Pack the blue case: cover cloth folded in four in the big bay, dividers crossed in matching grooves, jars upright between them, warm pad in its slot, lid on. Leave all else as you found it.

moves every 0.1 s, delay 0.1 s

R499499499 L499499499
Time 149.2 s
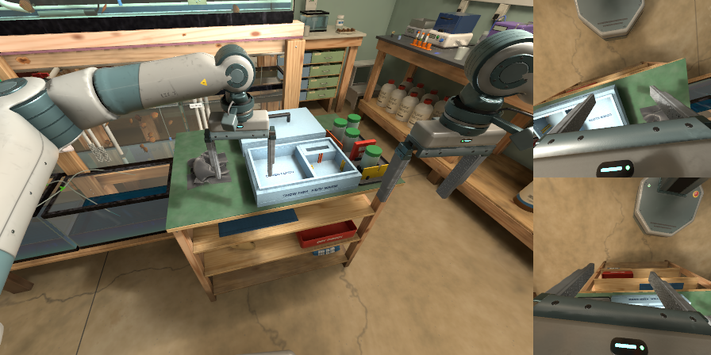C543 R577591329500600500400500493128e649536287 L482601358500600500400500493128e402543330 E496543

B503499501
B511496505
B523492511
B534488516
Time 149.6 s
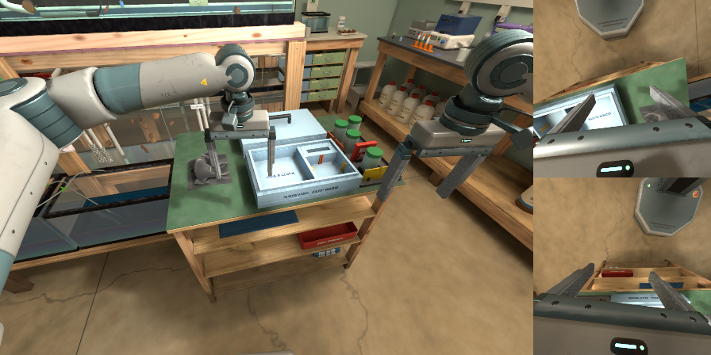C543 R577590330500600500400500493128e650536287 L482600359500600500400500493128e402543331 E496543

B543485520
B550483523
B554482526
B555482526
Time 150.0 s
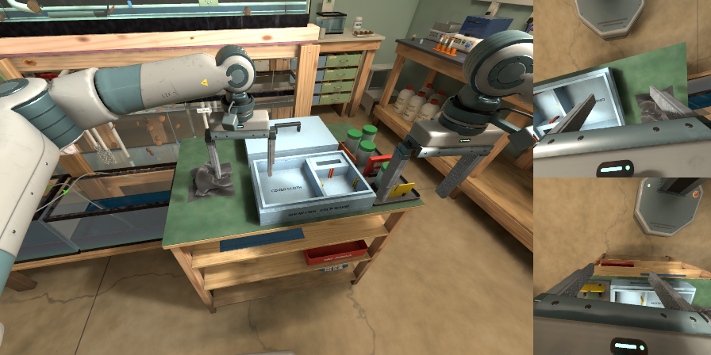C543 R577591330500600500400500493128e649536283 L482601358500600500400500493128e402543328 E496543

B553482526
B549483523
B543485520
B534489516
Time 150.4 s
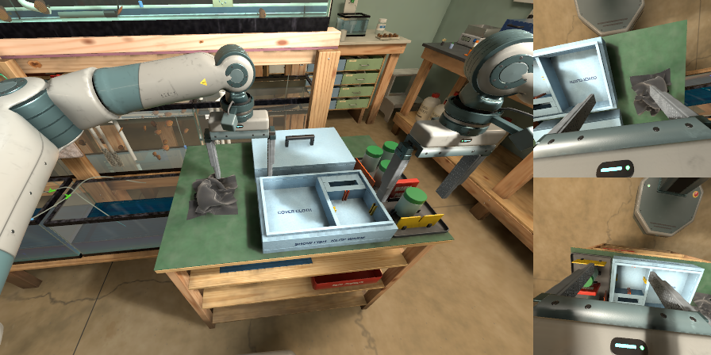C544 R577591329500600500400500493128e649536283 L481601358500600500400500493128e402543328 E496543

B523492512
B511496506
hold
hold
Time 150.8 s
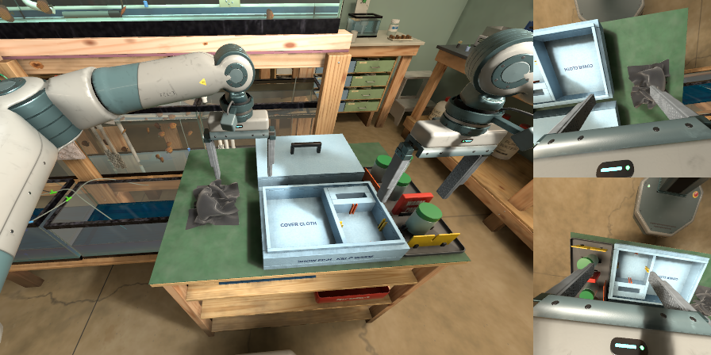C544 R577591328500600499400500493128e649536286 L481601357500600500400500493128e401543329 E496543

hold
hold
hold
hold
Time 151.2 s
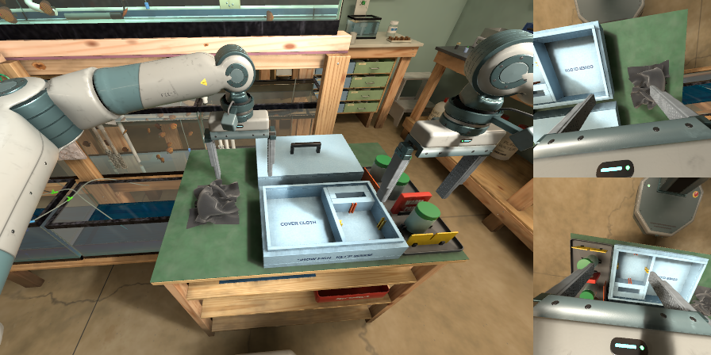C543 R577591329500600500400500493128e649536287 L482601358500600500400500493128e402543330 E496543

hold
hold
hold
hold
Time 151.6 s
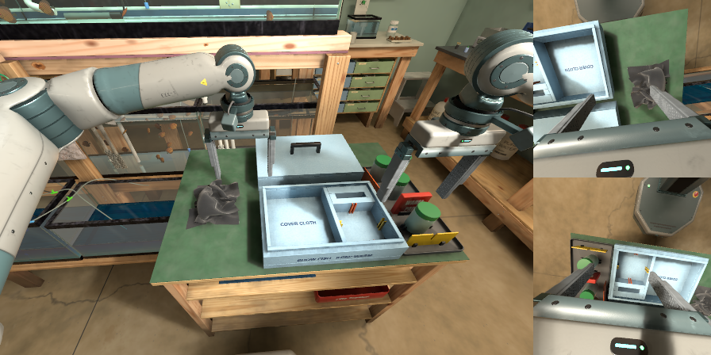C543 R577591329500600500400500493128e649536287 L482601358500600500400500493128e402543330 E496543

E498504
E488519
E475538
E468547
E474538
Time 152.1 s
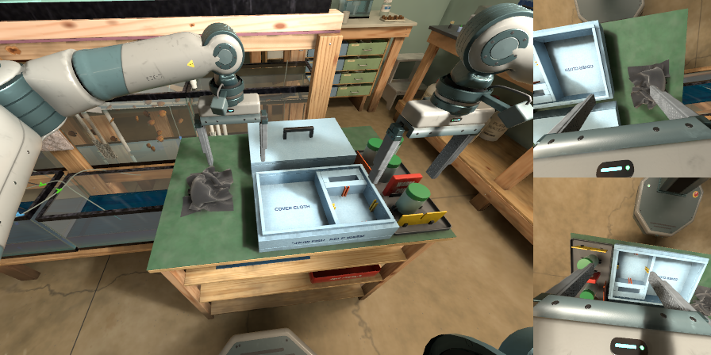C548 R571589335500600500401500487128e646534297 L474599358500600500401500487128e396541326 E493548

hold
hold
hold
hold
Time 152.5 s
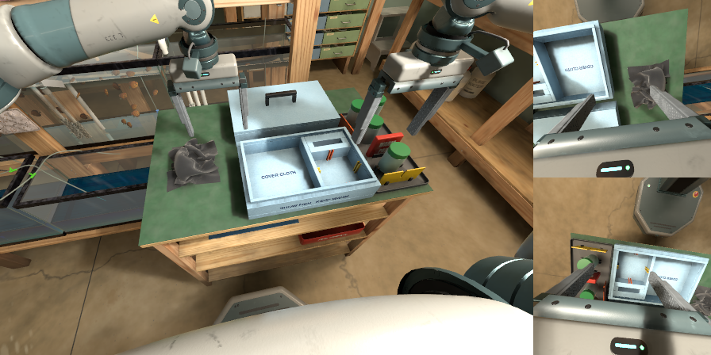C554 R563587341500600500402500480128e641532309 L465597357500600500402500480128e390539319 E488554

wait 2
R491500499500500501460 L497500498500497500460
R480502499500501502460 L493500496500492500460
R460506500499502504460 L486502493501483500460
R442510501498503506460 L480503490501475499460
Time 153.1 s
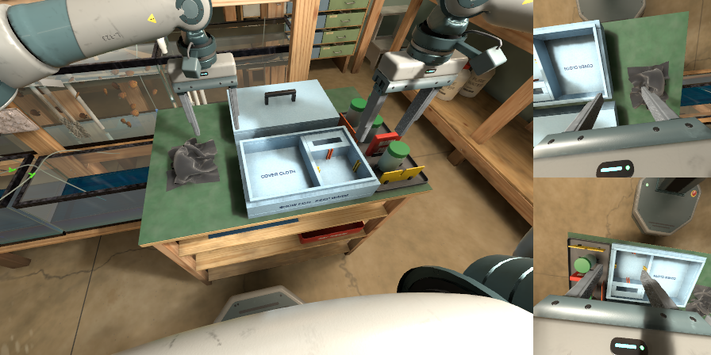C554 R560588341498600500402498480077e639532310 L464597357500600500403500475080e389539319 E488554

R427513502498503508460e460492543 L475504489501469499460
R419514503498503509487e454493546 L473505488501466499485
R416514502498503510500e450495545 L472505487500464500500
R415514502498504510500e448499544 L472504486500464500500
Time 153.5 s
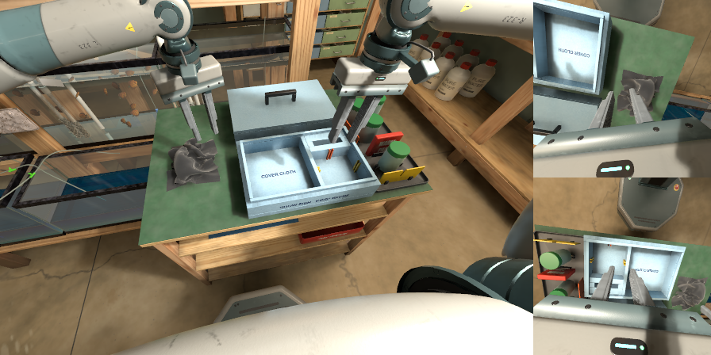C554 R537592342490600497402490484036e628529323 L457599354500600501417501444036e382540315 E488554

R415514502498504510500e446504542 L472504486500464499500
R415514503498504510500e441506540 L472504487501464499500
R415514503498503510500e441510537 L472505487501463499500
R415514503498503511500e440513533 L472505487501463500500
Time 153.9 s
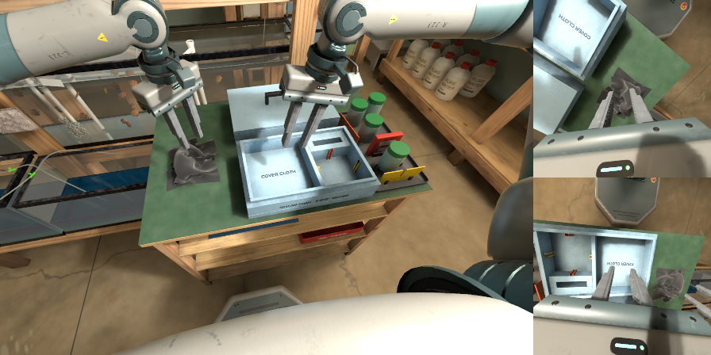C554 R510597343480598495403480488036e610529337 L448601350501600502447502415036e373540309 E488554

R416515503498504511500e442514529 L472506487501463500500
R418517503498504511500e440518526 L473507487501464500500
R424521503498504509500e445519522 L475509488501465499500
R433525503499503508500 L476512488500467499500
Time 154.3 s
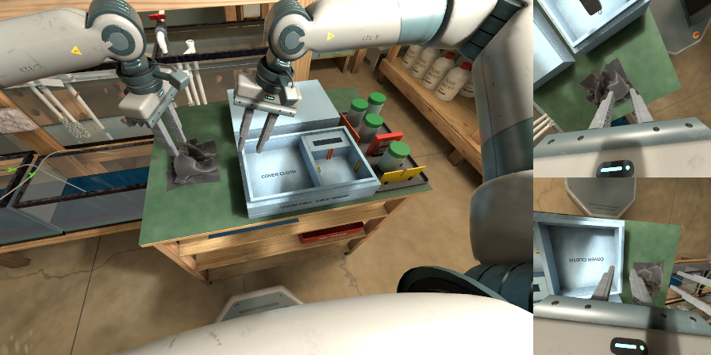C554 R483603344469595493405469493036e590533347 L439603346500600503487503401036e366541303 E488554

R446532502 L476518489500472499500
R457537502 L477524489500479500500
R467541501 L478533489
R473542501 L479539489
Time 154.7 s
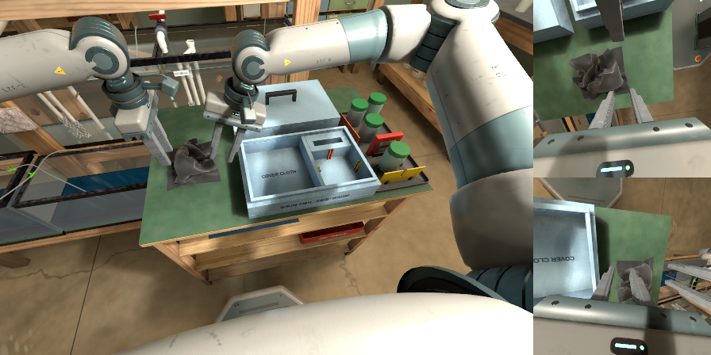C554 R465613345465593492407464495036e574540353 L431610342500600503517503402036e359544297 E488554

R480535501 L481544490500498500500
R486526501 L483543491e487523485
R493514500e494508501 L487536493e493518490
R498506499500500501500 L492525495
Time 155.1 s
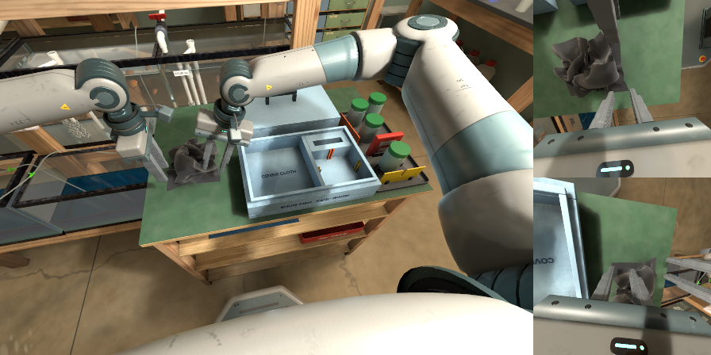C554 R458624346464593493407464495036e566548354 L424624339500600503520503402036e354551291 E488554

L496514497
hold
hold
hold
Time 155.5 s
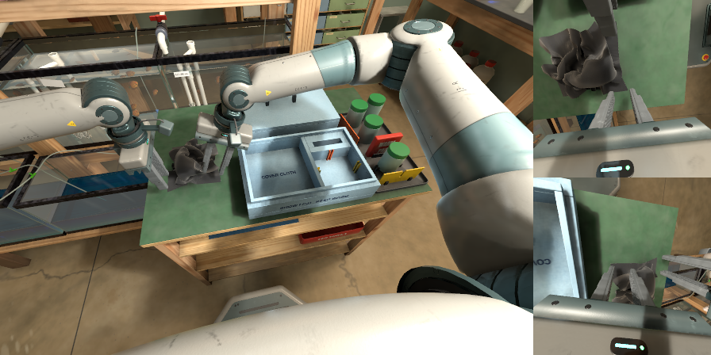C554 R457627345464593493407463495036e566550355 L422630338500600503520503402036e353556289 E488554

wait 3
R502498499 L502497499
hold
hold
R501498499
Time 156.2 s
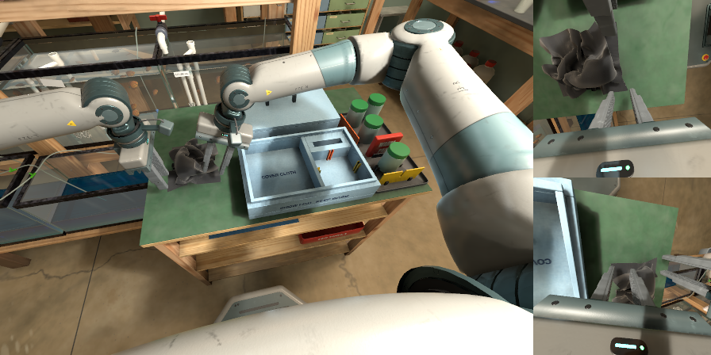C554 R458626345464593493407463495036e566550355 L423630338500600503520503402036e353556289 E488554

L501499499
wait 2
L501505499
L501512499
L501519500
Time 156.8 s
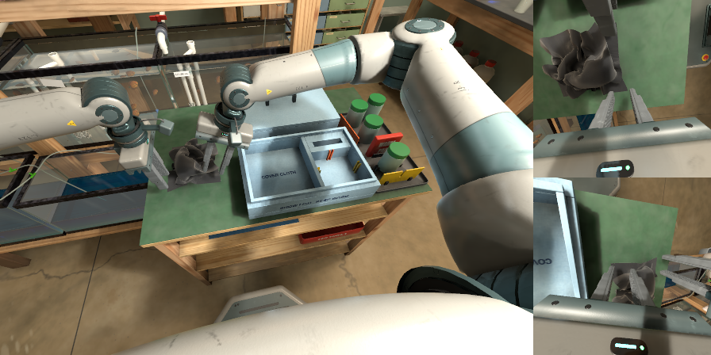C554 R458626345464593493407463495036e566549355 L423630338500600503520503402036e353556289 E488554

L501522500
L501519500
L501514499
hold
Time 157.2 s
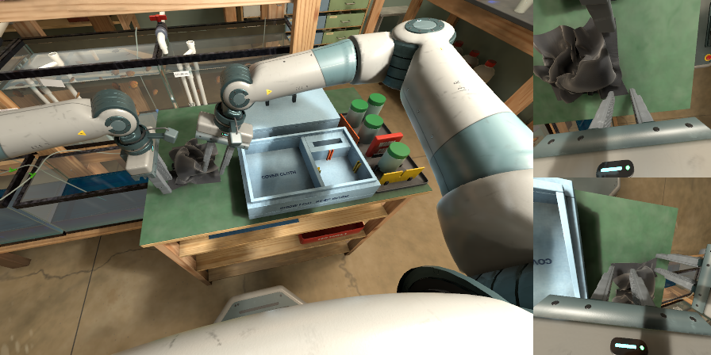C554 R458626345464593493407463495036e566549355 L423637338500600503520503402036e353560289 E488554

hold
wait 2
L500500499
hold
hold
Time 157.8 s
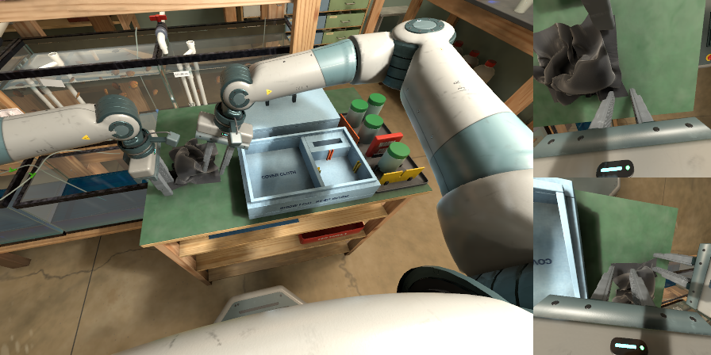C554 R458626345464593493407463495036e566549355 L423639338500600503520503402036e353561289 E488554

hold
hold
L501500499
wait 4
L501500499500500500464
hold
hold
hold
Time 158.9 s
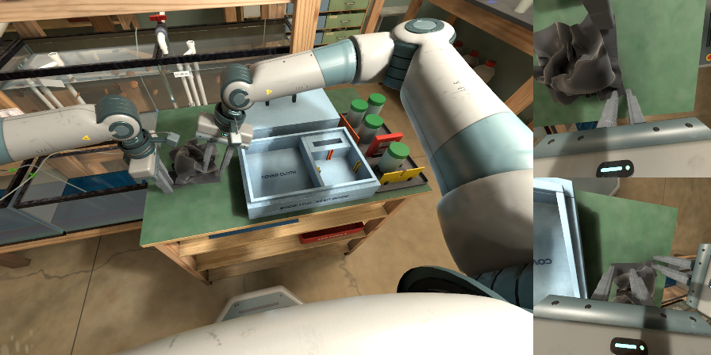C554 R458626345464593493407463495036e566549355 L423639339499600503520503402004e353561289 E488554

hold
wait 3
R501503497501500496500 L501499499501501496500
R501508496502500491500 L501497499502501491500
R501515492504500484500 L501495499504500482500
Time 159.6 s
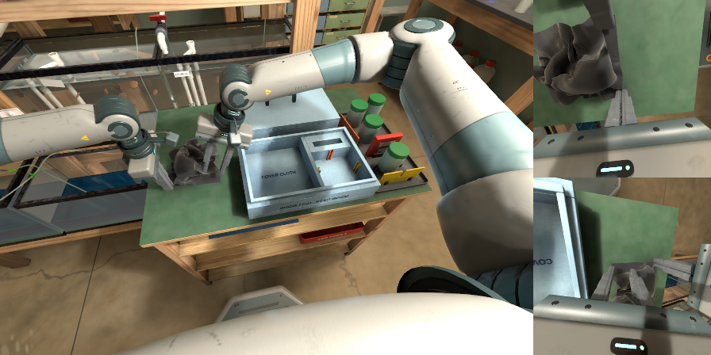C554 R458627345465594493406465495036e565549355 L423639339501600504520503402002e353561289 E488554

R501520491505500479500 L500492499505500477500
R502523490505500477500 L499491500505500476500
R502522494505500479500 L499491500505500480500
R502518499503500486500 L500494500503500487500
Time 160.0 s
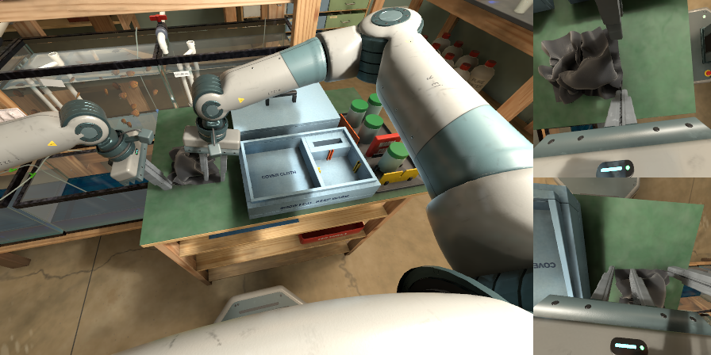C554 R458633343487599498401487494036e551546355 L423637339525596508520503402002e346564277 E488554

R501514504
R500508508 L502498500
R499505509
R499502507
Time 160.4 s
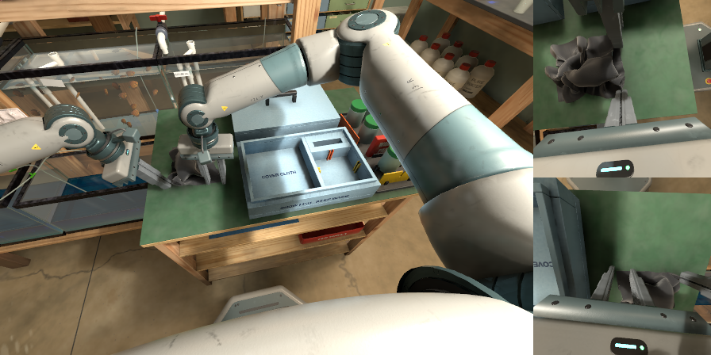C554 R458638344496600499400496494036e542547354 L423636339533594510521503402002e342565270 E488554

R500502503
hold
hold
hold
hold
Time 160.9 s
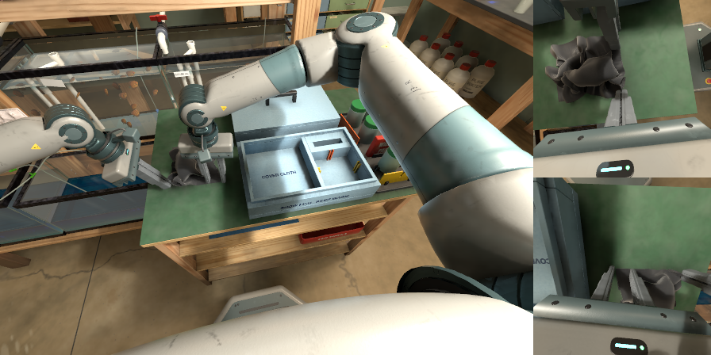C554 R458639346496600500400496494036e542547354 L423636339533594510521503402002e342565271 E488554

R501500499500500500464
hold
hold
hold
hold
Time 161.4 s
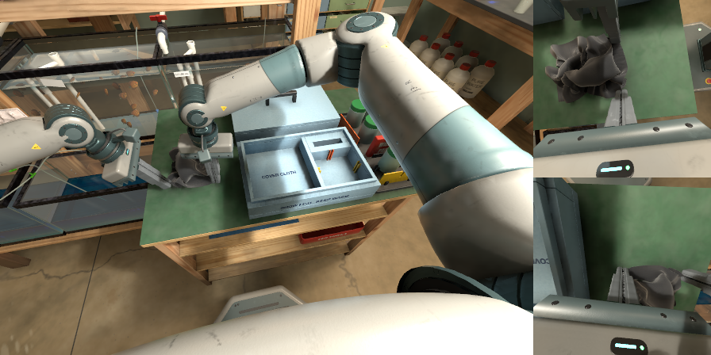C554 R458639346496600500400496494002e541547354 L423636339533594510521503402002e342565271 E488554

hold
R503494498500501499500 L499493497499500503500
R504486496 L496486494498500506500
R507471493501501499500 L491473490497500511500e503479511
R509459490501502498500e505471498 L487461485495500516500e505469515
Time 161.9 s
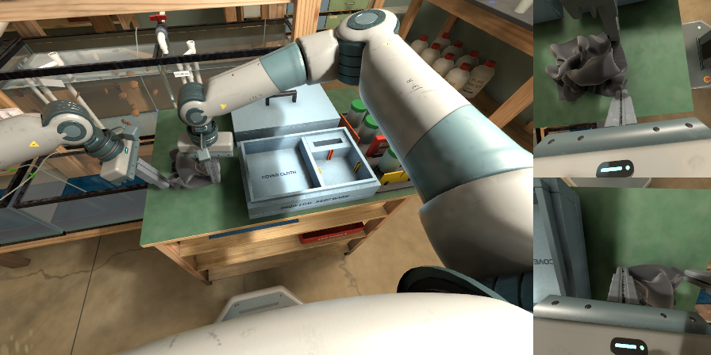C554 R458637345497600500400497494002e542546354 L422634338530595509521503402002e343564271 E488554

R511449487e506465497 L484450481494501520500
R511443485500502497500e504460495 L483444478493501521500
R511440481499502498500 L486440476494501518500
R511437477 L491438473496500514500
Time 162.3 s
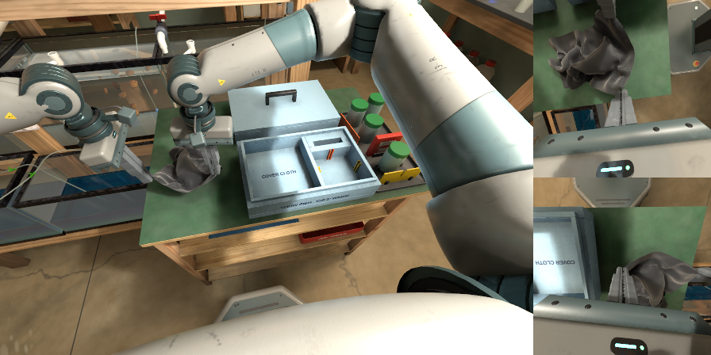C554 R461620341499600501400499496002e544535353 L417617332509599503520501402002e344552276 E488554

R511435471 L497434469497500508500
R510433467 L502432466
R510432465500500499500e504455487 L505431464e499464488
R509432465e503455484 L506431463e499462488
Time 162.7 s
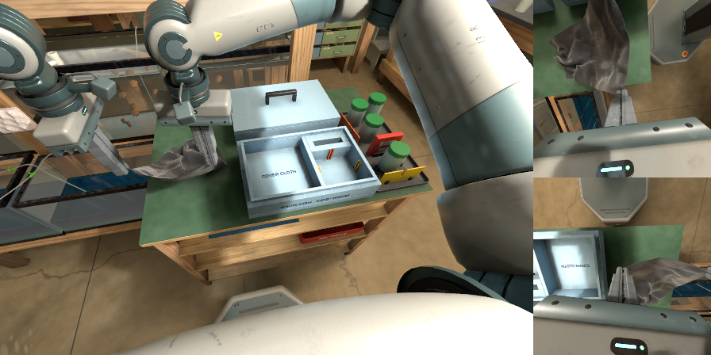C554 R464598332499600500400499497002e547521351 L415596322500600501520501402002e345540276 E488554

R509432464e504455483 L507431463e501461487
R509432464e504458482 L507432463e502463488
R509434466e504460481 L507434466e504464489
R508440471e504465482 L506439471
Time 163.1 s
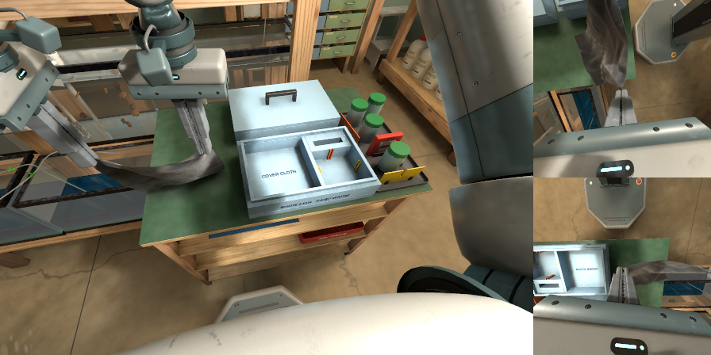C554 R467576321500600501400500497002e548506345 L417574311500600501520501402002e345527272 E488554

R505457487 L503455486
R501477506 L500476504
R496500527 L496500526
R492517542 L493517543
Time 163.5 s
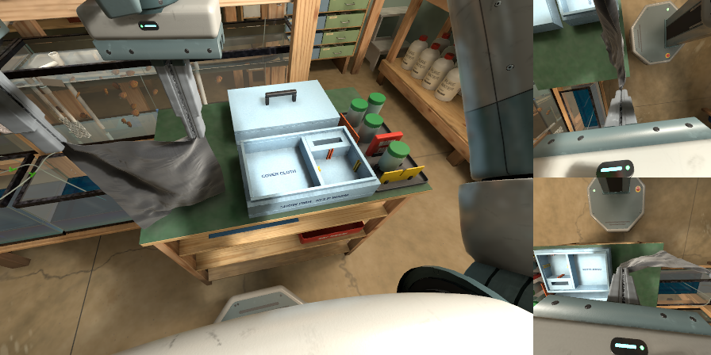C554 R468562318500600500400500497002e549497341 L417560308500600500520500402002e346519270 E488554

R491528551 L491527553
R491532554e497529514 L490532556e506520522
R491533555e496528513 L489534556
R490533555 L489535557
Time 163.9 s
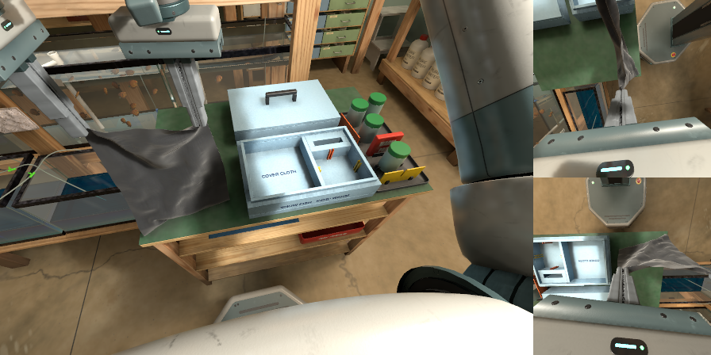C554 R465571333501600499400501497002e549505344 L414569324501600499520498402002e348524276 E488554

R490534555 L489535558
R490535555 L489536559
R490536556 L489537559
R490537555 L489538558
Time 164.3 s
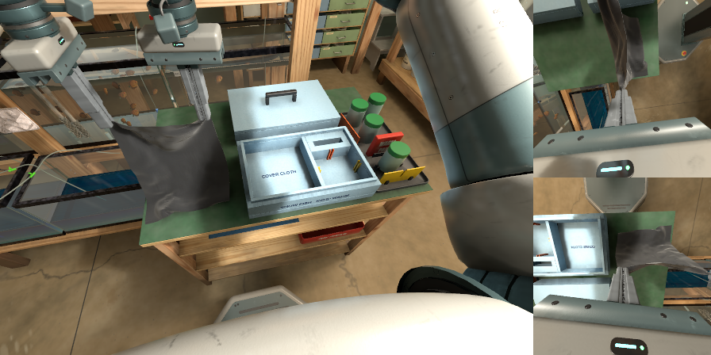C554 R461583352501600499400501497002e546514348 L410581343501600499520499402002e351531284 E488554

R490538555 L489539557
R490539555 L490540556
R490539555e476530504 L490540556e523518528
R490539555 L490540556
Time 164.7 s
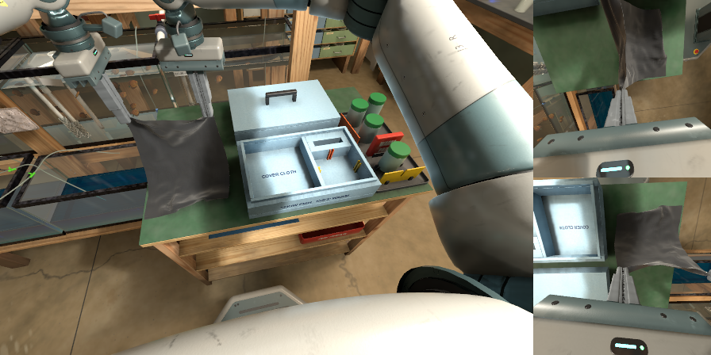C554 R457595370501600499400501497002e541525351 L407594362501600499520498402002e357538293 E488554

R490538554 L489539555
R491537551 L490537551502500501500
R492530541 L492531542
R494521530 L495522530
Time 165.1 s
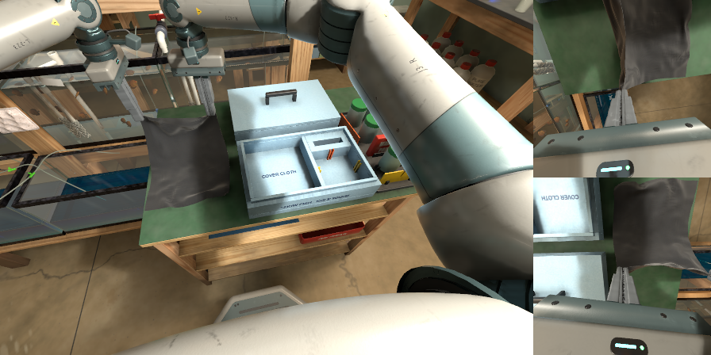C554 R454608388501600499400501497002e532535351 L403607379501600499520499402002e365544302 E488554

R497511517 L498511517
hold
L501500502
hold
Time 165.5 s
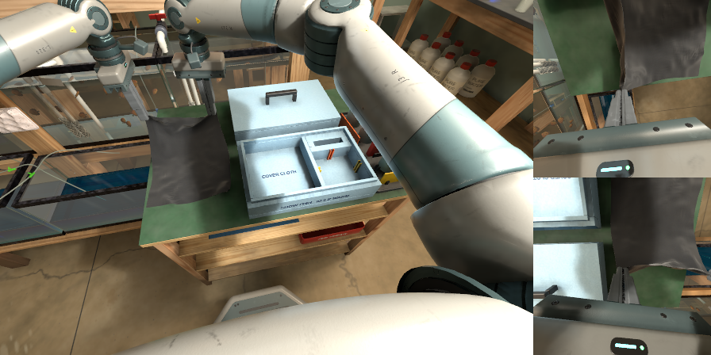C554 R453613394500600500400500497002e526540350 L402611385500600500520500402002e370546306 E488554

hold
hold
hold
R502499492 L502499492
R504500483 L504500483
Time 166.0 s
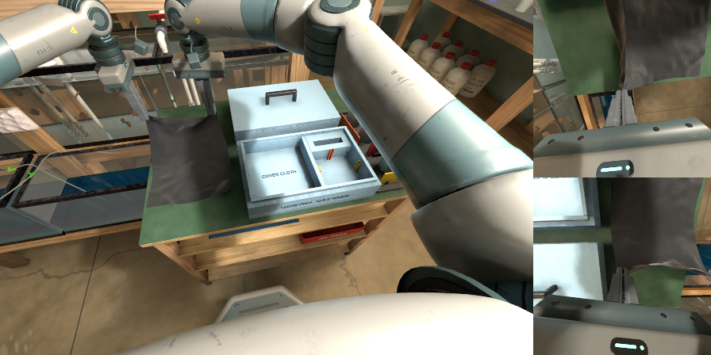C554 R453613394500600500400500497002e526540350 L402612386500600500520500402002e370547306 E488554

R506502468 L507503467
R509504454 L510505452500499500500
R510506443499499500500 L511508440
R512507438 L512509435
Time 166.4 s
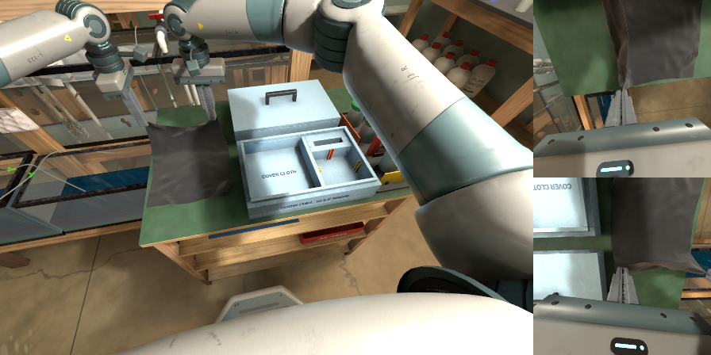C554 R454614386500600501400500497002e532538351 L403613377499600501520501402002e364547301 E488554

R512509437499499500500e522496503 L513511434499499499500
R512511438499499500500 L513512435
R513514440 L513515438e478507472
R513517442 L513518440e482506476
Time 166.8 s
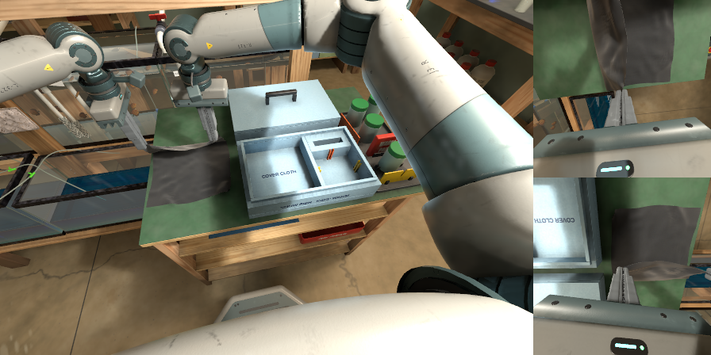C554 R457617366500600501400500496002e541536353 L407616357499600501521501402002e354550290 E488554

R513521445e506505501 L513521444e485509478
R512523448e505511502 L512523447
R511524454e502513502 L511524454
R509525460e499516502 L509525460499499500500
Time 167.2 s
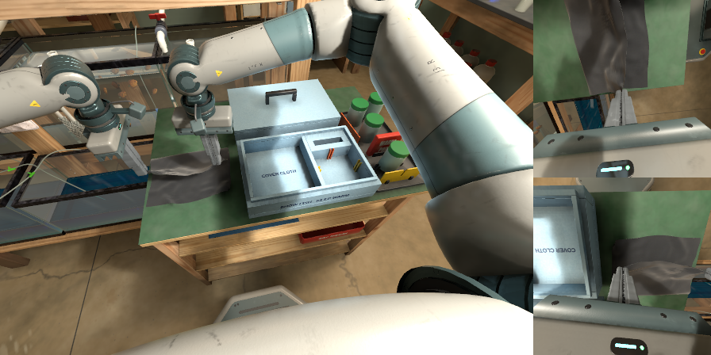C554 R461623348500600501400500496002e544537354 L411623338500600501521501402002e347552281 E488554

R508526469e497515501 L508526469
R506525475 L506524476
R505520483 L505520483
R504514488 L504514488
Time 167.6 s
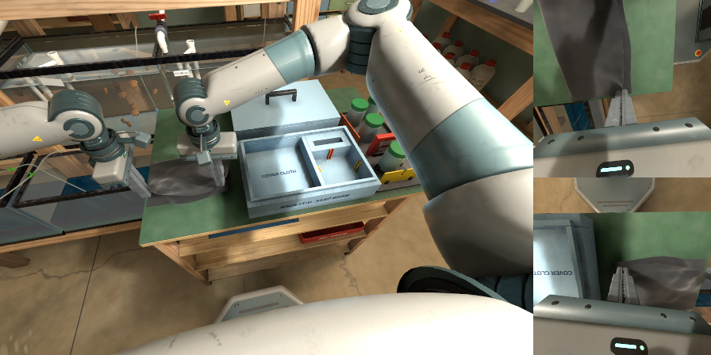C554 R464631337500600500400500496002e543541354 L413631327500600500522500402002e345556277 E488554

R502507493
hold
hold
hold
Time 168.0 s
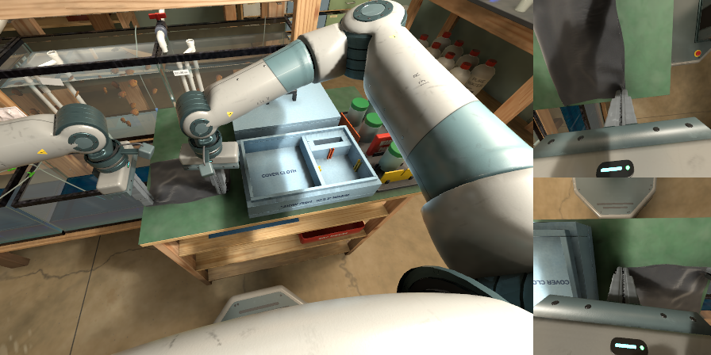C554 R464635334500600500400500496002e543543354 L414635324500600500522500402002e345558276 E488554

R501499499500500501538 L501499499500500500538
hold
hold
hold
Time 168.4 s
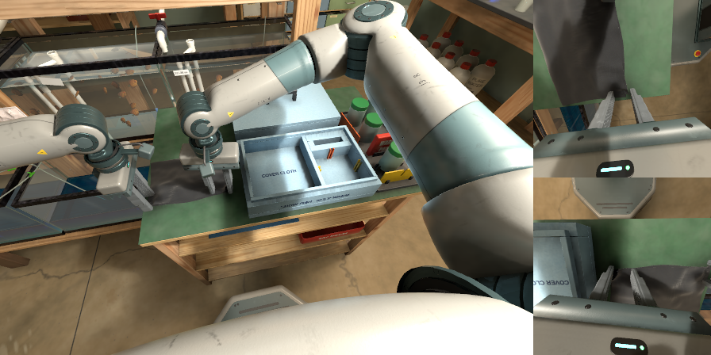C554 R464635334500600500400500496040e543544354 L414635324500600500522500402040e345558276 E488554

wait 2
L500494500
L500488500
L500479502500502500500
L501473504500504499500
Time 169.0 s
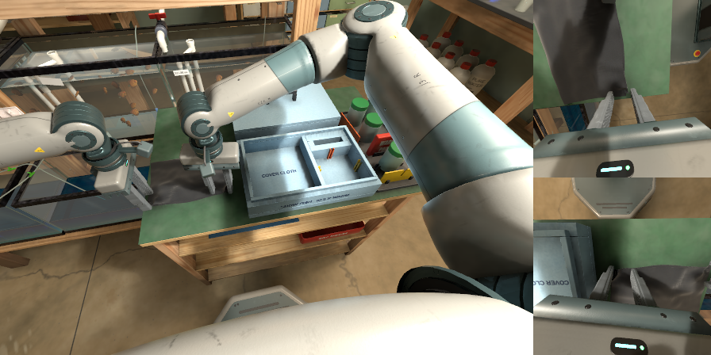C554 R464635334500600500400500496040e543544354 L414633324500600500522500402040e345558276 E488554

L500474508499510498500
L499479512498517497500
L499487516497524495500
R501500500 L499494519497530494500
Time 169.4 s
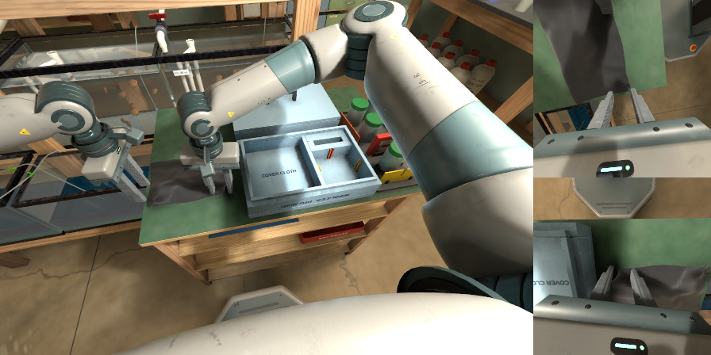C554 R464635334500600500400500496040e543544354 L413625327502600499509498400040e344554277 E488554

L498498522497532493500
L498501523497533493500e508501513
L497501523497533494500
R501498499 L497502523497533494500
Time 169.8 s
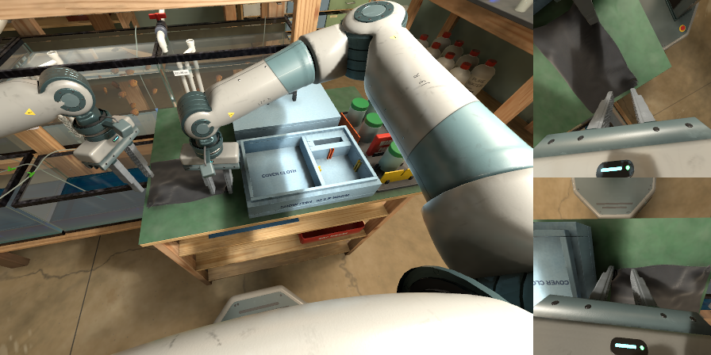C554 R464635334500600500400500496040e543544354 L413625334509599493473495404040e346555279 E488554

R501494499 L497502523497534494500
R500487499 L497502523497534493500
R496477499500499500500 L497501523497534493500
R490471497 L496501523498533493500
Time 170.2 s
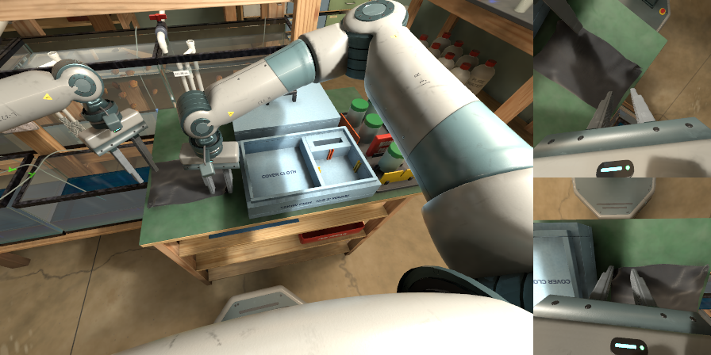C554 R464634334500600500400500496040e543543354 L411627342512598484439495421040e350556285 E488554

R476474495500497499500 L496501523498533494500
R461482493500496498500 L496501523498533494500
R446492490500494498500 L496501522497533494500
R437499489500494498500 L496501521497531494500
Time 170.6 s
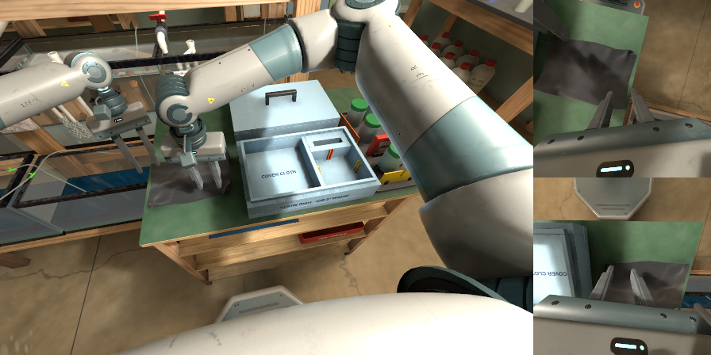C554 R455626332501600500400501492040e537539353 L409627350512596477414499449040e355558292 E488554

R433504488501493498500 L497501517498525495500
R432505488501493499500 L498500512499518497500
R433505487501493499500 L499499506500510499500
R436504488501493499500 L500499502
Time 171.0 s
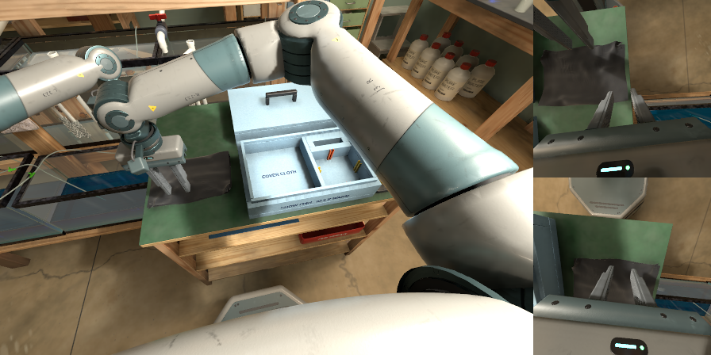C554 R434627329504600500401504485040e515542347 L408628355511595471403503475040e362559299 E488554

R447503490501494499500
R462502493
R479501496 L501499499500500500500
R491500499501499501500
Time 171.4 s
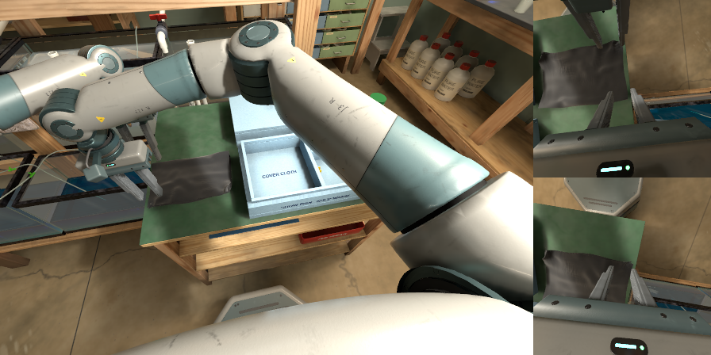C554 R417629326506600501402506479040e497545338 L408628356510595471403503477040e363559300 E488554

hold
hold
hold
hold
R502504500500501500500 L502505500500501500500
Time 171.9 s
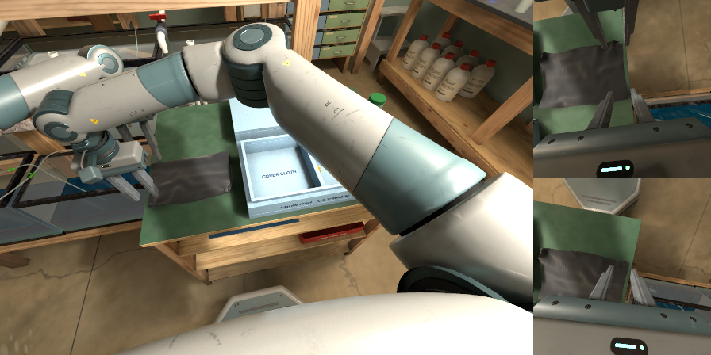C554 R415629326505600501403505478040e494546336 L408628356510595471403503477040e363559300 E488554

R502509501 L503512500500502500500
R502517501500502500500 L505520500500503500500
R501522502500502500500 L505523500e505510503
R501521501500502500500 L504520499
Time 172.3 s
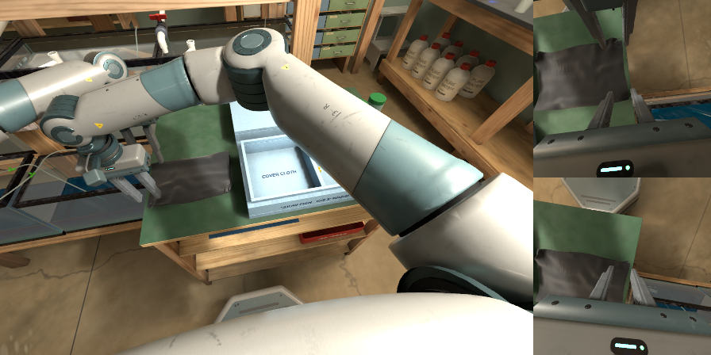C554 R415633326506600501402506479040e494547336 L409632356510595470402503479040e364561300 E488554

R501517500 L502514499
R502510500 L501507499
R503504500 L501503499
R506501501
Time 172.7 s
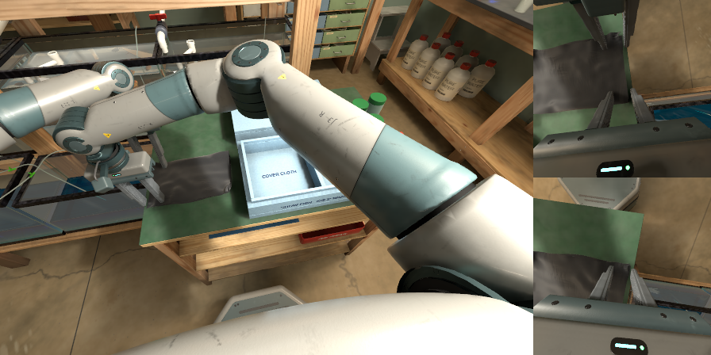C554 R415638326506600501402506481040e494551336 L409637356510595470402504480040e365563301 E488554

R509500501
R510500501
R509500501
R506501501
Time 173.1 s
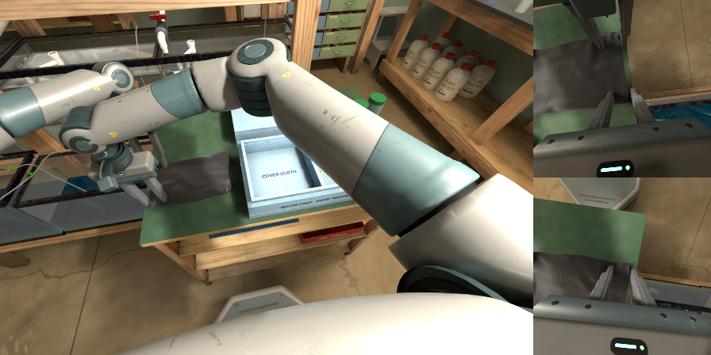C554 R417638327505600501402505481041e496551337 L409637356509595470402503480040e365563301 E488554

hold
hold
R504500500500500499492 L501500499500500500492
hold
R503500500500500499492 L501500499500500500492
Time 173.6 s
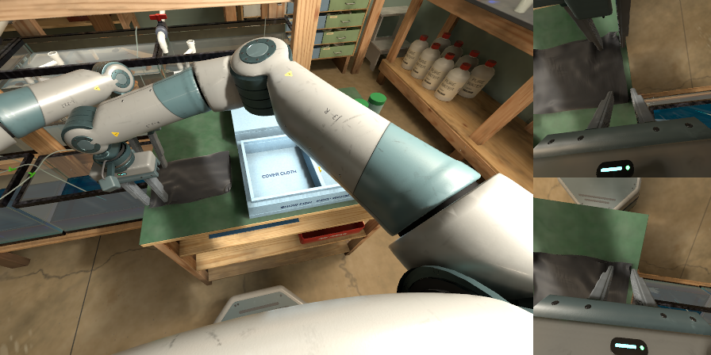C554 R418638327505600501402505481033e497551338 L409637356509595470402503480032e365563301 E488554

hold
R502500500501500500492 L500500499500500501492
hold
R501500499500500500493 L500501499500500501493
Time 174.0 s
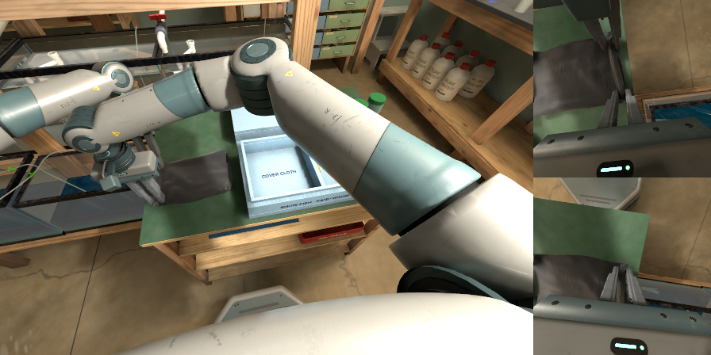C554 R418638327505600501402505481018e497551338 L410637356510595471402504480017e364563301 E488554

hold
R500500499500500500496 L500501499500500500496
hold
R500500499500500500497 L500501499500500500497
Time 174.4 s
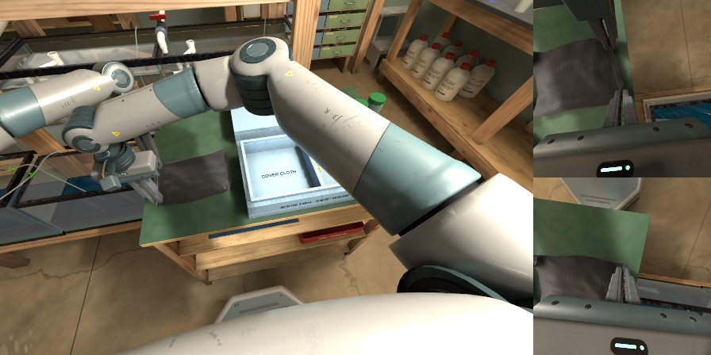C554 R418638327505600501402505481005e496551338 L410637356509595471402504480006e364563301 E488554

hold
R501500499 L499500499
R501497499 L500498499
R502492499 L501493499
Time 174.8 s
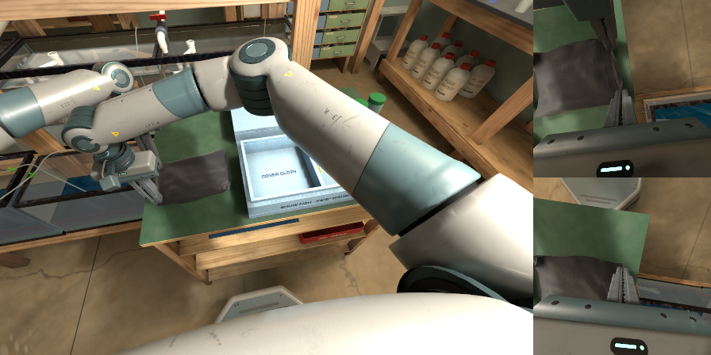C554 R418638327506600501402506481003e496551338 L410637356510595471402504480003e364563301 E488554

R504483498 L502485498500500501500
R505475498 L504477498
R506475498 L505477498
R505480498 L505481498
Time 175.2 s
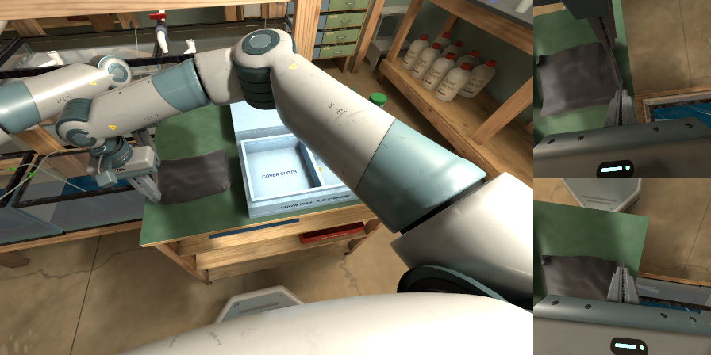C554 R419633327505600501402505481003e498548338 L410633356509595471402504480003e364561301 E488554

R503488498 L503489499
hold
hold
hold
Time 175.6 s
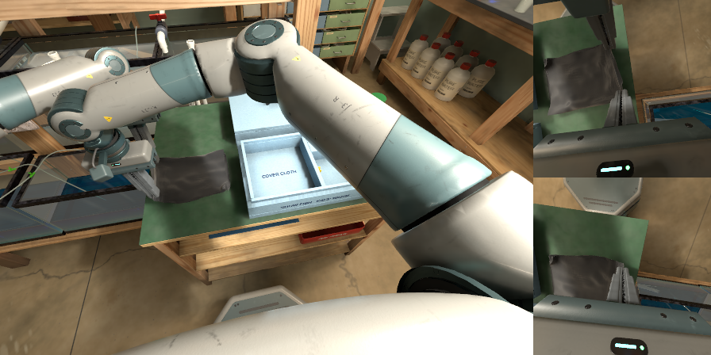C554 R420629327506600501402506481003e499545339 L411629356509595470402503480003e364559301 E488554

L501498499
R502497499501500501500 L502496499501500501500
R503492498503500502500e503490501 L504491499503500501500
R505483497506500504500 L508482499505500502500
R509470496509500505500 L514470498509500504500
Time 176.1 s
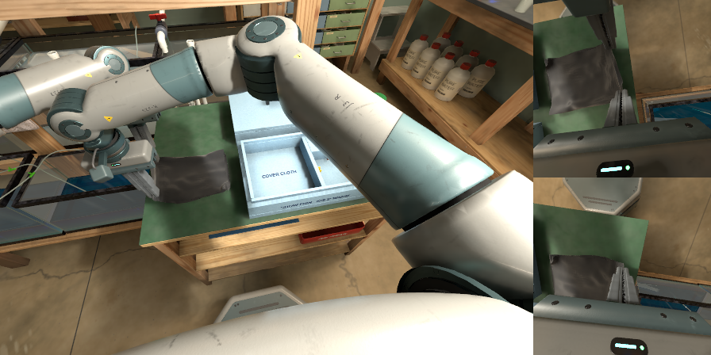C554 R420628326504600503402505481003e499544339 L412628355509596472402503480003e364558301 E488554

R515458494510499506500 L521458496511500505500
R523448493509499505500 L529448495510500505500
R531442493506499504500 L536442494507500503500e509467508
R539439493503500502500 L542439494
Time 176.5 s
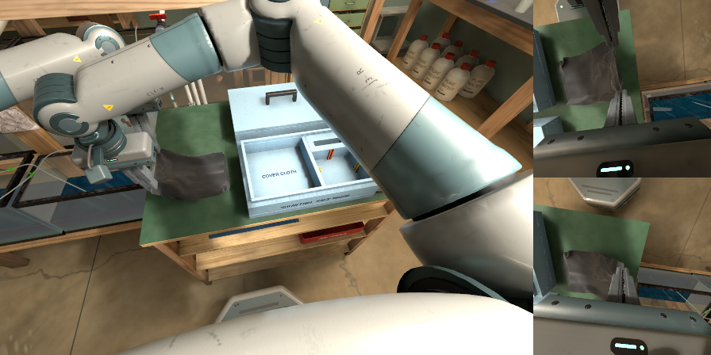C554 R425615325498599514402501480003e505532341 L418615355504598483402500480003e363552300 E488554

R544438493 L545437494
R547437493 L547436494e527460519
R549439493 L549438494e531452518
R552443495 L552442496e536452519
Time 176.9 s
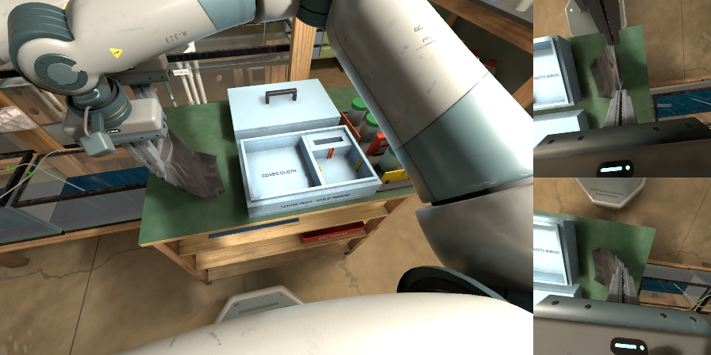C554 R439594323496599516402499480003e518518343 L432594353503599485402500480003e368540304 E488554

R555451498 L556450498
R560460502 L560460503
R564471506 L565470507
R569480509e569491504 L569479510
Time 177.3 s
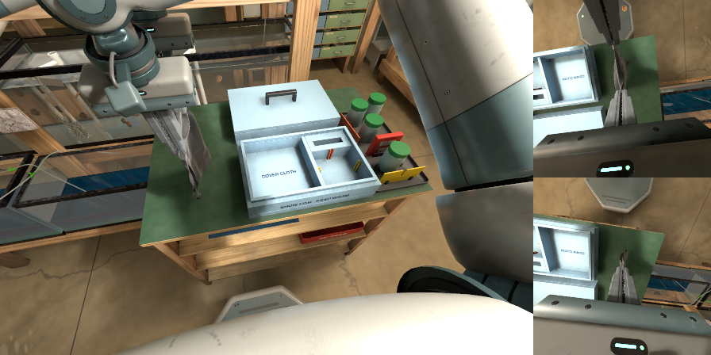C554 R456578323496599516402499480003e535508344 L450579353503599484402500480003e380526311 E488554

R572486511 L573486512
R574491512 L574491513
R573496512 L573496513501500500500
R570502512e574513496 L570502513e565498519
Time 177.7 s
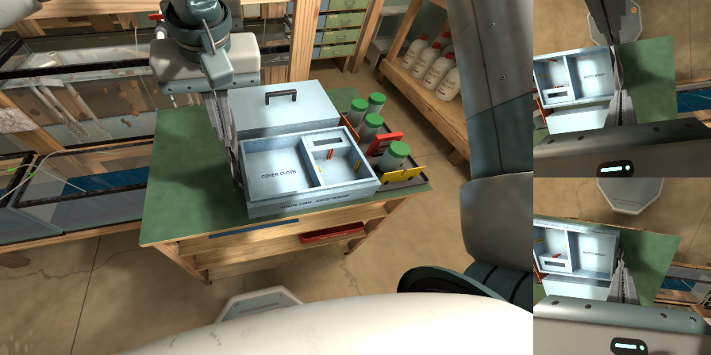C554 R479574327496599516402499480003e558505345 L473574357503599484402500480003e399522320 E488554

R565510512e570517494 L566510512e562502516
R560517511 L560517511
R556525510 L555524510
R553530509 L552530510
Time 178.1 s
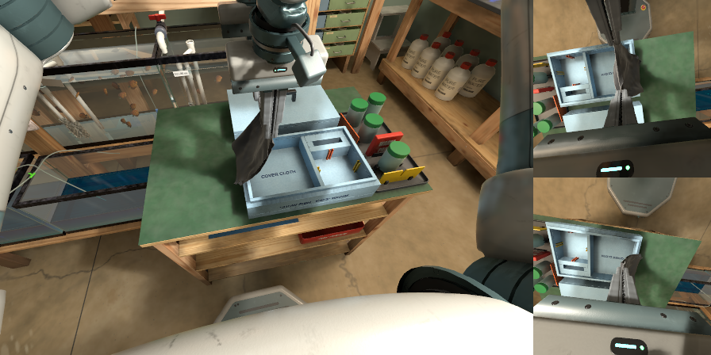C554 R501578332496599515402499480003e582510343 L495578361502599484402499480003e420522326 E488554

R550533509 L550534510
R548534508e553533486 L548535509
R546535508e551532483 L546535508
R543536507 L542535507
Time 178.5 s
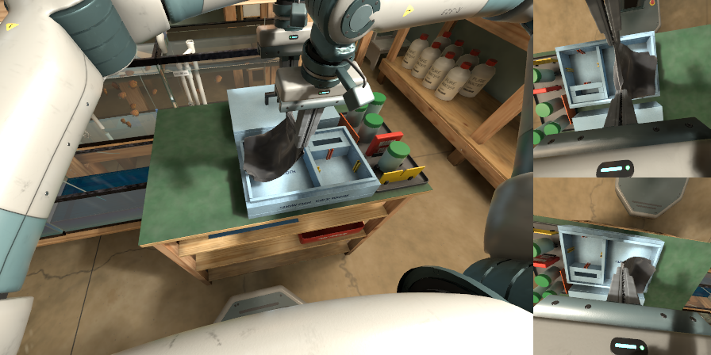C554 R517589335496599515402499480003e601521340 L511589365503599484402499480003e437528328 E488554

R539536506 L539535507
R536535506 L536535507
R531531505 L531532505
R524524504 L523524504
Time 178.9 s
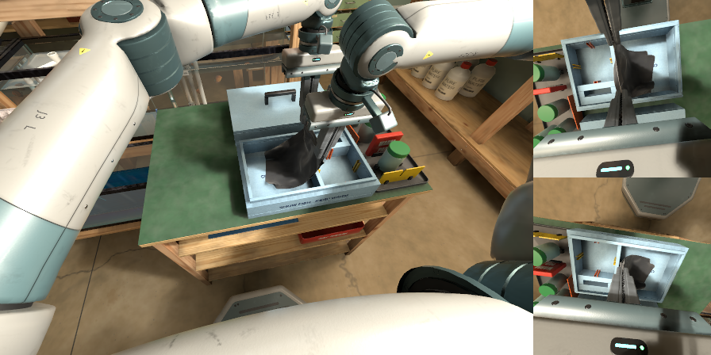C554 R531601338496599515402499480003e615531334 L525601367503599484402499480003e451536329 E488554

R515516501 L515515502
hold
L501502500
hold
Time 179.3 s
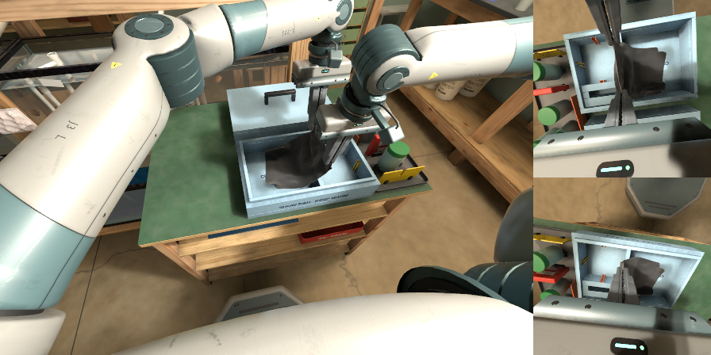C554 R536606338497599515402500480003e622537330 L530606368503599484402500480003e459540328 E488554

hold
L499499499
R499498499
R496494498 L495495498
R491489498 L490490498
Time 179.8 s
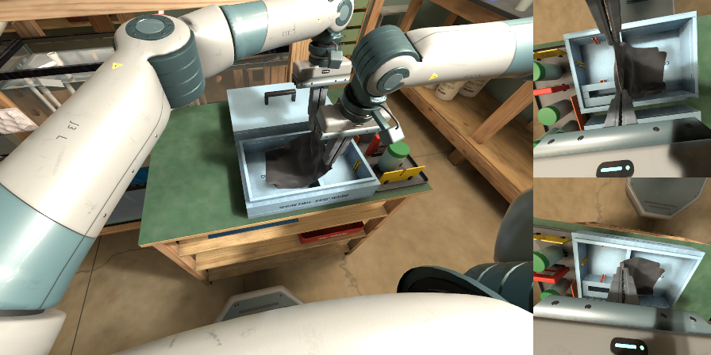C554 R536606339497599515402500480003e622537330 L530606368503599484402500480003e459540328 E488554

R482478496 L481479496
R473468494e474476515 L473470494
R465460492e466468518 L465462492
R461457491e461463517 L461459491
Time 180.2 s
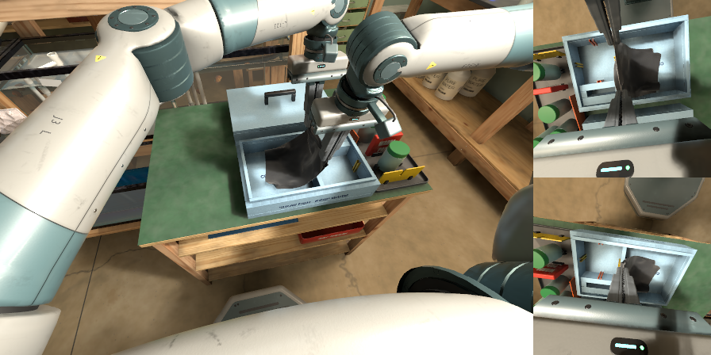C554 R531601338497599515402500480003e617533332 L525601367503599485402500480003e453537329 E488554

R458458490e457466517 L457459491
R457460489e455467515 L455461490
R454463489 L453463489
R452466488 L451465489
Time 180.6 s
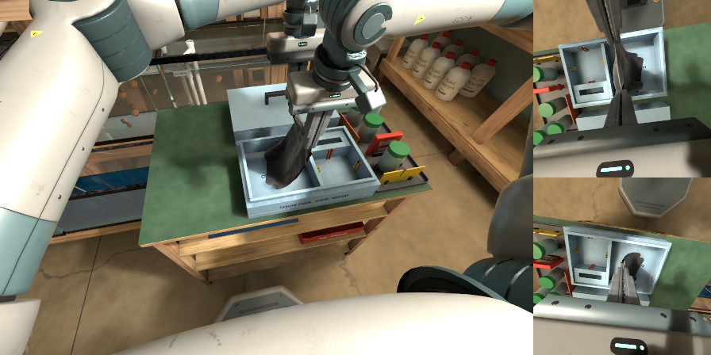C554 R519587335497599516402500480003e604521338 L513589365503599485402500480003e439529329 E488554

R451468488 L449468489
R452471488 L450470489e456483491
R460476490 L458476491
R470483492 L469481493
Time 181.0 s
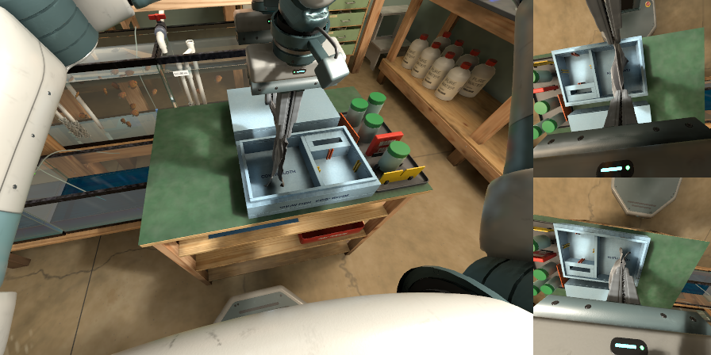C554 R503577332497599515402500480003e587512342 L498579362503599485402500480003e424524326 E488554

R483490495 L482489495
R492495497
hold
hold
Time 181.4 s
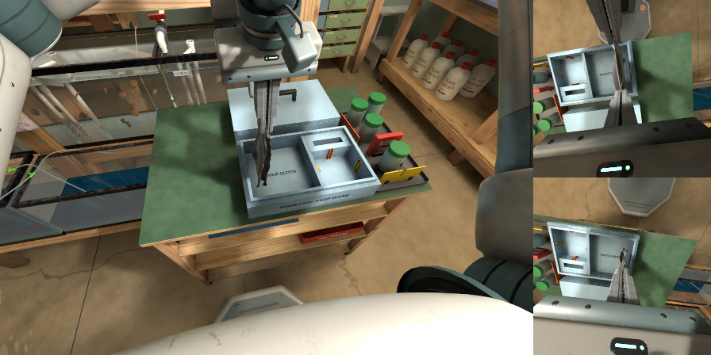C554 R496573330497599515402500480003e579508343 L490574360503599484402500480003e418521325 E488554

hold
hold
hold
hold
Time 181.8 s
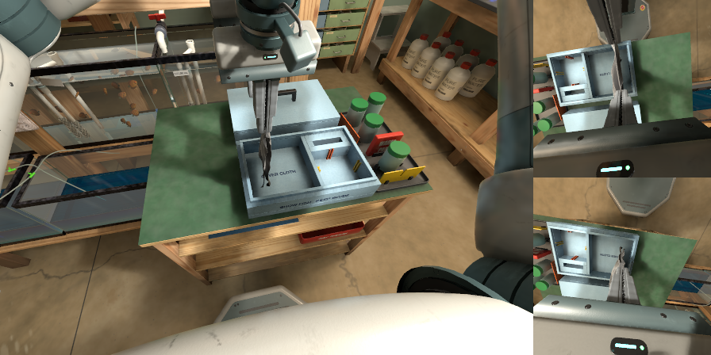C554 R495572330497599515402500480003e578508343 L490574360503599484402500480003e417521325 E488554

hold
hold
hold
hold
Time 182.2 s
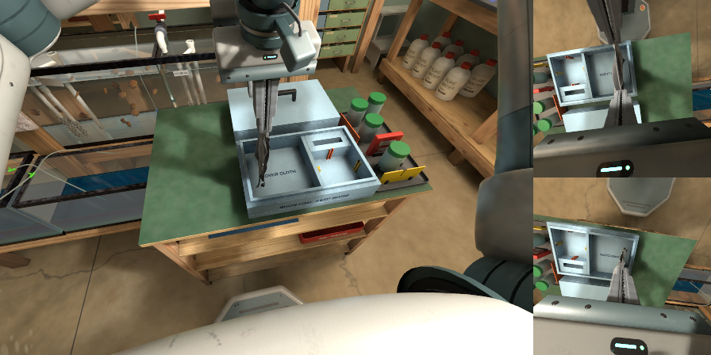C554 R495572330497599515402500480003e578508343 L490574360503599484402500480003e417521325 E488554

hold
hold
hold
hold
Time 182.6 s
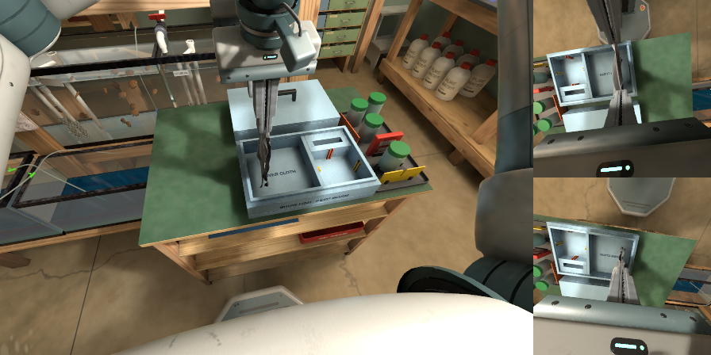C554 R495572330497599515402500480003e578508343 L490574360503599484402500480003e417521325 E488554

hold
hold
hold
hold
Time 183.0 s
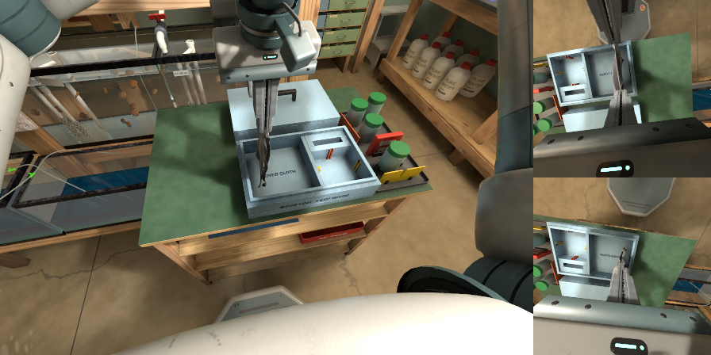C554 R495572330497599515402500480003e578508343 L490574360503599484402500480003e417521325 E488554

hold
hold
hold
hold
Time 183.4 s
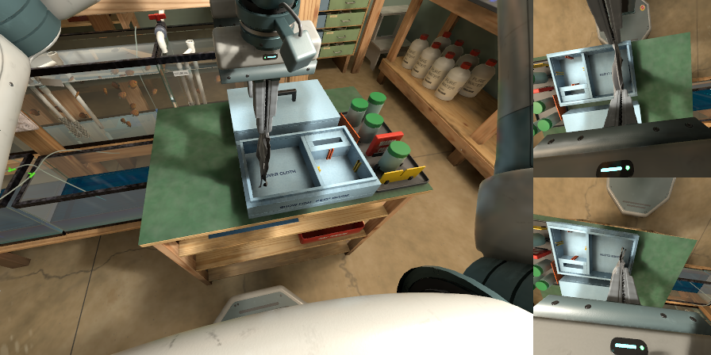C554 R495572330497599515402500480003e578508343 L490574360503599484402500480003e417521325 E488554

hold
R502501499 L500502500
R504504500 L503507500
R510510501e512507500 L508515501
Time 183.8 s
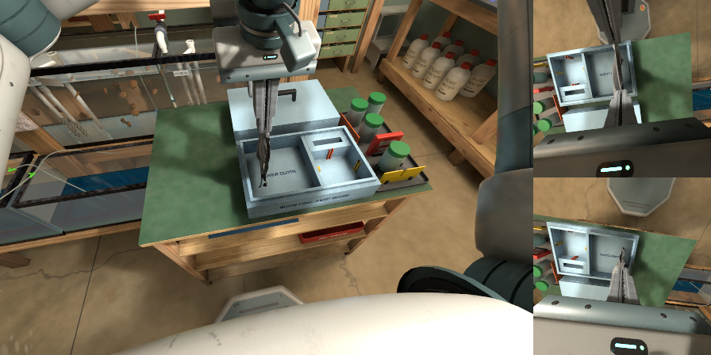C554 R495572330497599515402500480003e578508343 L490574360503599484402500480003e417521325 E488554

R516517502 L515522503
R524524503 L522527504
R531529504 L528530505
R538531506 L534531507
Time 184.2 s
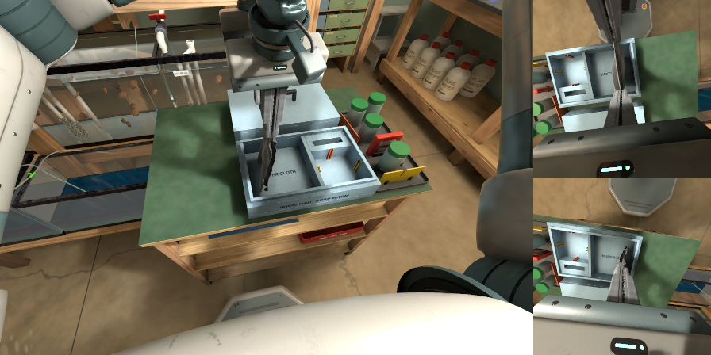C554 R500577331497599516402500480003e583511343 L494580361503599484402500480003e421524326 E488554

R543532507 L539531508
R545533507e550531489 L541531508
R546533507e550532486 L542531508
R544533507e549530483 L540532507
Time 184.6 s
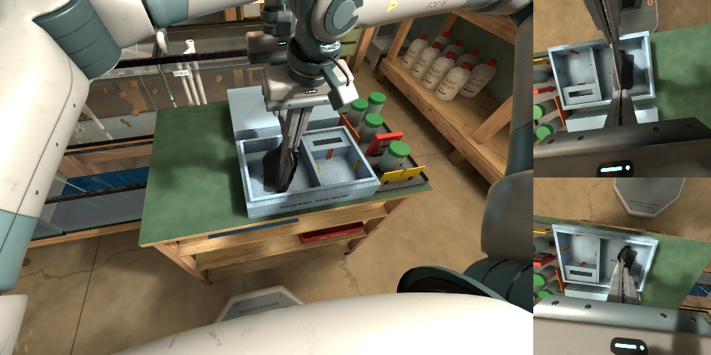C554 R512587334496599515402499480003e597520341 L506591363503599483402499480003e432530329 E488554

R542533506 L538532507
R539533506 L535532506
R536531505 L533530506
R529526504 L526524505
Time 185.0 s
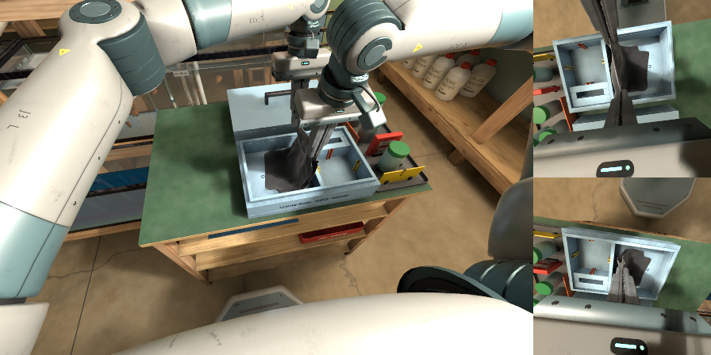C554 R526598337496599515402499480003e612530336 L519602366503599484402499480003e446537330 E488554

R521519502 L518517503
R512511500 L509509502
hold
R502501498
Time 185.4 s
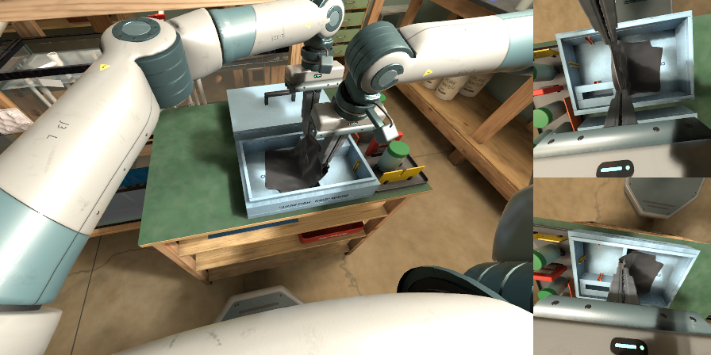C554 R533606338496599515402499480003e619536331 L526609367503599484402500480003e454542329 E488554

hold
hold
R496502497 L496499499
R489505497 L492501499
R476511496 L483504498
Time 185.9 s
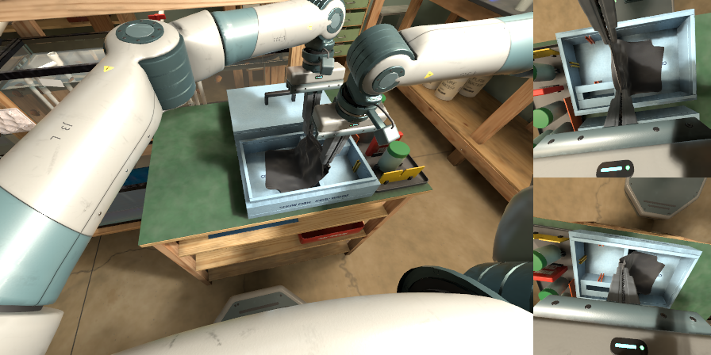C554 R534606338497599515402500480003e620536331 L526609368503599484402500480003e454542329 E488554

R466516495e464504525 L475508498
R458520493 L469513496
R456523492 L465517495
R458526491 L463521493
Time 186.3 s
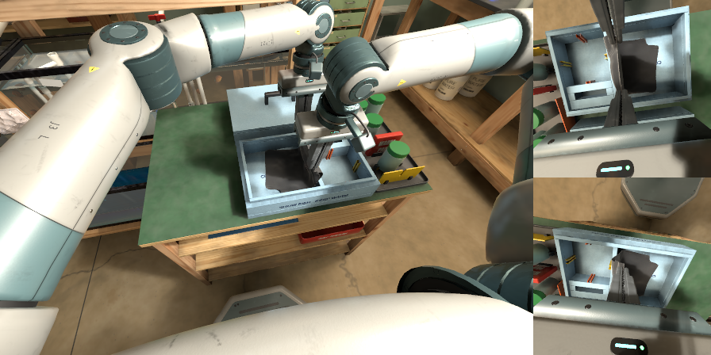C554 R524610337497599515402500480003e609537339 L520612367503599485402500480003e447543330 E488554

R460527491 L463524493
R465528491 L465526492
R469528492 L469526493
R475527493 L474526494
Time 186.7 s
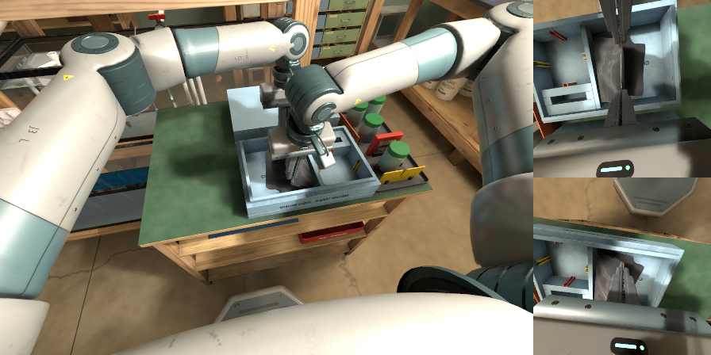C554 R512619335497599515402500481003e594542347 L509619365503599485402500480003e435547331 E488554

R480525494 L479524495e483512499
R486520495 L485519496
R490515496 L489513497
L494507498
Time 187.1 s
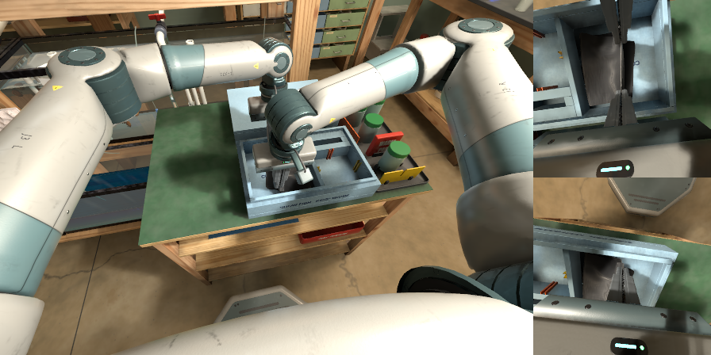C554 R504627334497599515402500480003e585549350 L502628364503599484402500480003e428551330 E488554

R497504498
L498500499
hold
hold
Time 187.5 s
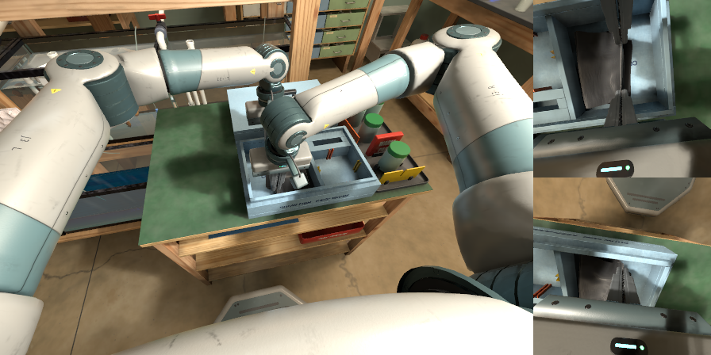C554 R503630333497599515402500480003e583551351 L500630364503599484402500480003e426552330 E488554

L499499499
R501500498500500500533 L499499499500500500533
hold
R500499499
hold
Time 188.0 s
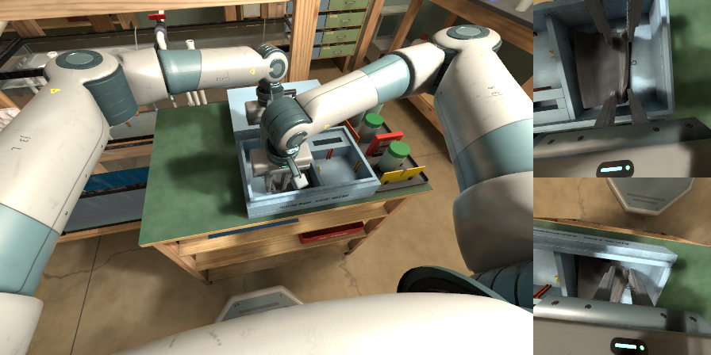C554 R503630333497599515402500480036e584551351 L500630364503599484402500480036e426552330 E488554

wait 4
R499499499
R498499499 L498499498
hold
hold
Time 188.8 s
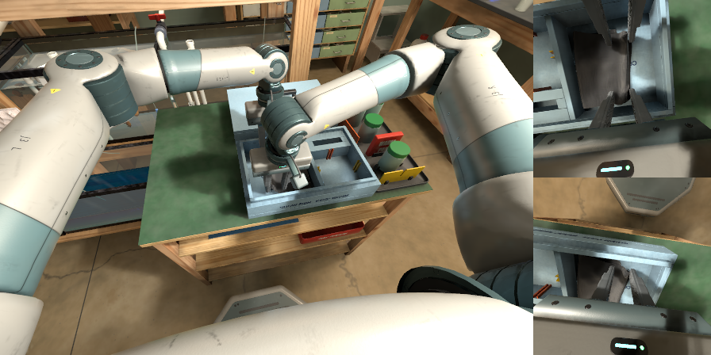C554 R503630333497599515402500480036e583551351 L500630363503599484402500480036e426552330 E488554

hold
hold
R499493499500500500478e500492500 L499493500e500502500
R500484499 L499485500e500493501
R500467499 L499471501
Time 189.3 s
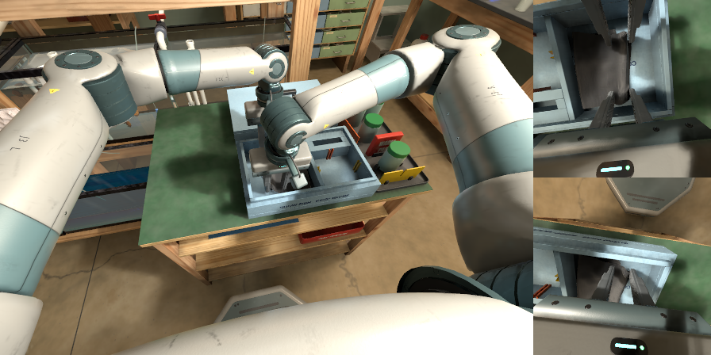C554 R503630333497599515402500480028e583550351 L500630363503599484402500480036e426552330 E488554

R503454499500501500500 L498458502
R511450500500505500500 L495451501501500500500
R522455501499510500500 L490448499
R538468503498518501500 L479453492502500500500
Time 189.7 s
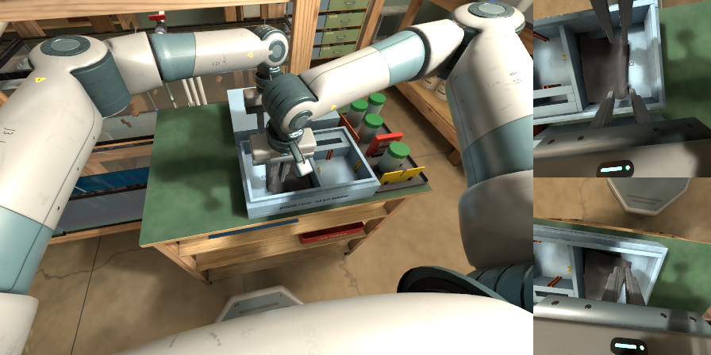C554 R504618333497599515402499482014e585541350 L500619364503599485402500480036e425546330 E488554

R552481505498525501500 L469459486503500501500
R562492505497531502500e568501468 L456468479505500501500
R567498506497533502500e571504461 L447473474506500501500
R569500506497534502500 L441476471506500501500
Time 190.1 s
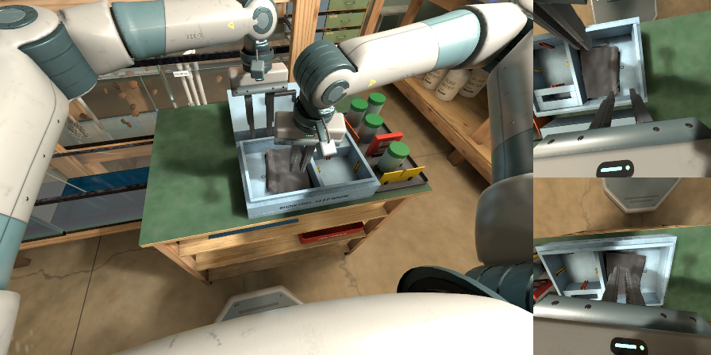C554 R519610335498599514400498506014e602537343 L491605361502599488402500480036e415537327 E488554

R569500506497534501500 L438478469506500502500e437481474
R570500506497534501500 L439479470505500502500e440482471
R571500506497534501500 L443481471505500502500
R570500507497534501500 L454485476504500501500
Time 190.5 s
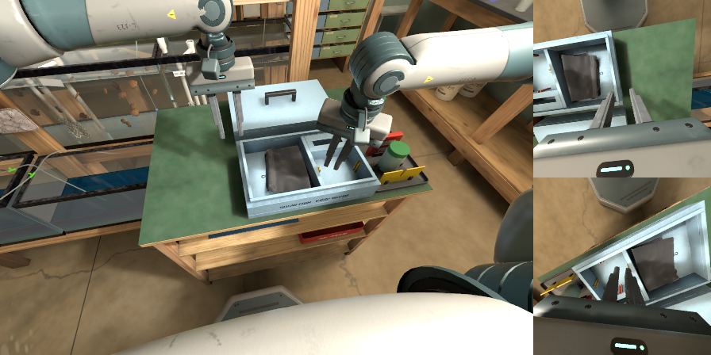C554 R542609338500600510410496544014e626539327 L472597352501600496402500480036e393530319 E488554

R570500507497534502500 L466489482
R570500507497534501500 L480494490
R570500507497534501500
R569500506497534501500
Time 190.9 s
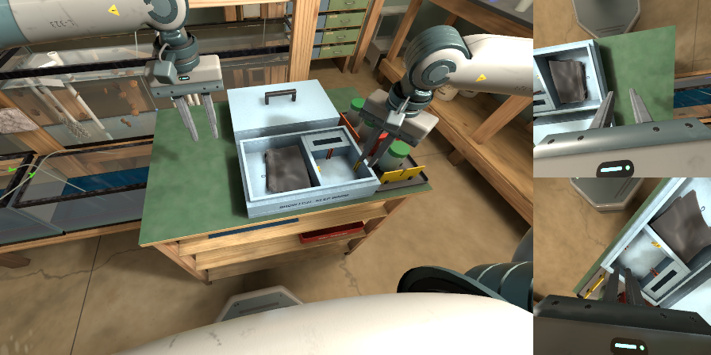C554 R565610341501600506434496575014e644544307 L459593346500600500402500480036e381527312 E488554

R567502506497533501500
R559507505497529501500
R549513504498524501500
R532518503499516500500
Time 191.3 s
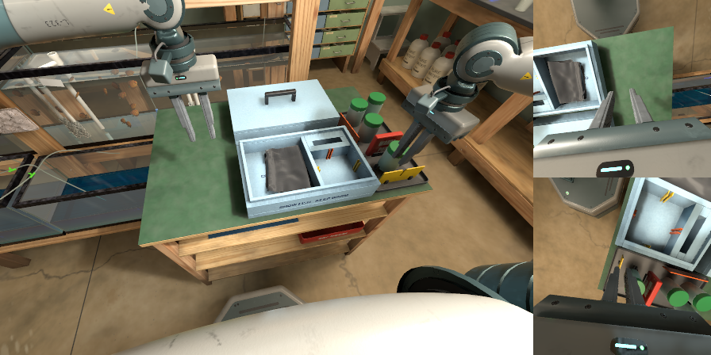C554 R587611343500600501466499594014e653548289 L458593346500600500402500480036e380527312 E488554

R518518501500509500500
R507512500
hold
hold
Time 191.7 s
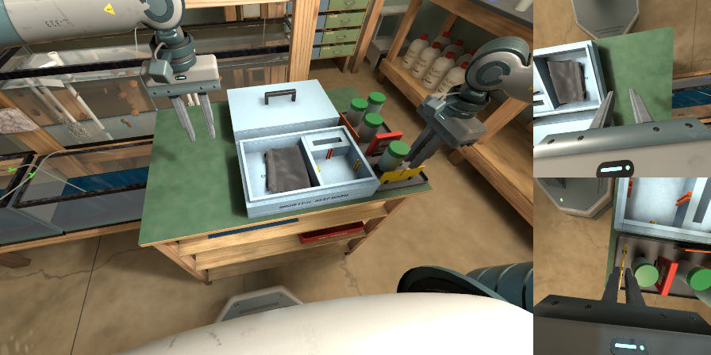C554 R596616344500600500480500598014e656550283 L458593346500600500402500480036e380527312 E488554

hold
R499505500
R499512500
R499522500
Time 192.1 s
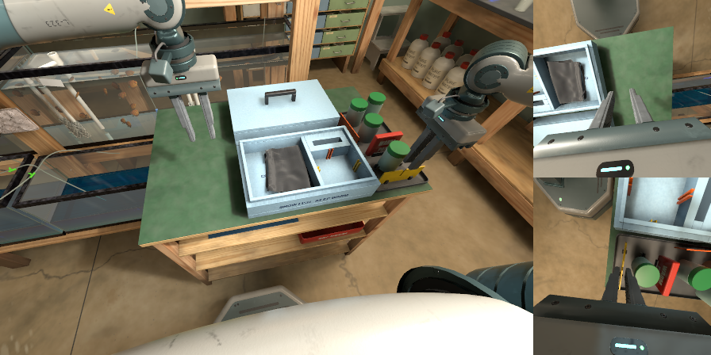C554 R596618344500600500480500598014e656550283 L458593346500600500402500480036e380527312 E488554

R499529499
R499529499
R499524499
R499515500
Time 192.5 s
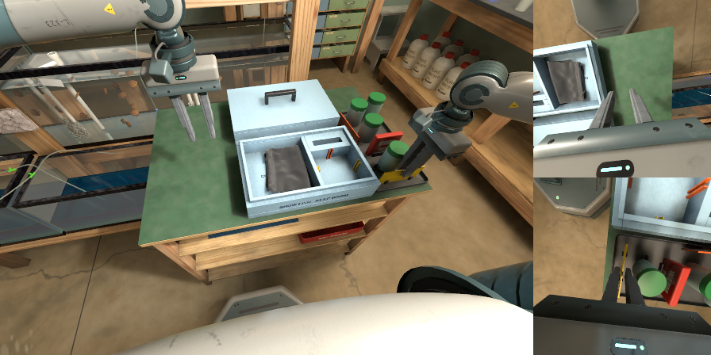C554 R596627344500600500480500598014e655551284 L458593346500600500402500480036e380527312 E488554

R499507499
hold
hold
hold
R499499499500500499486
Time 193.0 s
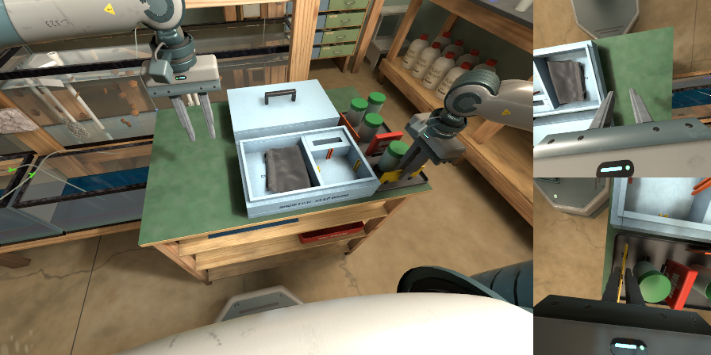C554 R596630344500600500480500598014e655552284 L458593346500600500402500480036e380527312 E488554

hold
hold
hold
R500499499
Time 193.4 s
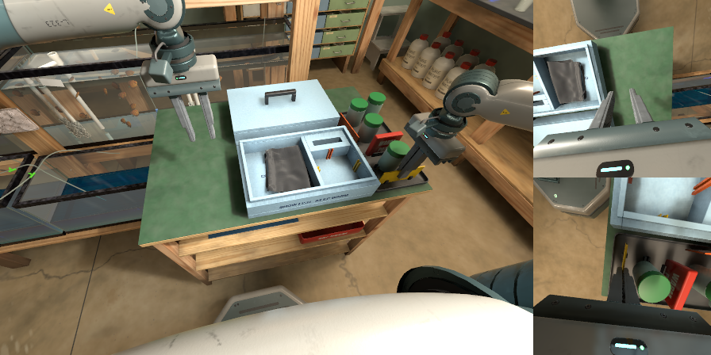C554 R596630344500600500480500598002e655552285 L458593346500600500402500480036e380527312 E488554

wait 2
R500492499
R499482499
R499465499
R497450499
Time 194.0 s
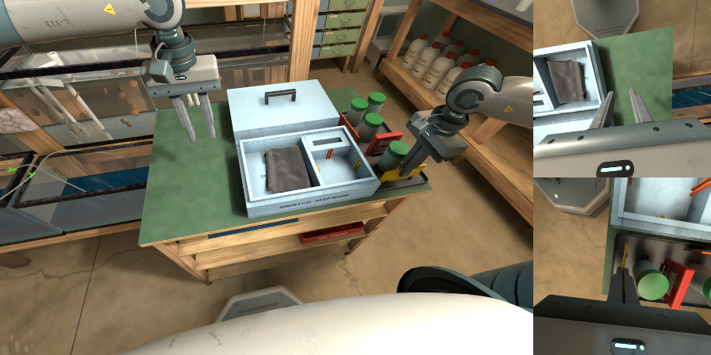C554 R596627344501600500480500598002e655552284 L458593346500600500402500480036e380527312 E488554

R491444500e497488507
R482447500e493486516
R466461501e487486531
R452475503e482487542
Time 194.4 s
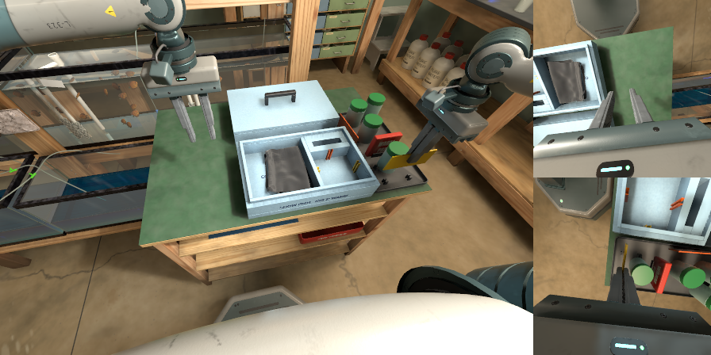C554 R592611345500600501480499598002e655549286 L458593346500600500402500480036e380527312 E488554

R439488504e474486553
R432494505e469486558
R429498504e461485561
R429500504e459488559
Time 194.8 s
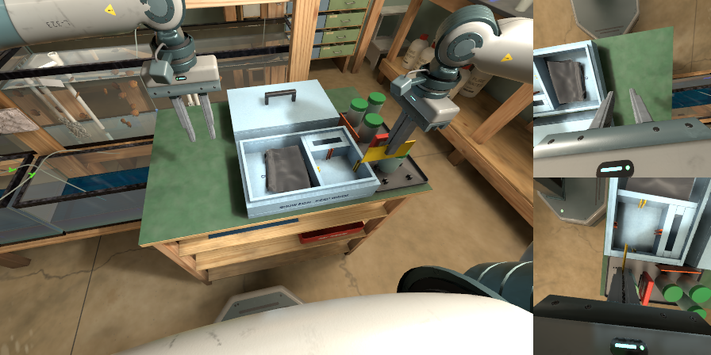C554 R573606346501600500480500598002e647544301 L458593346500600500402500480036e380527312 E488554

R436503503e460490552
R446506502
R463508501
R478508500
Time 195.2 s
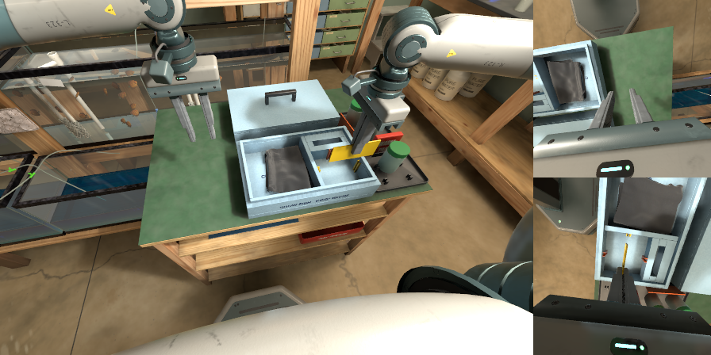C554 R553607347501600500480500598002e634540319 L458593345500600500402500480036e381527311 E488554

R490506500
hold
hold
hold
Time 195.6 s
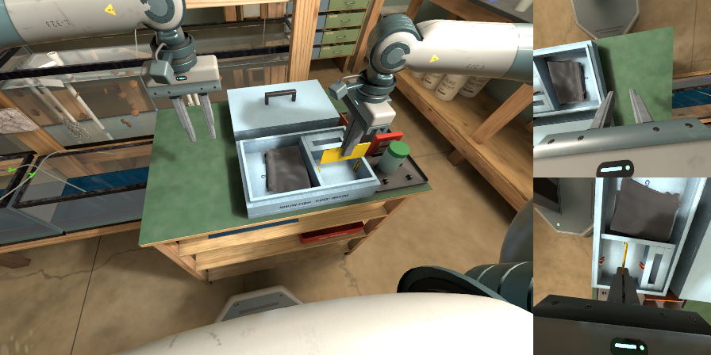C554 R549610348501600500480500598002e630541323 L458593345500600500402500480036e380527312 E488554

hold
R499500499
R498501498500499501500
R498504498
R498507498
R499508499
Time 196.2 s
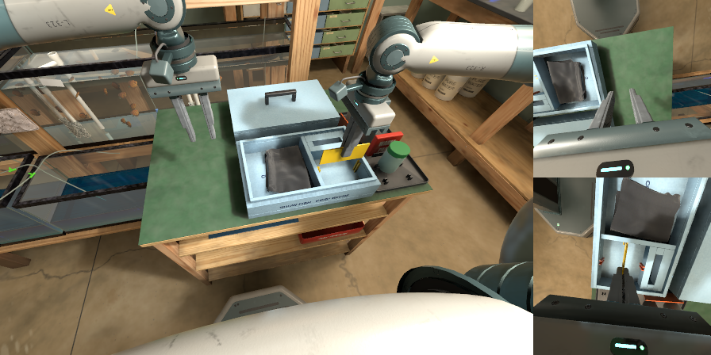C554 R549610348500600500480500598002e630541323 L458593345500600500402500480036e380527312 E488554

R500507499
R501505499
R502504499
R501504499
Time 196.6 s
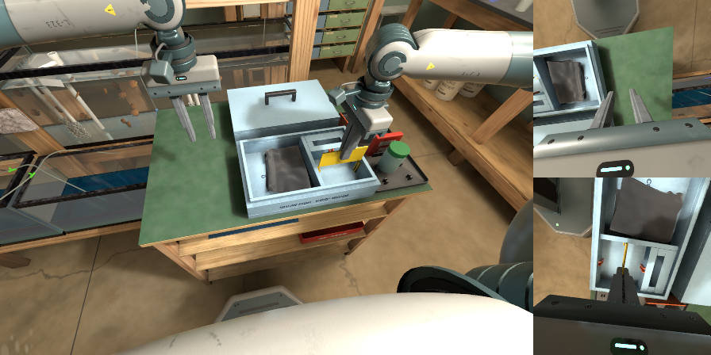C554 R549613348500600500479500598002e631543323 L458593345500600500402500480036e380527311 E488554

R501505499
R500506499
R500505499
R500504499
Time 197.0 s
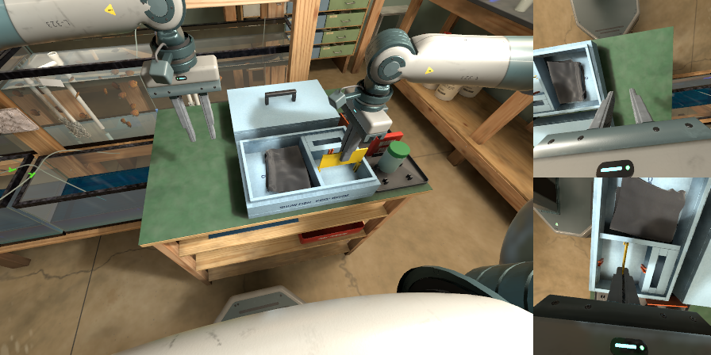C554 R550615348499600500479500598002e631544323 L458593346500600500402500480036e380527312 E488554

hold
hold
hold
R500502499
R499506499
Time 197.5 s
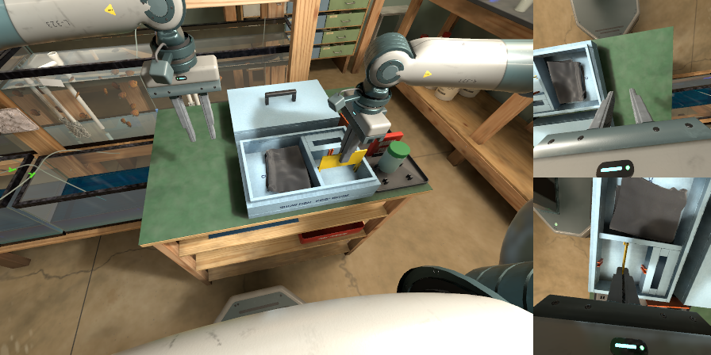C554 R550616348499600500479500598002e631544323 L458593346500600500402500480036e381527312 E488554

R499512499
R499516499
R499519499
R499519499
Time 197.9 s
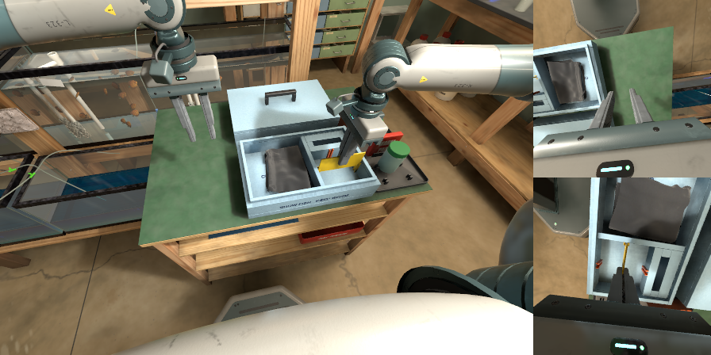C554 R550620348500600500479500598002e631546323 L458593346500600500402500480036e380527312 E488554

R499516499e499505502
R499510499
R499505499
hold
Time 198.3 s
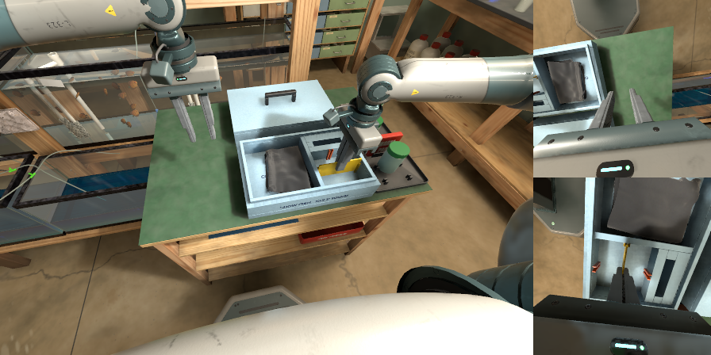C554 R549626348500600500479500598002e630548323 L458593346500600500402500480036e380527312 E488554

hold
hold
R499499499500500500522
hold
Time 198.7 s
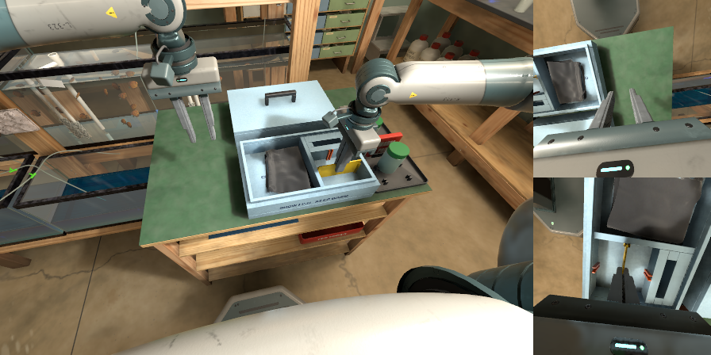C554 R549627348500600500479500598002e630549324 L458594346500600500402500480036e380527312 E488554

hold
hold
hold
hold
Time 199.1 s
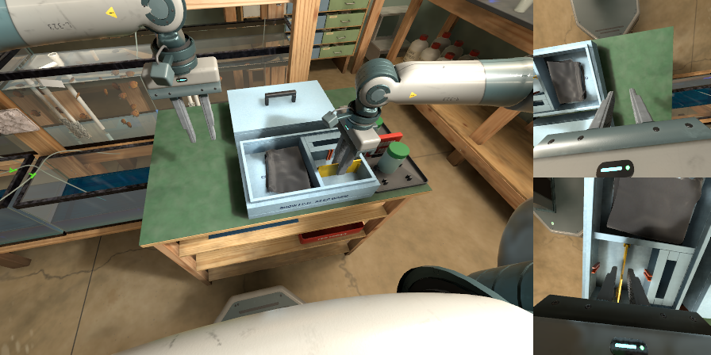C554 R549627348500600500479500598024e630549324 L458594345500600500402500480036e380527312 E488554

R499492499500500500489
R500484499
R500470501
R502460502500497500500
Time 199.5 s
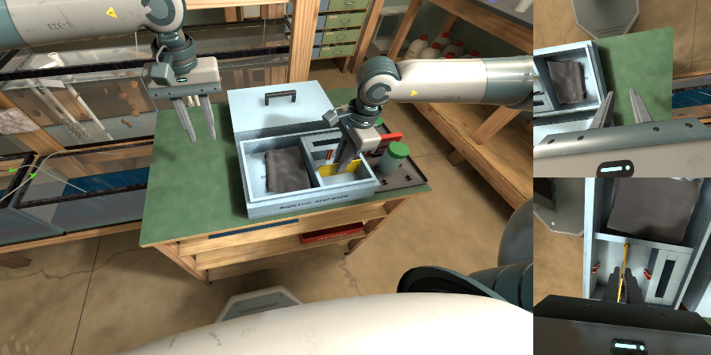C554 R549625348500600500479500598013e630548324 L458594345500600500402500480036e380527312 E488554

R504458508500491500500
R506465513500483500500
R509477521500475500500
R512488526500468500500e500495499
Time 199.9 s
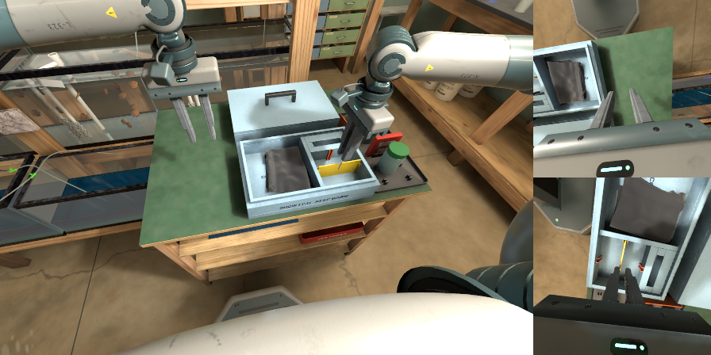C554 R551613350499600500472500596013e631543323 L458594346500600500402500480036e380527312 E488554

R514494530501463500500
R515498531501461499500
R515499532501460499500
R515499532501461499500
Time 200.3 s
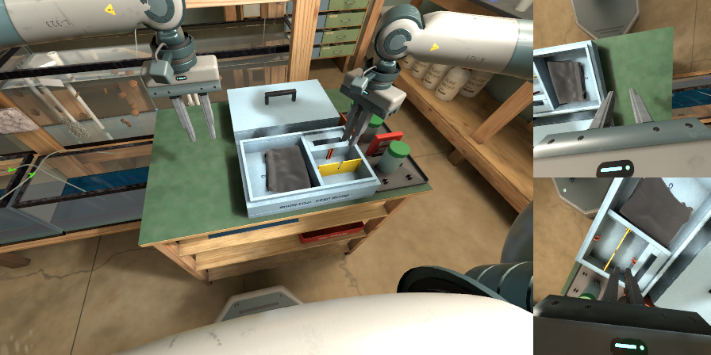C554 R555609359499600500437500578013e632542322 L458593345500600500402500480036e380527311 E488554

R515500533501461500500
R515500533501461500500
R516500533501460500500e494500506
R515499533501460499500
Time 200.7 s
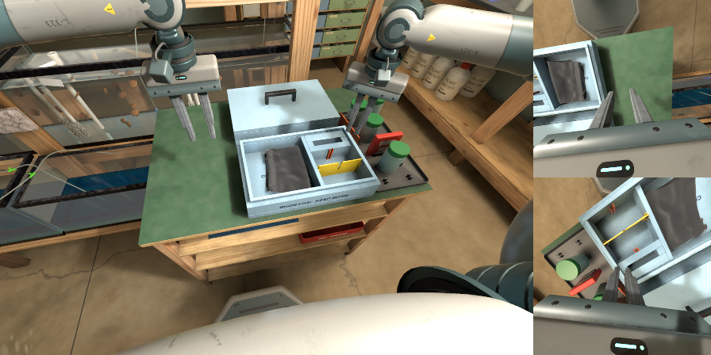C554 R560609370499600500410499543013e631543323 L458593345500600500402500480036e380527311 E488554

R515499532501460499500
R514501531501462499500
R513508527501466499500
R510514522501472500500
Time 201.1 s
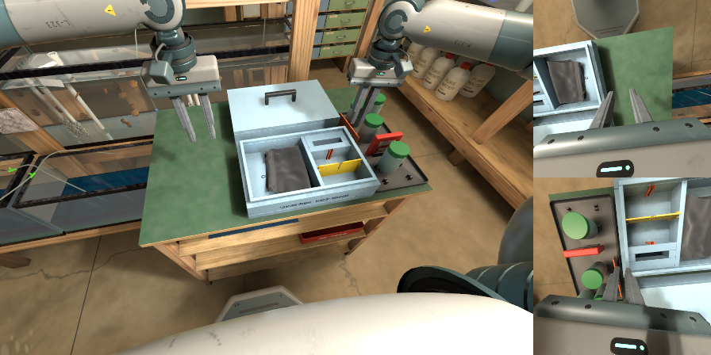C554 R565610381499600500400499500013e629543325 L458593345500600500402500480036e380527311 E488554

R507518514501481500500
R504516508
R502511503
hold
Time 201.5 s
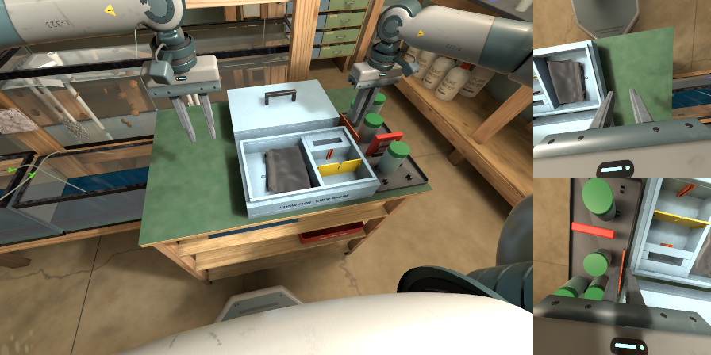C554 R568615388499600500403499474013e628546326 L458593345500600500402500480036e380527311 E488554

hold
R499499499
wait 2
R499501499500499500500
R499503499
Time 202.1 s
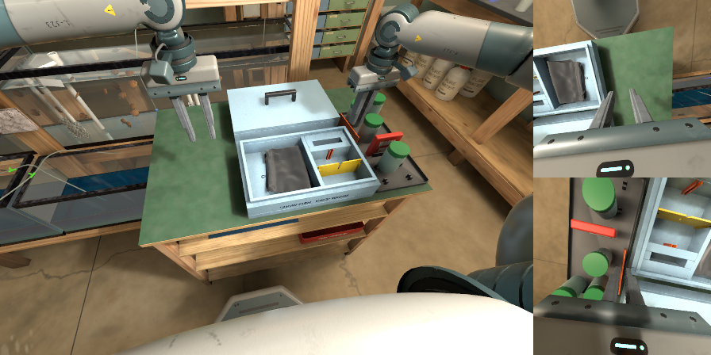C554 R568617388499600501404500474013e628547326 L458593345500600500402500480036e380527311 E488554

R499507498499499499500
R499511498
R499515498
R499518498
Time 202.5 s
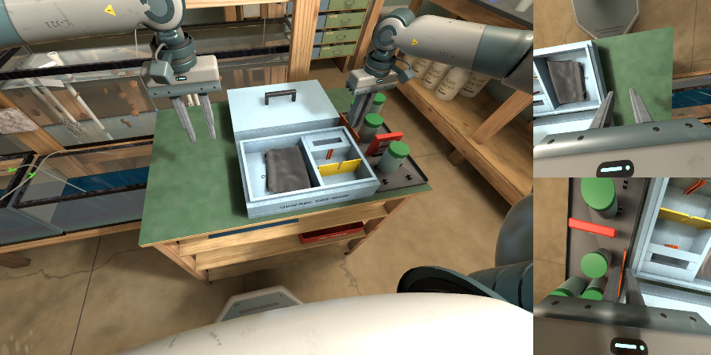C554 R568620388500600500404500472013e627547327 L458593345500600500402500480036e380527311 E488554

R499520499
R500520499e496506502
R500518499
R500514499
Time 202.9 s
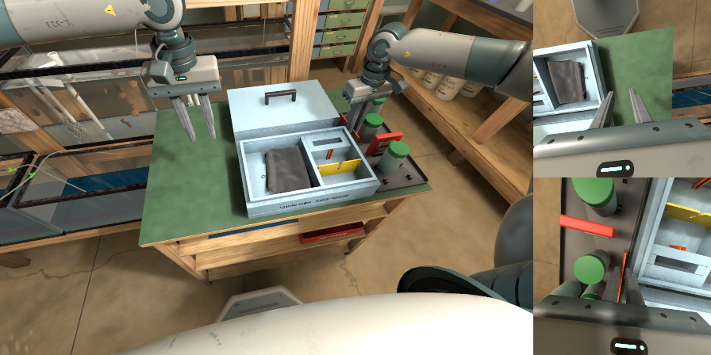C554 R568627388500600499404500473013e627550327 L458593345500600500402500480036e380527311 E488554

R499508499
hold
R499500499
hold
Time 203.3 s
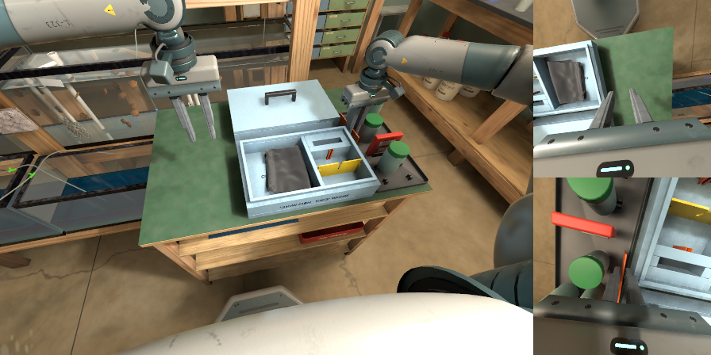C554 R568630388500600500404500473013e627551327 L458593345500600500402500480036e380527311 E488554

hold
R499499499500500500487
hold
hold
hold
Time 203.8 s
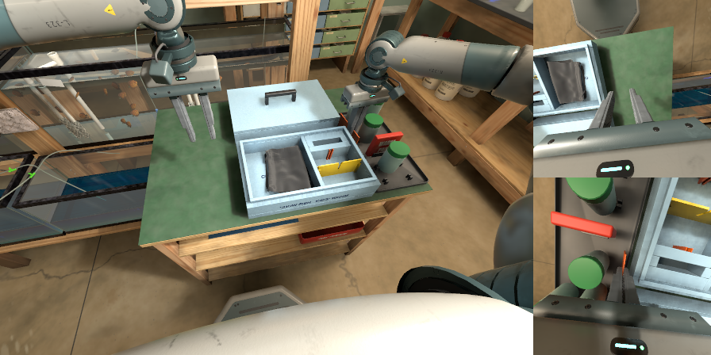C554 R568630388500600499404500473002e627551327 L458593345500600500402500480036e380527311 E488554

hold
R499491499
R499481499
R499463498
R498449496
R496444490
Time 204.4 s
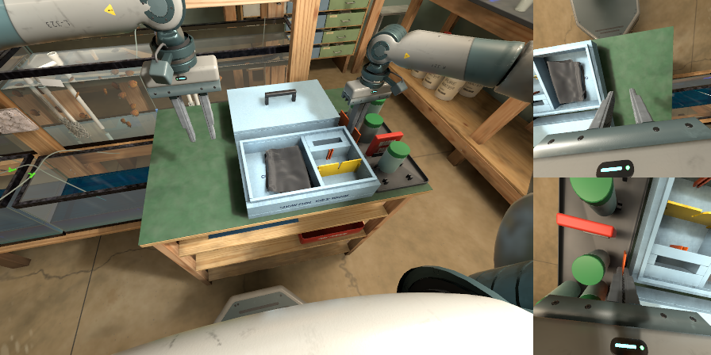C554 R568625388500600500404500473002e627549327 L458593345500600500402500480036e380527311 E488554

R492447481500501500500
R486462465e506485493
R481476452500502500500e509489490
R477489440500503500500e510493489
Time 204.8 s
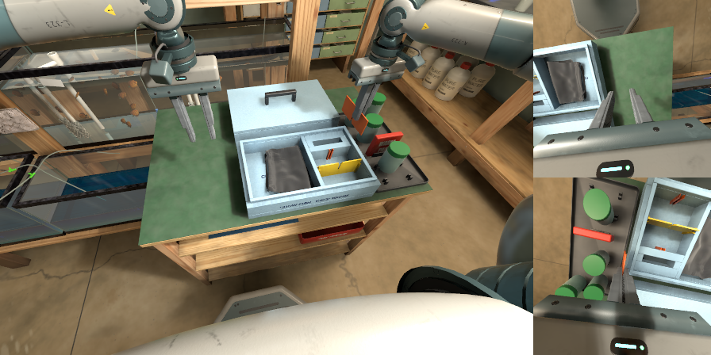C554 R566608383500600500404500473002e629543325 L458593345500600500402500480036e380527311 E488554

R474496434499503500500
R473499431499503500500
R472500431499503500500
R475503437499503500500
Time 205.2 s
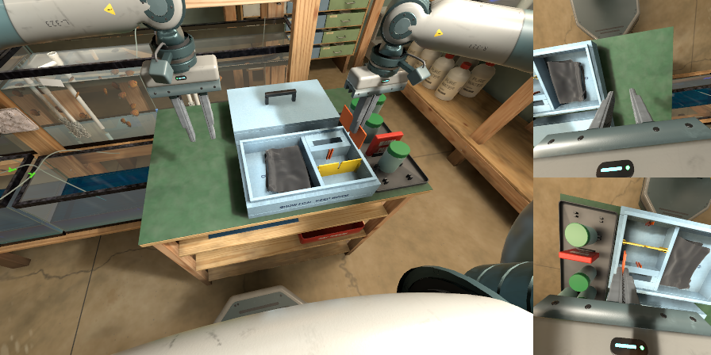C554 R558606363500600501403501476002e632541321 L458593345500600500402500480036e380527311 E488554

R479506446499503500500
R485509462
R491509477
R495507489
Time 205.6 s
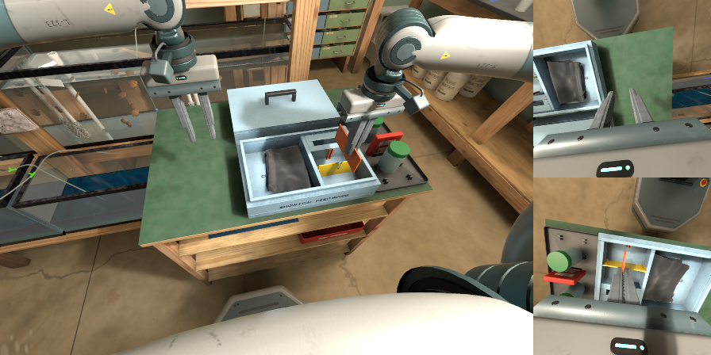C554 R551607345501600501402501479002e632542321 L458593346500600500402500480036e380527312 E488554

hold
hold
hold
hold
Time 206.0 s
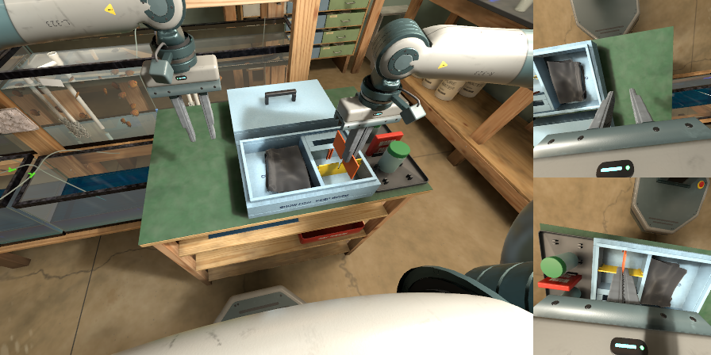C554 R550609342501600500402501480002e632543322 L458593346500600500402500480036e380527312 E488554

R499500500
R499501502500500501500e500499500
R499504502e498500501
R499506502500501501500
R500507500
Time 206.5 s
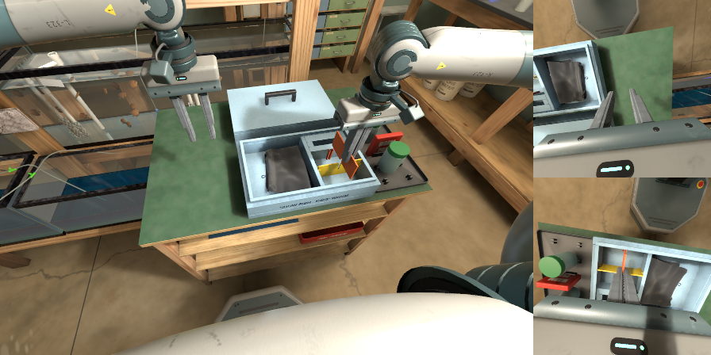C554 R550611343500600500402500480002e632543322 L458593346500600500402500480036e380527312 E488554

R500507499
R500506498500500500500
R499505497
R499505497
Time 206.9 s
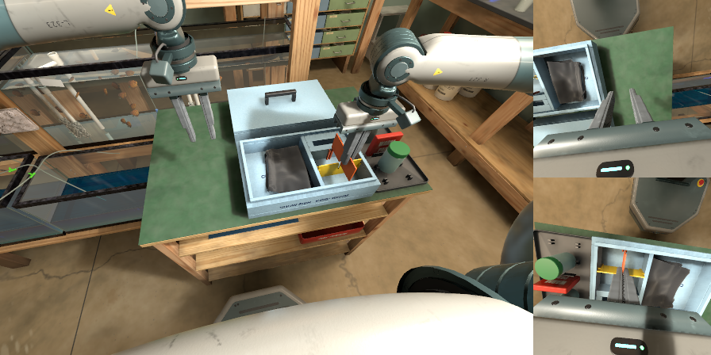C554 R550613343500600500402499480002e632544321 L458593345500600500402500480036e380527312 E488554

R499505497
R500506498
R500505498
R500504498
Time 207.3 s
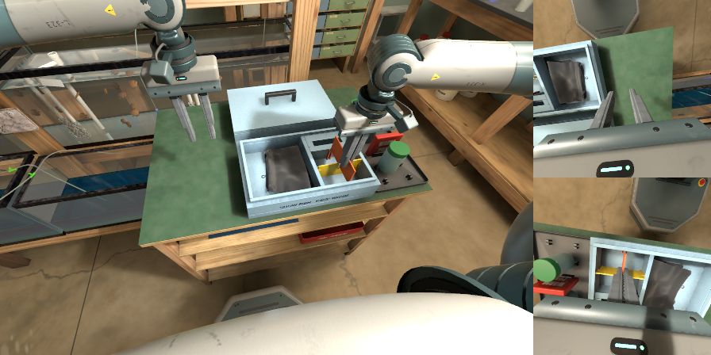C554 R550615343499600500402499480002e632545321 L458593345500600500402500480036e380527311 E488554

hold
hold
hold
R499502499
R499505499
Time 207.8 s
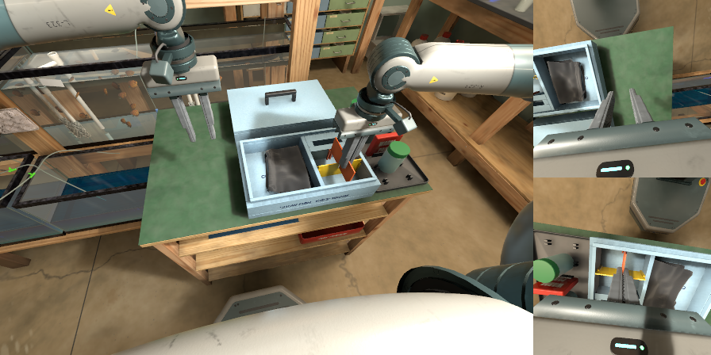C554 R550616343499600500402499480002e632545321 L458593345500600500402500480036e380527311 E488554

R499511499
R499516499
R499520500
R499520500
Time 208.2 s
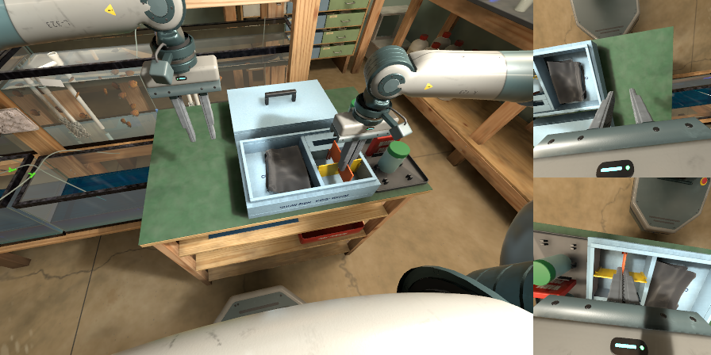C554 R550620343500600499402500480002e632547322 L458593346500600500402500480036e380527312 E488554

R499516500
R500510499
R500505499
hold
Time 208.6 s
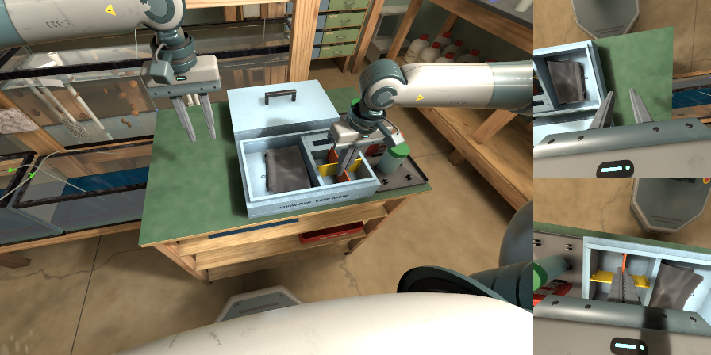C554 R550626343500600499402499480002e632550322 L458593345500600500402500480036e380527311 E488554

R499500498
hold
hold
hold
R499499499500500500522
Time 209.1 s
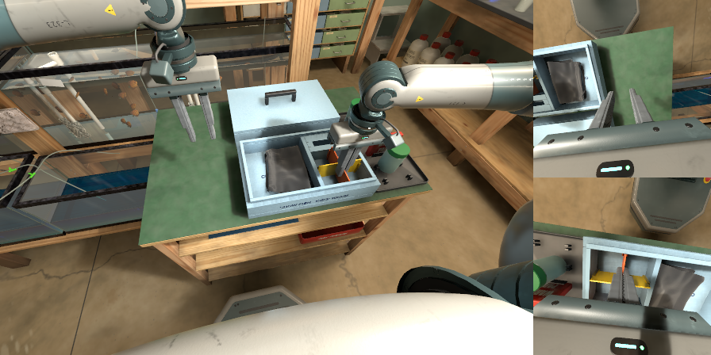C554 R550626343500600499402500480002e632550322 L458593346500600500402500480036e380527312 E488554

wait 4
R500499499
hold
hold
R499492499500500500540
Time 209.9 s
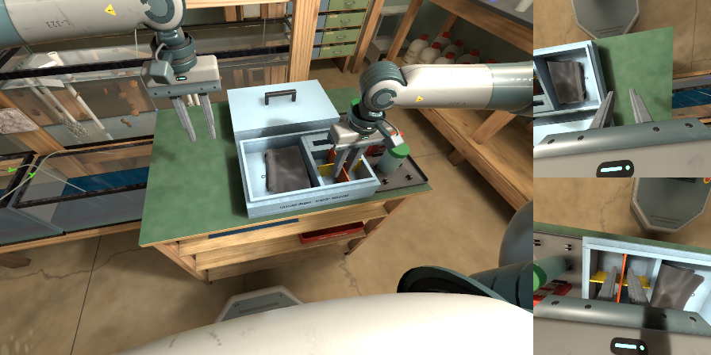C554 R550626343500600499402500480024e632550322 L458593346500600500402500480036e380527312 E488554

R499482499500500500540e499490501 Le500501500
R500465500500500500535e500481499
R503453500500502500500
R513451503500507500500
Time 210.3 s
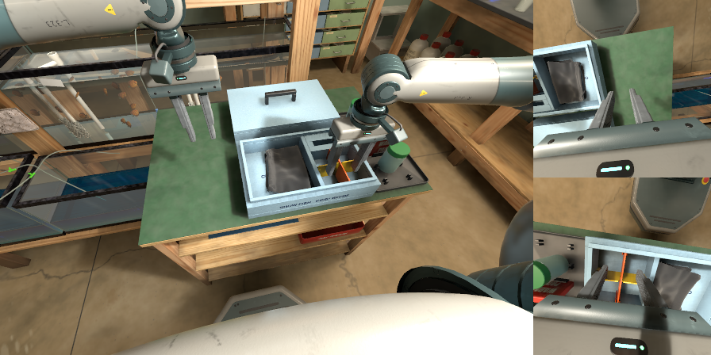C554 R550621343500600499402499480077e632547322 L458593345500600500402500480036e380527311 E488554

R525458507500513500500
R541473513500521499500
R554487517500528499500
R562497520500533499500
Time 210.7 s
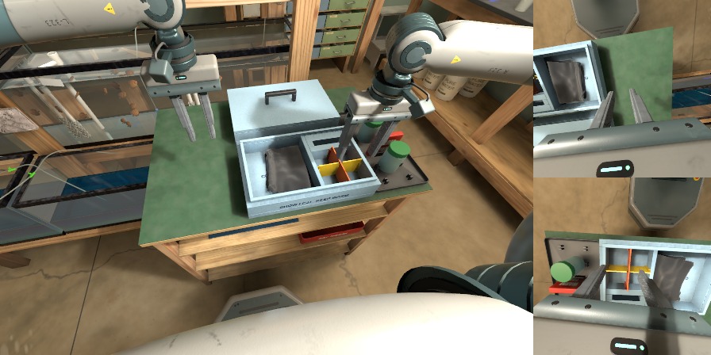C554 R557607346499600499400499492076e637542316 L458593346500600500402500480036e381526312 E488554

R566502521500535500500
R566504521501535500500e524508462
R563503520501533499500e520506467
R552502516501527499500e513504476
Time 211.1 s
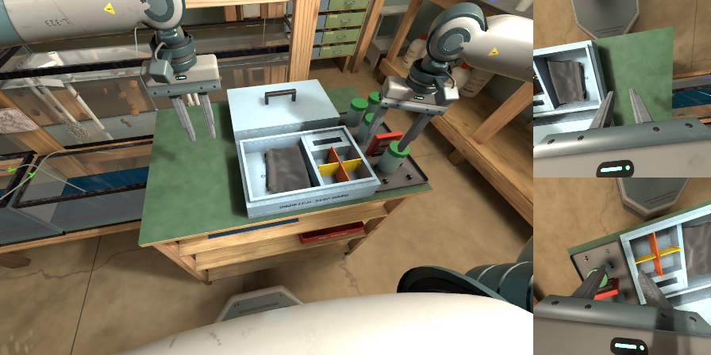C554 R578607353499600499405499530076e646545303 L458593346500600500402500480036e380527311 E488554

R537502511500520499500e508503485
R521501506500512499500e503502494
R509499503e501499498
Re499499502
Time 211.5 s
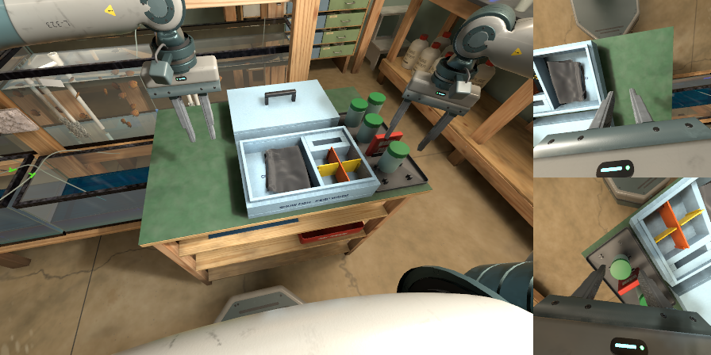C554 R592609357499600499416500554076e650547295 L458593346500600500402500480036e380527312 E488554

hold
hold
hold
R499505499
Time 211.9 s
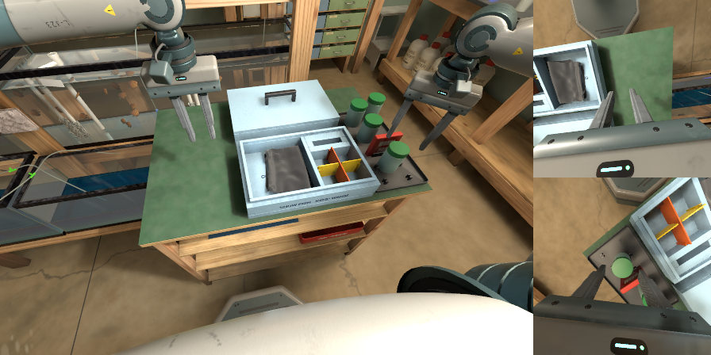C554 R593609358500600500417500556076e650546295 L458593346500600500402500480036e380527312 E488554

R499511499501499500500
R499521499
R499527499
R499528500
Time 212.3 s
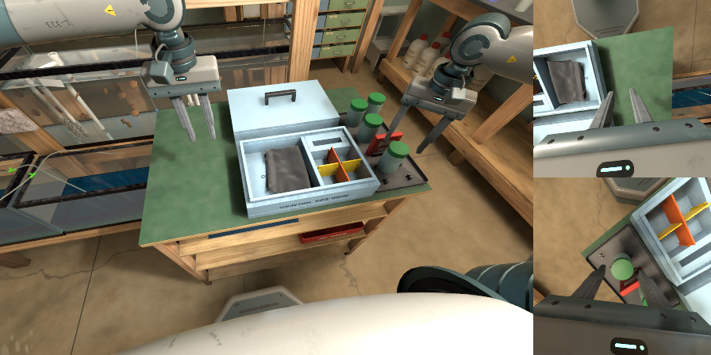C554 R593613358500600500416500555076e651547295 L458593346500600500402500480036e380527312 E488554

R499524499
R499515499
hold
hold
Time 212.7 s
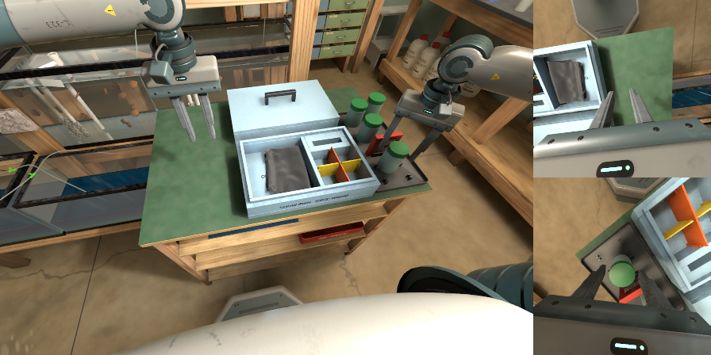C554 R593621358500600500416500555076e651549295 L458593346500600500402500480036e380527311 E488554

hold
hold
R500499499500500499475
hold
hold
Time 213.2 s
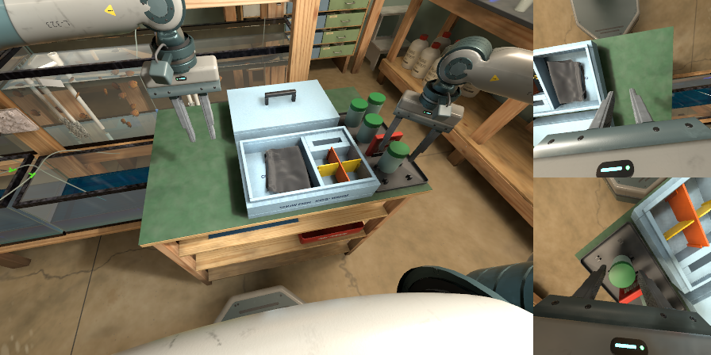C554 R593621358500600500416500555059e651549295 L458593346500600500402500480036e380527312 E488554

hold
hold
R500499499500500500493
R499499499500500500504
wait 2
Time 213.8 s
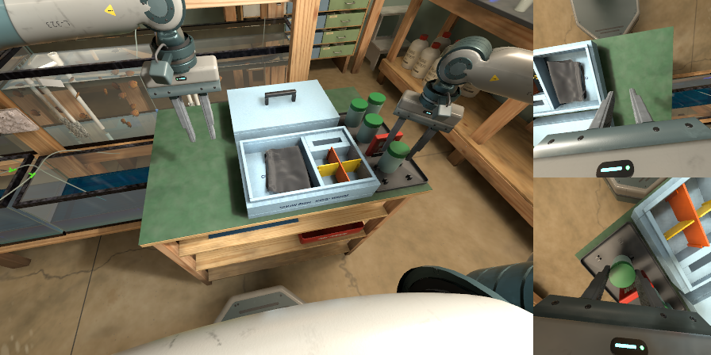C554 R593621358500600500416500555057e651549295 L458593346500600500402500480036e380527312 E488554

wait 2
R500492499
R500483499
R499466499
R499452499
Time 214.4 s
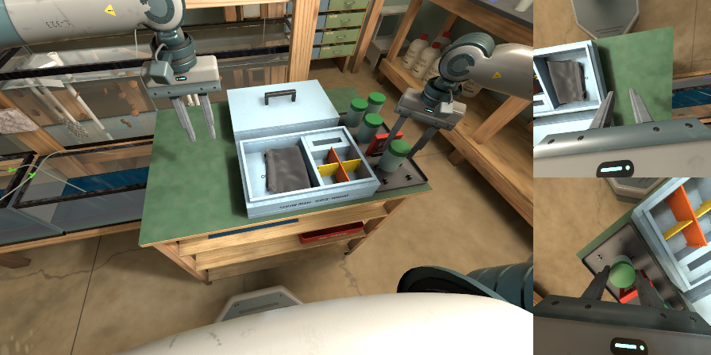C554 R593619358500600500416500555057e650549295 L458593346500600500402500480036e380527311 E488554

R497440499
R494438498
R485445498e491483515
R474456497e488482520
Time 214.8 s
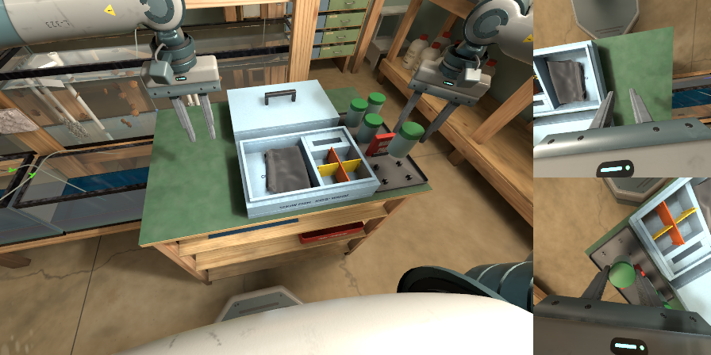C554 R592601358500600500416500555057e650546296 L458593346500600500402500480036e380527311 E488554

R459472496e482484529
R446485495e477484535
R437495494
R433499494
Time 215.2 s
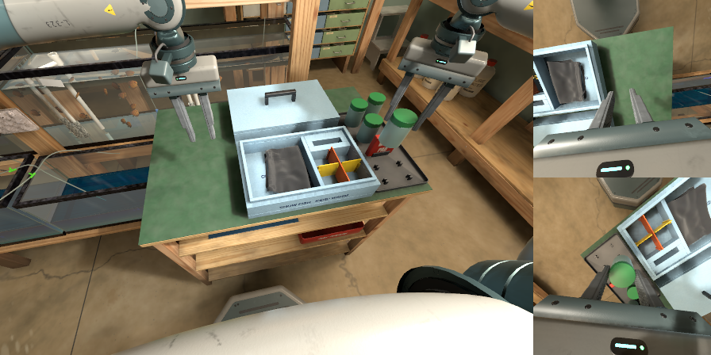C554 R579592357500600500416500555057e645540304 L458593346500600500402500480036e380527312 E488554

R431500494
R431500494
R433500494e458488543
R437500494e457489540
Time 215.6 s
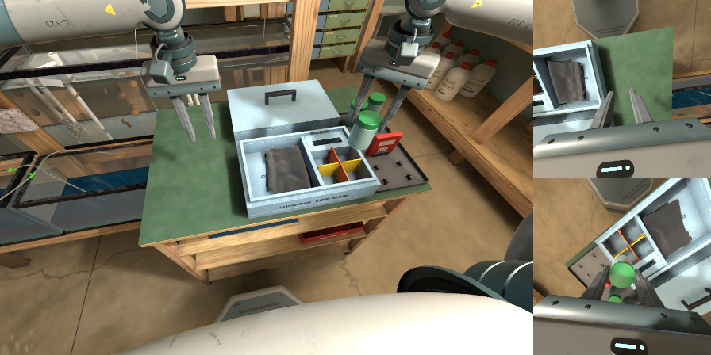C554 R557592355501600500416500555057e634536318 L458593345500600500402500480036e380527311 E488554

R449500495e464489531
R463500496
R480499497
L500499498
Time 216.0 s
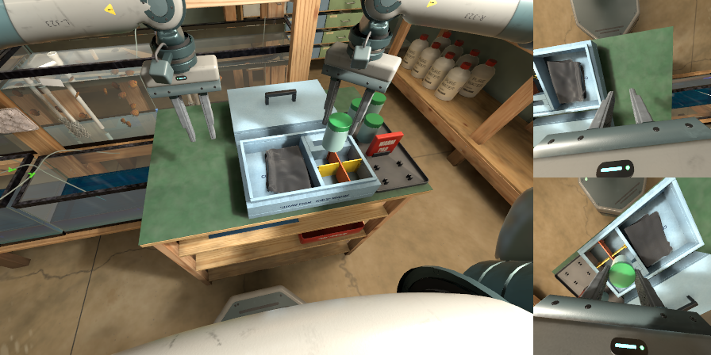C554 R541593354501600500416500555057e622532329 L458593345500600500402500480036e381527311 E488554

R497498498
hold
hold
hold
R500504499
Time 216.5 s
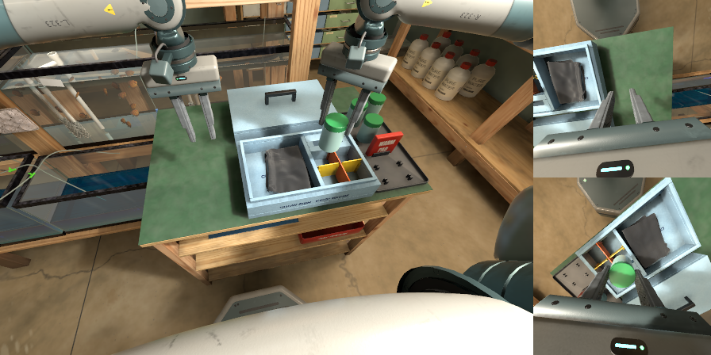C554 R539593354500600500416500555057e620532330 L458593345500600500402500480036e380527311 E488554

R500510499
R500521499
R500528500
R500531500
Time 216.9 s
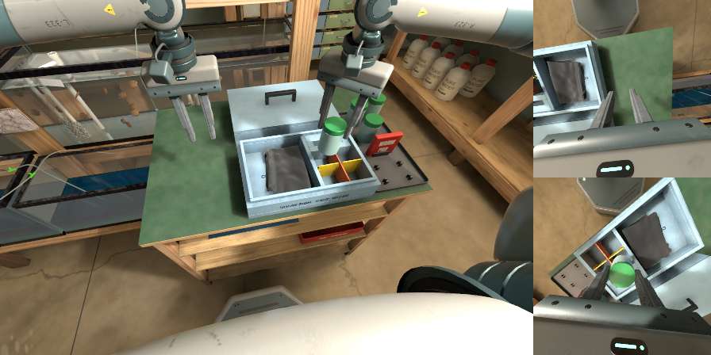C554 R539597354500600500416500555057e621534331 L458593345500600500402500480036e380527311 E488554

R499530499
R500530499
R499530499
R500528499
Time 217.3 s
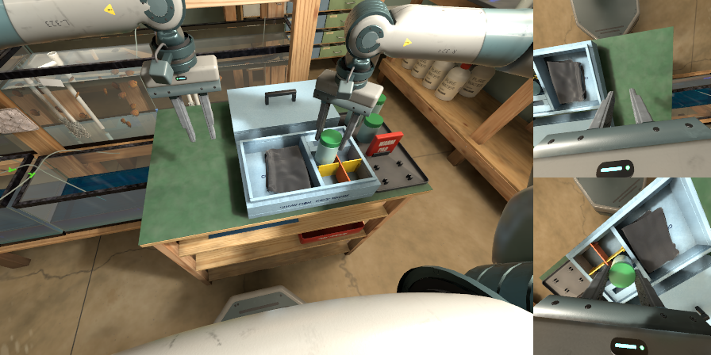C554 R540608354500600500416500555057e621539331 L458593345500600500402500480036e380527311 E488554

R500525499e499512502
R499518499e498507502
R499511498
R499505499
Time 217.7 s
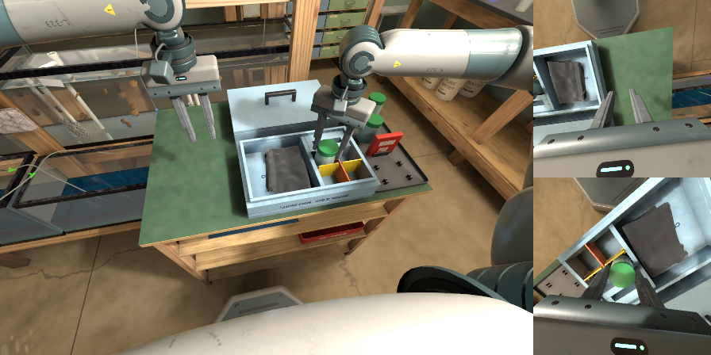C554 R540616354500600500416500555057e621544332 L458593345500600500402500480036e380526311 E488554

hold
hold
hold
R500500499500500499513
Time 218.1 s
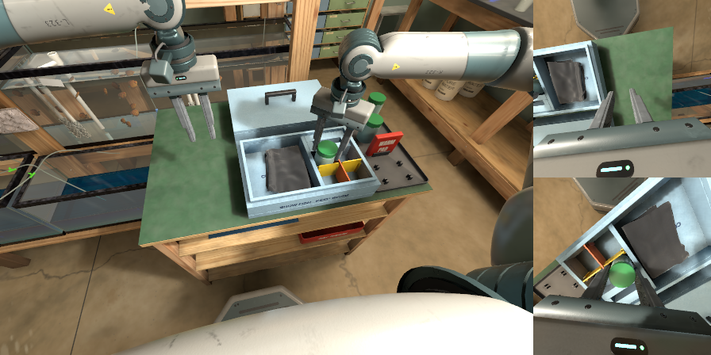C554 R540617354500600500416500555057e621544332 L458593345500600500402500480036e380526311 E488554

hold
hold
hold
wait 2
R499491499500500500506
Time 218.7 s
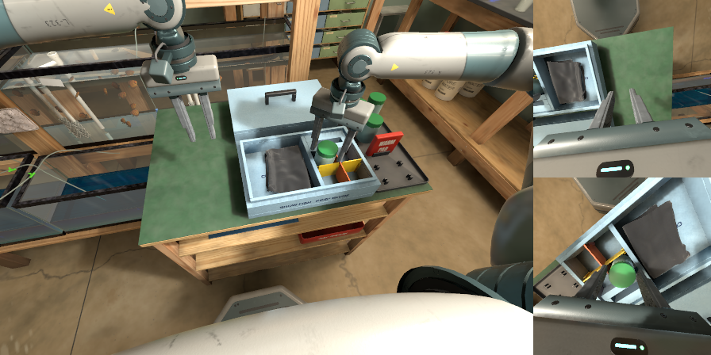C554 R540617354501600500416501555070e621544332 L458593345500600500402500480036e380526311 E488554

R501483500
R507472505
R515467511
R529473522
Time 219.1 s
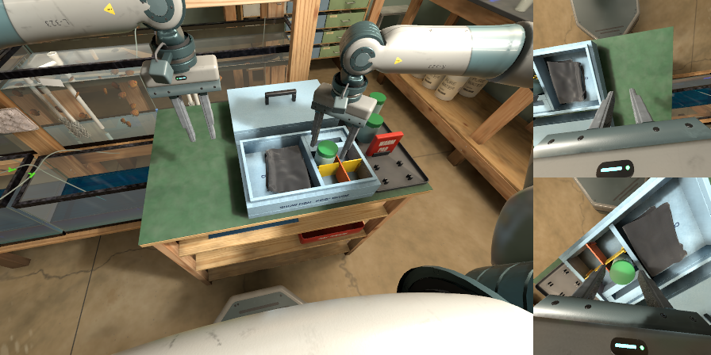C554 R540613355501600500416500555076e621542331 L458593345500600500402500480036e381526311 E488554

R541483532500501500500
R551494539e523503480
R556499543e521504481
R558502544501500500500e518504483
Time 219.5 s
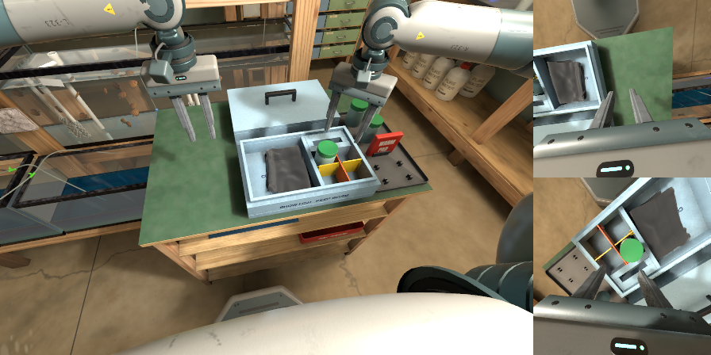C554 R552606364500600500417500555076e627541326 L458593345500600500402500480036e380527311 E488554

R558502545e512503488
R557502545
R554502542
R544502534
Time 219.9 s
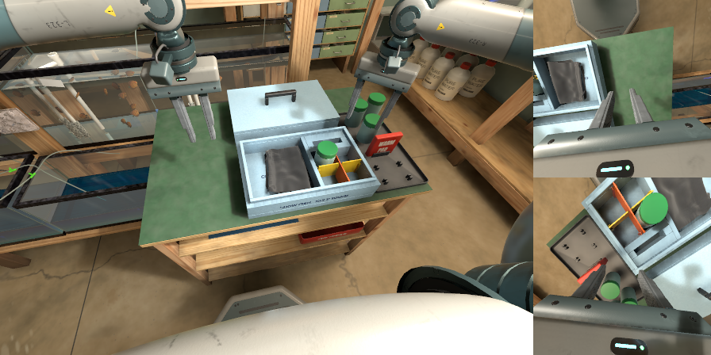C554 R571608379499600500417500555076e633542321 L458593345500600500402500480036e380527311 E488554

R532501525
R518500514
hold
hold
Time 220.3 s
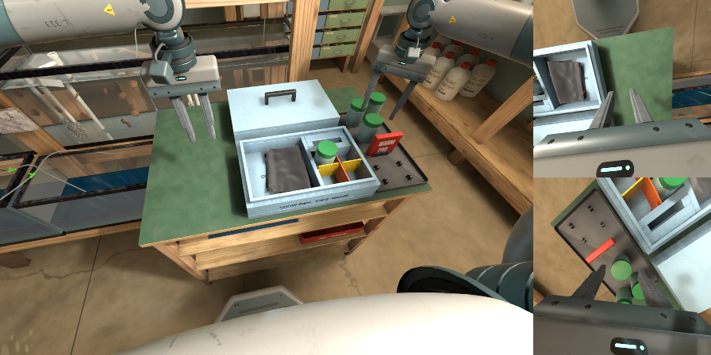C554 R583608389499600500417500555076e633543320 L458593345500600500402500480036e380527311 E488554

hold
hold
R499504499
R499511499
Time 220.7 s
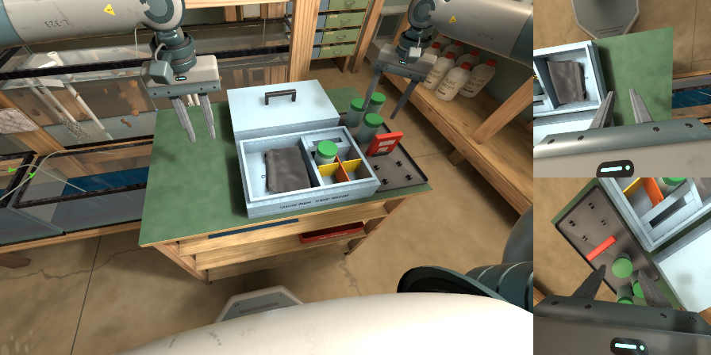C554 R584608390500600500417500555076e633543320 L458593345500600500402500480036e380527311 E488554

R499522499
R499529499
R499529499
R500524499
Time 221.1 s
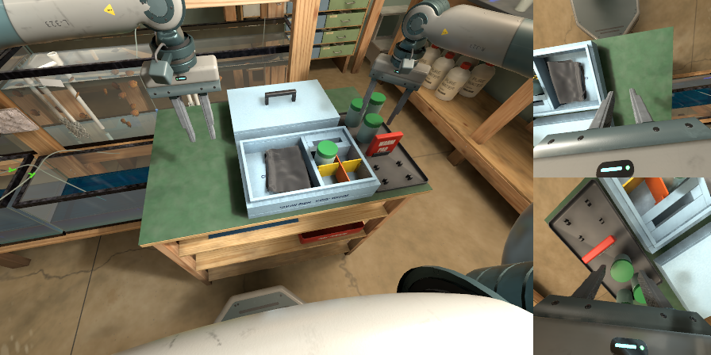C554 R584616390500600500417500555076e633545320 L458593345500600500402500480036e380527311 E488554

R499514499
R499506499
hold
hold
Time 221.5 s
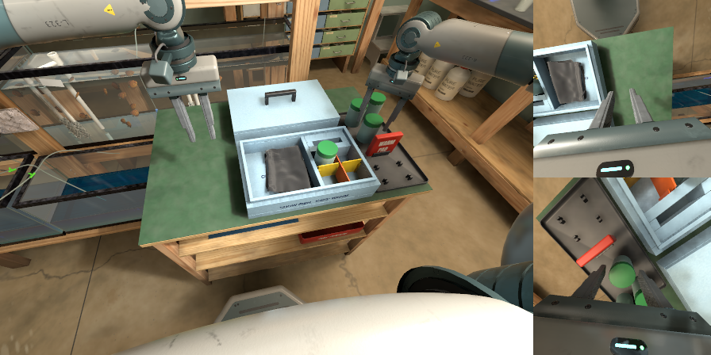C554 R584621390500600500417500555076e633548320 L458593345500600500402500480036e380527311 E488554

hold
R500499499500500500475
hold
hold
hold
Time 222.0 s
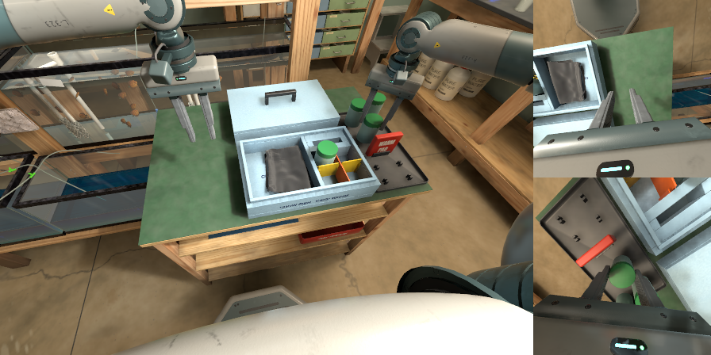C554 R584621390500600500417500555056e634548320 L458593345500600500402500480036e380527311 E488554

hold
R499498499500500500493
R499498499500500500504
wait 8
R499491499
R499482499
R499465499
R499451498e497482502
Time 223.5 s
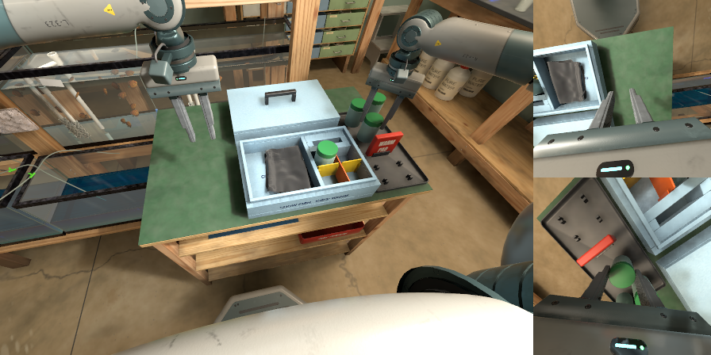C554 R584619390500600500417500555056e633547320 L458593345500600500402500480036e380527311 E488554

R498440497e496476502
R496437495
R490445487
R483457477
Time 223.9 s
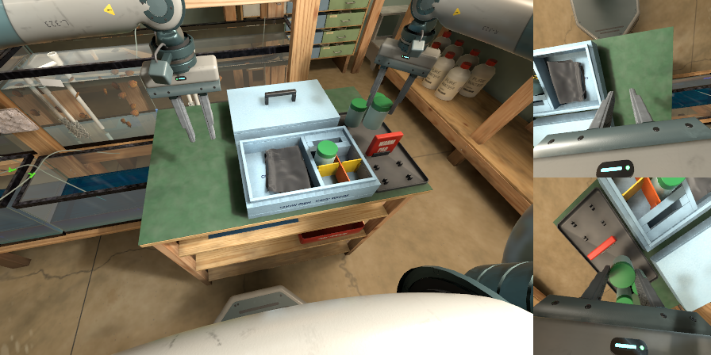C554 R583602389500600500417500555056e633541320 L458593345500600500402500480036e380527311 E488554

R473473465
R465485456
R459494449
R457498446
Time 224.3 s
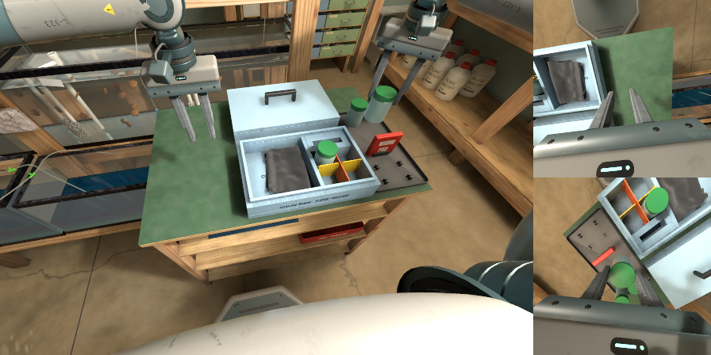C554 R576591380500600501417500555056e634537318 L458593345500600500402500480036e380527311 E488554

R457500444e497495502
R456501444e494493505
R456501444
R456501444
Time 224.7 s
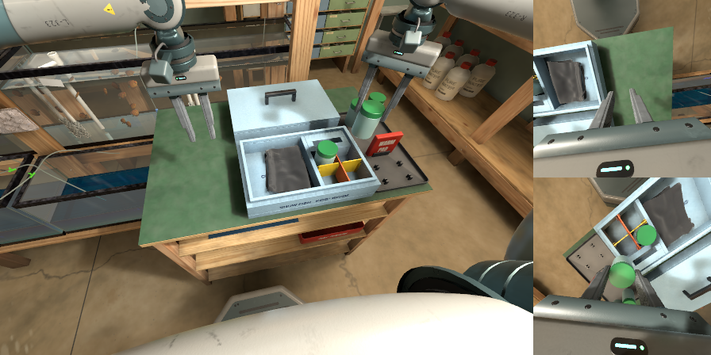C554 R562591363500600501417500555056e634536318 L458593345500600500402500480036e380527311 E488554

R457500445499500500500
R460500448
R467500458
R476500469
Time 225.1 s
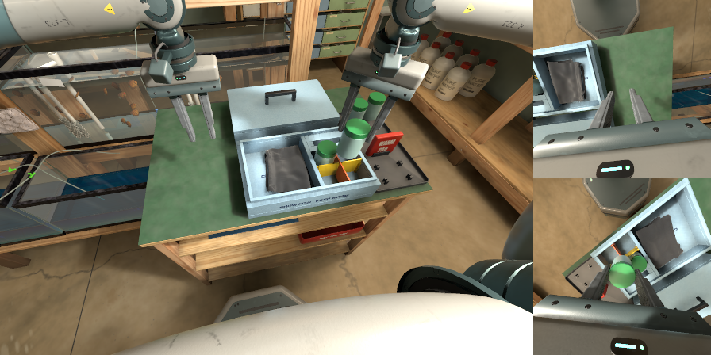C554 R549592345501600501417500555056e629533323 L458593345500600500402500480036e380527311 E488554

R486499482
hold
R497499497
hold
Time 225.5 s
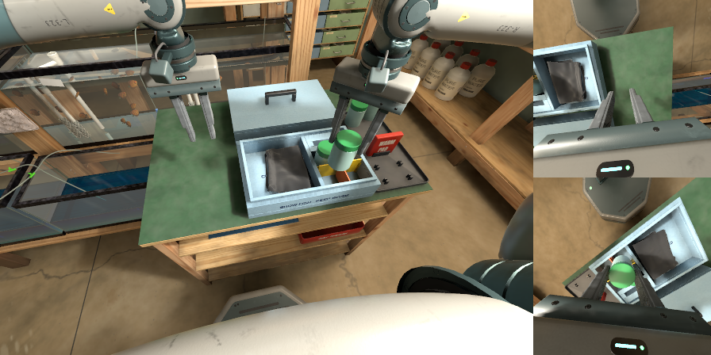C554 R543592338501600500417500555056e626532326 L458593345500600500402500480036e381526311 E488554

hold
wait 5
R499504498e501499500
R500511498
R500521498
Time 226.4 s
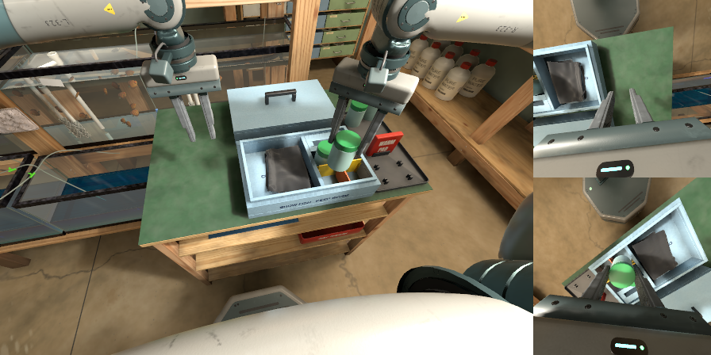C554 R542593338500600500417500555056e626532326 L458593345500600500402500480036e380526311 E488554

R500528499
R499531499
R500530499
R499530498
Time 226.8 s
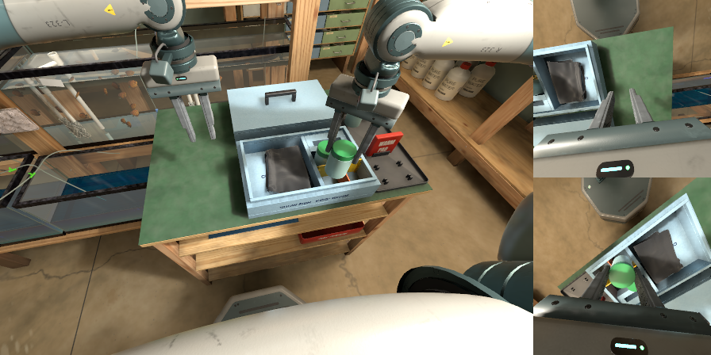C554 R543601338500600500417500555056e626536326 L458593345500600500402500480036e380527311 E488554

R500530498
R499529499
R499525499
R499518499e499508502
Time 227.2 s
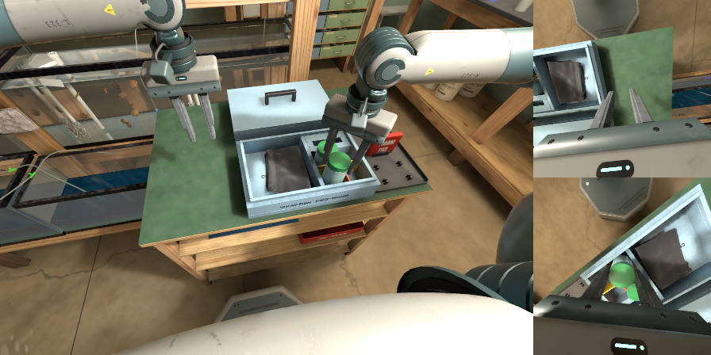C554 R543612337500600500417500555056e626542327 L458593345500600500402500480036e380527311 E488554

R500511499e499504501
hold
hold
hold
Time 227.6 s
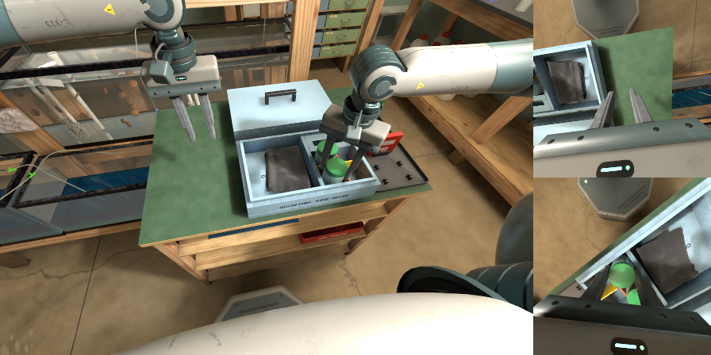C554 R543617338500600500417500555056e626543327 L458593345500600500402500480036e380527311 E488554

R499500499500500500514
hold
hold
hold
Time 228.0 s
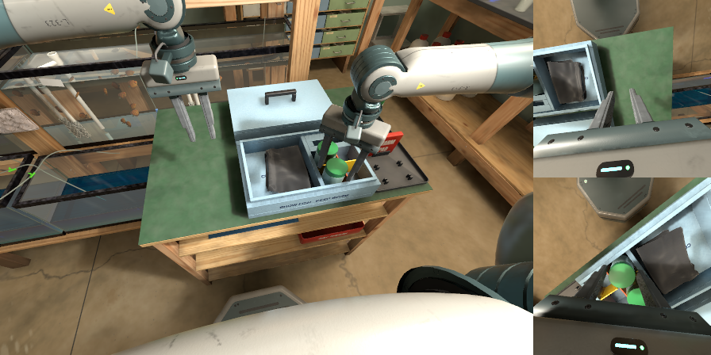C554 R543617338500600500417500555070e626544327 L458593345500600500402500480036e380526311 E488554

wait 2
R500492499500500500506
R500483499
R501468503
R504459508
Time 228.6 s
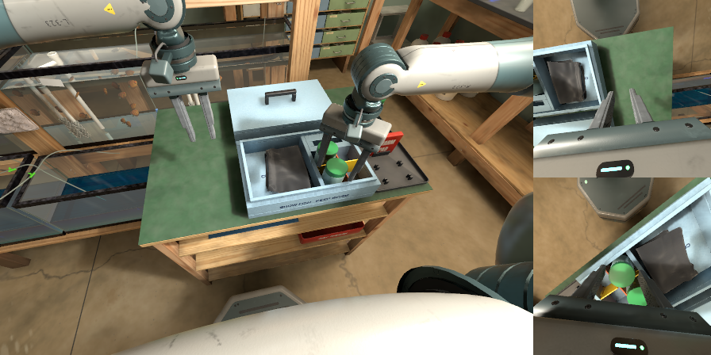C554 R543615338500600500417500555076e626543327 L458593345500600500402500480036e380526311 E488554

R510461521
R517470534e506488492
R524483548
R528492557
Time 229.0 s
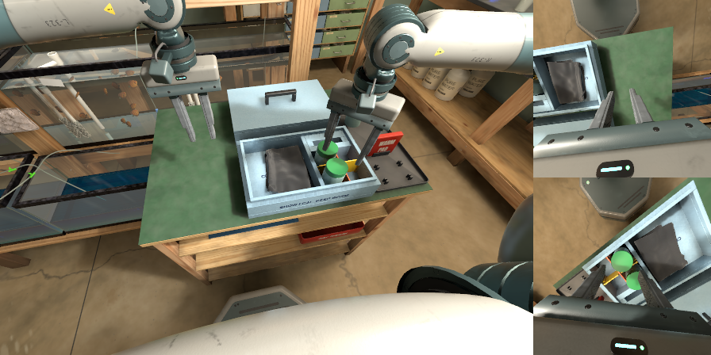C554 R546604344500600500417500555076e628538325 L458593345500600500402500480036e381526312 E488554

R530498562
R531500564
R531500565
R531500565e491501509
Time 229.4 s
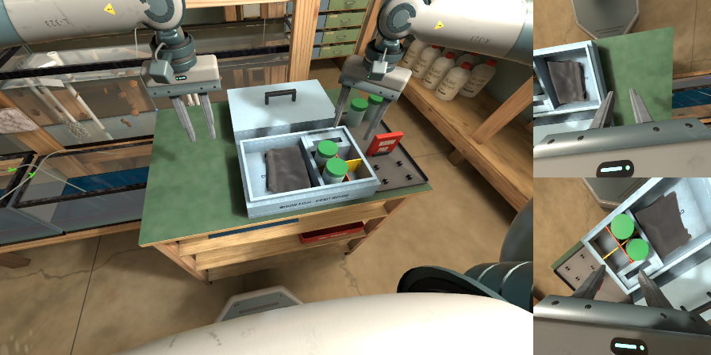C554 R555602363500600499417500555076e630539323 L458593345500600500402500480036e380526311 E488554

R532500565e488499511
R532500565
R531500565
R531501564
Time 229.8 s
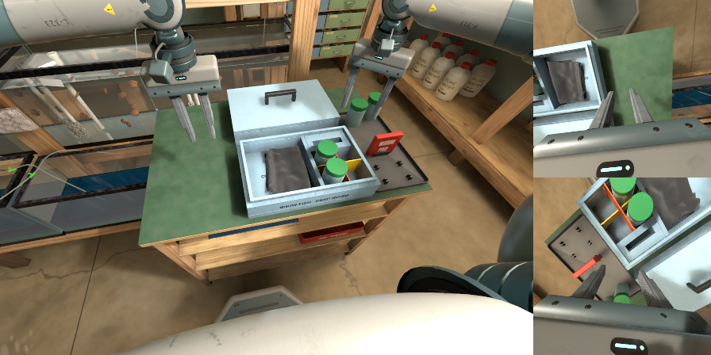C554 R565602385499600499417500555076e627539326 L458593345500600500402500480036e380526311 E488554

R528506558
R524511549
R517515535
R509516521
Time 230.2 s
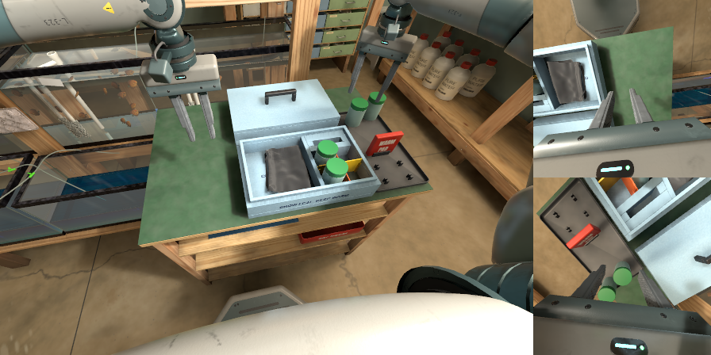C554 R575603404499600499417500555076e620540332 L458592345500600500402500480036e380526311 E488554

R504512509
hold
hold
hold
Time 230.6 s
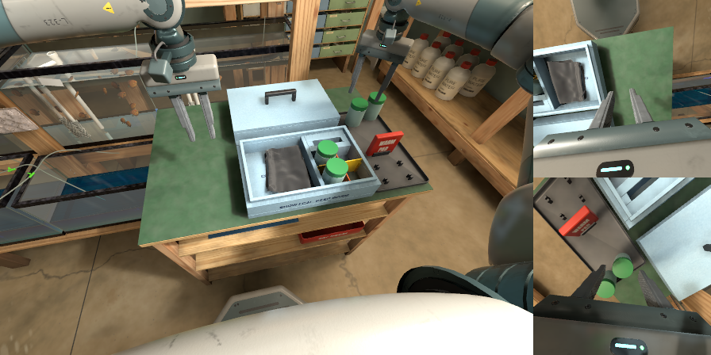C554 R578608410500600500417500555076e617542334 L458592345500600500402500480036e380526311 E488554

hold
R499505499
R498511500
R498521500
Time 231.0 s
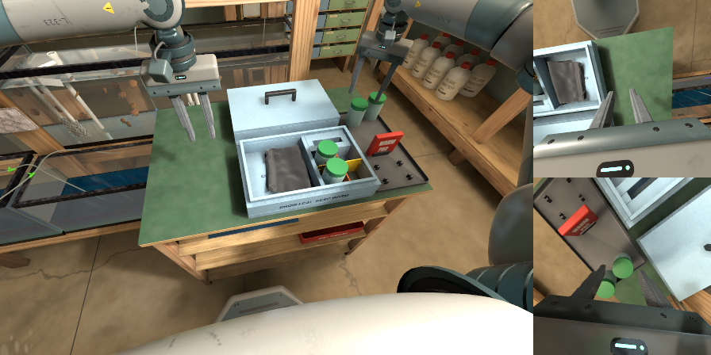C554 R578609410500600500417500555076e617542334 L458592345500600500402500480036e380526311 E488554

R498528500
R499528499
R499524499
R499514499
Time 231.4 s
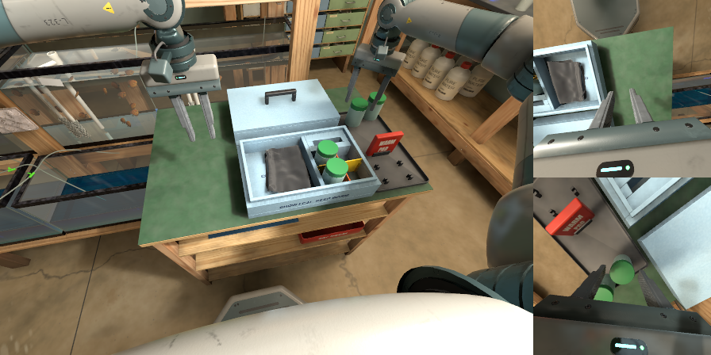C554 R577618410500600500417500555076e617546335 L458592345500600500402500480036e380526311 E488554

hold
hold
hold
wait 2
R499498499500501500475
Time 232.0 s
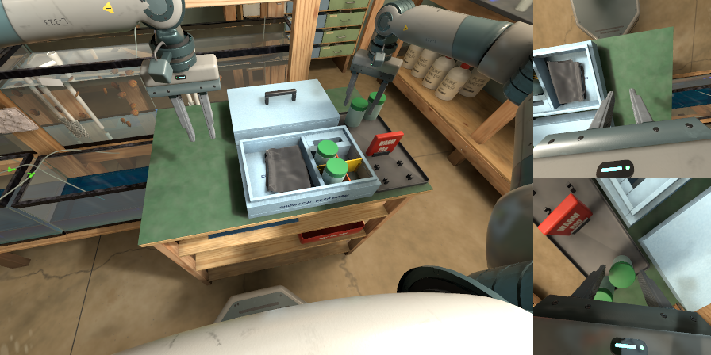C554 R577621410500600500417500555076e617548335 L458592345500600500402500480036e380526311 E488554

hold
hold
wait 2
R500498499501500500494
hold
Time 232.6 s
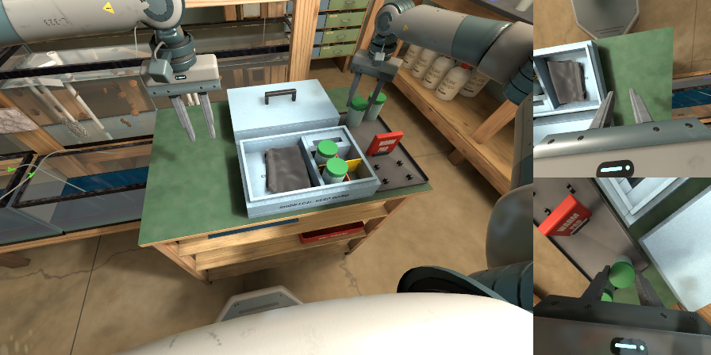C554 R577621410500600500417500556056e617548335 L458592345500600500402500480036e380526311 E488554

hold
hold
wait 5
R499491498
R499482498e497490502
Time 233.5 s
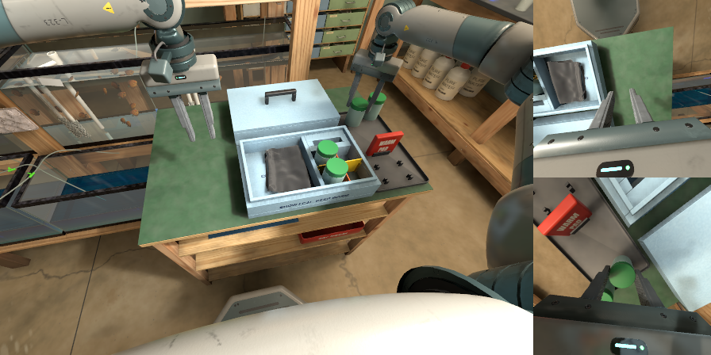C554 R577621410500600500417500556056e617548334 L458592345500600500402500480036e380526311 E488554

R499464499
R499449498
R498438497
R497436493
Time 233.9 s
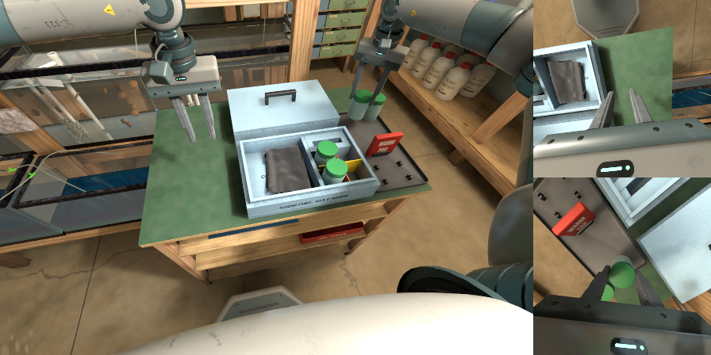C554 R577610410500600501417500556056e617544334 L458593345500600500402500480036e380527311 E488554

R493445483
R488458471
R482474456
R478487445
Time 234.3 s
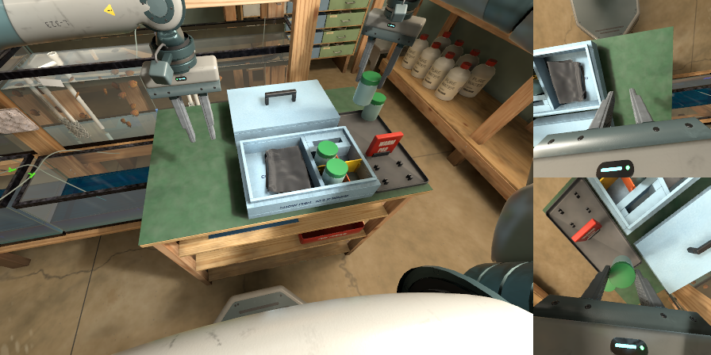C554 R575593404500600501417500556056e619536332 L458593345500600500402500480036e380527311 E488554

R475496437499499500500e521499482
R473499434e519500483
R472500432e517499484
R472501432e515501486
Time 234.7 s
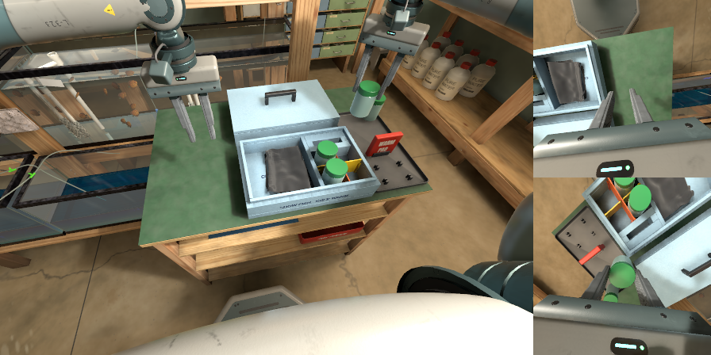C554 R567591385501600501417500555056e626535326 L458593345500600500402500480036e380527311 E488554

R474502433e512499488
R475501437
R479501449
R484500463
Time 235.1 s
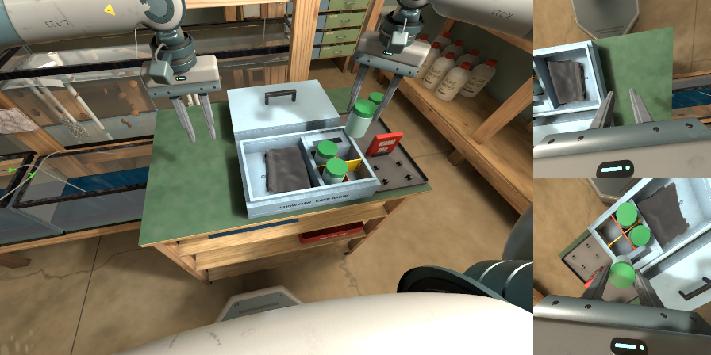C554 R559592364501600501417500555056e631535321 L458593345500600500402500480036e380527311 E488554

R490500478
hold
hold
hold
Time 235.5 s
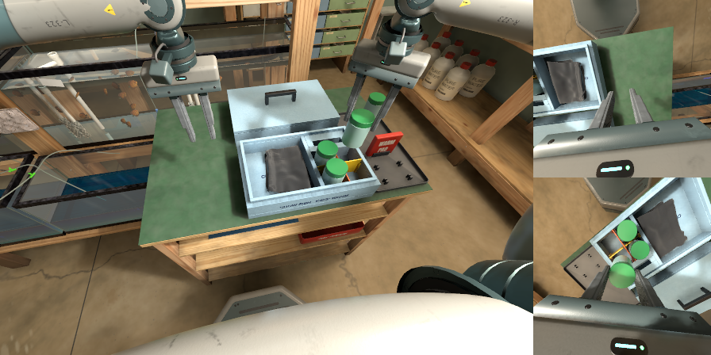C554 R556592357500600500417500555056e632535321 L458593345500600500402500480036e380527311 E488554

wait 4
R499499499
hold
hold
R499504499
R499510499
R499520499
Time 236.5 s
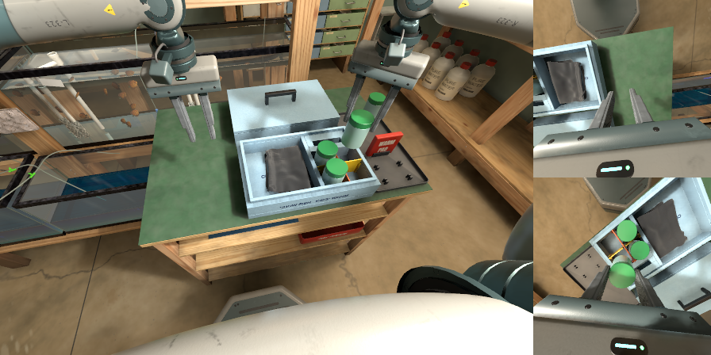C554 R556593357500600500417500555056e632535321 L458593345500600500402500480036e380527311 E488554

R500527499
R500531498
R499531498
R499530498e501511501
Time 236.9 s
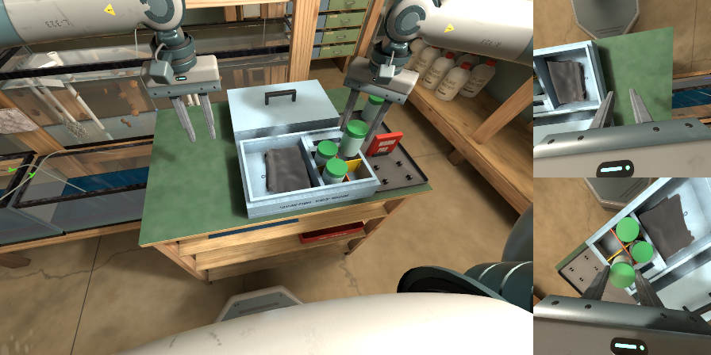C554 R556603357500600500417500555056e632539321 L458593345500600500402500480036e380527311 E488554

R499529499e499509502
R500528499
R499525499
R499518499
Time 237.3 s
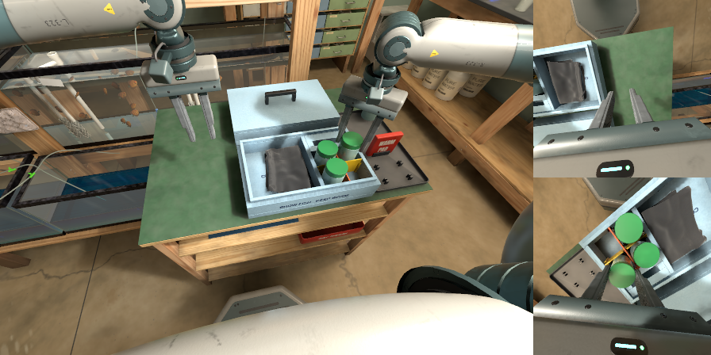C554 R556613357500600500417500555056e632542321 L458593345500600500402500480036e380526311 E488554

R499512499
hold
hold
hold
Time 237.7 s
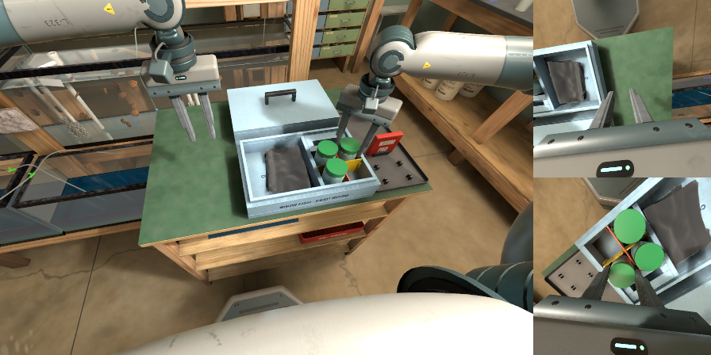C554 R556617357500600500417500555056e632544321 L458593345500600500402500480036e380526311 E488554

R499500498500500500514
hold
hold
hold
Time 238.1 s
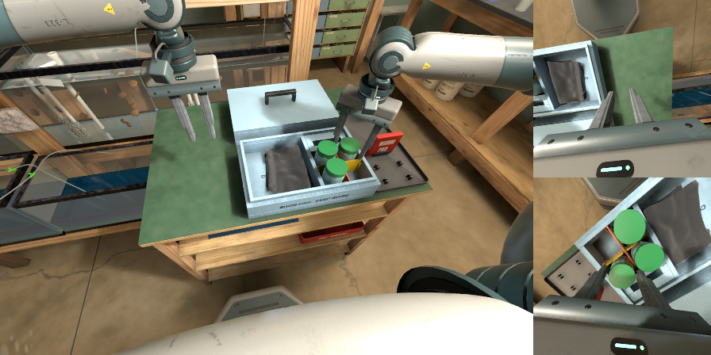C554 R556617357500600500417500555070e632544321 L458593345500600500402500480036e380526311 E488554

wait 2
R500492499500500500506
R501485501
R504474506
R508468513
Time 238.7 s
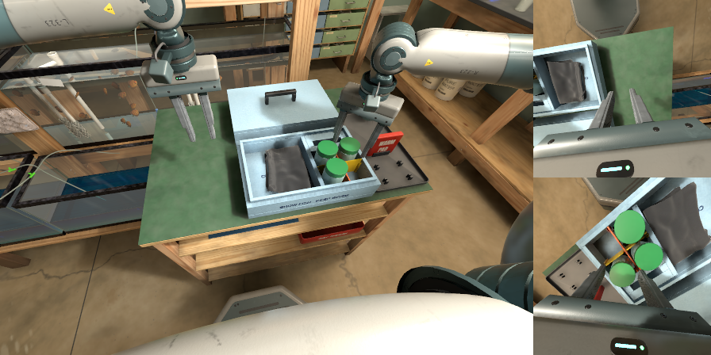C554 R556615357500600500417500555076e632544321 L458593345500600500402500480036e380526311 E488554

R516471525
R523480537
R531490547
R535497553e496498504
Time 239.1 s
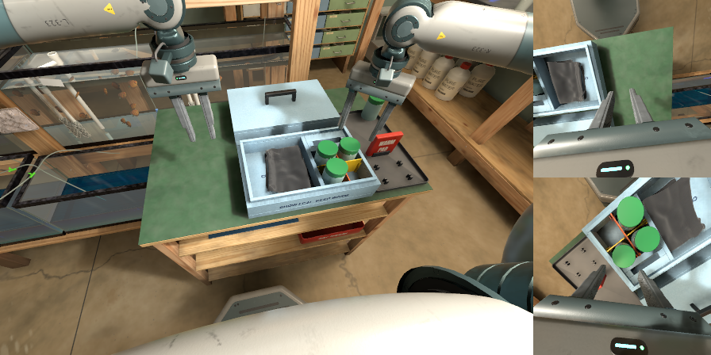C554 R561606367500600500417500555076e633541321 L458593345500600500402500480036e380526312 E488554

R537501556
R537501557
R537502557
R538502557
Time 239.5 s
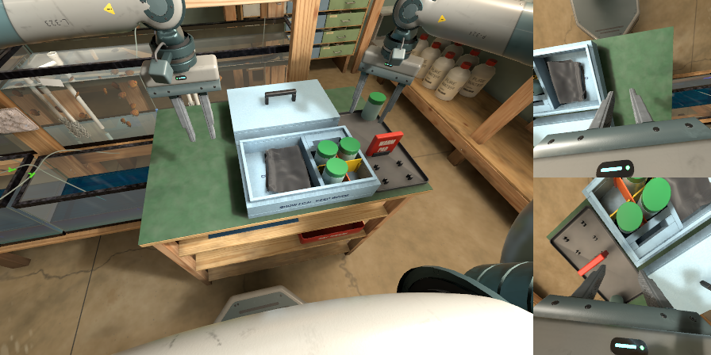C554 R573607385499600499417500555076e631541322 L458593345500600500402500480036e380526311 E488554

R538502558
R537501558
R536501556
R534501552
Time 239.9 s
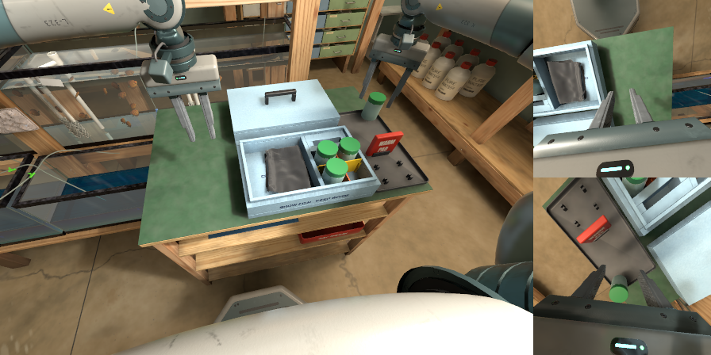C554 R586607404499600499417500555076e626542327 L458593345500600500402500480036e380526311 E488554

R528501542
R520501530
R511500517
hold
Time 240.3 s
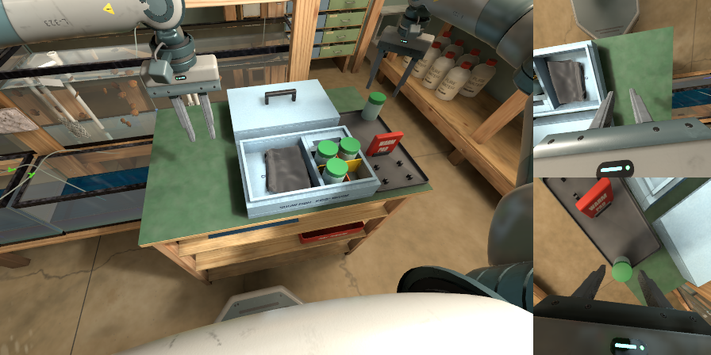C554 R595608417499600499417500555076e617543334 L458593345500600500402500480036e380526311 E488554

hold
hold
hold
R499504499
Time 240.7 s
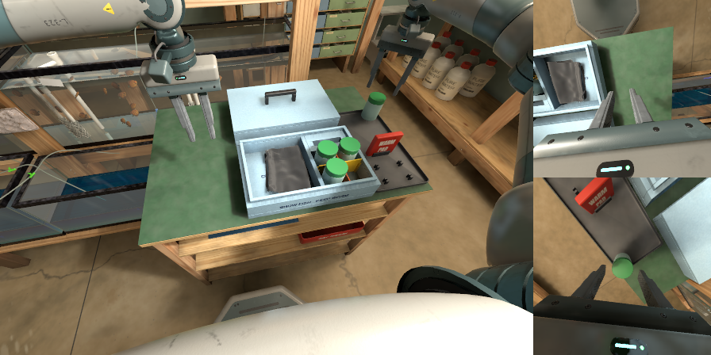C554 R596608419500600500417500555076e615543336 L458593345500600500402500480036e380526311 E488554

R499510500
R499521500
R499528500
R499529500
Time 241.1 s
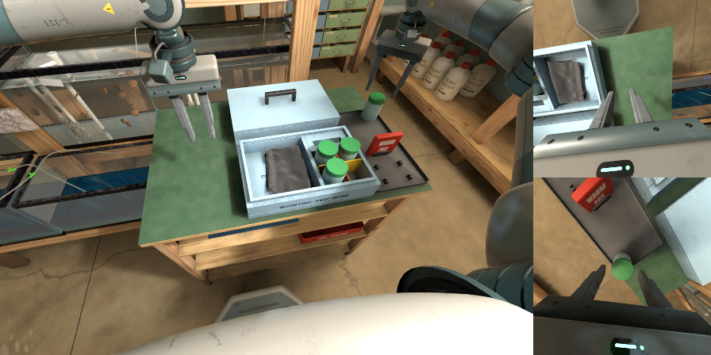C554 R596613419500600500417500555076e615544336 L458593345500600500402500480036e380526311 E488554

R499524499
R499514499
hold
hold
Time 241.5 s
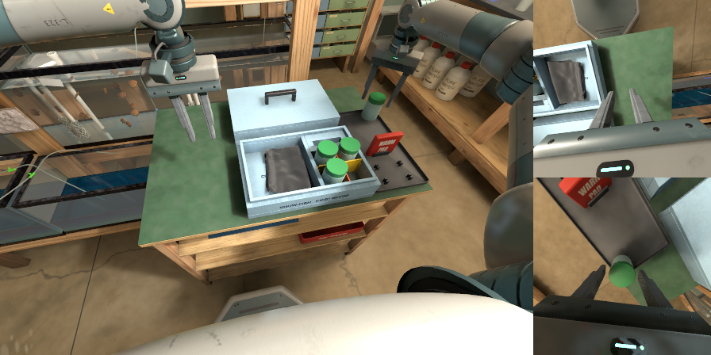C554 R595620419500600500417500555076e615548336 L458593345500600500402500480036e380526311 E488554

hold
R499499499501500500475
hold
hold
R499498499500500500500
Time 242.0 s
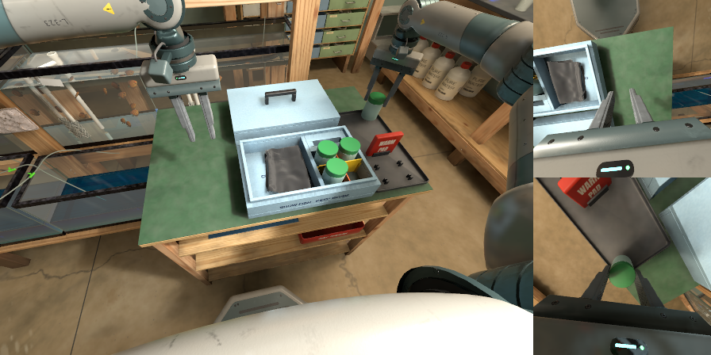C554 R595621419500600501417500555056e615549336 L458593345500600500402500480036e380526311 E488554

hold
R499498499500500500493
R499498499500500500504
hold
hold
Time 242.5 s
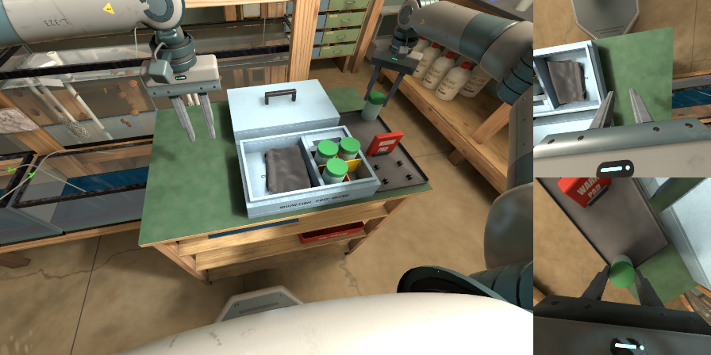C554 R595621420500600500417500555057e615549336 L458593345500600500402500480036e380526311 E488554

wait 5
R499498498
hold
hold
hold
R500490498
R500480498
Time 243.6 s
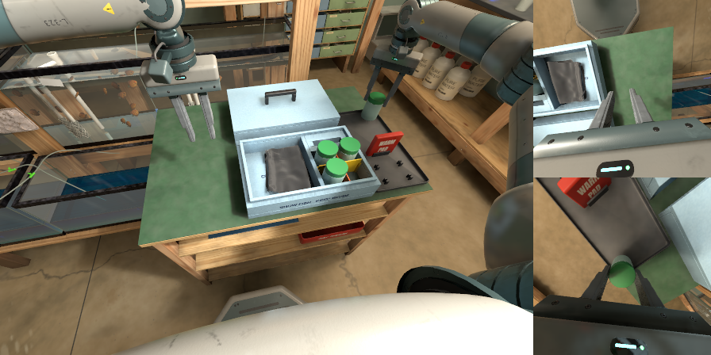C554 R595621419500600500417500555057e615549336 L458593345500600500402500480036e380526311 E488554

R500461499e496482501
R499446498e494473502
R498435496
R495434491
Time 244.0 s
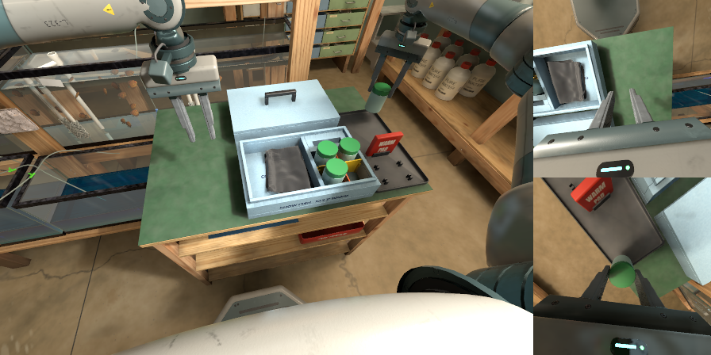C554 R595609419500600500417500555057e615544336 L458593345500600500402500480036e380526311 E488554

R490445479
R484461465
R478478450
R473490440
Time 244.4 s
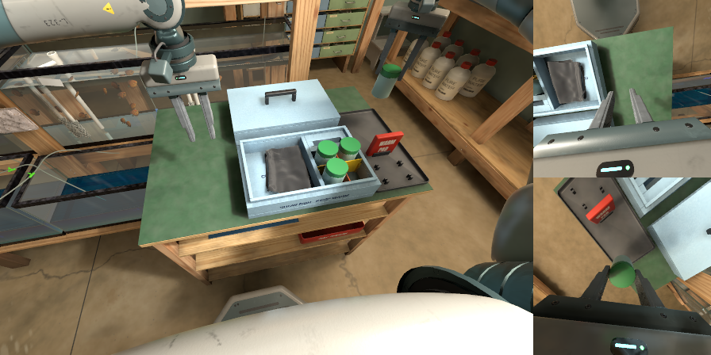C554 R592592412501600501417500555057e618535333 L458593345500600500402500480036e380526311 E488554

R469496433
R468499431
R467500430
R468501431
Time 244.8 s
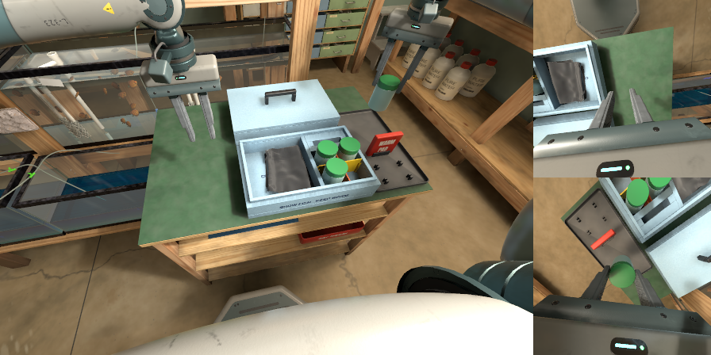C554 R583591392501600501417500555057e629536323 L458593345500600500402500480036e380526311 E488554

R467501430e517500481
R468500430
R468500430
R467500431
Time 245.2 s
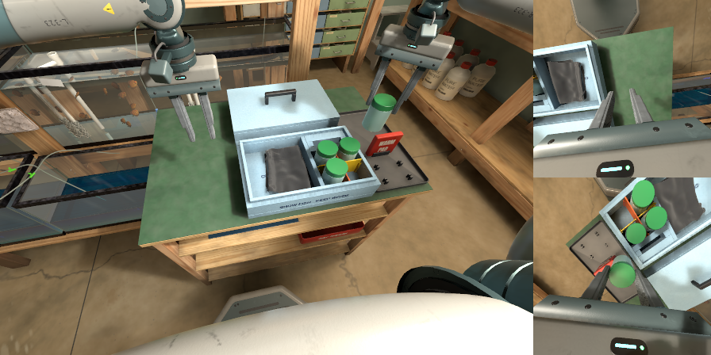C554 R572592370501600501417500555057e636536316 L458593345500600500402500480036e380526311 E488554

R468500432
R470501435
R475501447
R482500461e500495500
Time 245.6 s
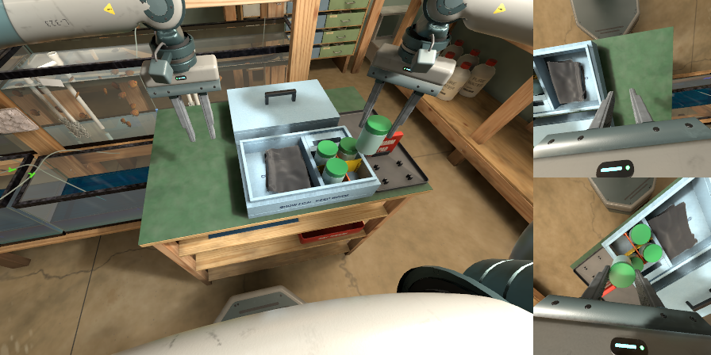C554 R563592348501600501417500555057e639536313 L458593345500600500402500480036e380527311 E488554

R489499477
R494499488
hold
hold
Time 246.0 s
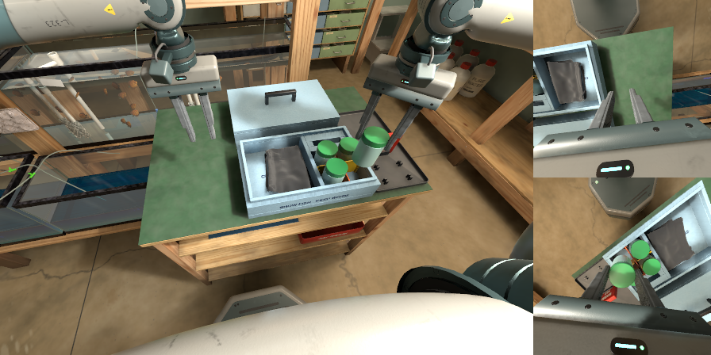C554 R559592341500600500417500555057e638535313 L458593345500600500402500480036e380527311 E488554

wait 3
R499499499
hold
hold
R499504499
R499510499
R499520499
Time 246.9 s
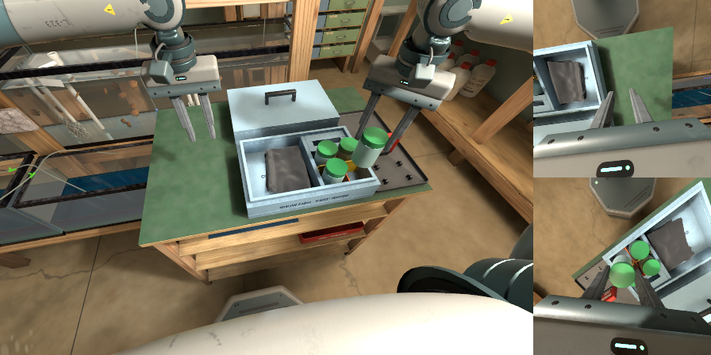C554 R559593341500600500417500555057e638535313 L458593345500600500402500480036e380527311 E488554

R500528499
R500531499
R500530499
R499529499
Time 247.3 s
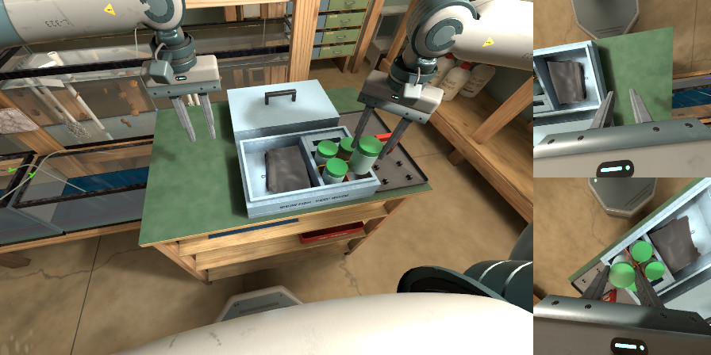C554 R559601341500600500417500555057e639539313 L458593345500600500402500480036e380527311 E488554

R499530499
R499529499
R499525499
R499518499e499505502
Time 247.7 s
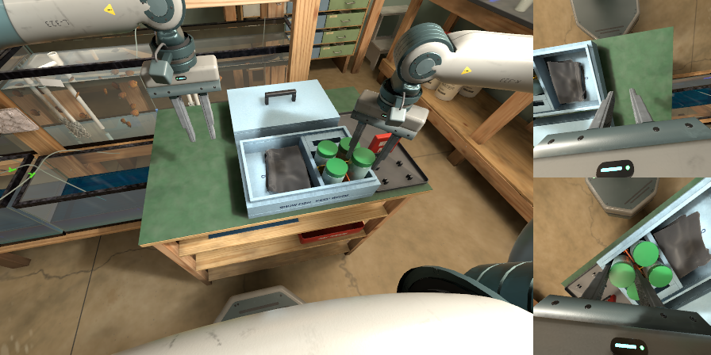C554 R559612341500600500417500555057e639543313 L458593345500600500402500480036e380527311 E488554

R499511499
hold
hold
hold
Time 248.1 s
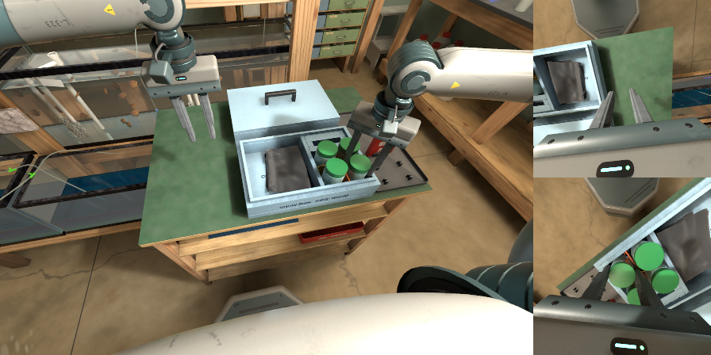C554 R559617341500600500417500555057e639545314 L458593345500600500402500480036e380527311 E488554

R499500499500500500514
hold
hold
hold
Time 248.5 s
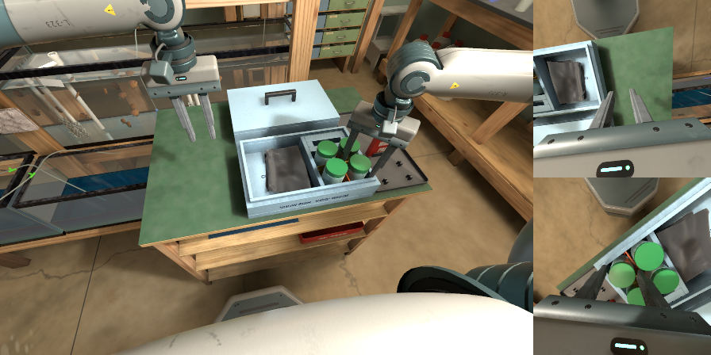C554 R559617341500600500417500555071e639545314 L458593345500600500402500480036e380527311 E488554

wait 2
R500492499
R500484499
R501470500500501500500
R503459502500502500500
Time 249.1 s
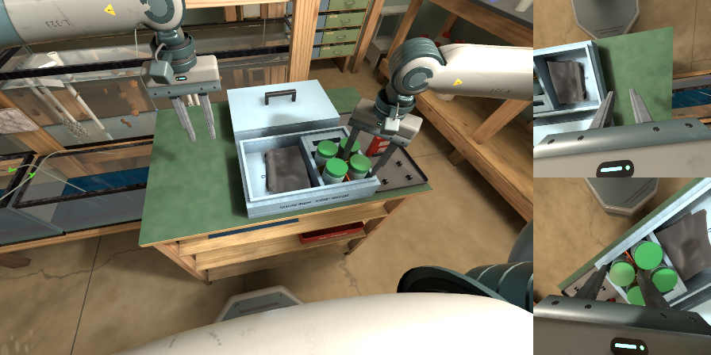C554 R559615341500600500417500555071e639544313 L458593345500600500402500480036e380527311 E488554

R510457509500507500500
R519463517500513500500
R530476528500521500500
R538487537500526500500e510498486
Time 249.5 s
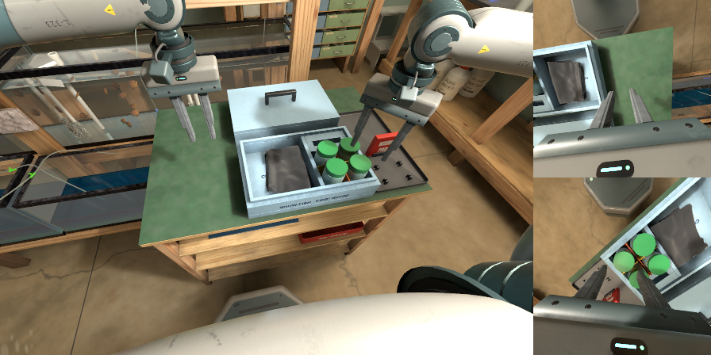C554 R563602345500600500422500563071e640541312 L458593345500600500402500480036e380527312 E488554

R544495542500530500500
R547499545500532499500
R547501545501532499500
R545504543501531499500
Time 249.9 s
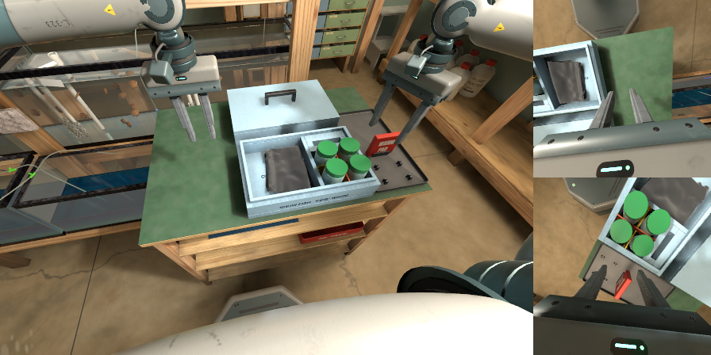C554 R577600359499600499447500585071e643541307 L458593345500600500402500480036e380527312 E488554

R538512536501526499500
R529520527501520499500
R518524517501512499500
R509522509
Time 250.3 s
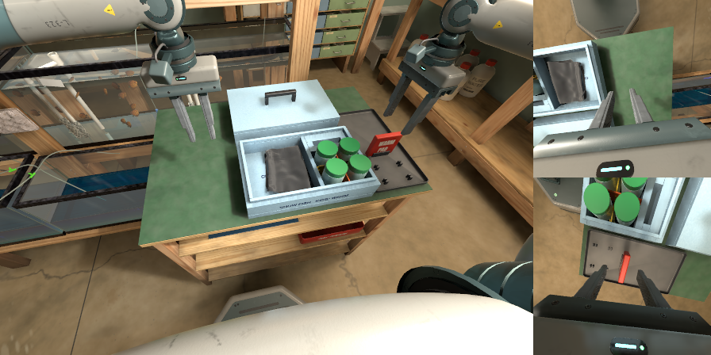C554 R589605371500600499474500596071e644543306 L458593345500600500402500480036e380527311 E488554

R503515502
hold
hold
hold
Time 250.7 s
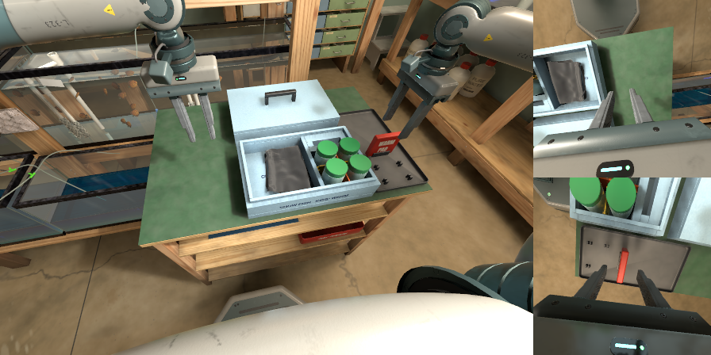C554 R591610372500600500476500597071e644545306 L458593345500600500402500480036e380527311 E488554

hold
R499503499500502500474
R499509500
R499519500500503500500
R499526500500503500500
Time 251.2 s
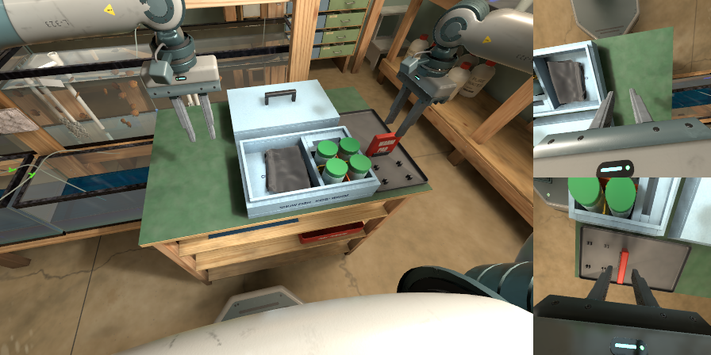C554 R591611372500600500478500597045e644545306 L458593345500600500402500480036e380527311 E488554

R499526499e498504503
R499522499
R499512499
R499505499
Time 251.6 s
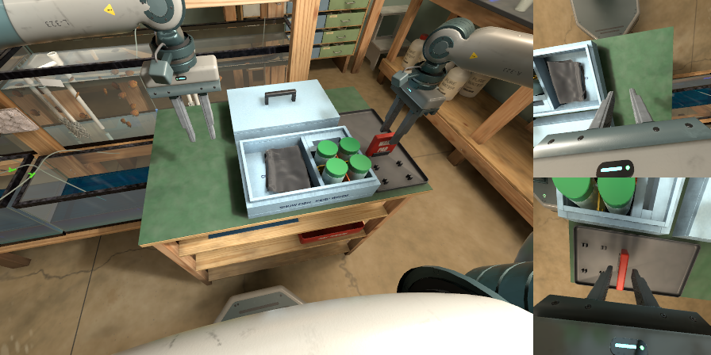C554 R591619372500600500480500598045e644546306 L458593345500600500402500480036e380527311 E488554

hold
hold
hold
R499499499500500500468
hold
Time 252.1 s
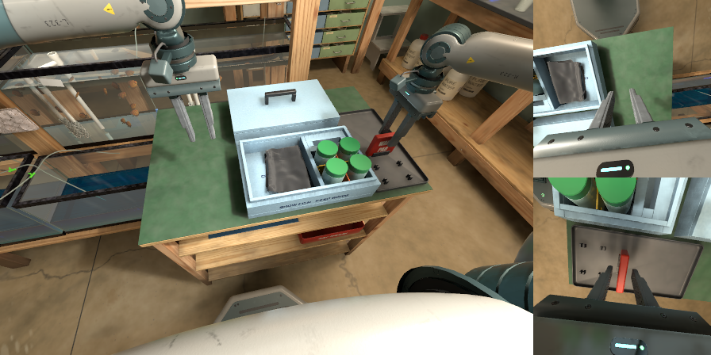C554 R591621372500600500480500598045e644547306 L458593345500600500402500480036e380527311 E488554

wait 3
R499499499500500500494
hold
hold
R500492499
R500484499
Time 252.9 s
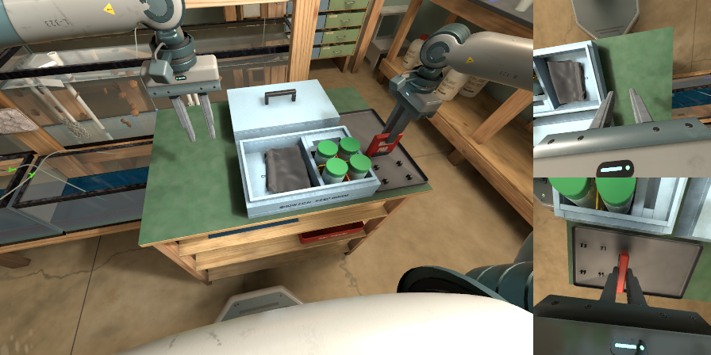C554 R591621373500600500480500598018e644547307 L458593345500600500402500480036e380527311 E488554

R499468499
R498455498
R494447498
R488447499
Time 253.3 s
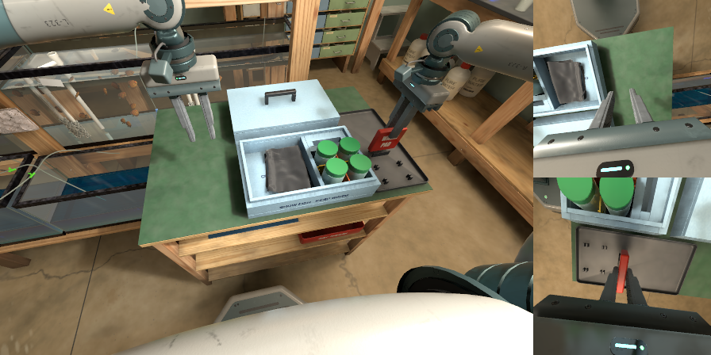C554 R591613372500600500480500598018e644545306 L458593345500600500402500480036e380527311 E488554

R474459498
R461472498e482485523
R447486498e476486530
R439495497e471487534
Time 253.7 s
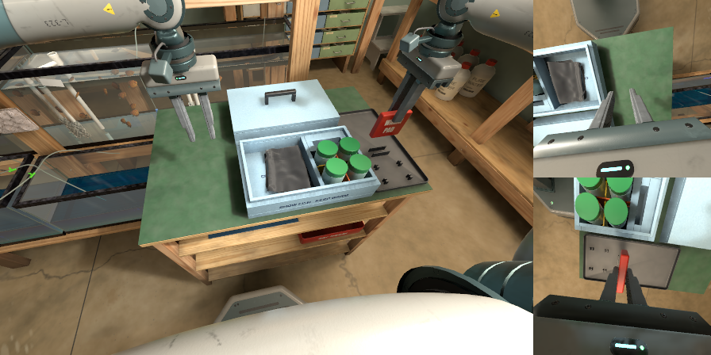C554 R584599372500600500480500598018e641540310 L458593345500600500402500480036e380527311 E488554

R434501497
R433503497
R435503497
R439502497
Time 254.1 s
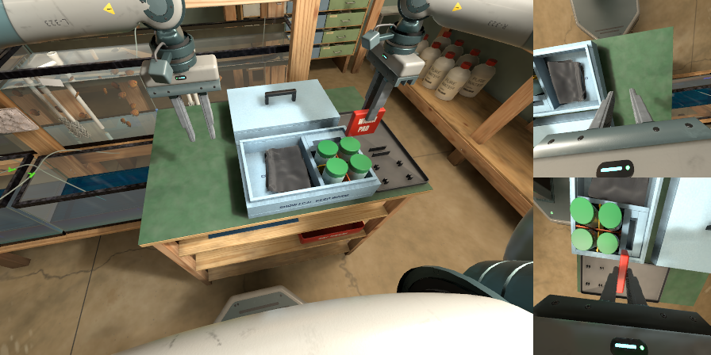C554 R564599372500600500480500598018e632536321 L458593345500600500402500480036e380526311 E488554

R451501497
R464501497
R480500498
R491499498
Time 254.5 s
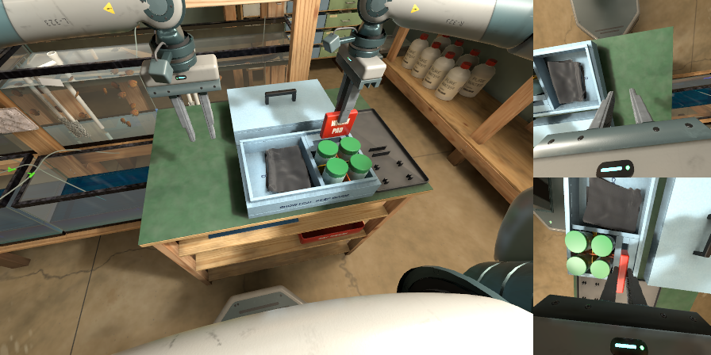C554 R547600371500600500480500598018e621535330 L458593345500600500402500480036e381526311 E488554

hold
hold
R500501499
R499505499
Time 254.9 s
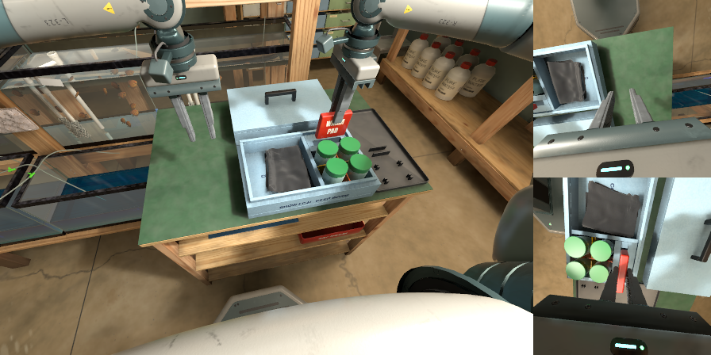C554 R544600371500600500480500598018e620535332 L458593345500600500402500480036e380526311 E488554

R499511499
R499516499e499505502
R499522499
R499526499
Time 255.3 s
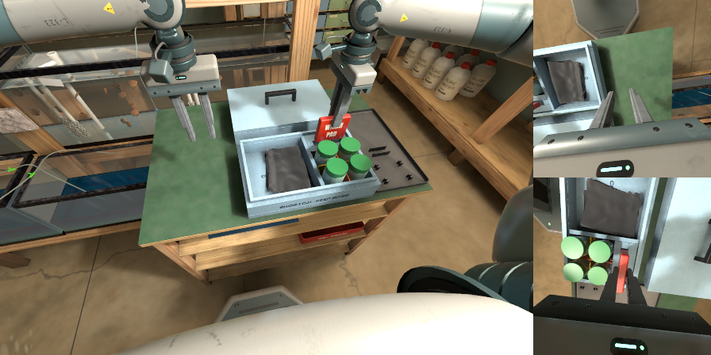C554 R544604371500600500480500598018e620537332 L458593345500600500402500480036e380526311 E488554

R500529498
R500529499
R500522499
R499515499
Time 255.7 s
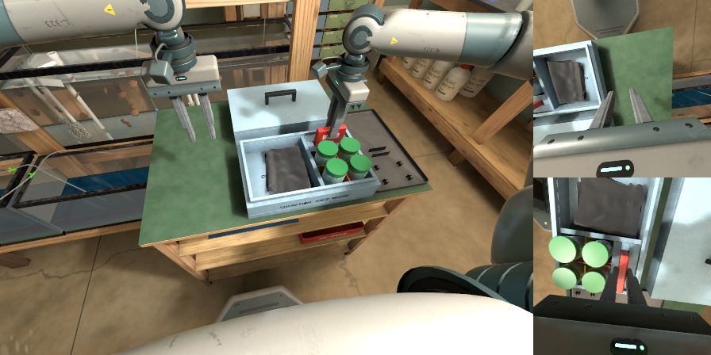C554 R544614371500600500480500598018e620541332 L458593345500600500402500480036e380527311 E488554

hold
hold
hold
hold
R499499499500500500516
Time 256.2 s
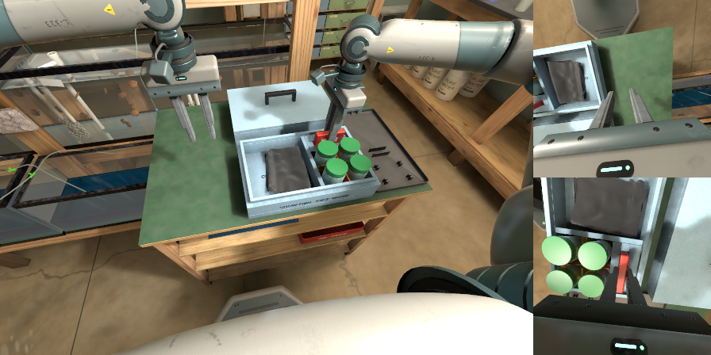C554 R544617371500600500480500598018e620543332 L458593345500600500402500480036e380527311 E488554

hold
hold
hold
hold
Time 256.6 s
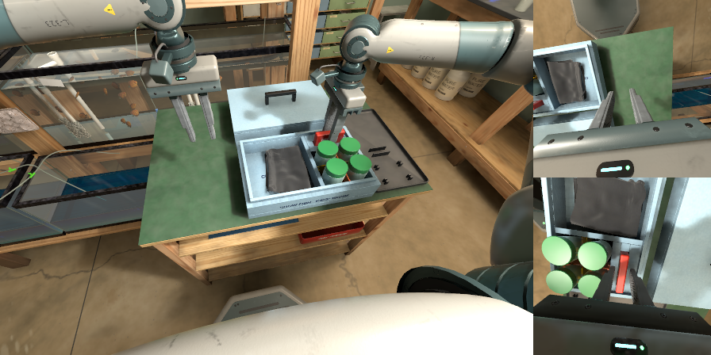C554 R544617371500600500480500598034e620543333 L458593345500600500402500480036e380527311 E488554

hold
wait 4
R500492499
R499483499
R498469502
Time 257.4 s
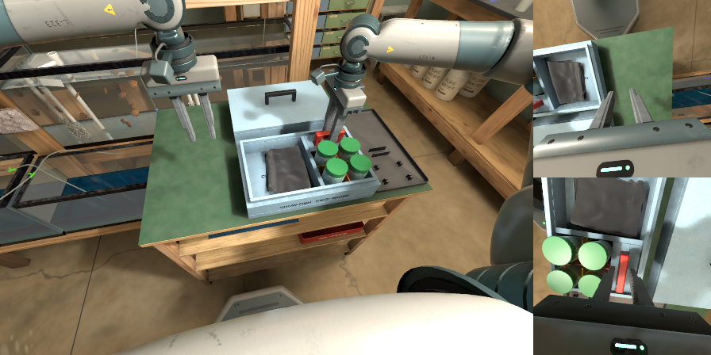C554 R544616371500600500480500598034e620543332 L458593345500600500402500480036e380527311 E488554

R494459506e492482504
R486461517e483480510
R478470528
R468483541
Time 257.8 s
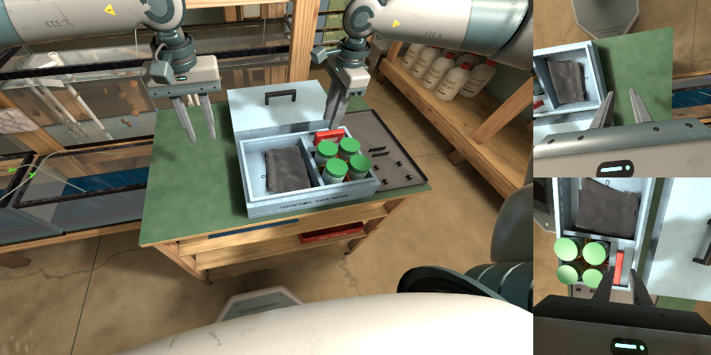C554 R542605375499600500480500598034e618538333 L458593345500600500402500480036e380527312 E488554

R463492550
R459498554501500500500
R458500556
R457501556
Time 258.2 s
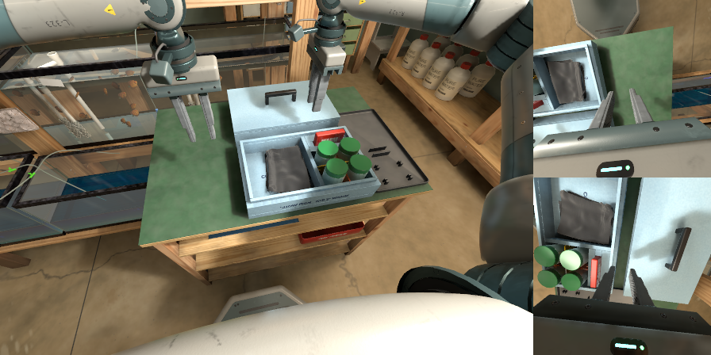C554 R530602391500600499480501598034e603535342 L458593345500600500402500480036e381527311 E488554

R458501556
R458501555
R461501552
R469501542
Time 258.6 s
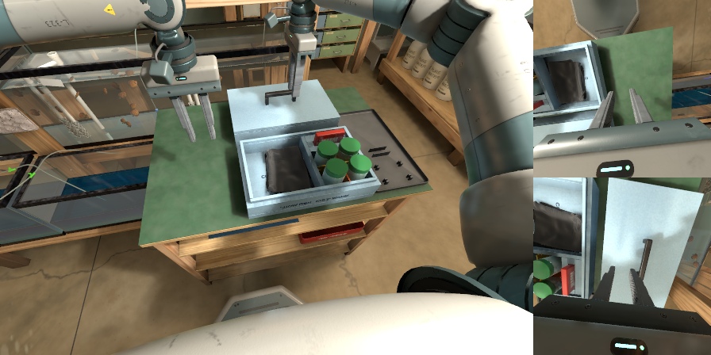C554 R517603409499600499480501598034e582537350 L458593345500600500402500480036e381526311 E488554

R478501530
R488500516
hold
hold
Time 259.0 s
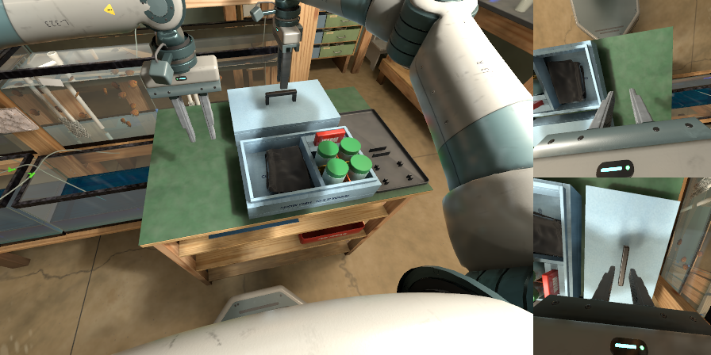C554 R510603419500600499480501598034e565538354 L459593345500600500402500480036e381526311 E488554

hold
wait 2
R500499499
R500502499
R500507499
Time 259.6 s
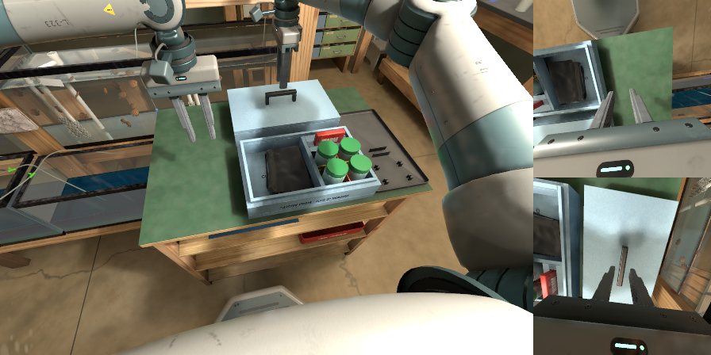C554 R509603419500600500480500598034e565538354 L458593345500600500402500480036e381526311 E488554

R500516499
R500525499500500499500
R500529499
R500527499e495513501
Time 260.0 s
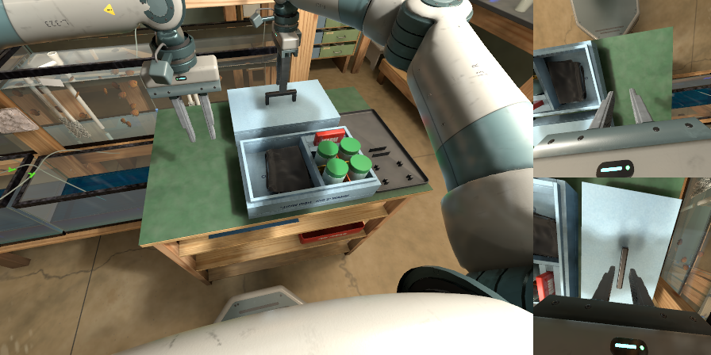C554 R509608419500600500480500598034e565541354 L458593345500600500402500480036e381526311 E488554

R501519499
R500510499
hold
hold
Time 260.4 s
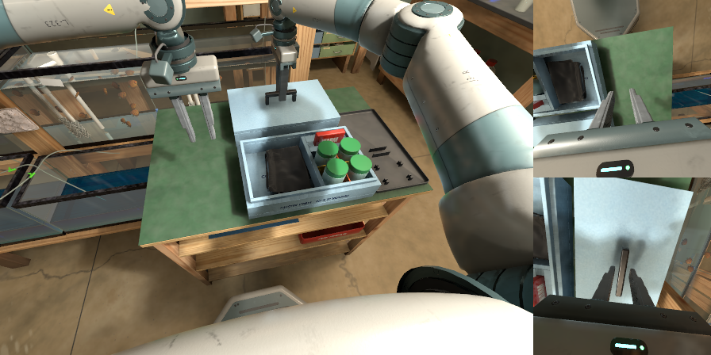C554 R509615419501600500480500598034e564544354 L458593345500600500402500480036e381526311 E488554

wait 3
R501498499
hold
R502498498
hold
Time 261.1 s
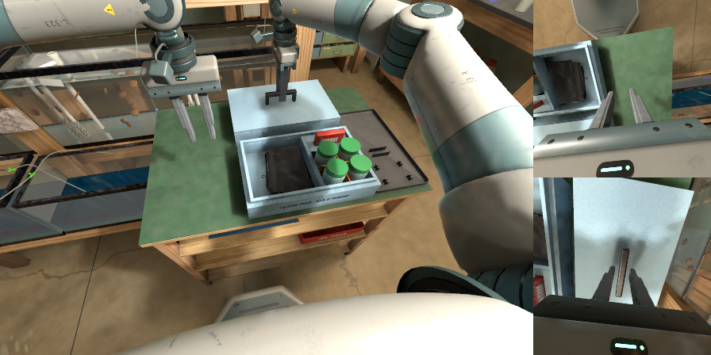C554 R509615420500600500480500598034e565544354 L458593345500600500402500480036e381526311 E488554

hold
R500499499
hold
R500499499501500500497
R500499499501500500496
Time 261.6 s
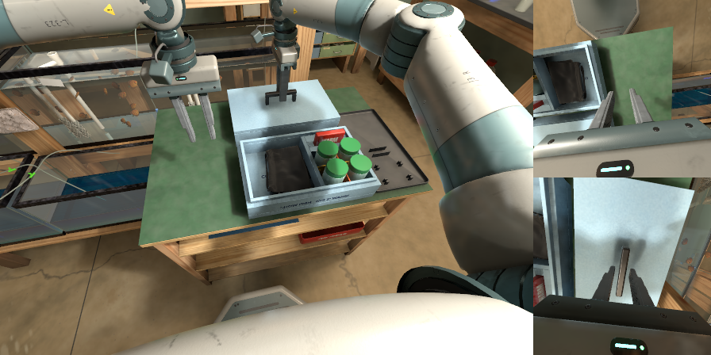C554 R510615419500600500480500598034e565544354 L458593345500600500402500480036e381526311 E488554

hold
R500499499500500500497
hold
R500499498500500500497
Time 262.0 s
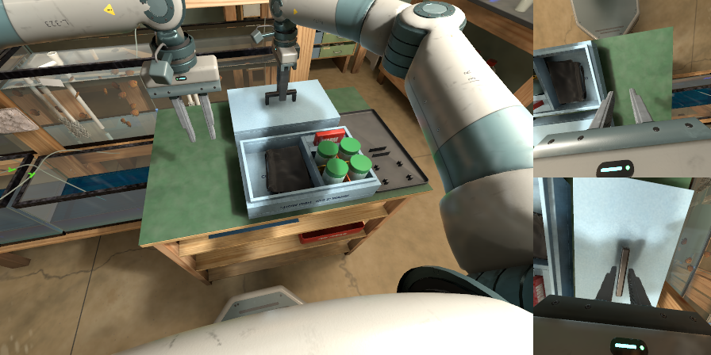C554 R510615420500600501480499598027e565544354 L458593345500600500402500480036e381526311 E488554

hold
R500498499500500500497
R500498499
R500499499500500500497
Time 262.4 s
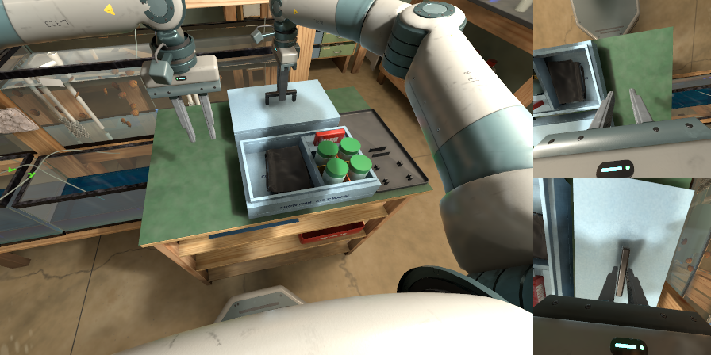C554 R510615419500600501480500598021e565544354 L458593345500600500402500480036e381526311 E488554

hold
R500499499500500500497
hold
hold
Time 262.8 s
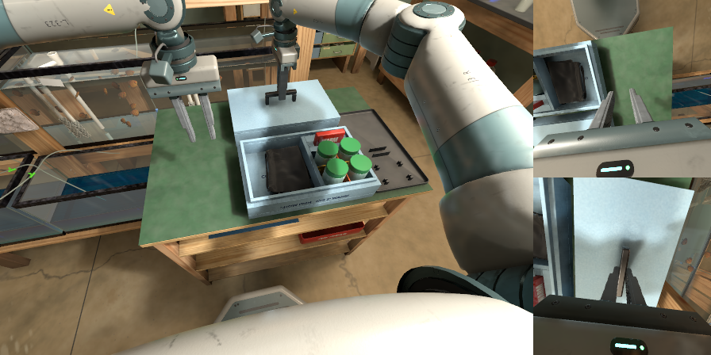C554 R510615419500600500480500598016e565544354 L458593345500600500402500480036e381526311 E488554

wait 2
R500491498
R500482498
R500464498
R500449498
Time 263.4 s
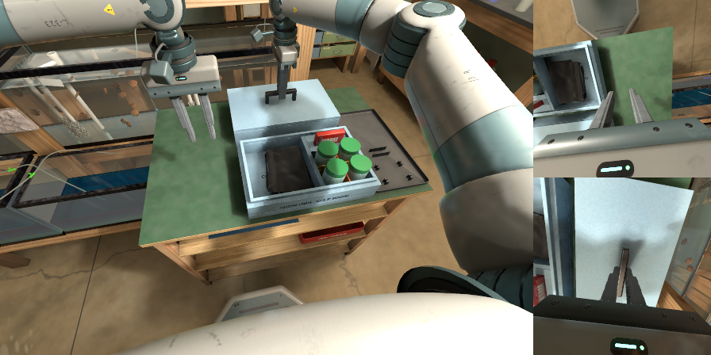C554 R510614419500600500480500598016e565543354 L458593345500600500402500480036e381526311 E488554

R500437496
R501434492
R503444482
R507457469
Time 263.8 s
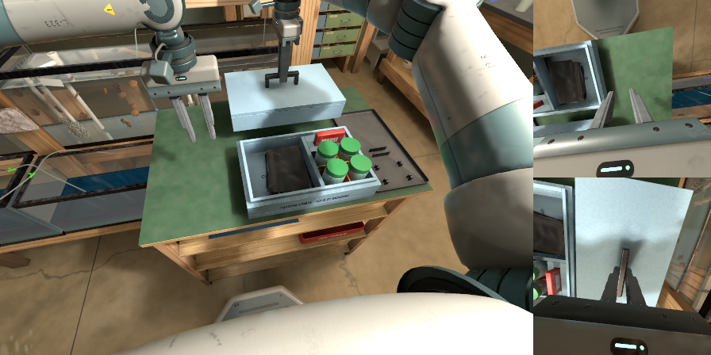C554 R510596419500600500480500598016e565534353 L458593345500600500402500480036e381526311 E488554

R510475453
R513486441
R514495432e551494487
R515499429e550495485
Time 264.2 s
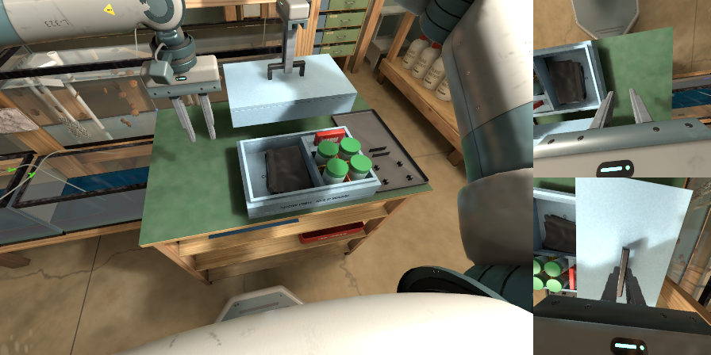C554 R512585406501600501480499598016e576527350 L458593345500600500402500480036e381526311 E488554

R515501427
R515501427
R514501427
R514501427
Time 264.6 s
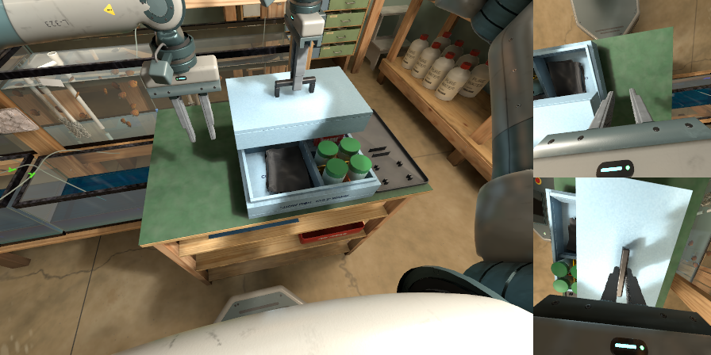C554 R517585384501600502480499598016e593525345 L458593345500600500402500480036e381527311 E488554

R514500429e530498485
R513500433e527495485
R511500445
R508500459
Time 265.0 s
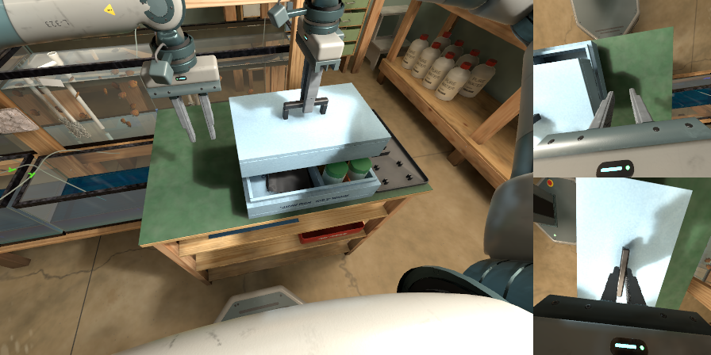C554 R522586361500600502480499598016e604524339 L458593345500600500402500480036e380527311 E488554

R504500476
hold
hold
hold
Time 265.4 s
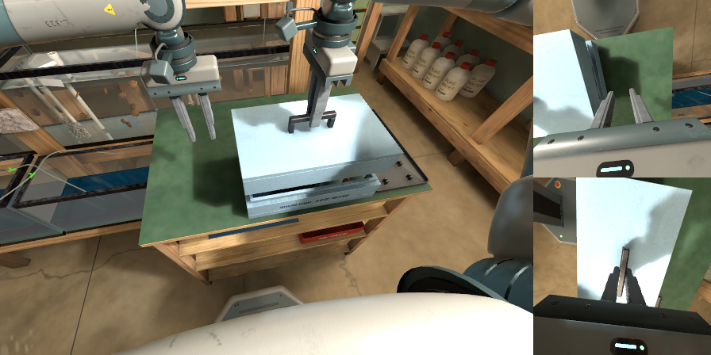C554 R524586351500600501480499598015e607523337 L458593345500600500402500480036e381527311 E488554

hold
R499503498
R499508499
R499515499500500500497
R500520500500500500496
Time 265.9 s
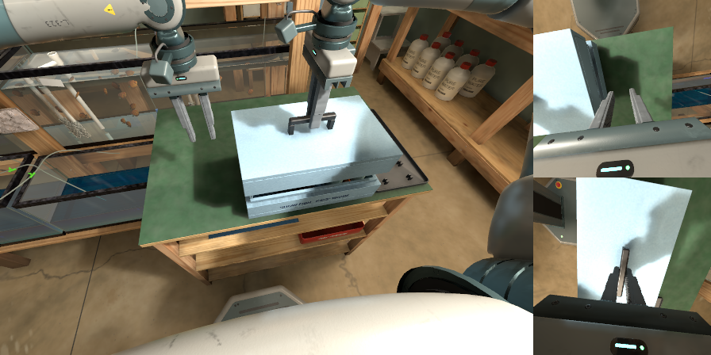C554 R524587351500600500480500598015e607524338 L458593345500600500402500480036e381527311 E488554

R500521500500500500509
R500518499
R500513499
R499508499
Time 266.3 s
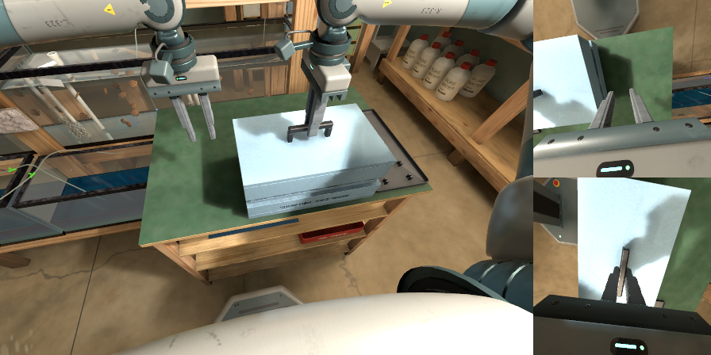C554 R524594351500600500480500598015e607528338 L458593345500600500402500480036e381527311 E488554

hold
hold
hold
hold
R500500499500500500525
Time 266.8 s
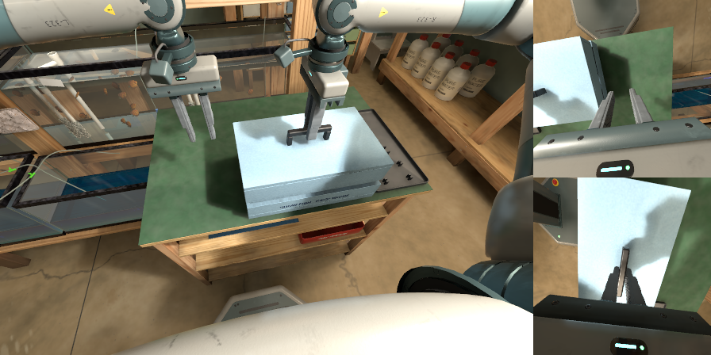C554 R524596351500600500480500598015e607529339 L458593345500600500402500480036e381527311 E488554

hold
hold
hold
hold
hold
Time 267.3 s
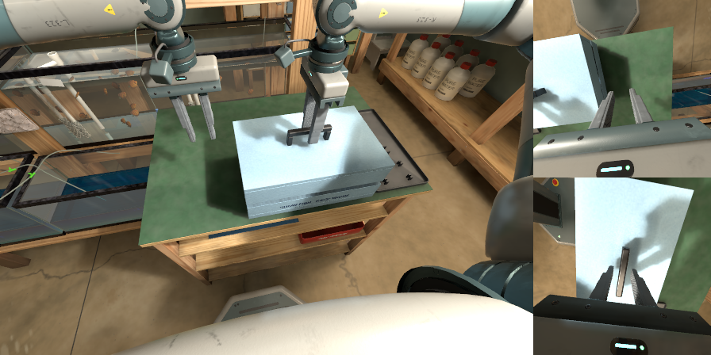C554 R524596351500600500480500598040e607530339 L458593345500600500402500480036e381527311 E488554

R499495499
R500490499
R500481499
R500473498
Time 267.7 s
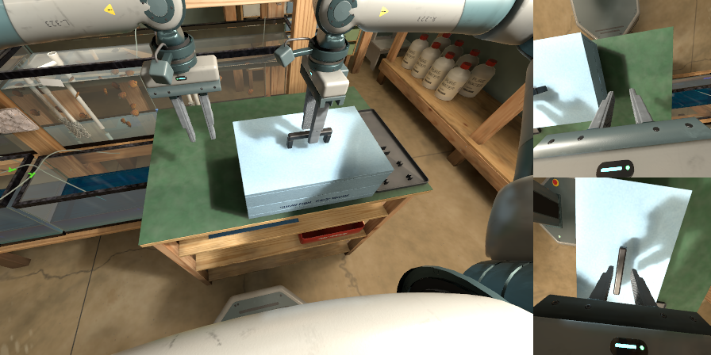C554 R524595351500600500480500598040e607529339 L458593345500600500402500480036e381527311 E488554

R502468498e500482495
R505466496
R511466495
R518467492
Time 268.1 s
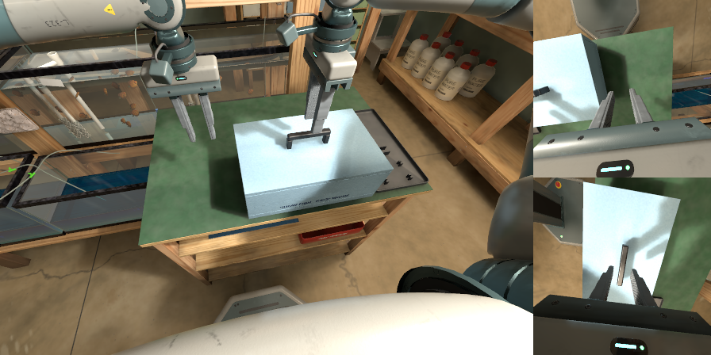C554 R525586351500600500480500598040e608524337 L458593345500600500402500480036e381527311 E488554

R525470490
R531472488
R534474487
R533476487
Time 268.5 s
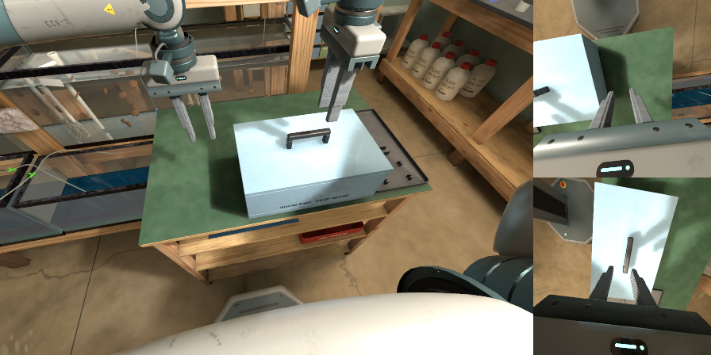C554 R532576348500600500480500598040e614520332 L458593345500600500402500480036e381527311 E488554

R527481489
R519486491
R510492495
hold
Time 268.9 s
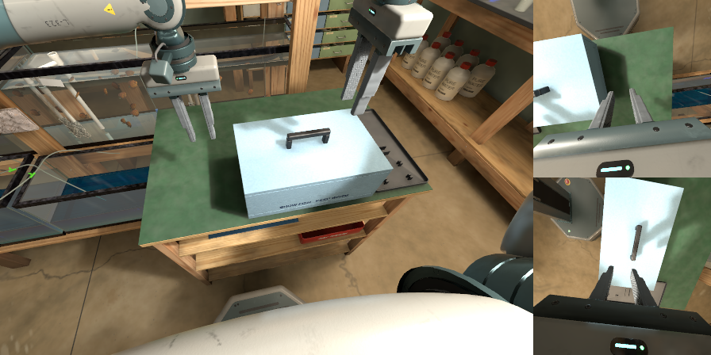C554 R541570345500600500480500598040e622520326 L458593345500600500402500480036e380527312 E488554

R501498498
hold
hold
hold
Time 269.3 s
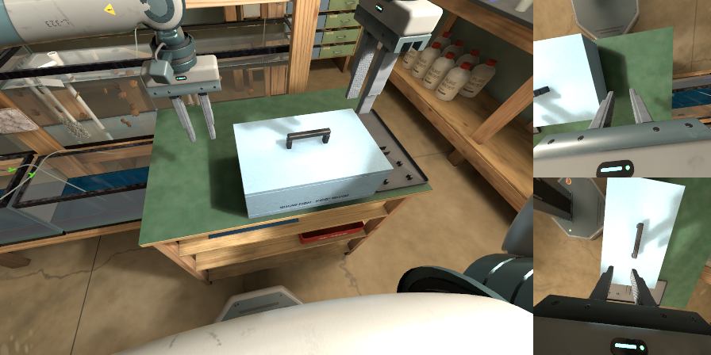C554 R543569344500600500480500598040e623520325 L458593345500600500402500480036e380527311 E488554

hold
hold
R499499499
hold
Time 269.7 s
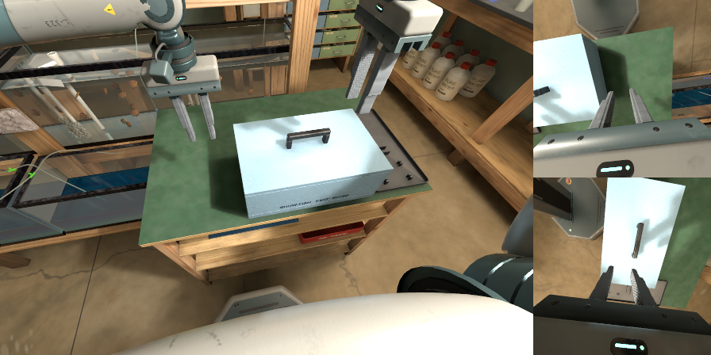C554 R543569344500600500480500598040e623520325 L458593345500600500402500480036e380527311 E488554

hold
hold
hold
hold
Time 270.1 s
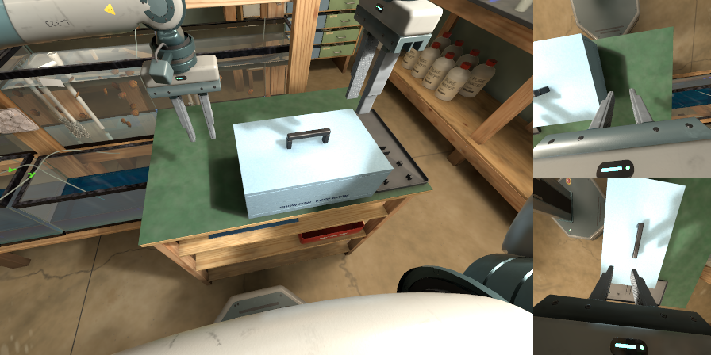C554 R543569344500600500480500598040e623520325 L458593345500600500402500480036e380527311 E488554

done
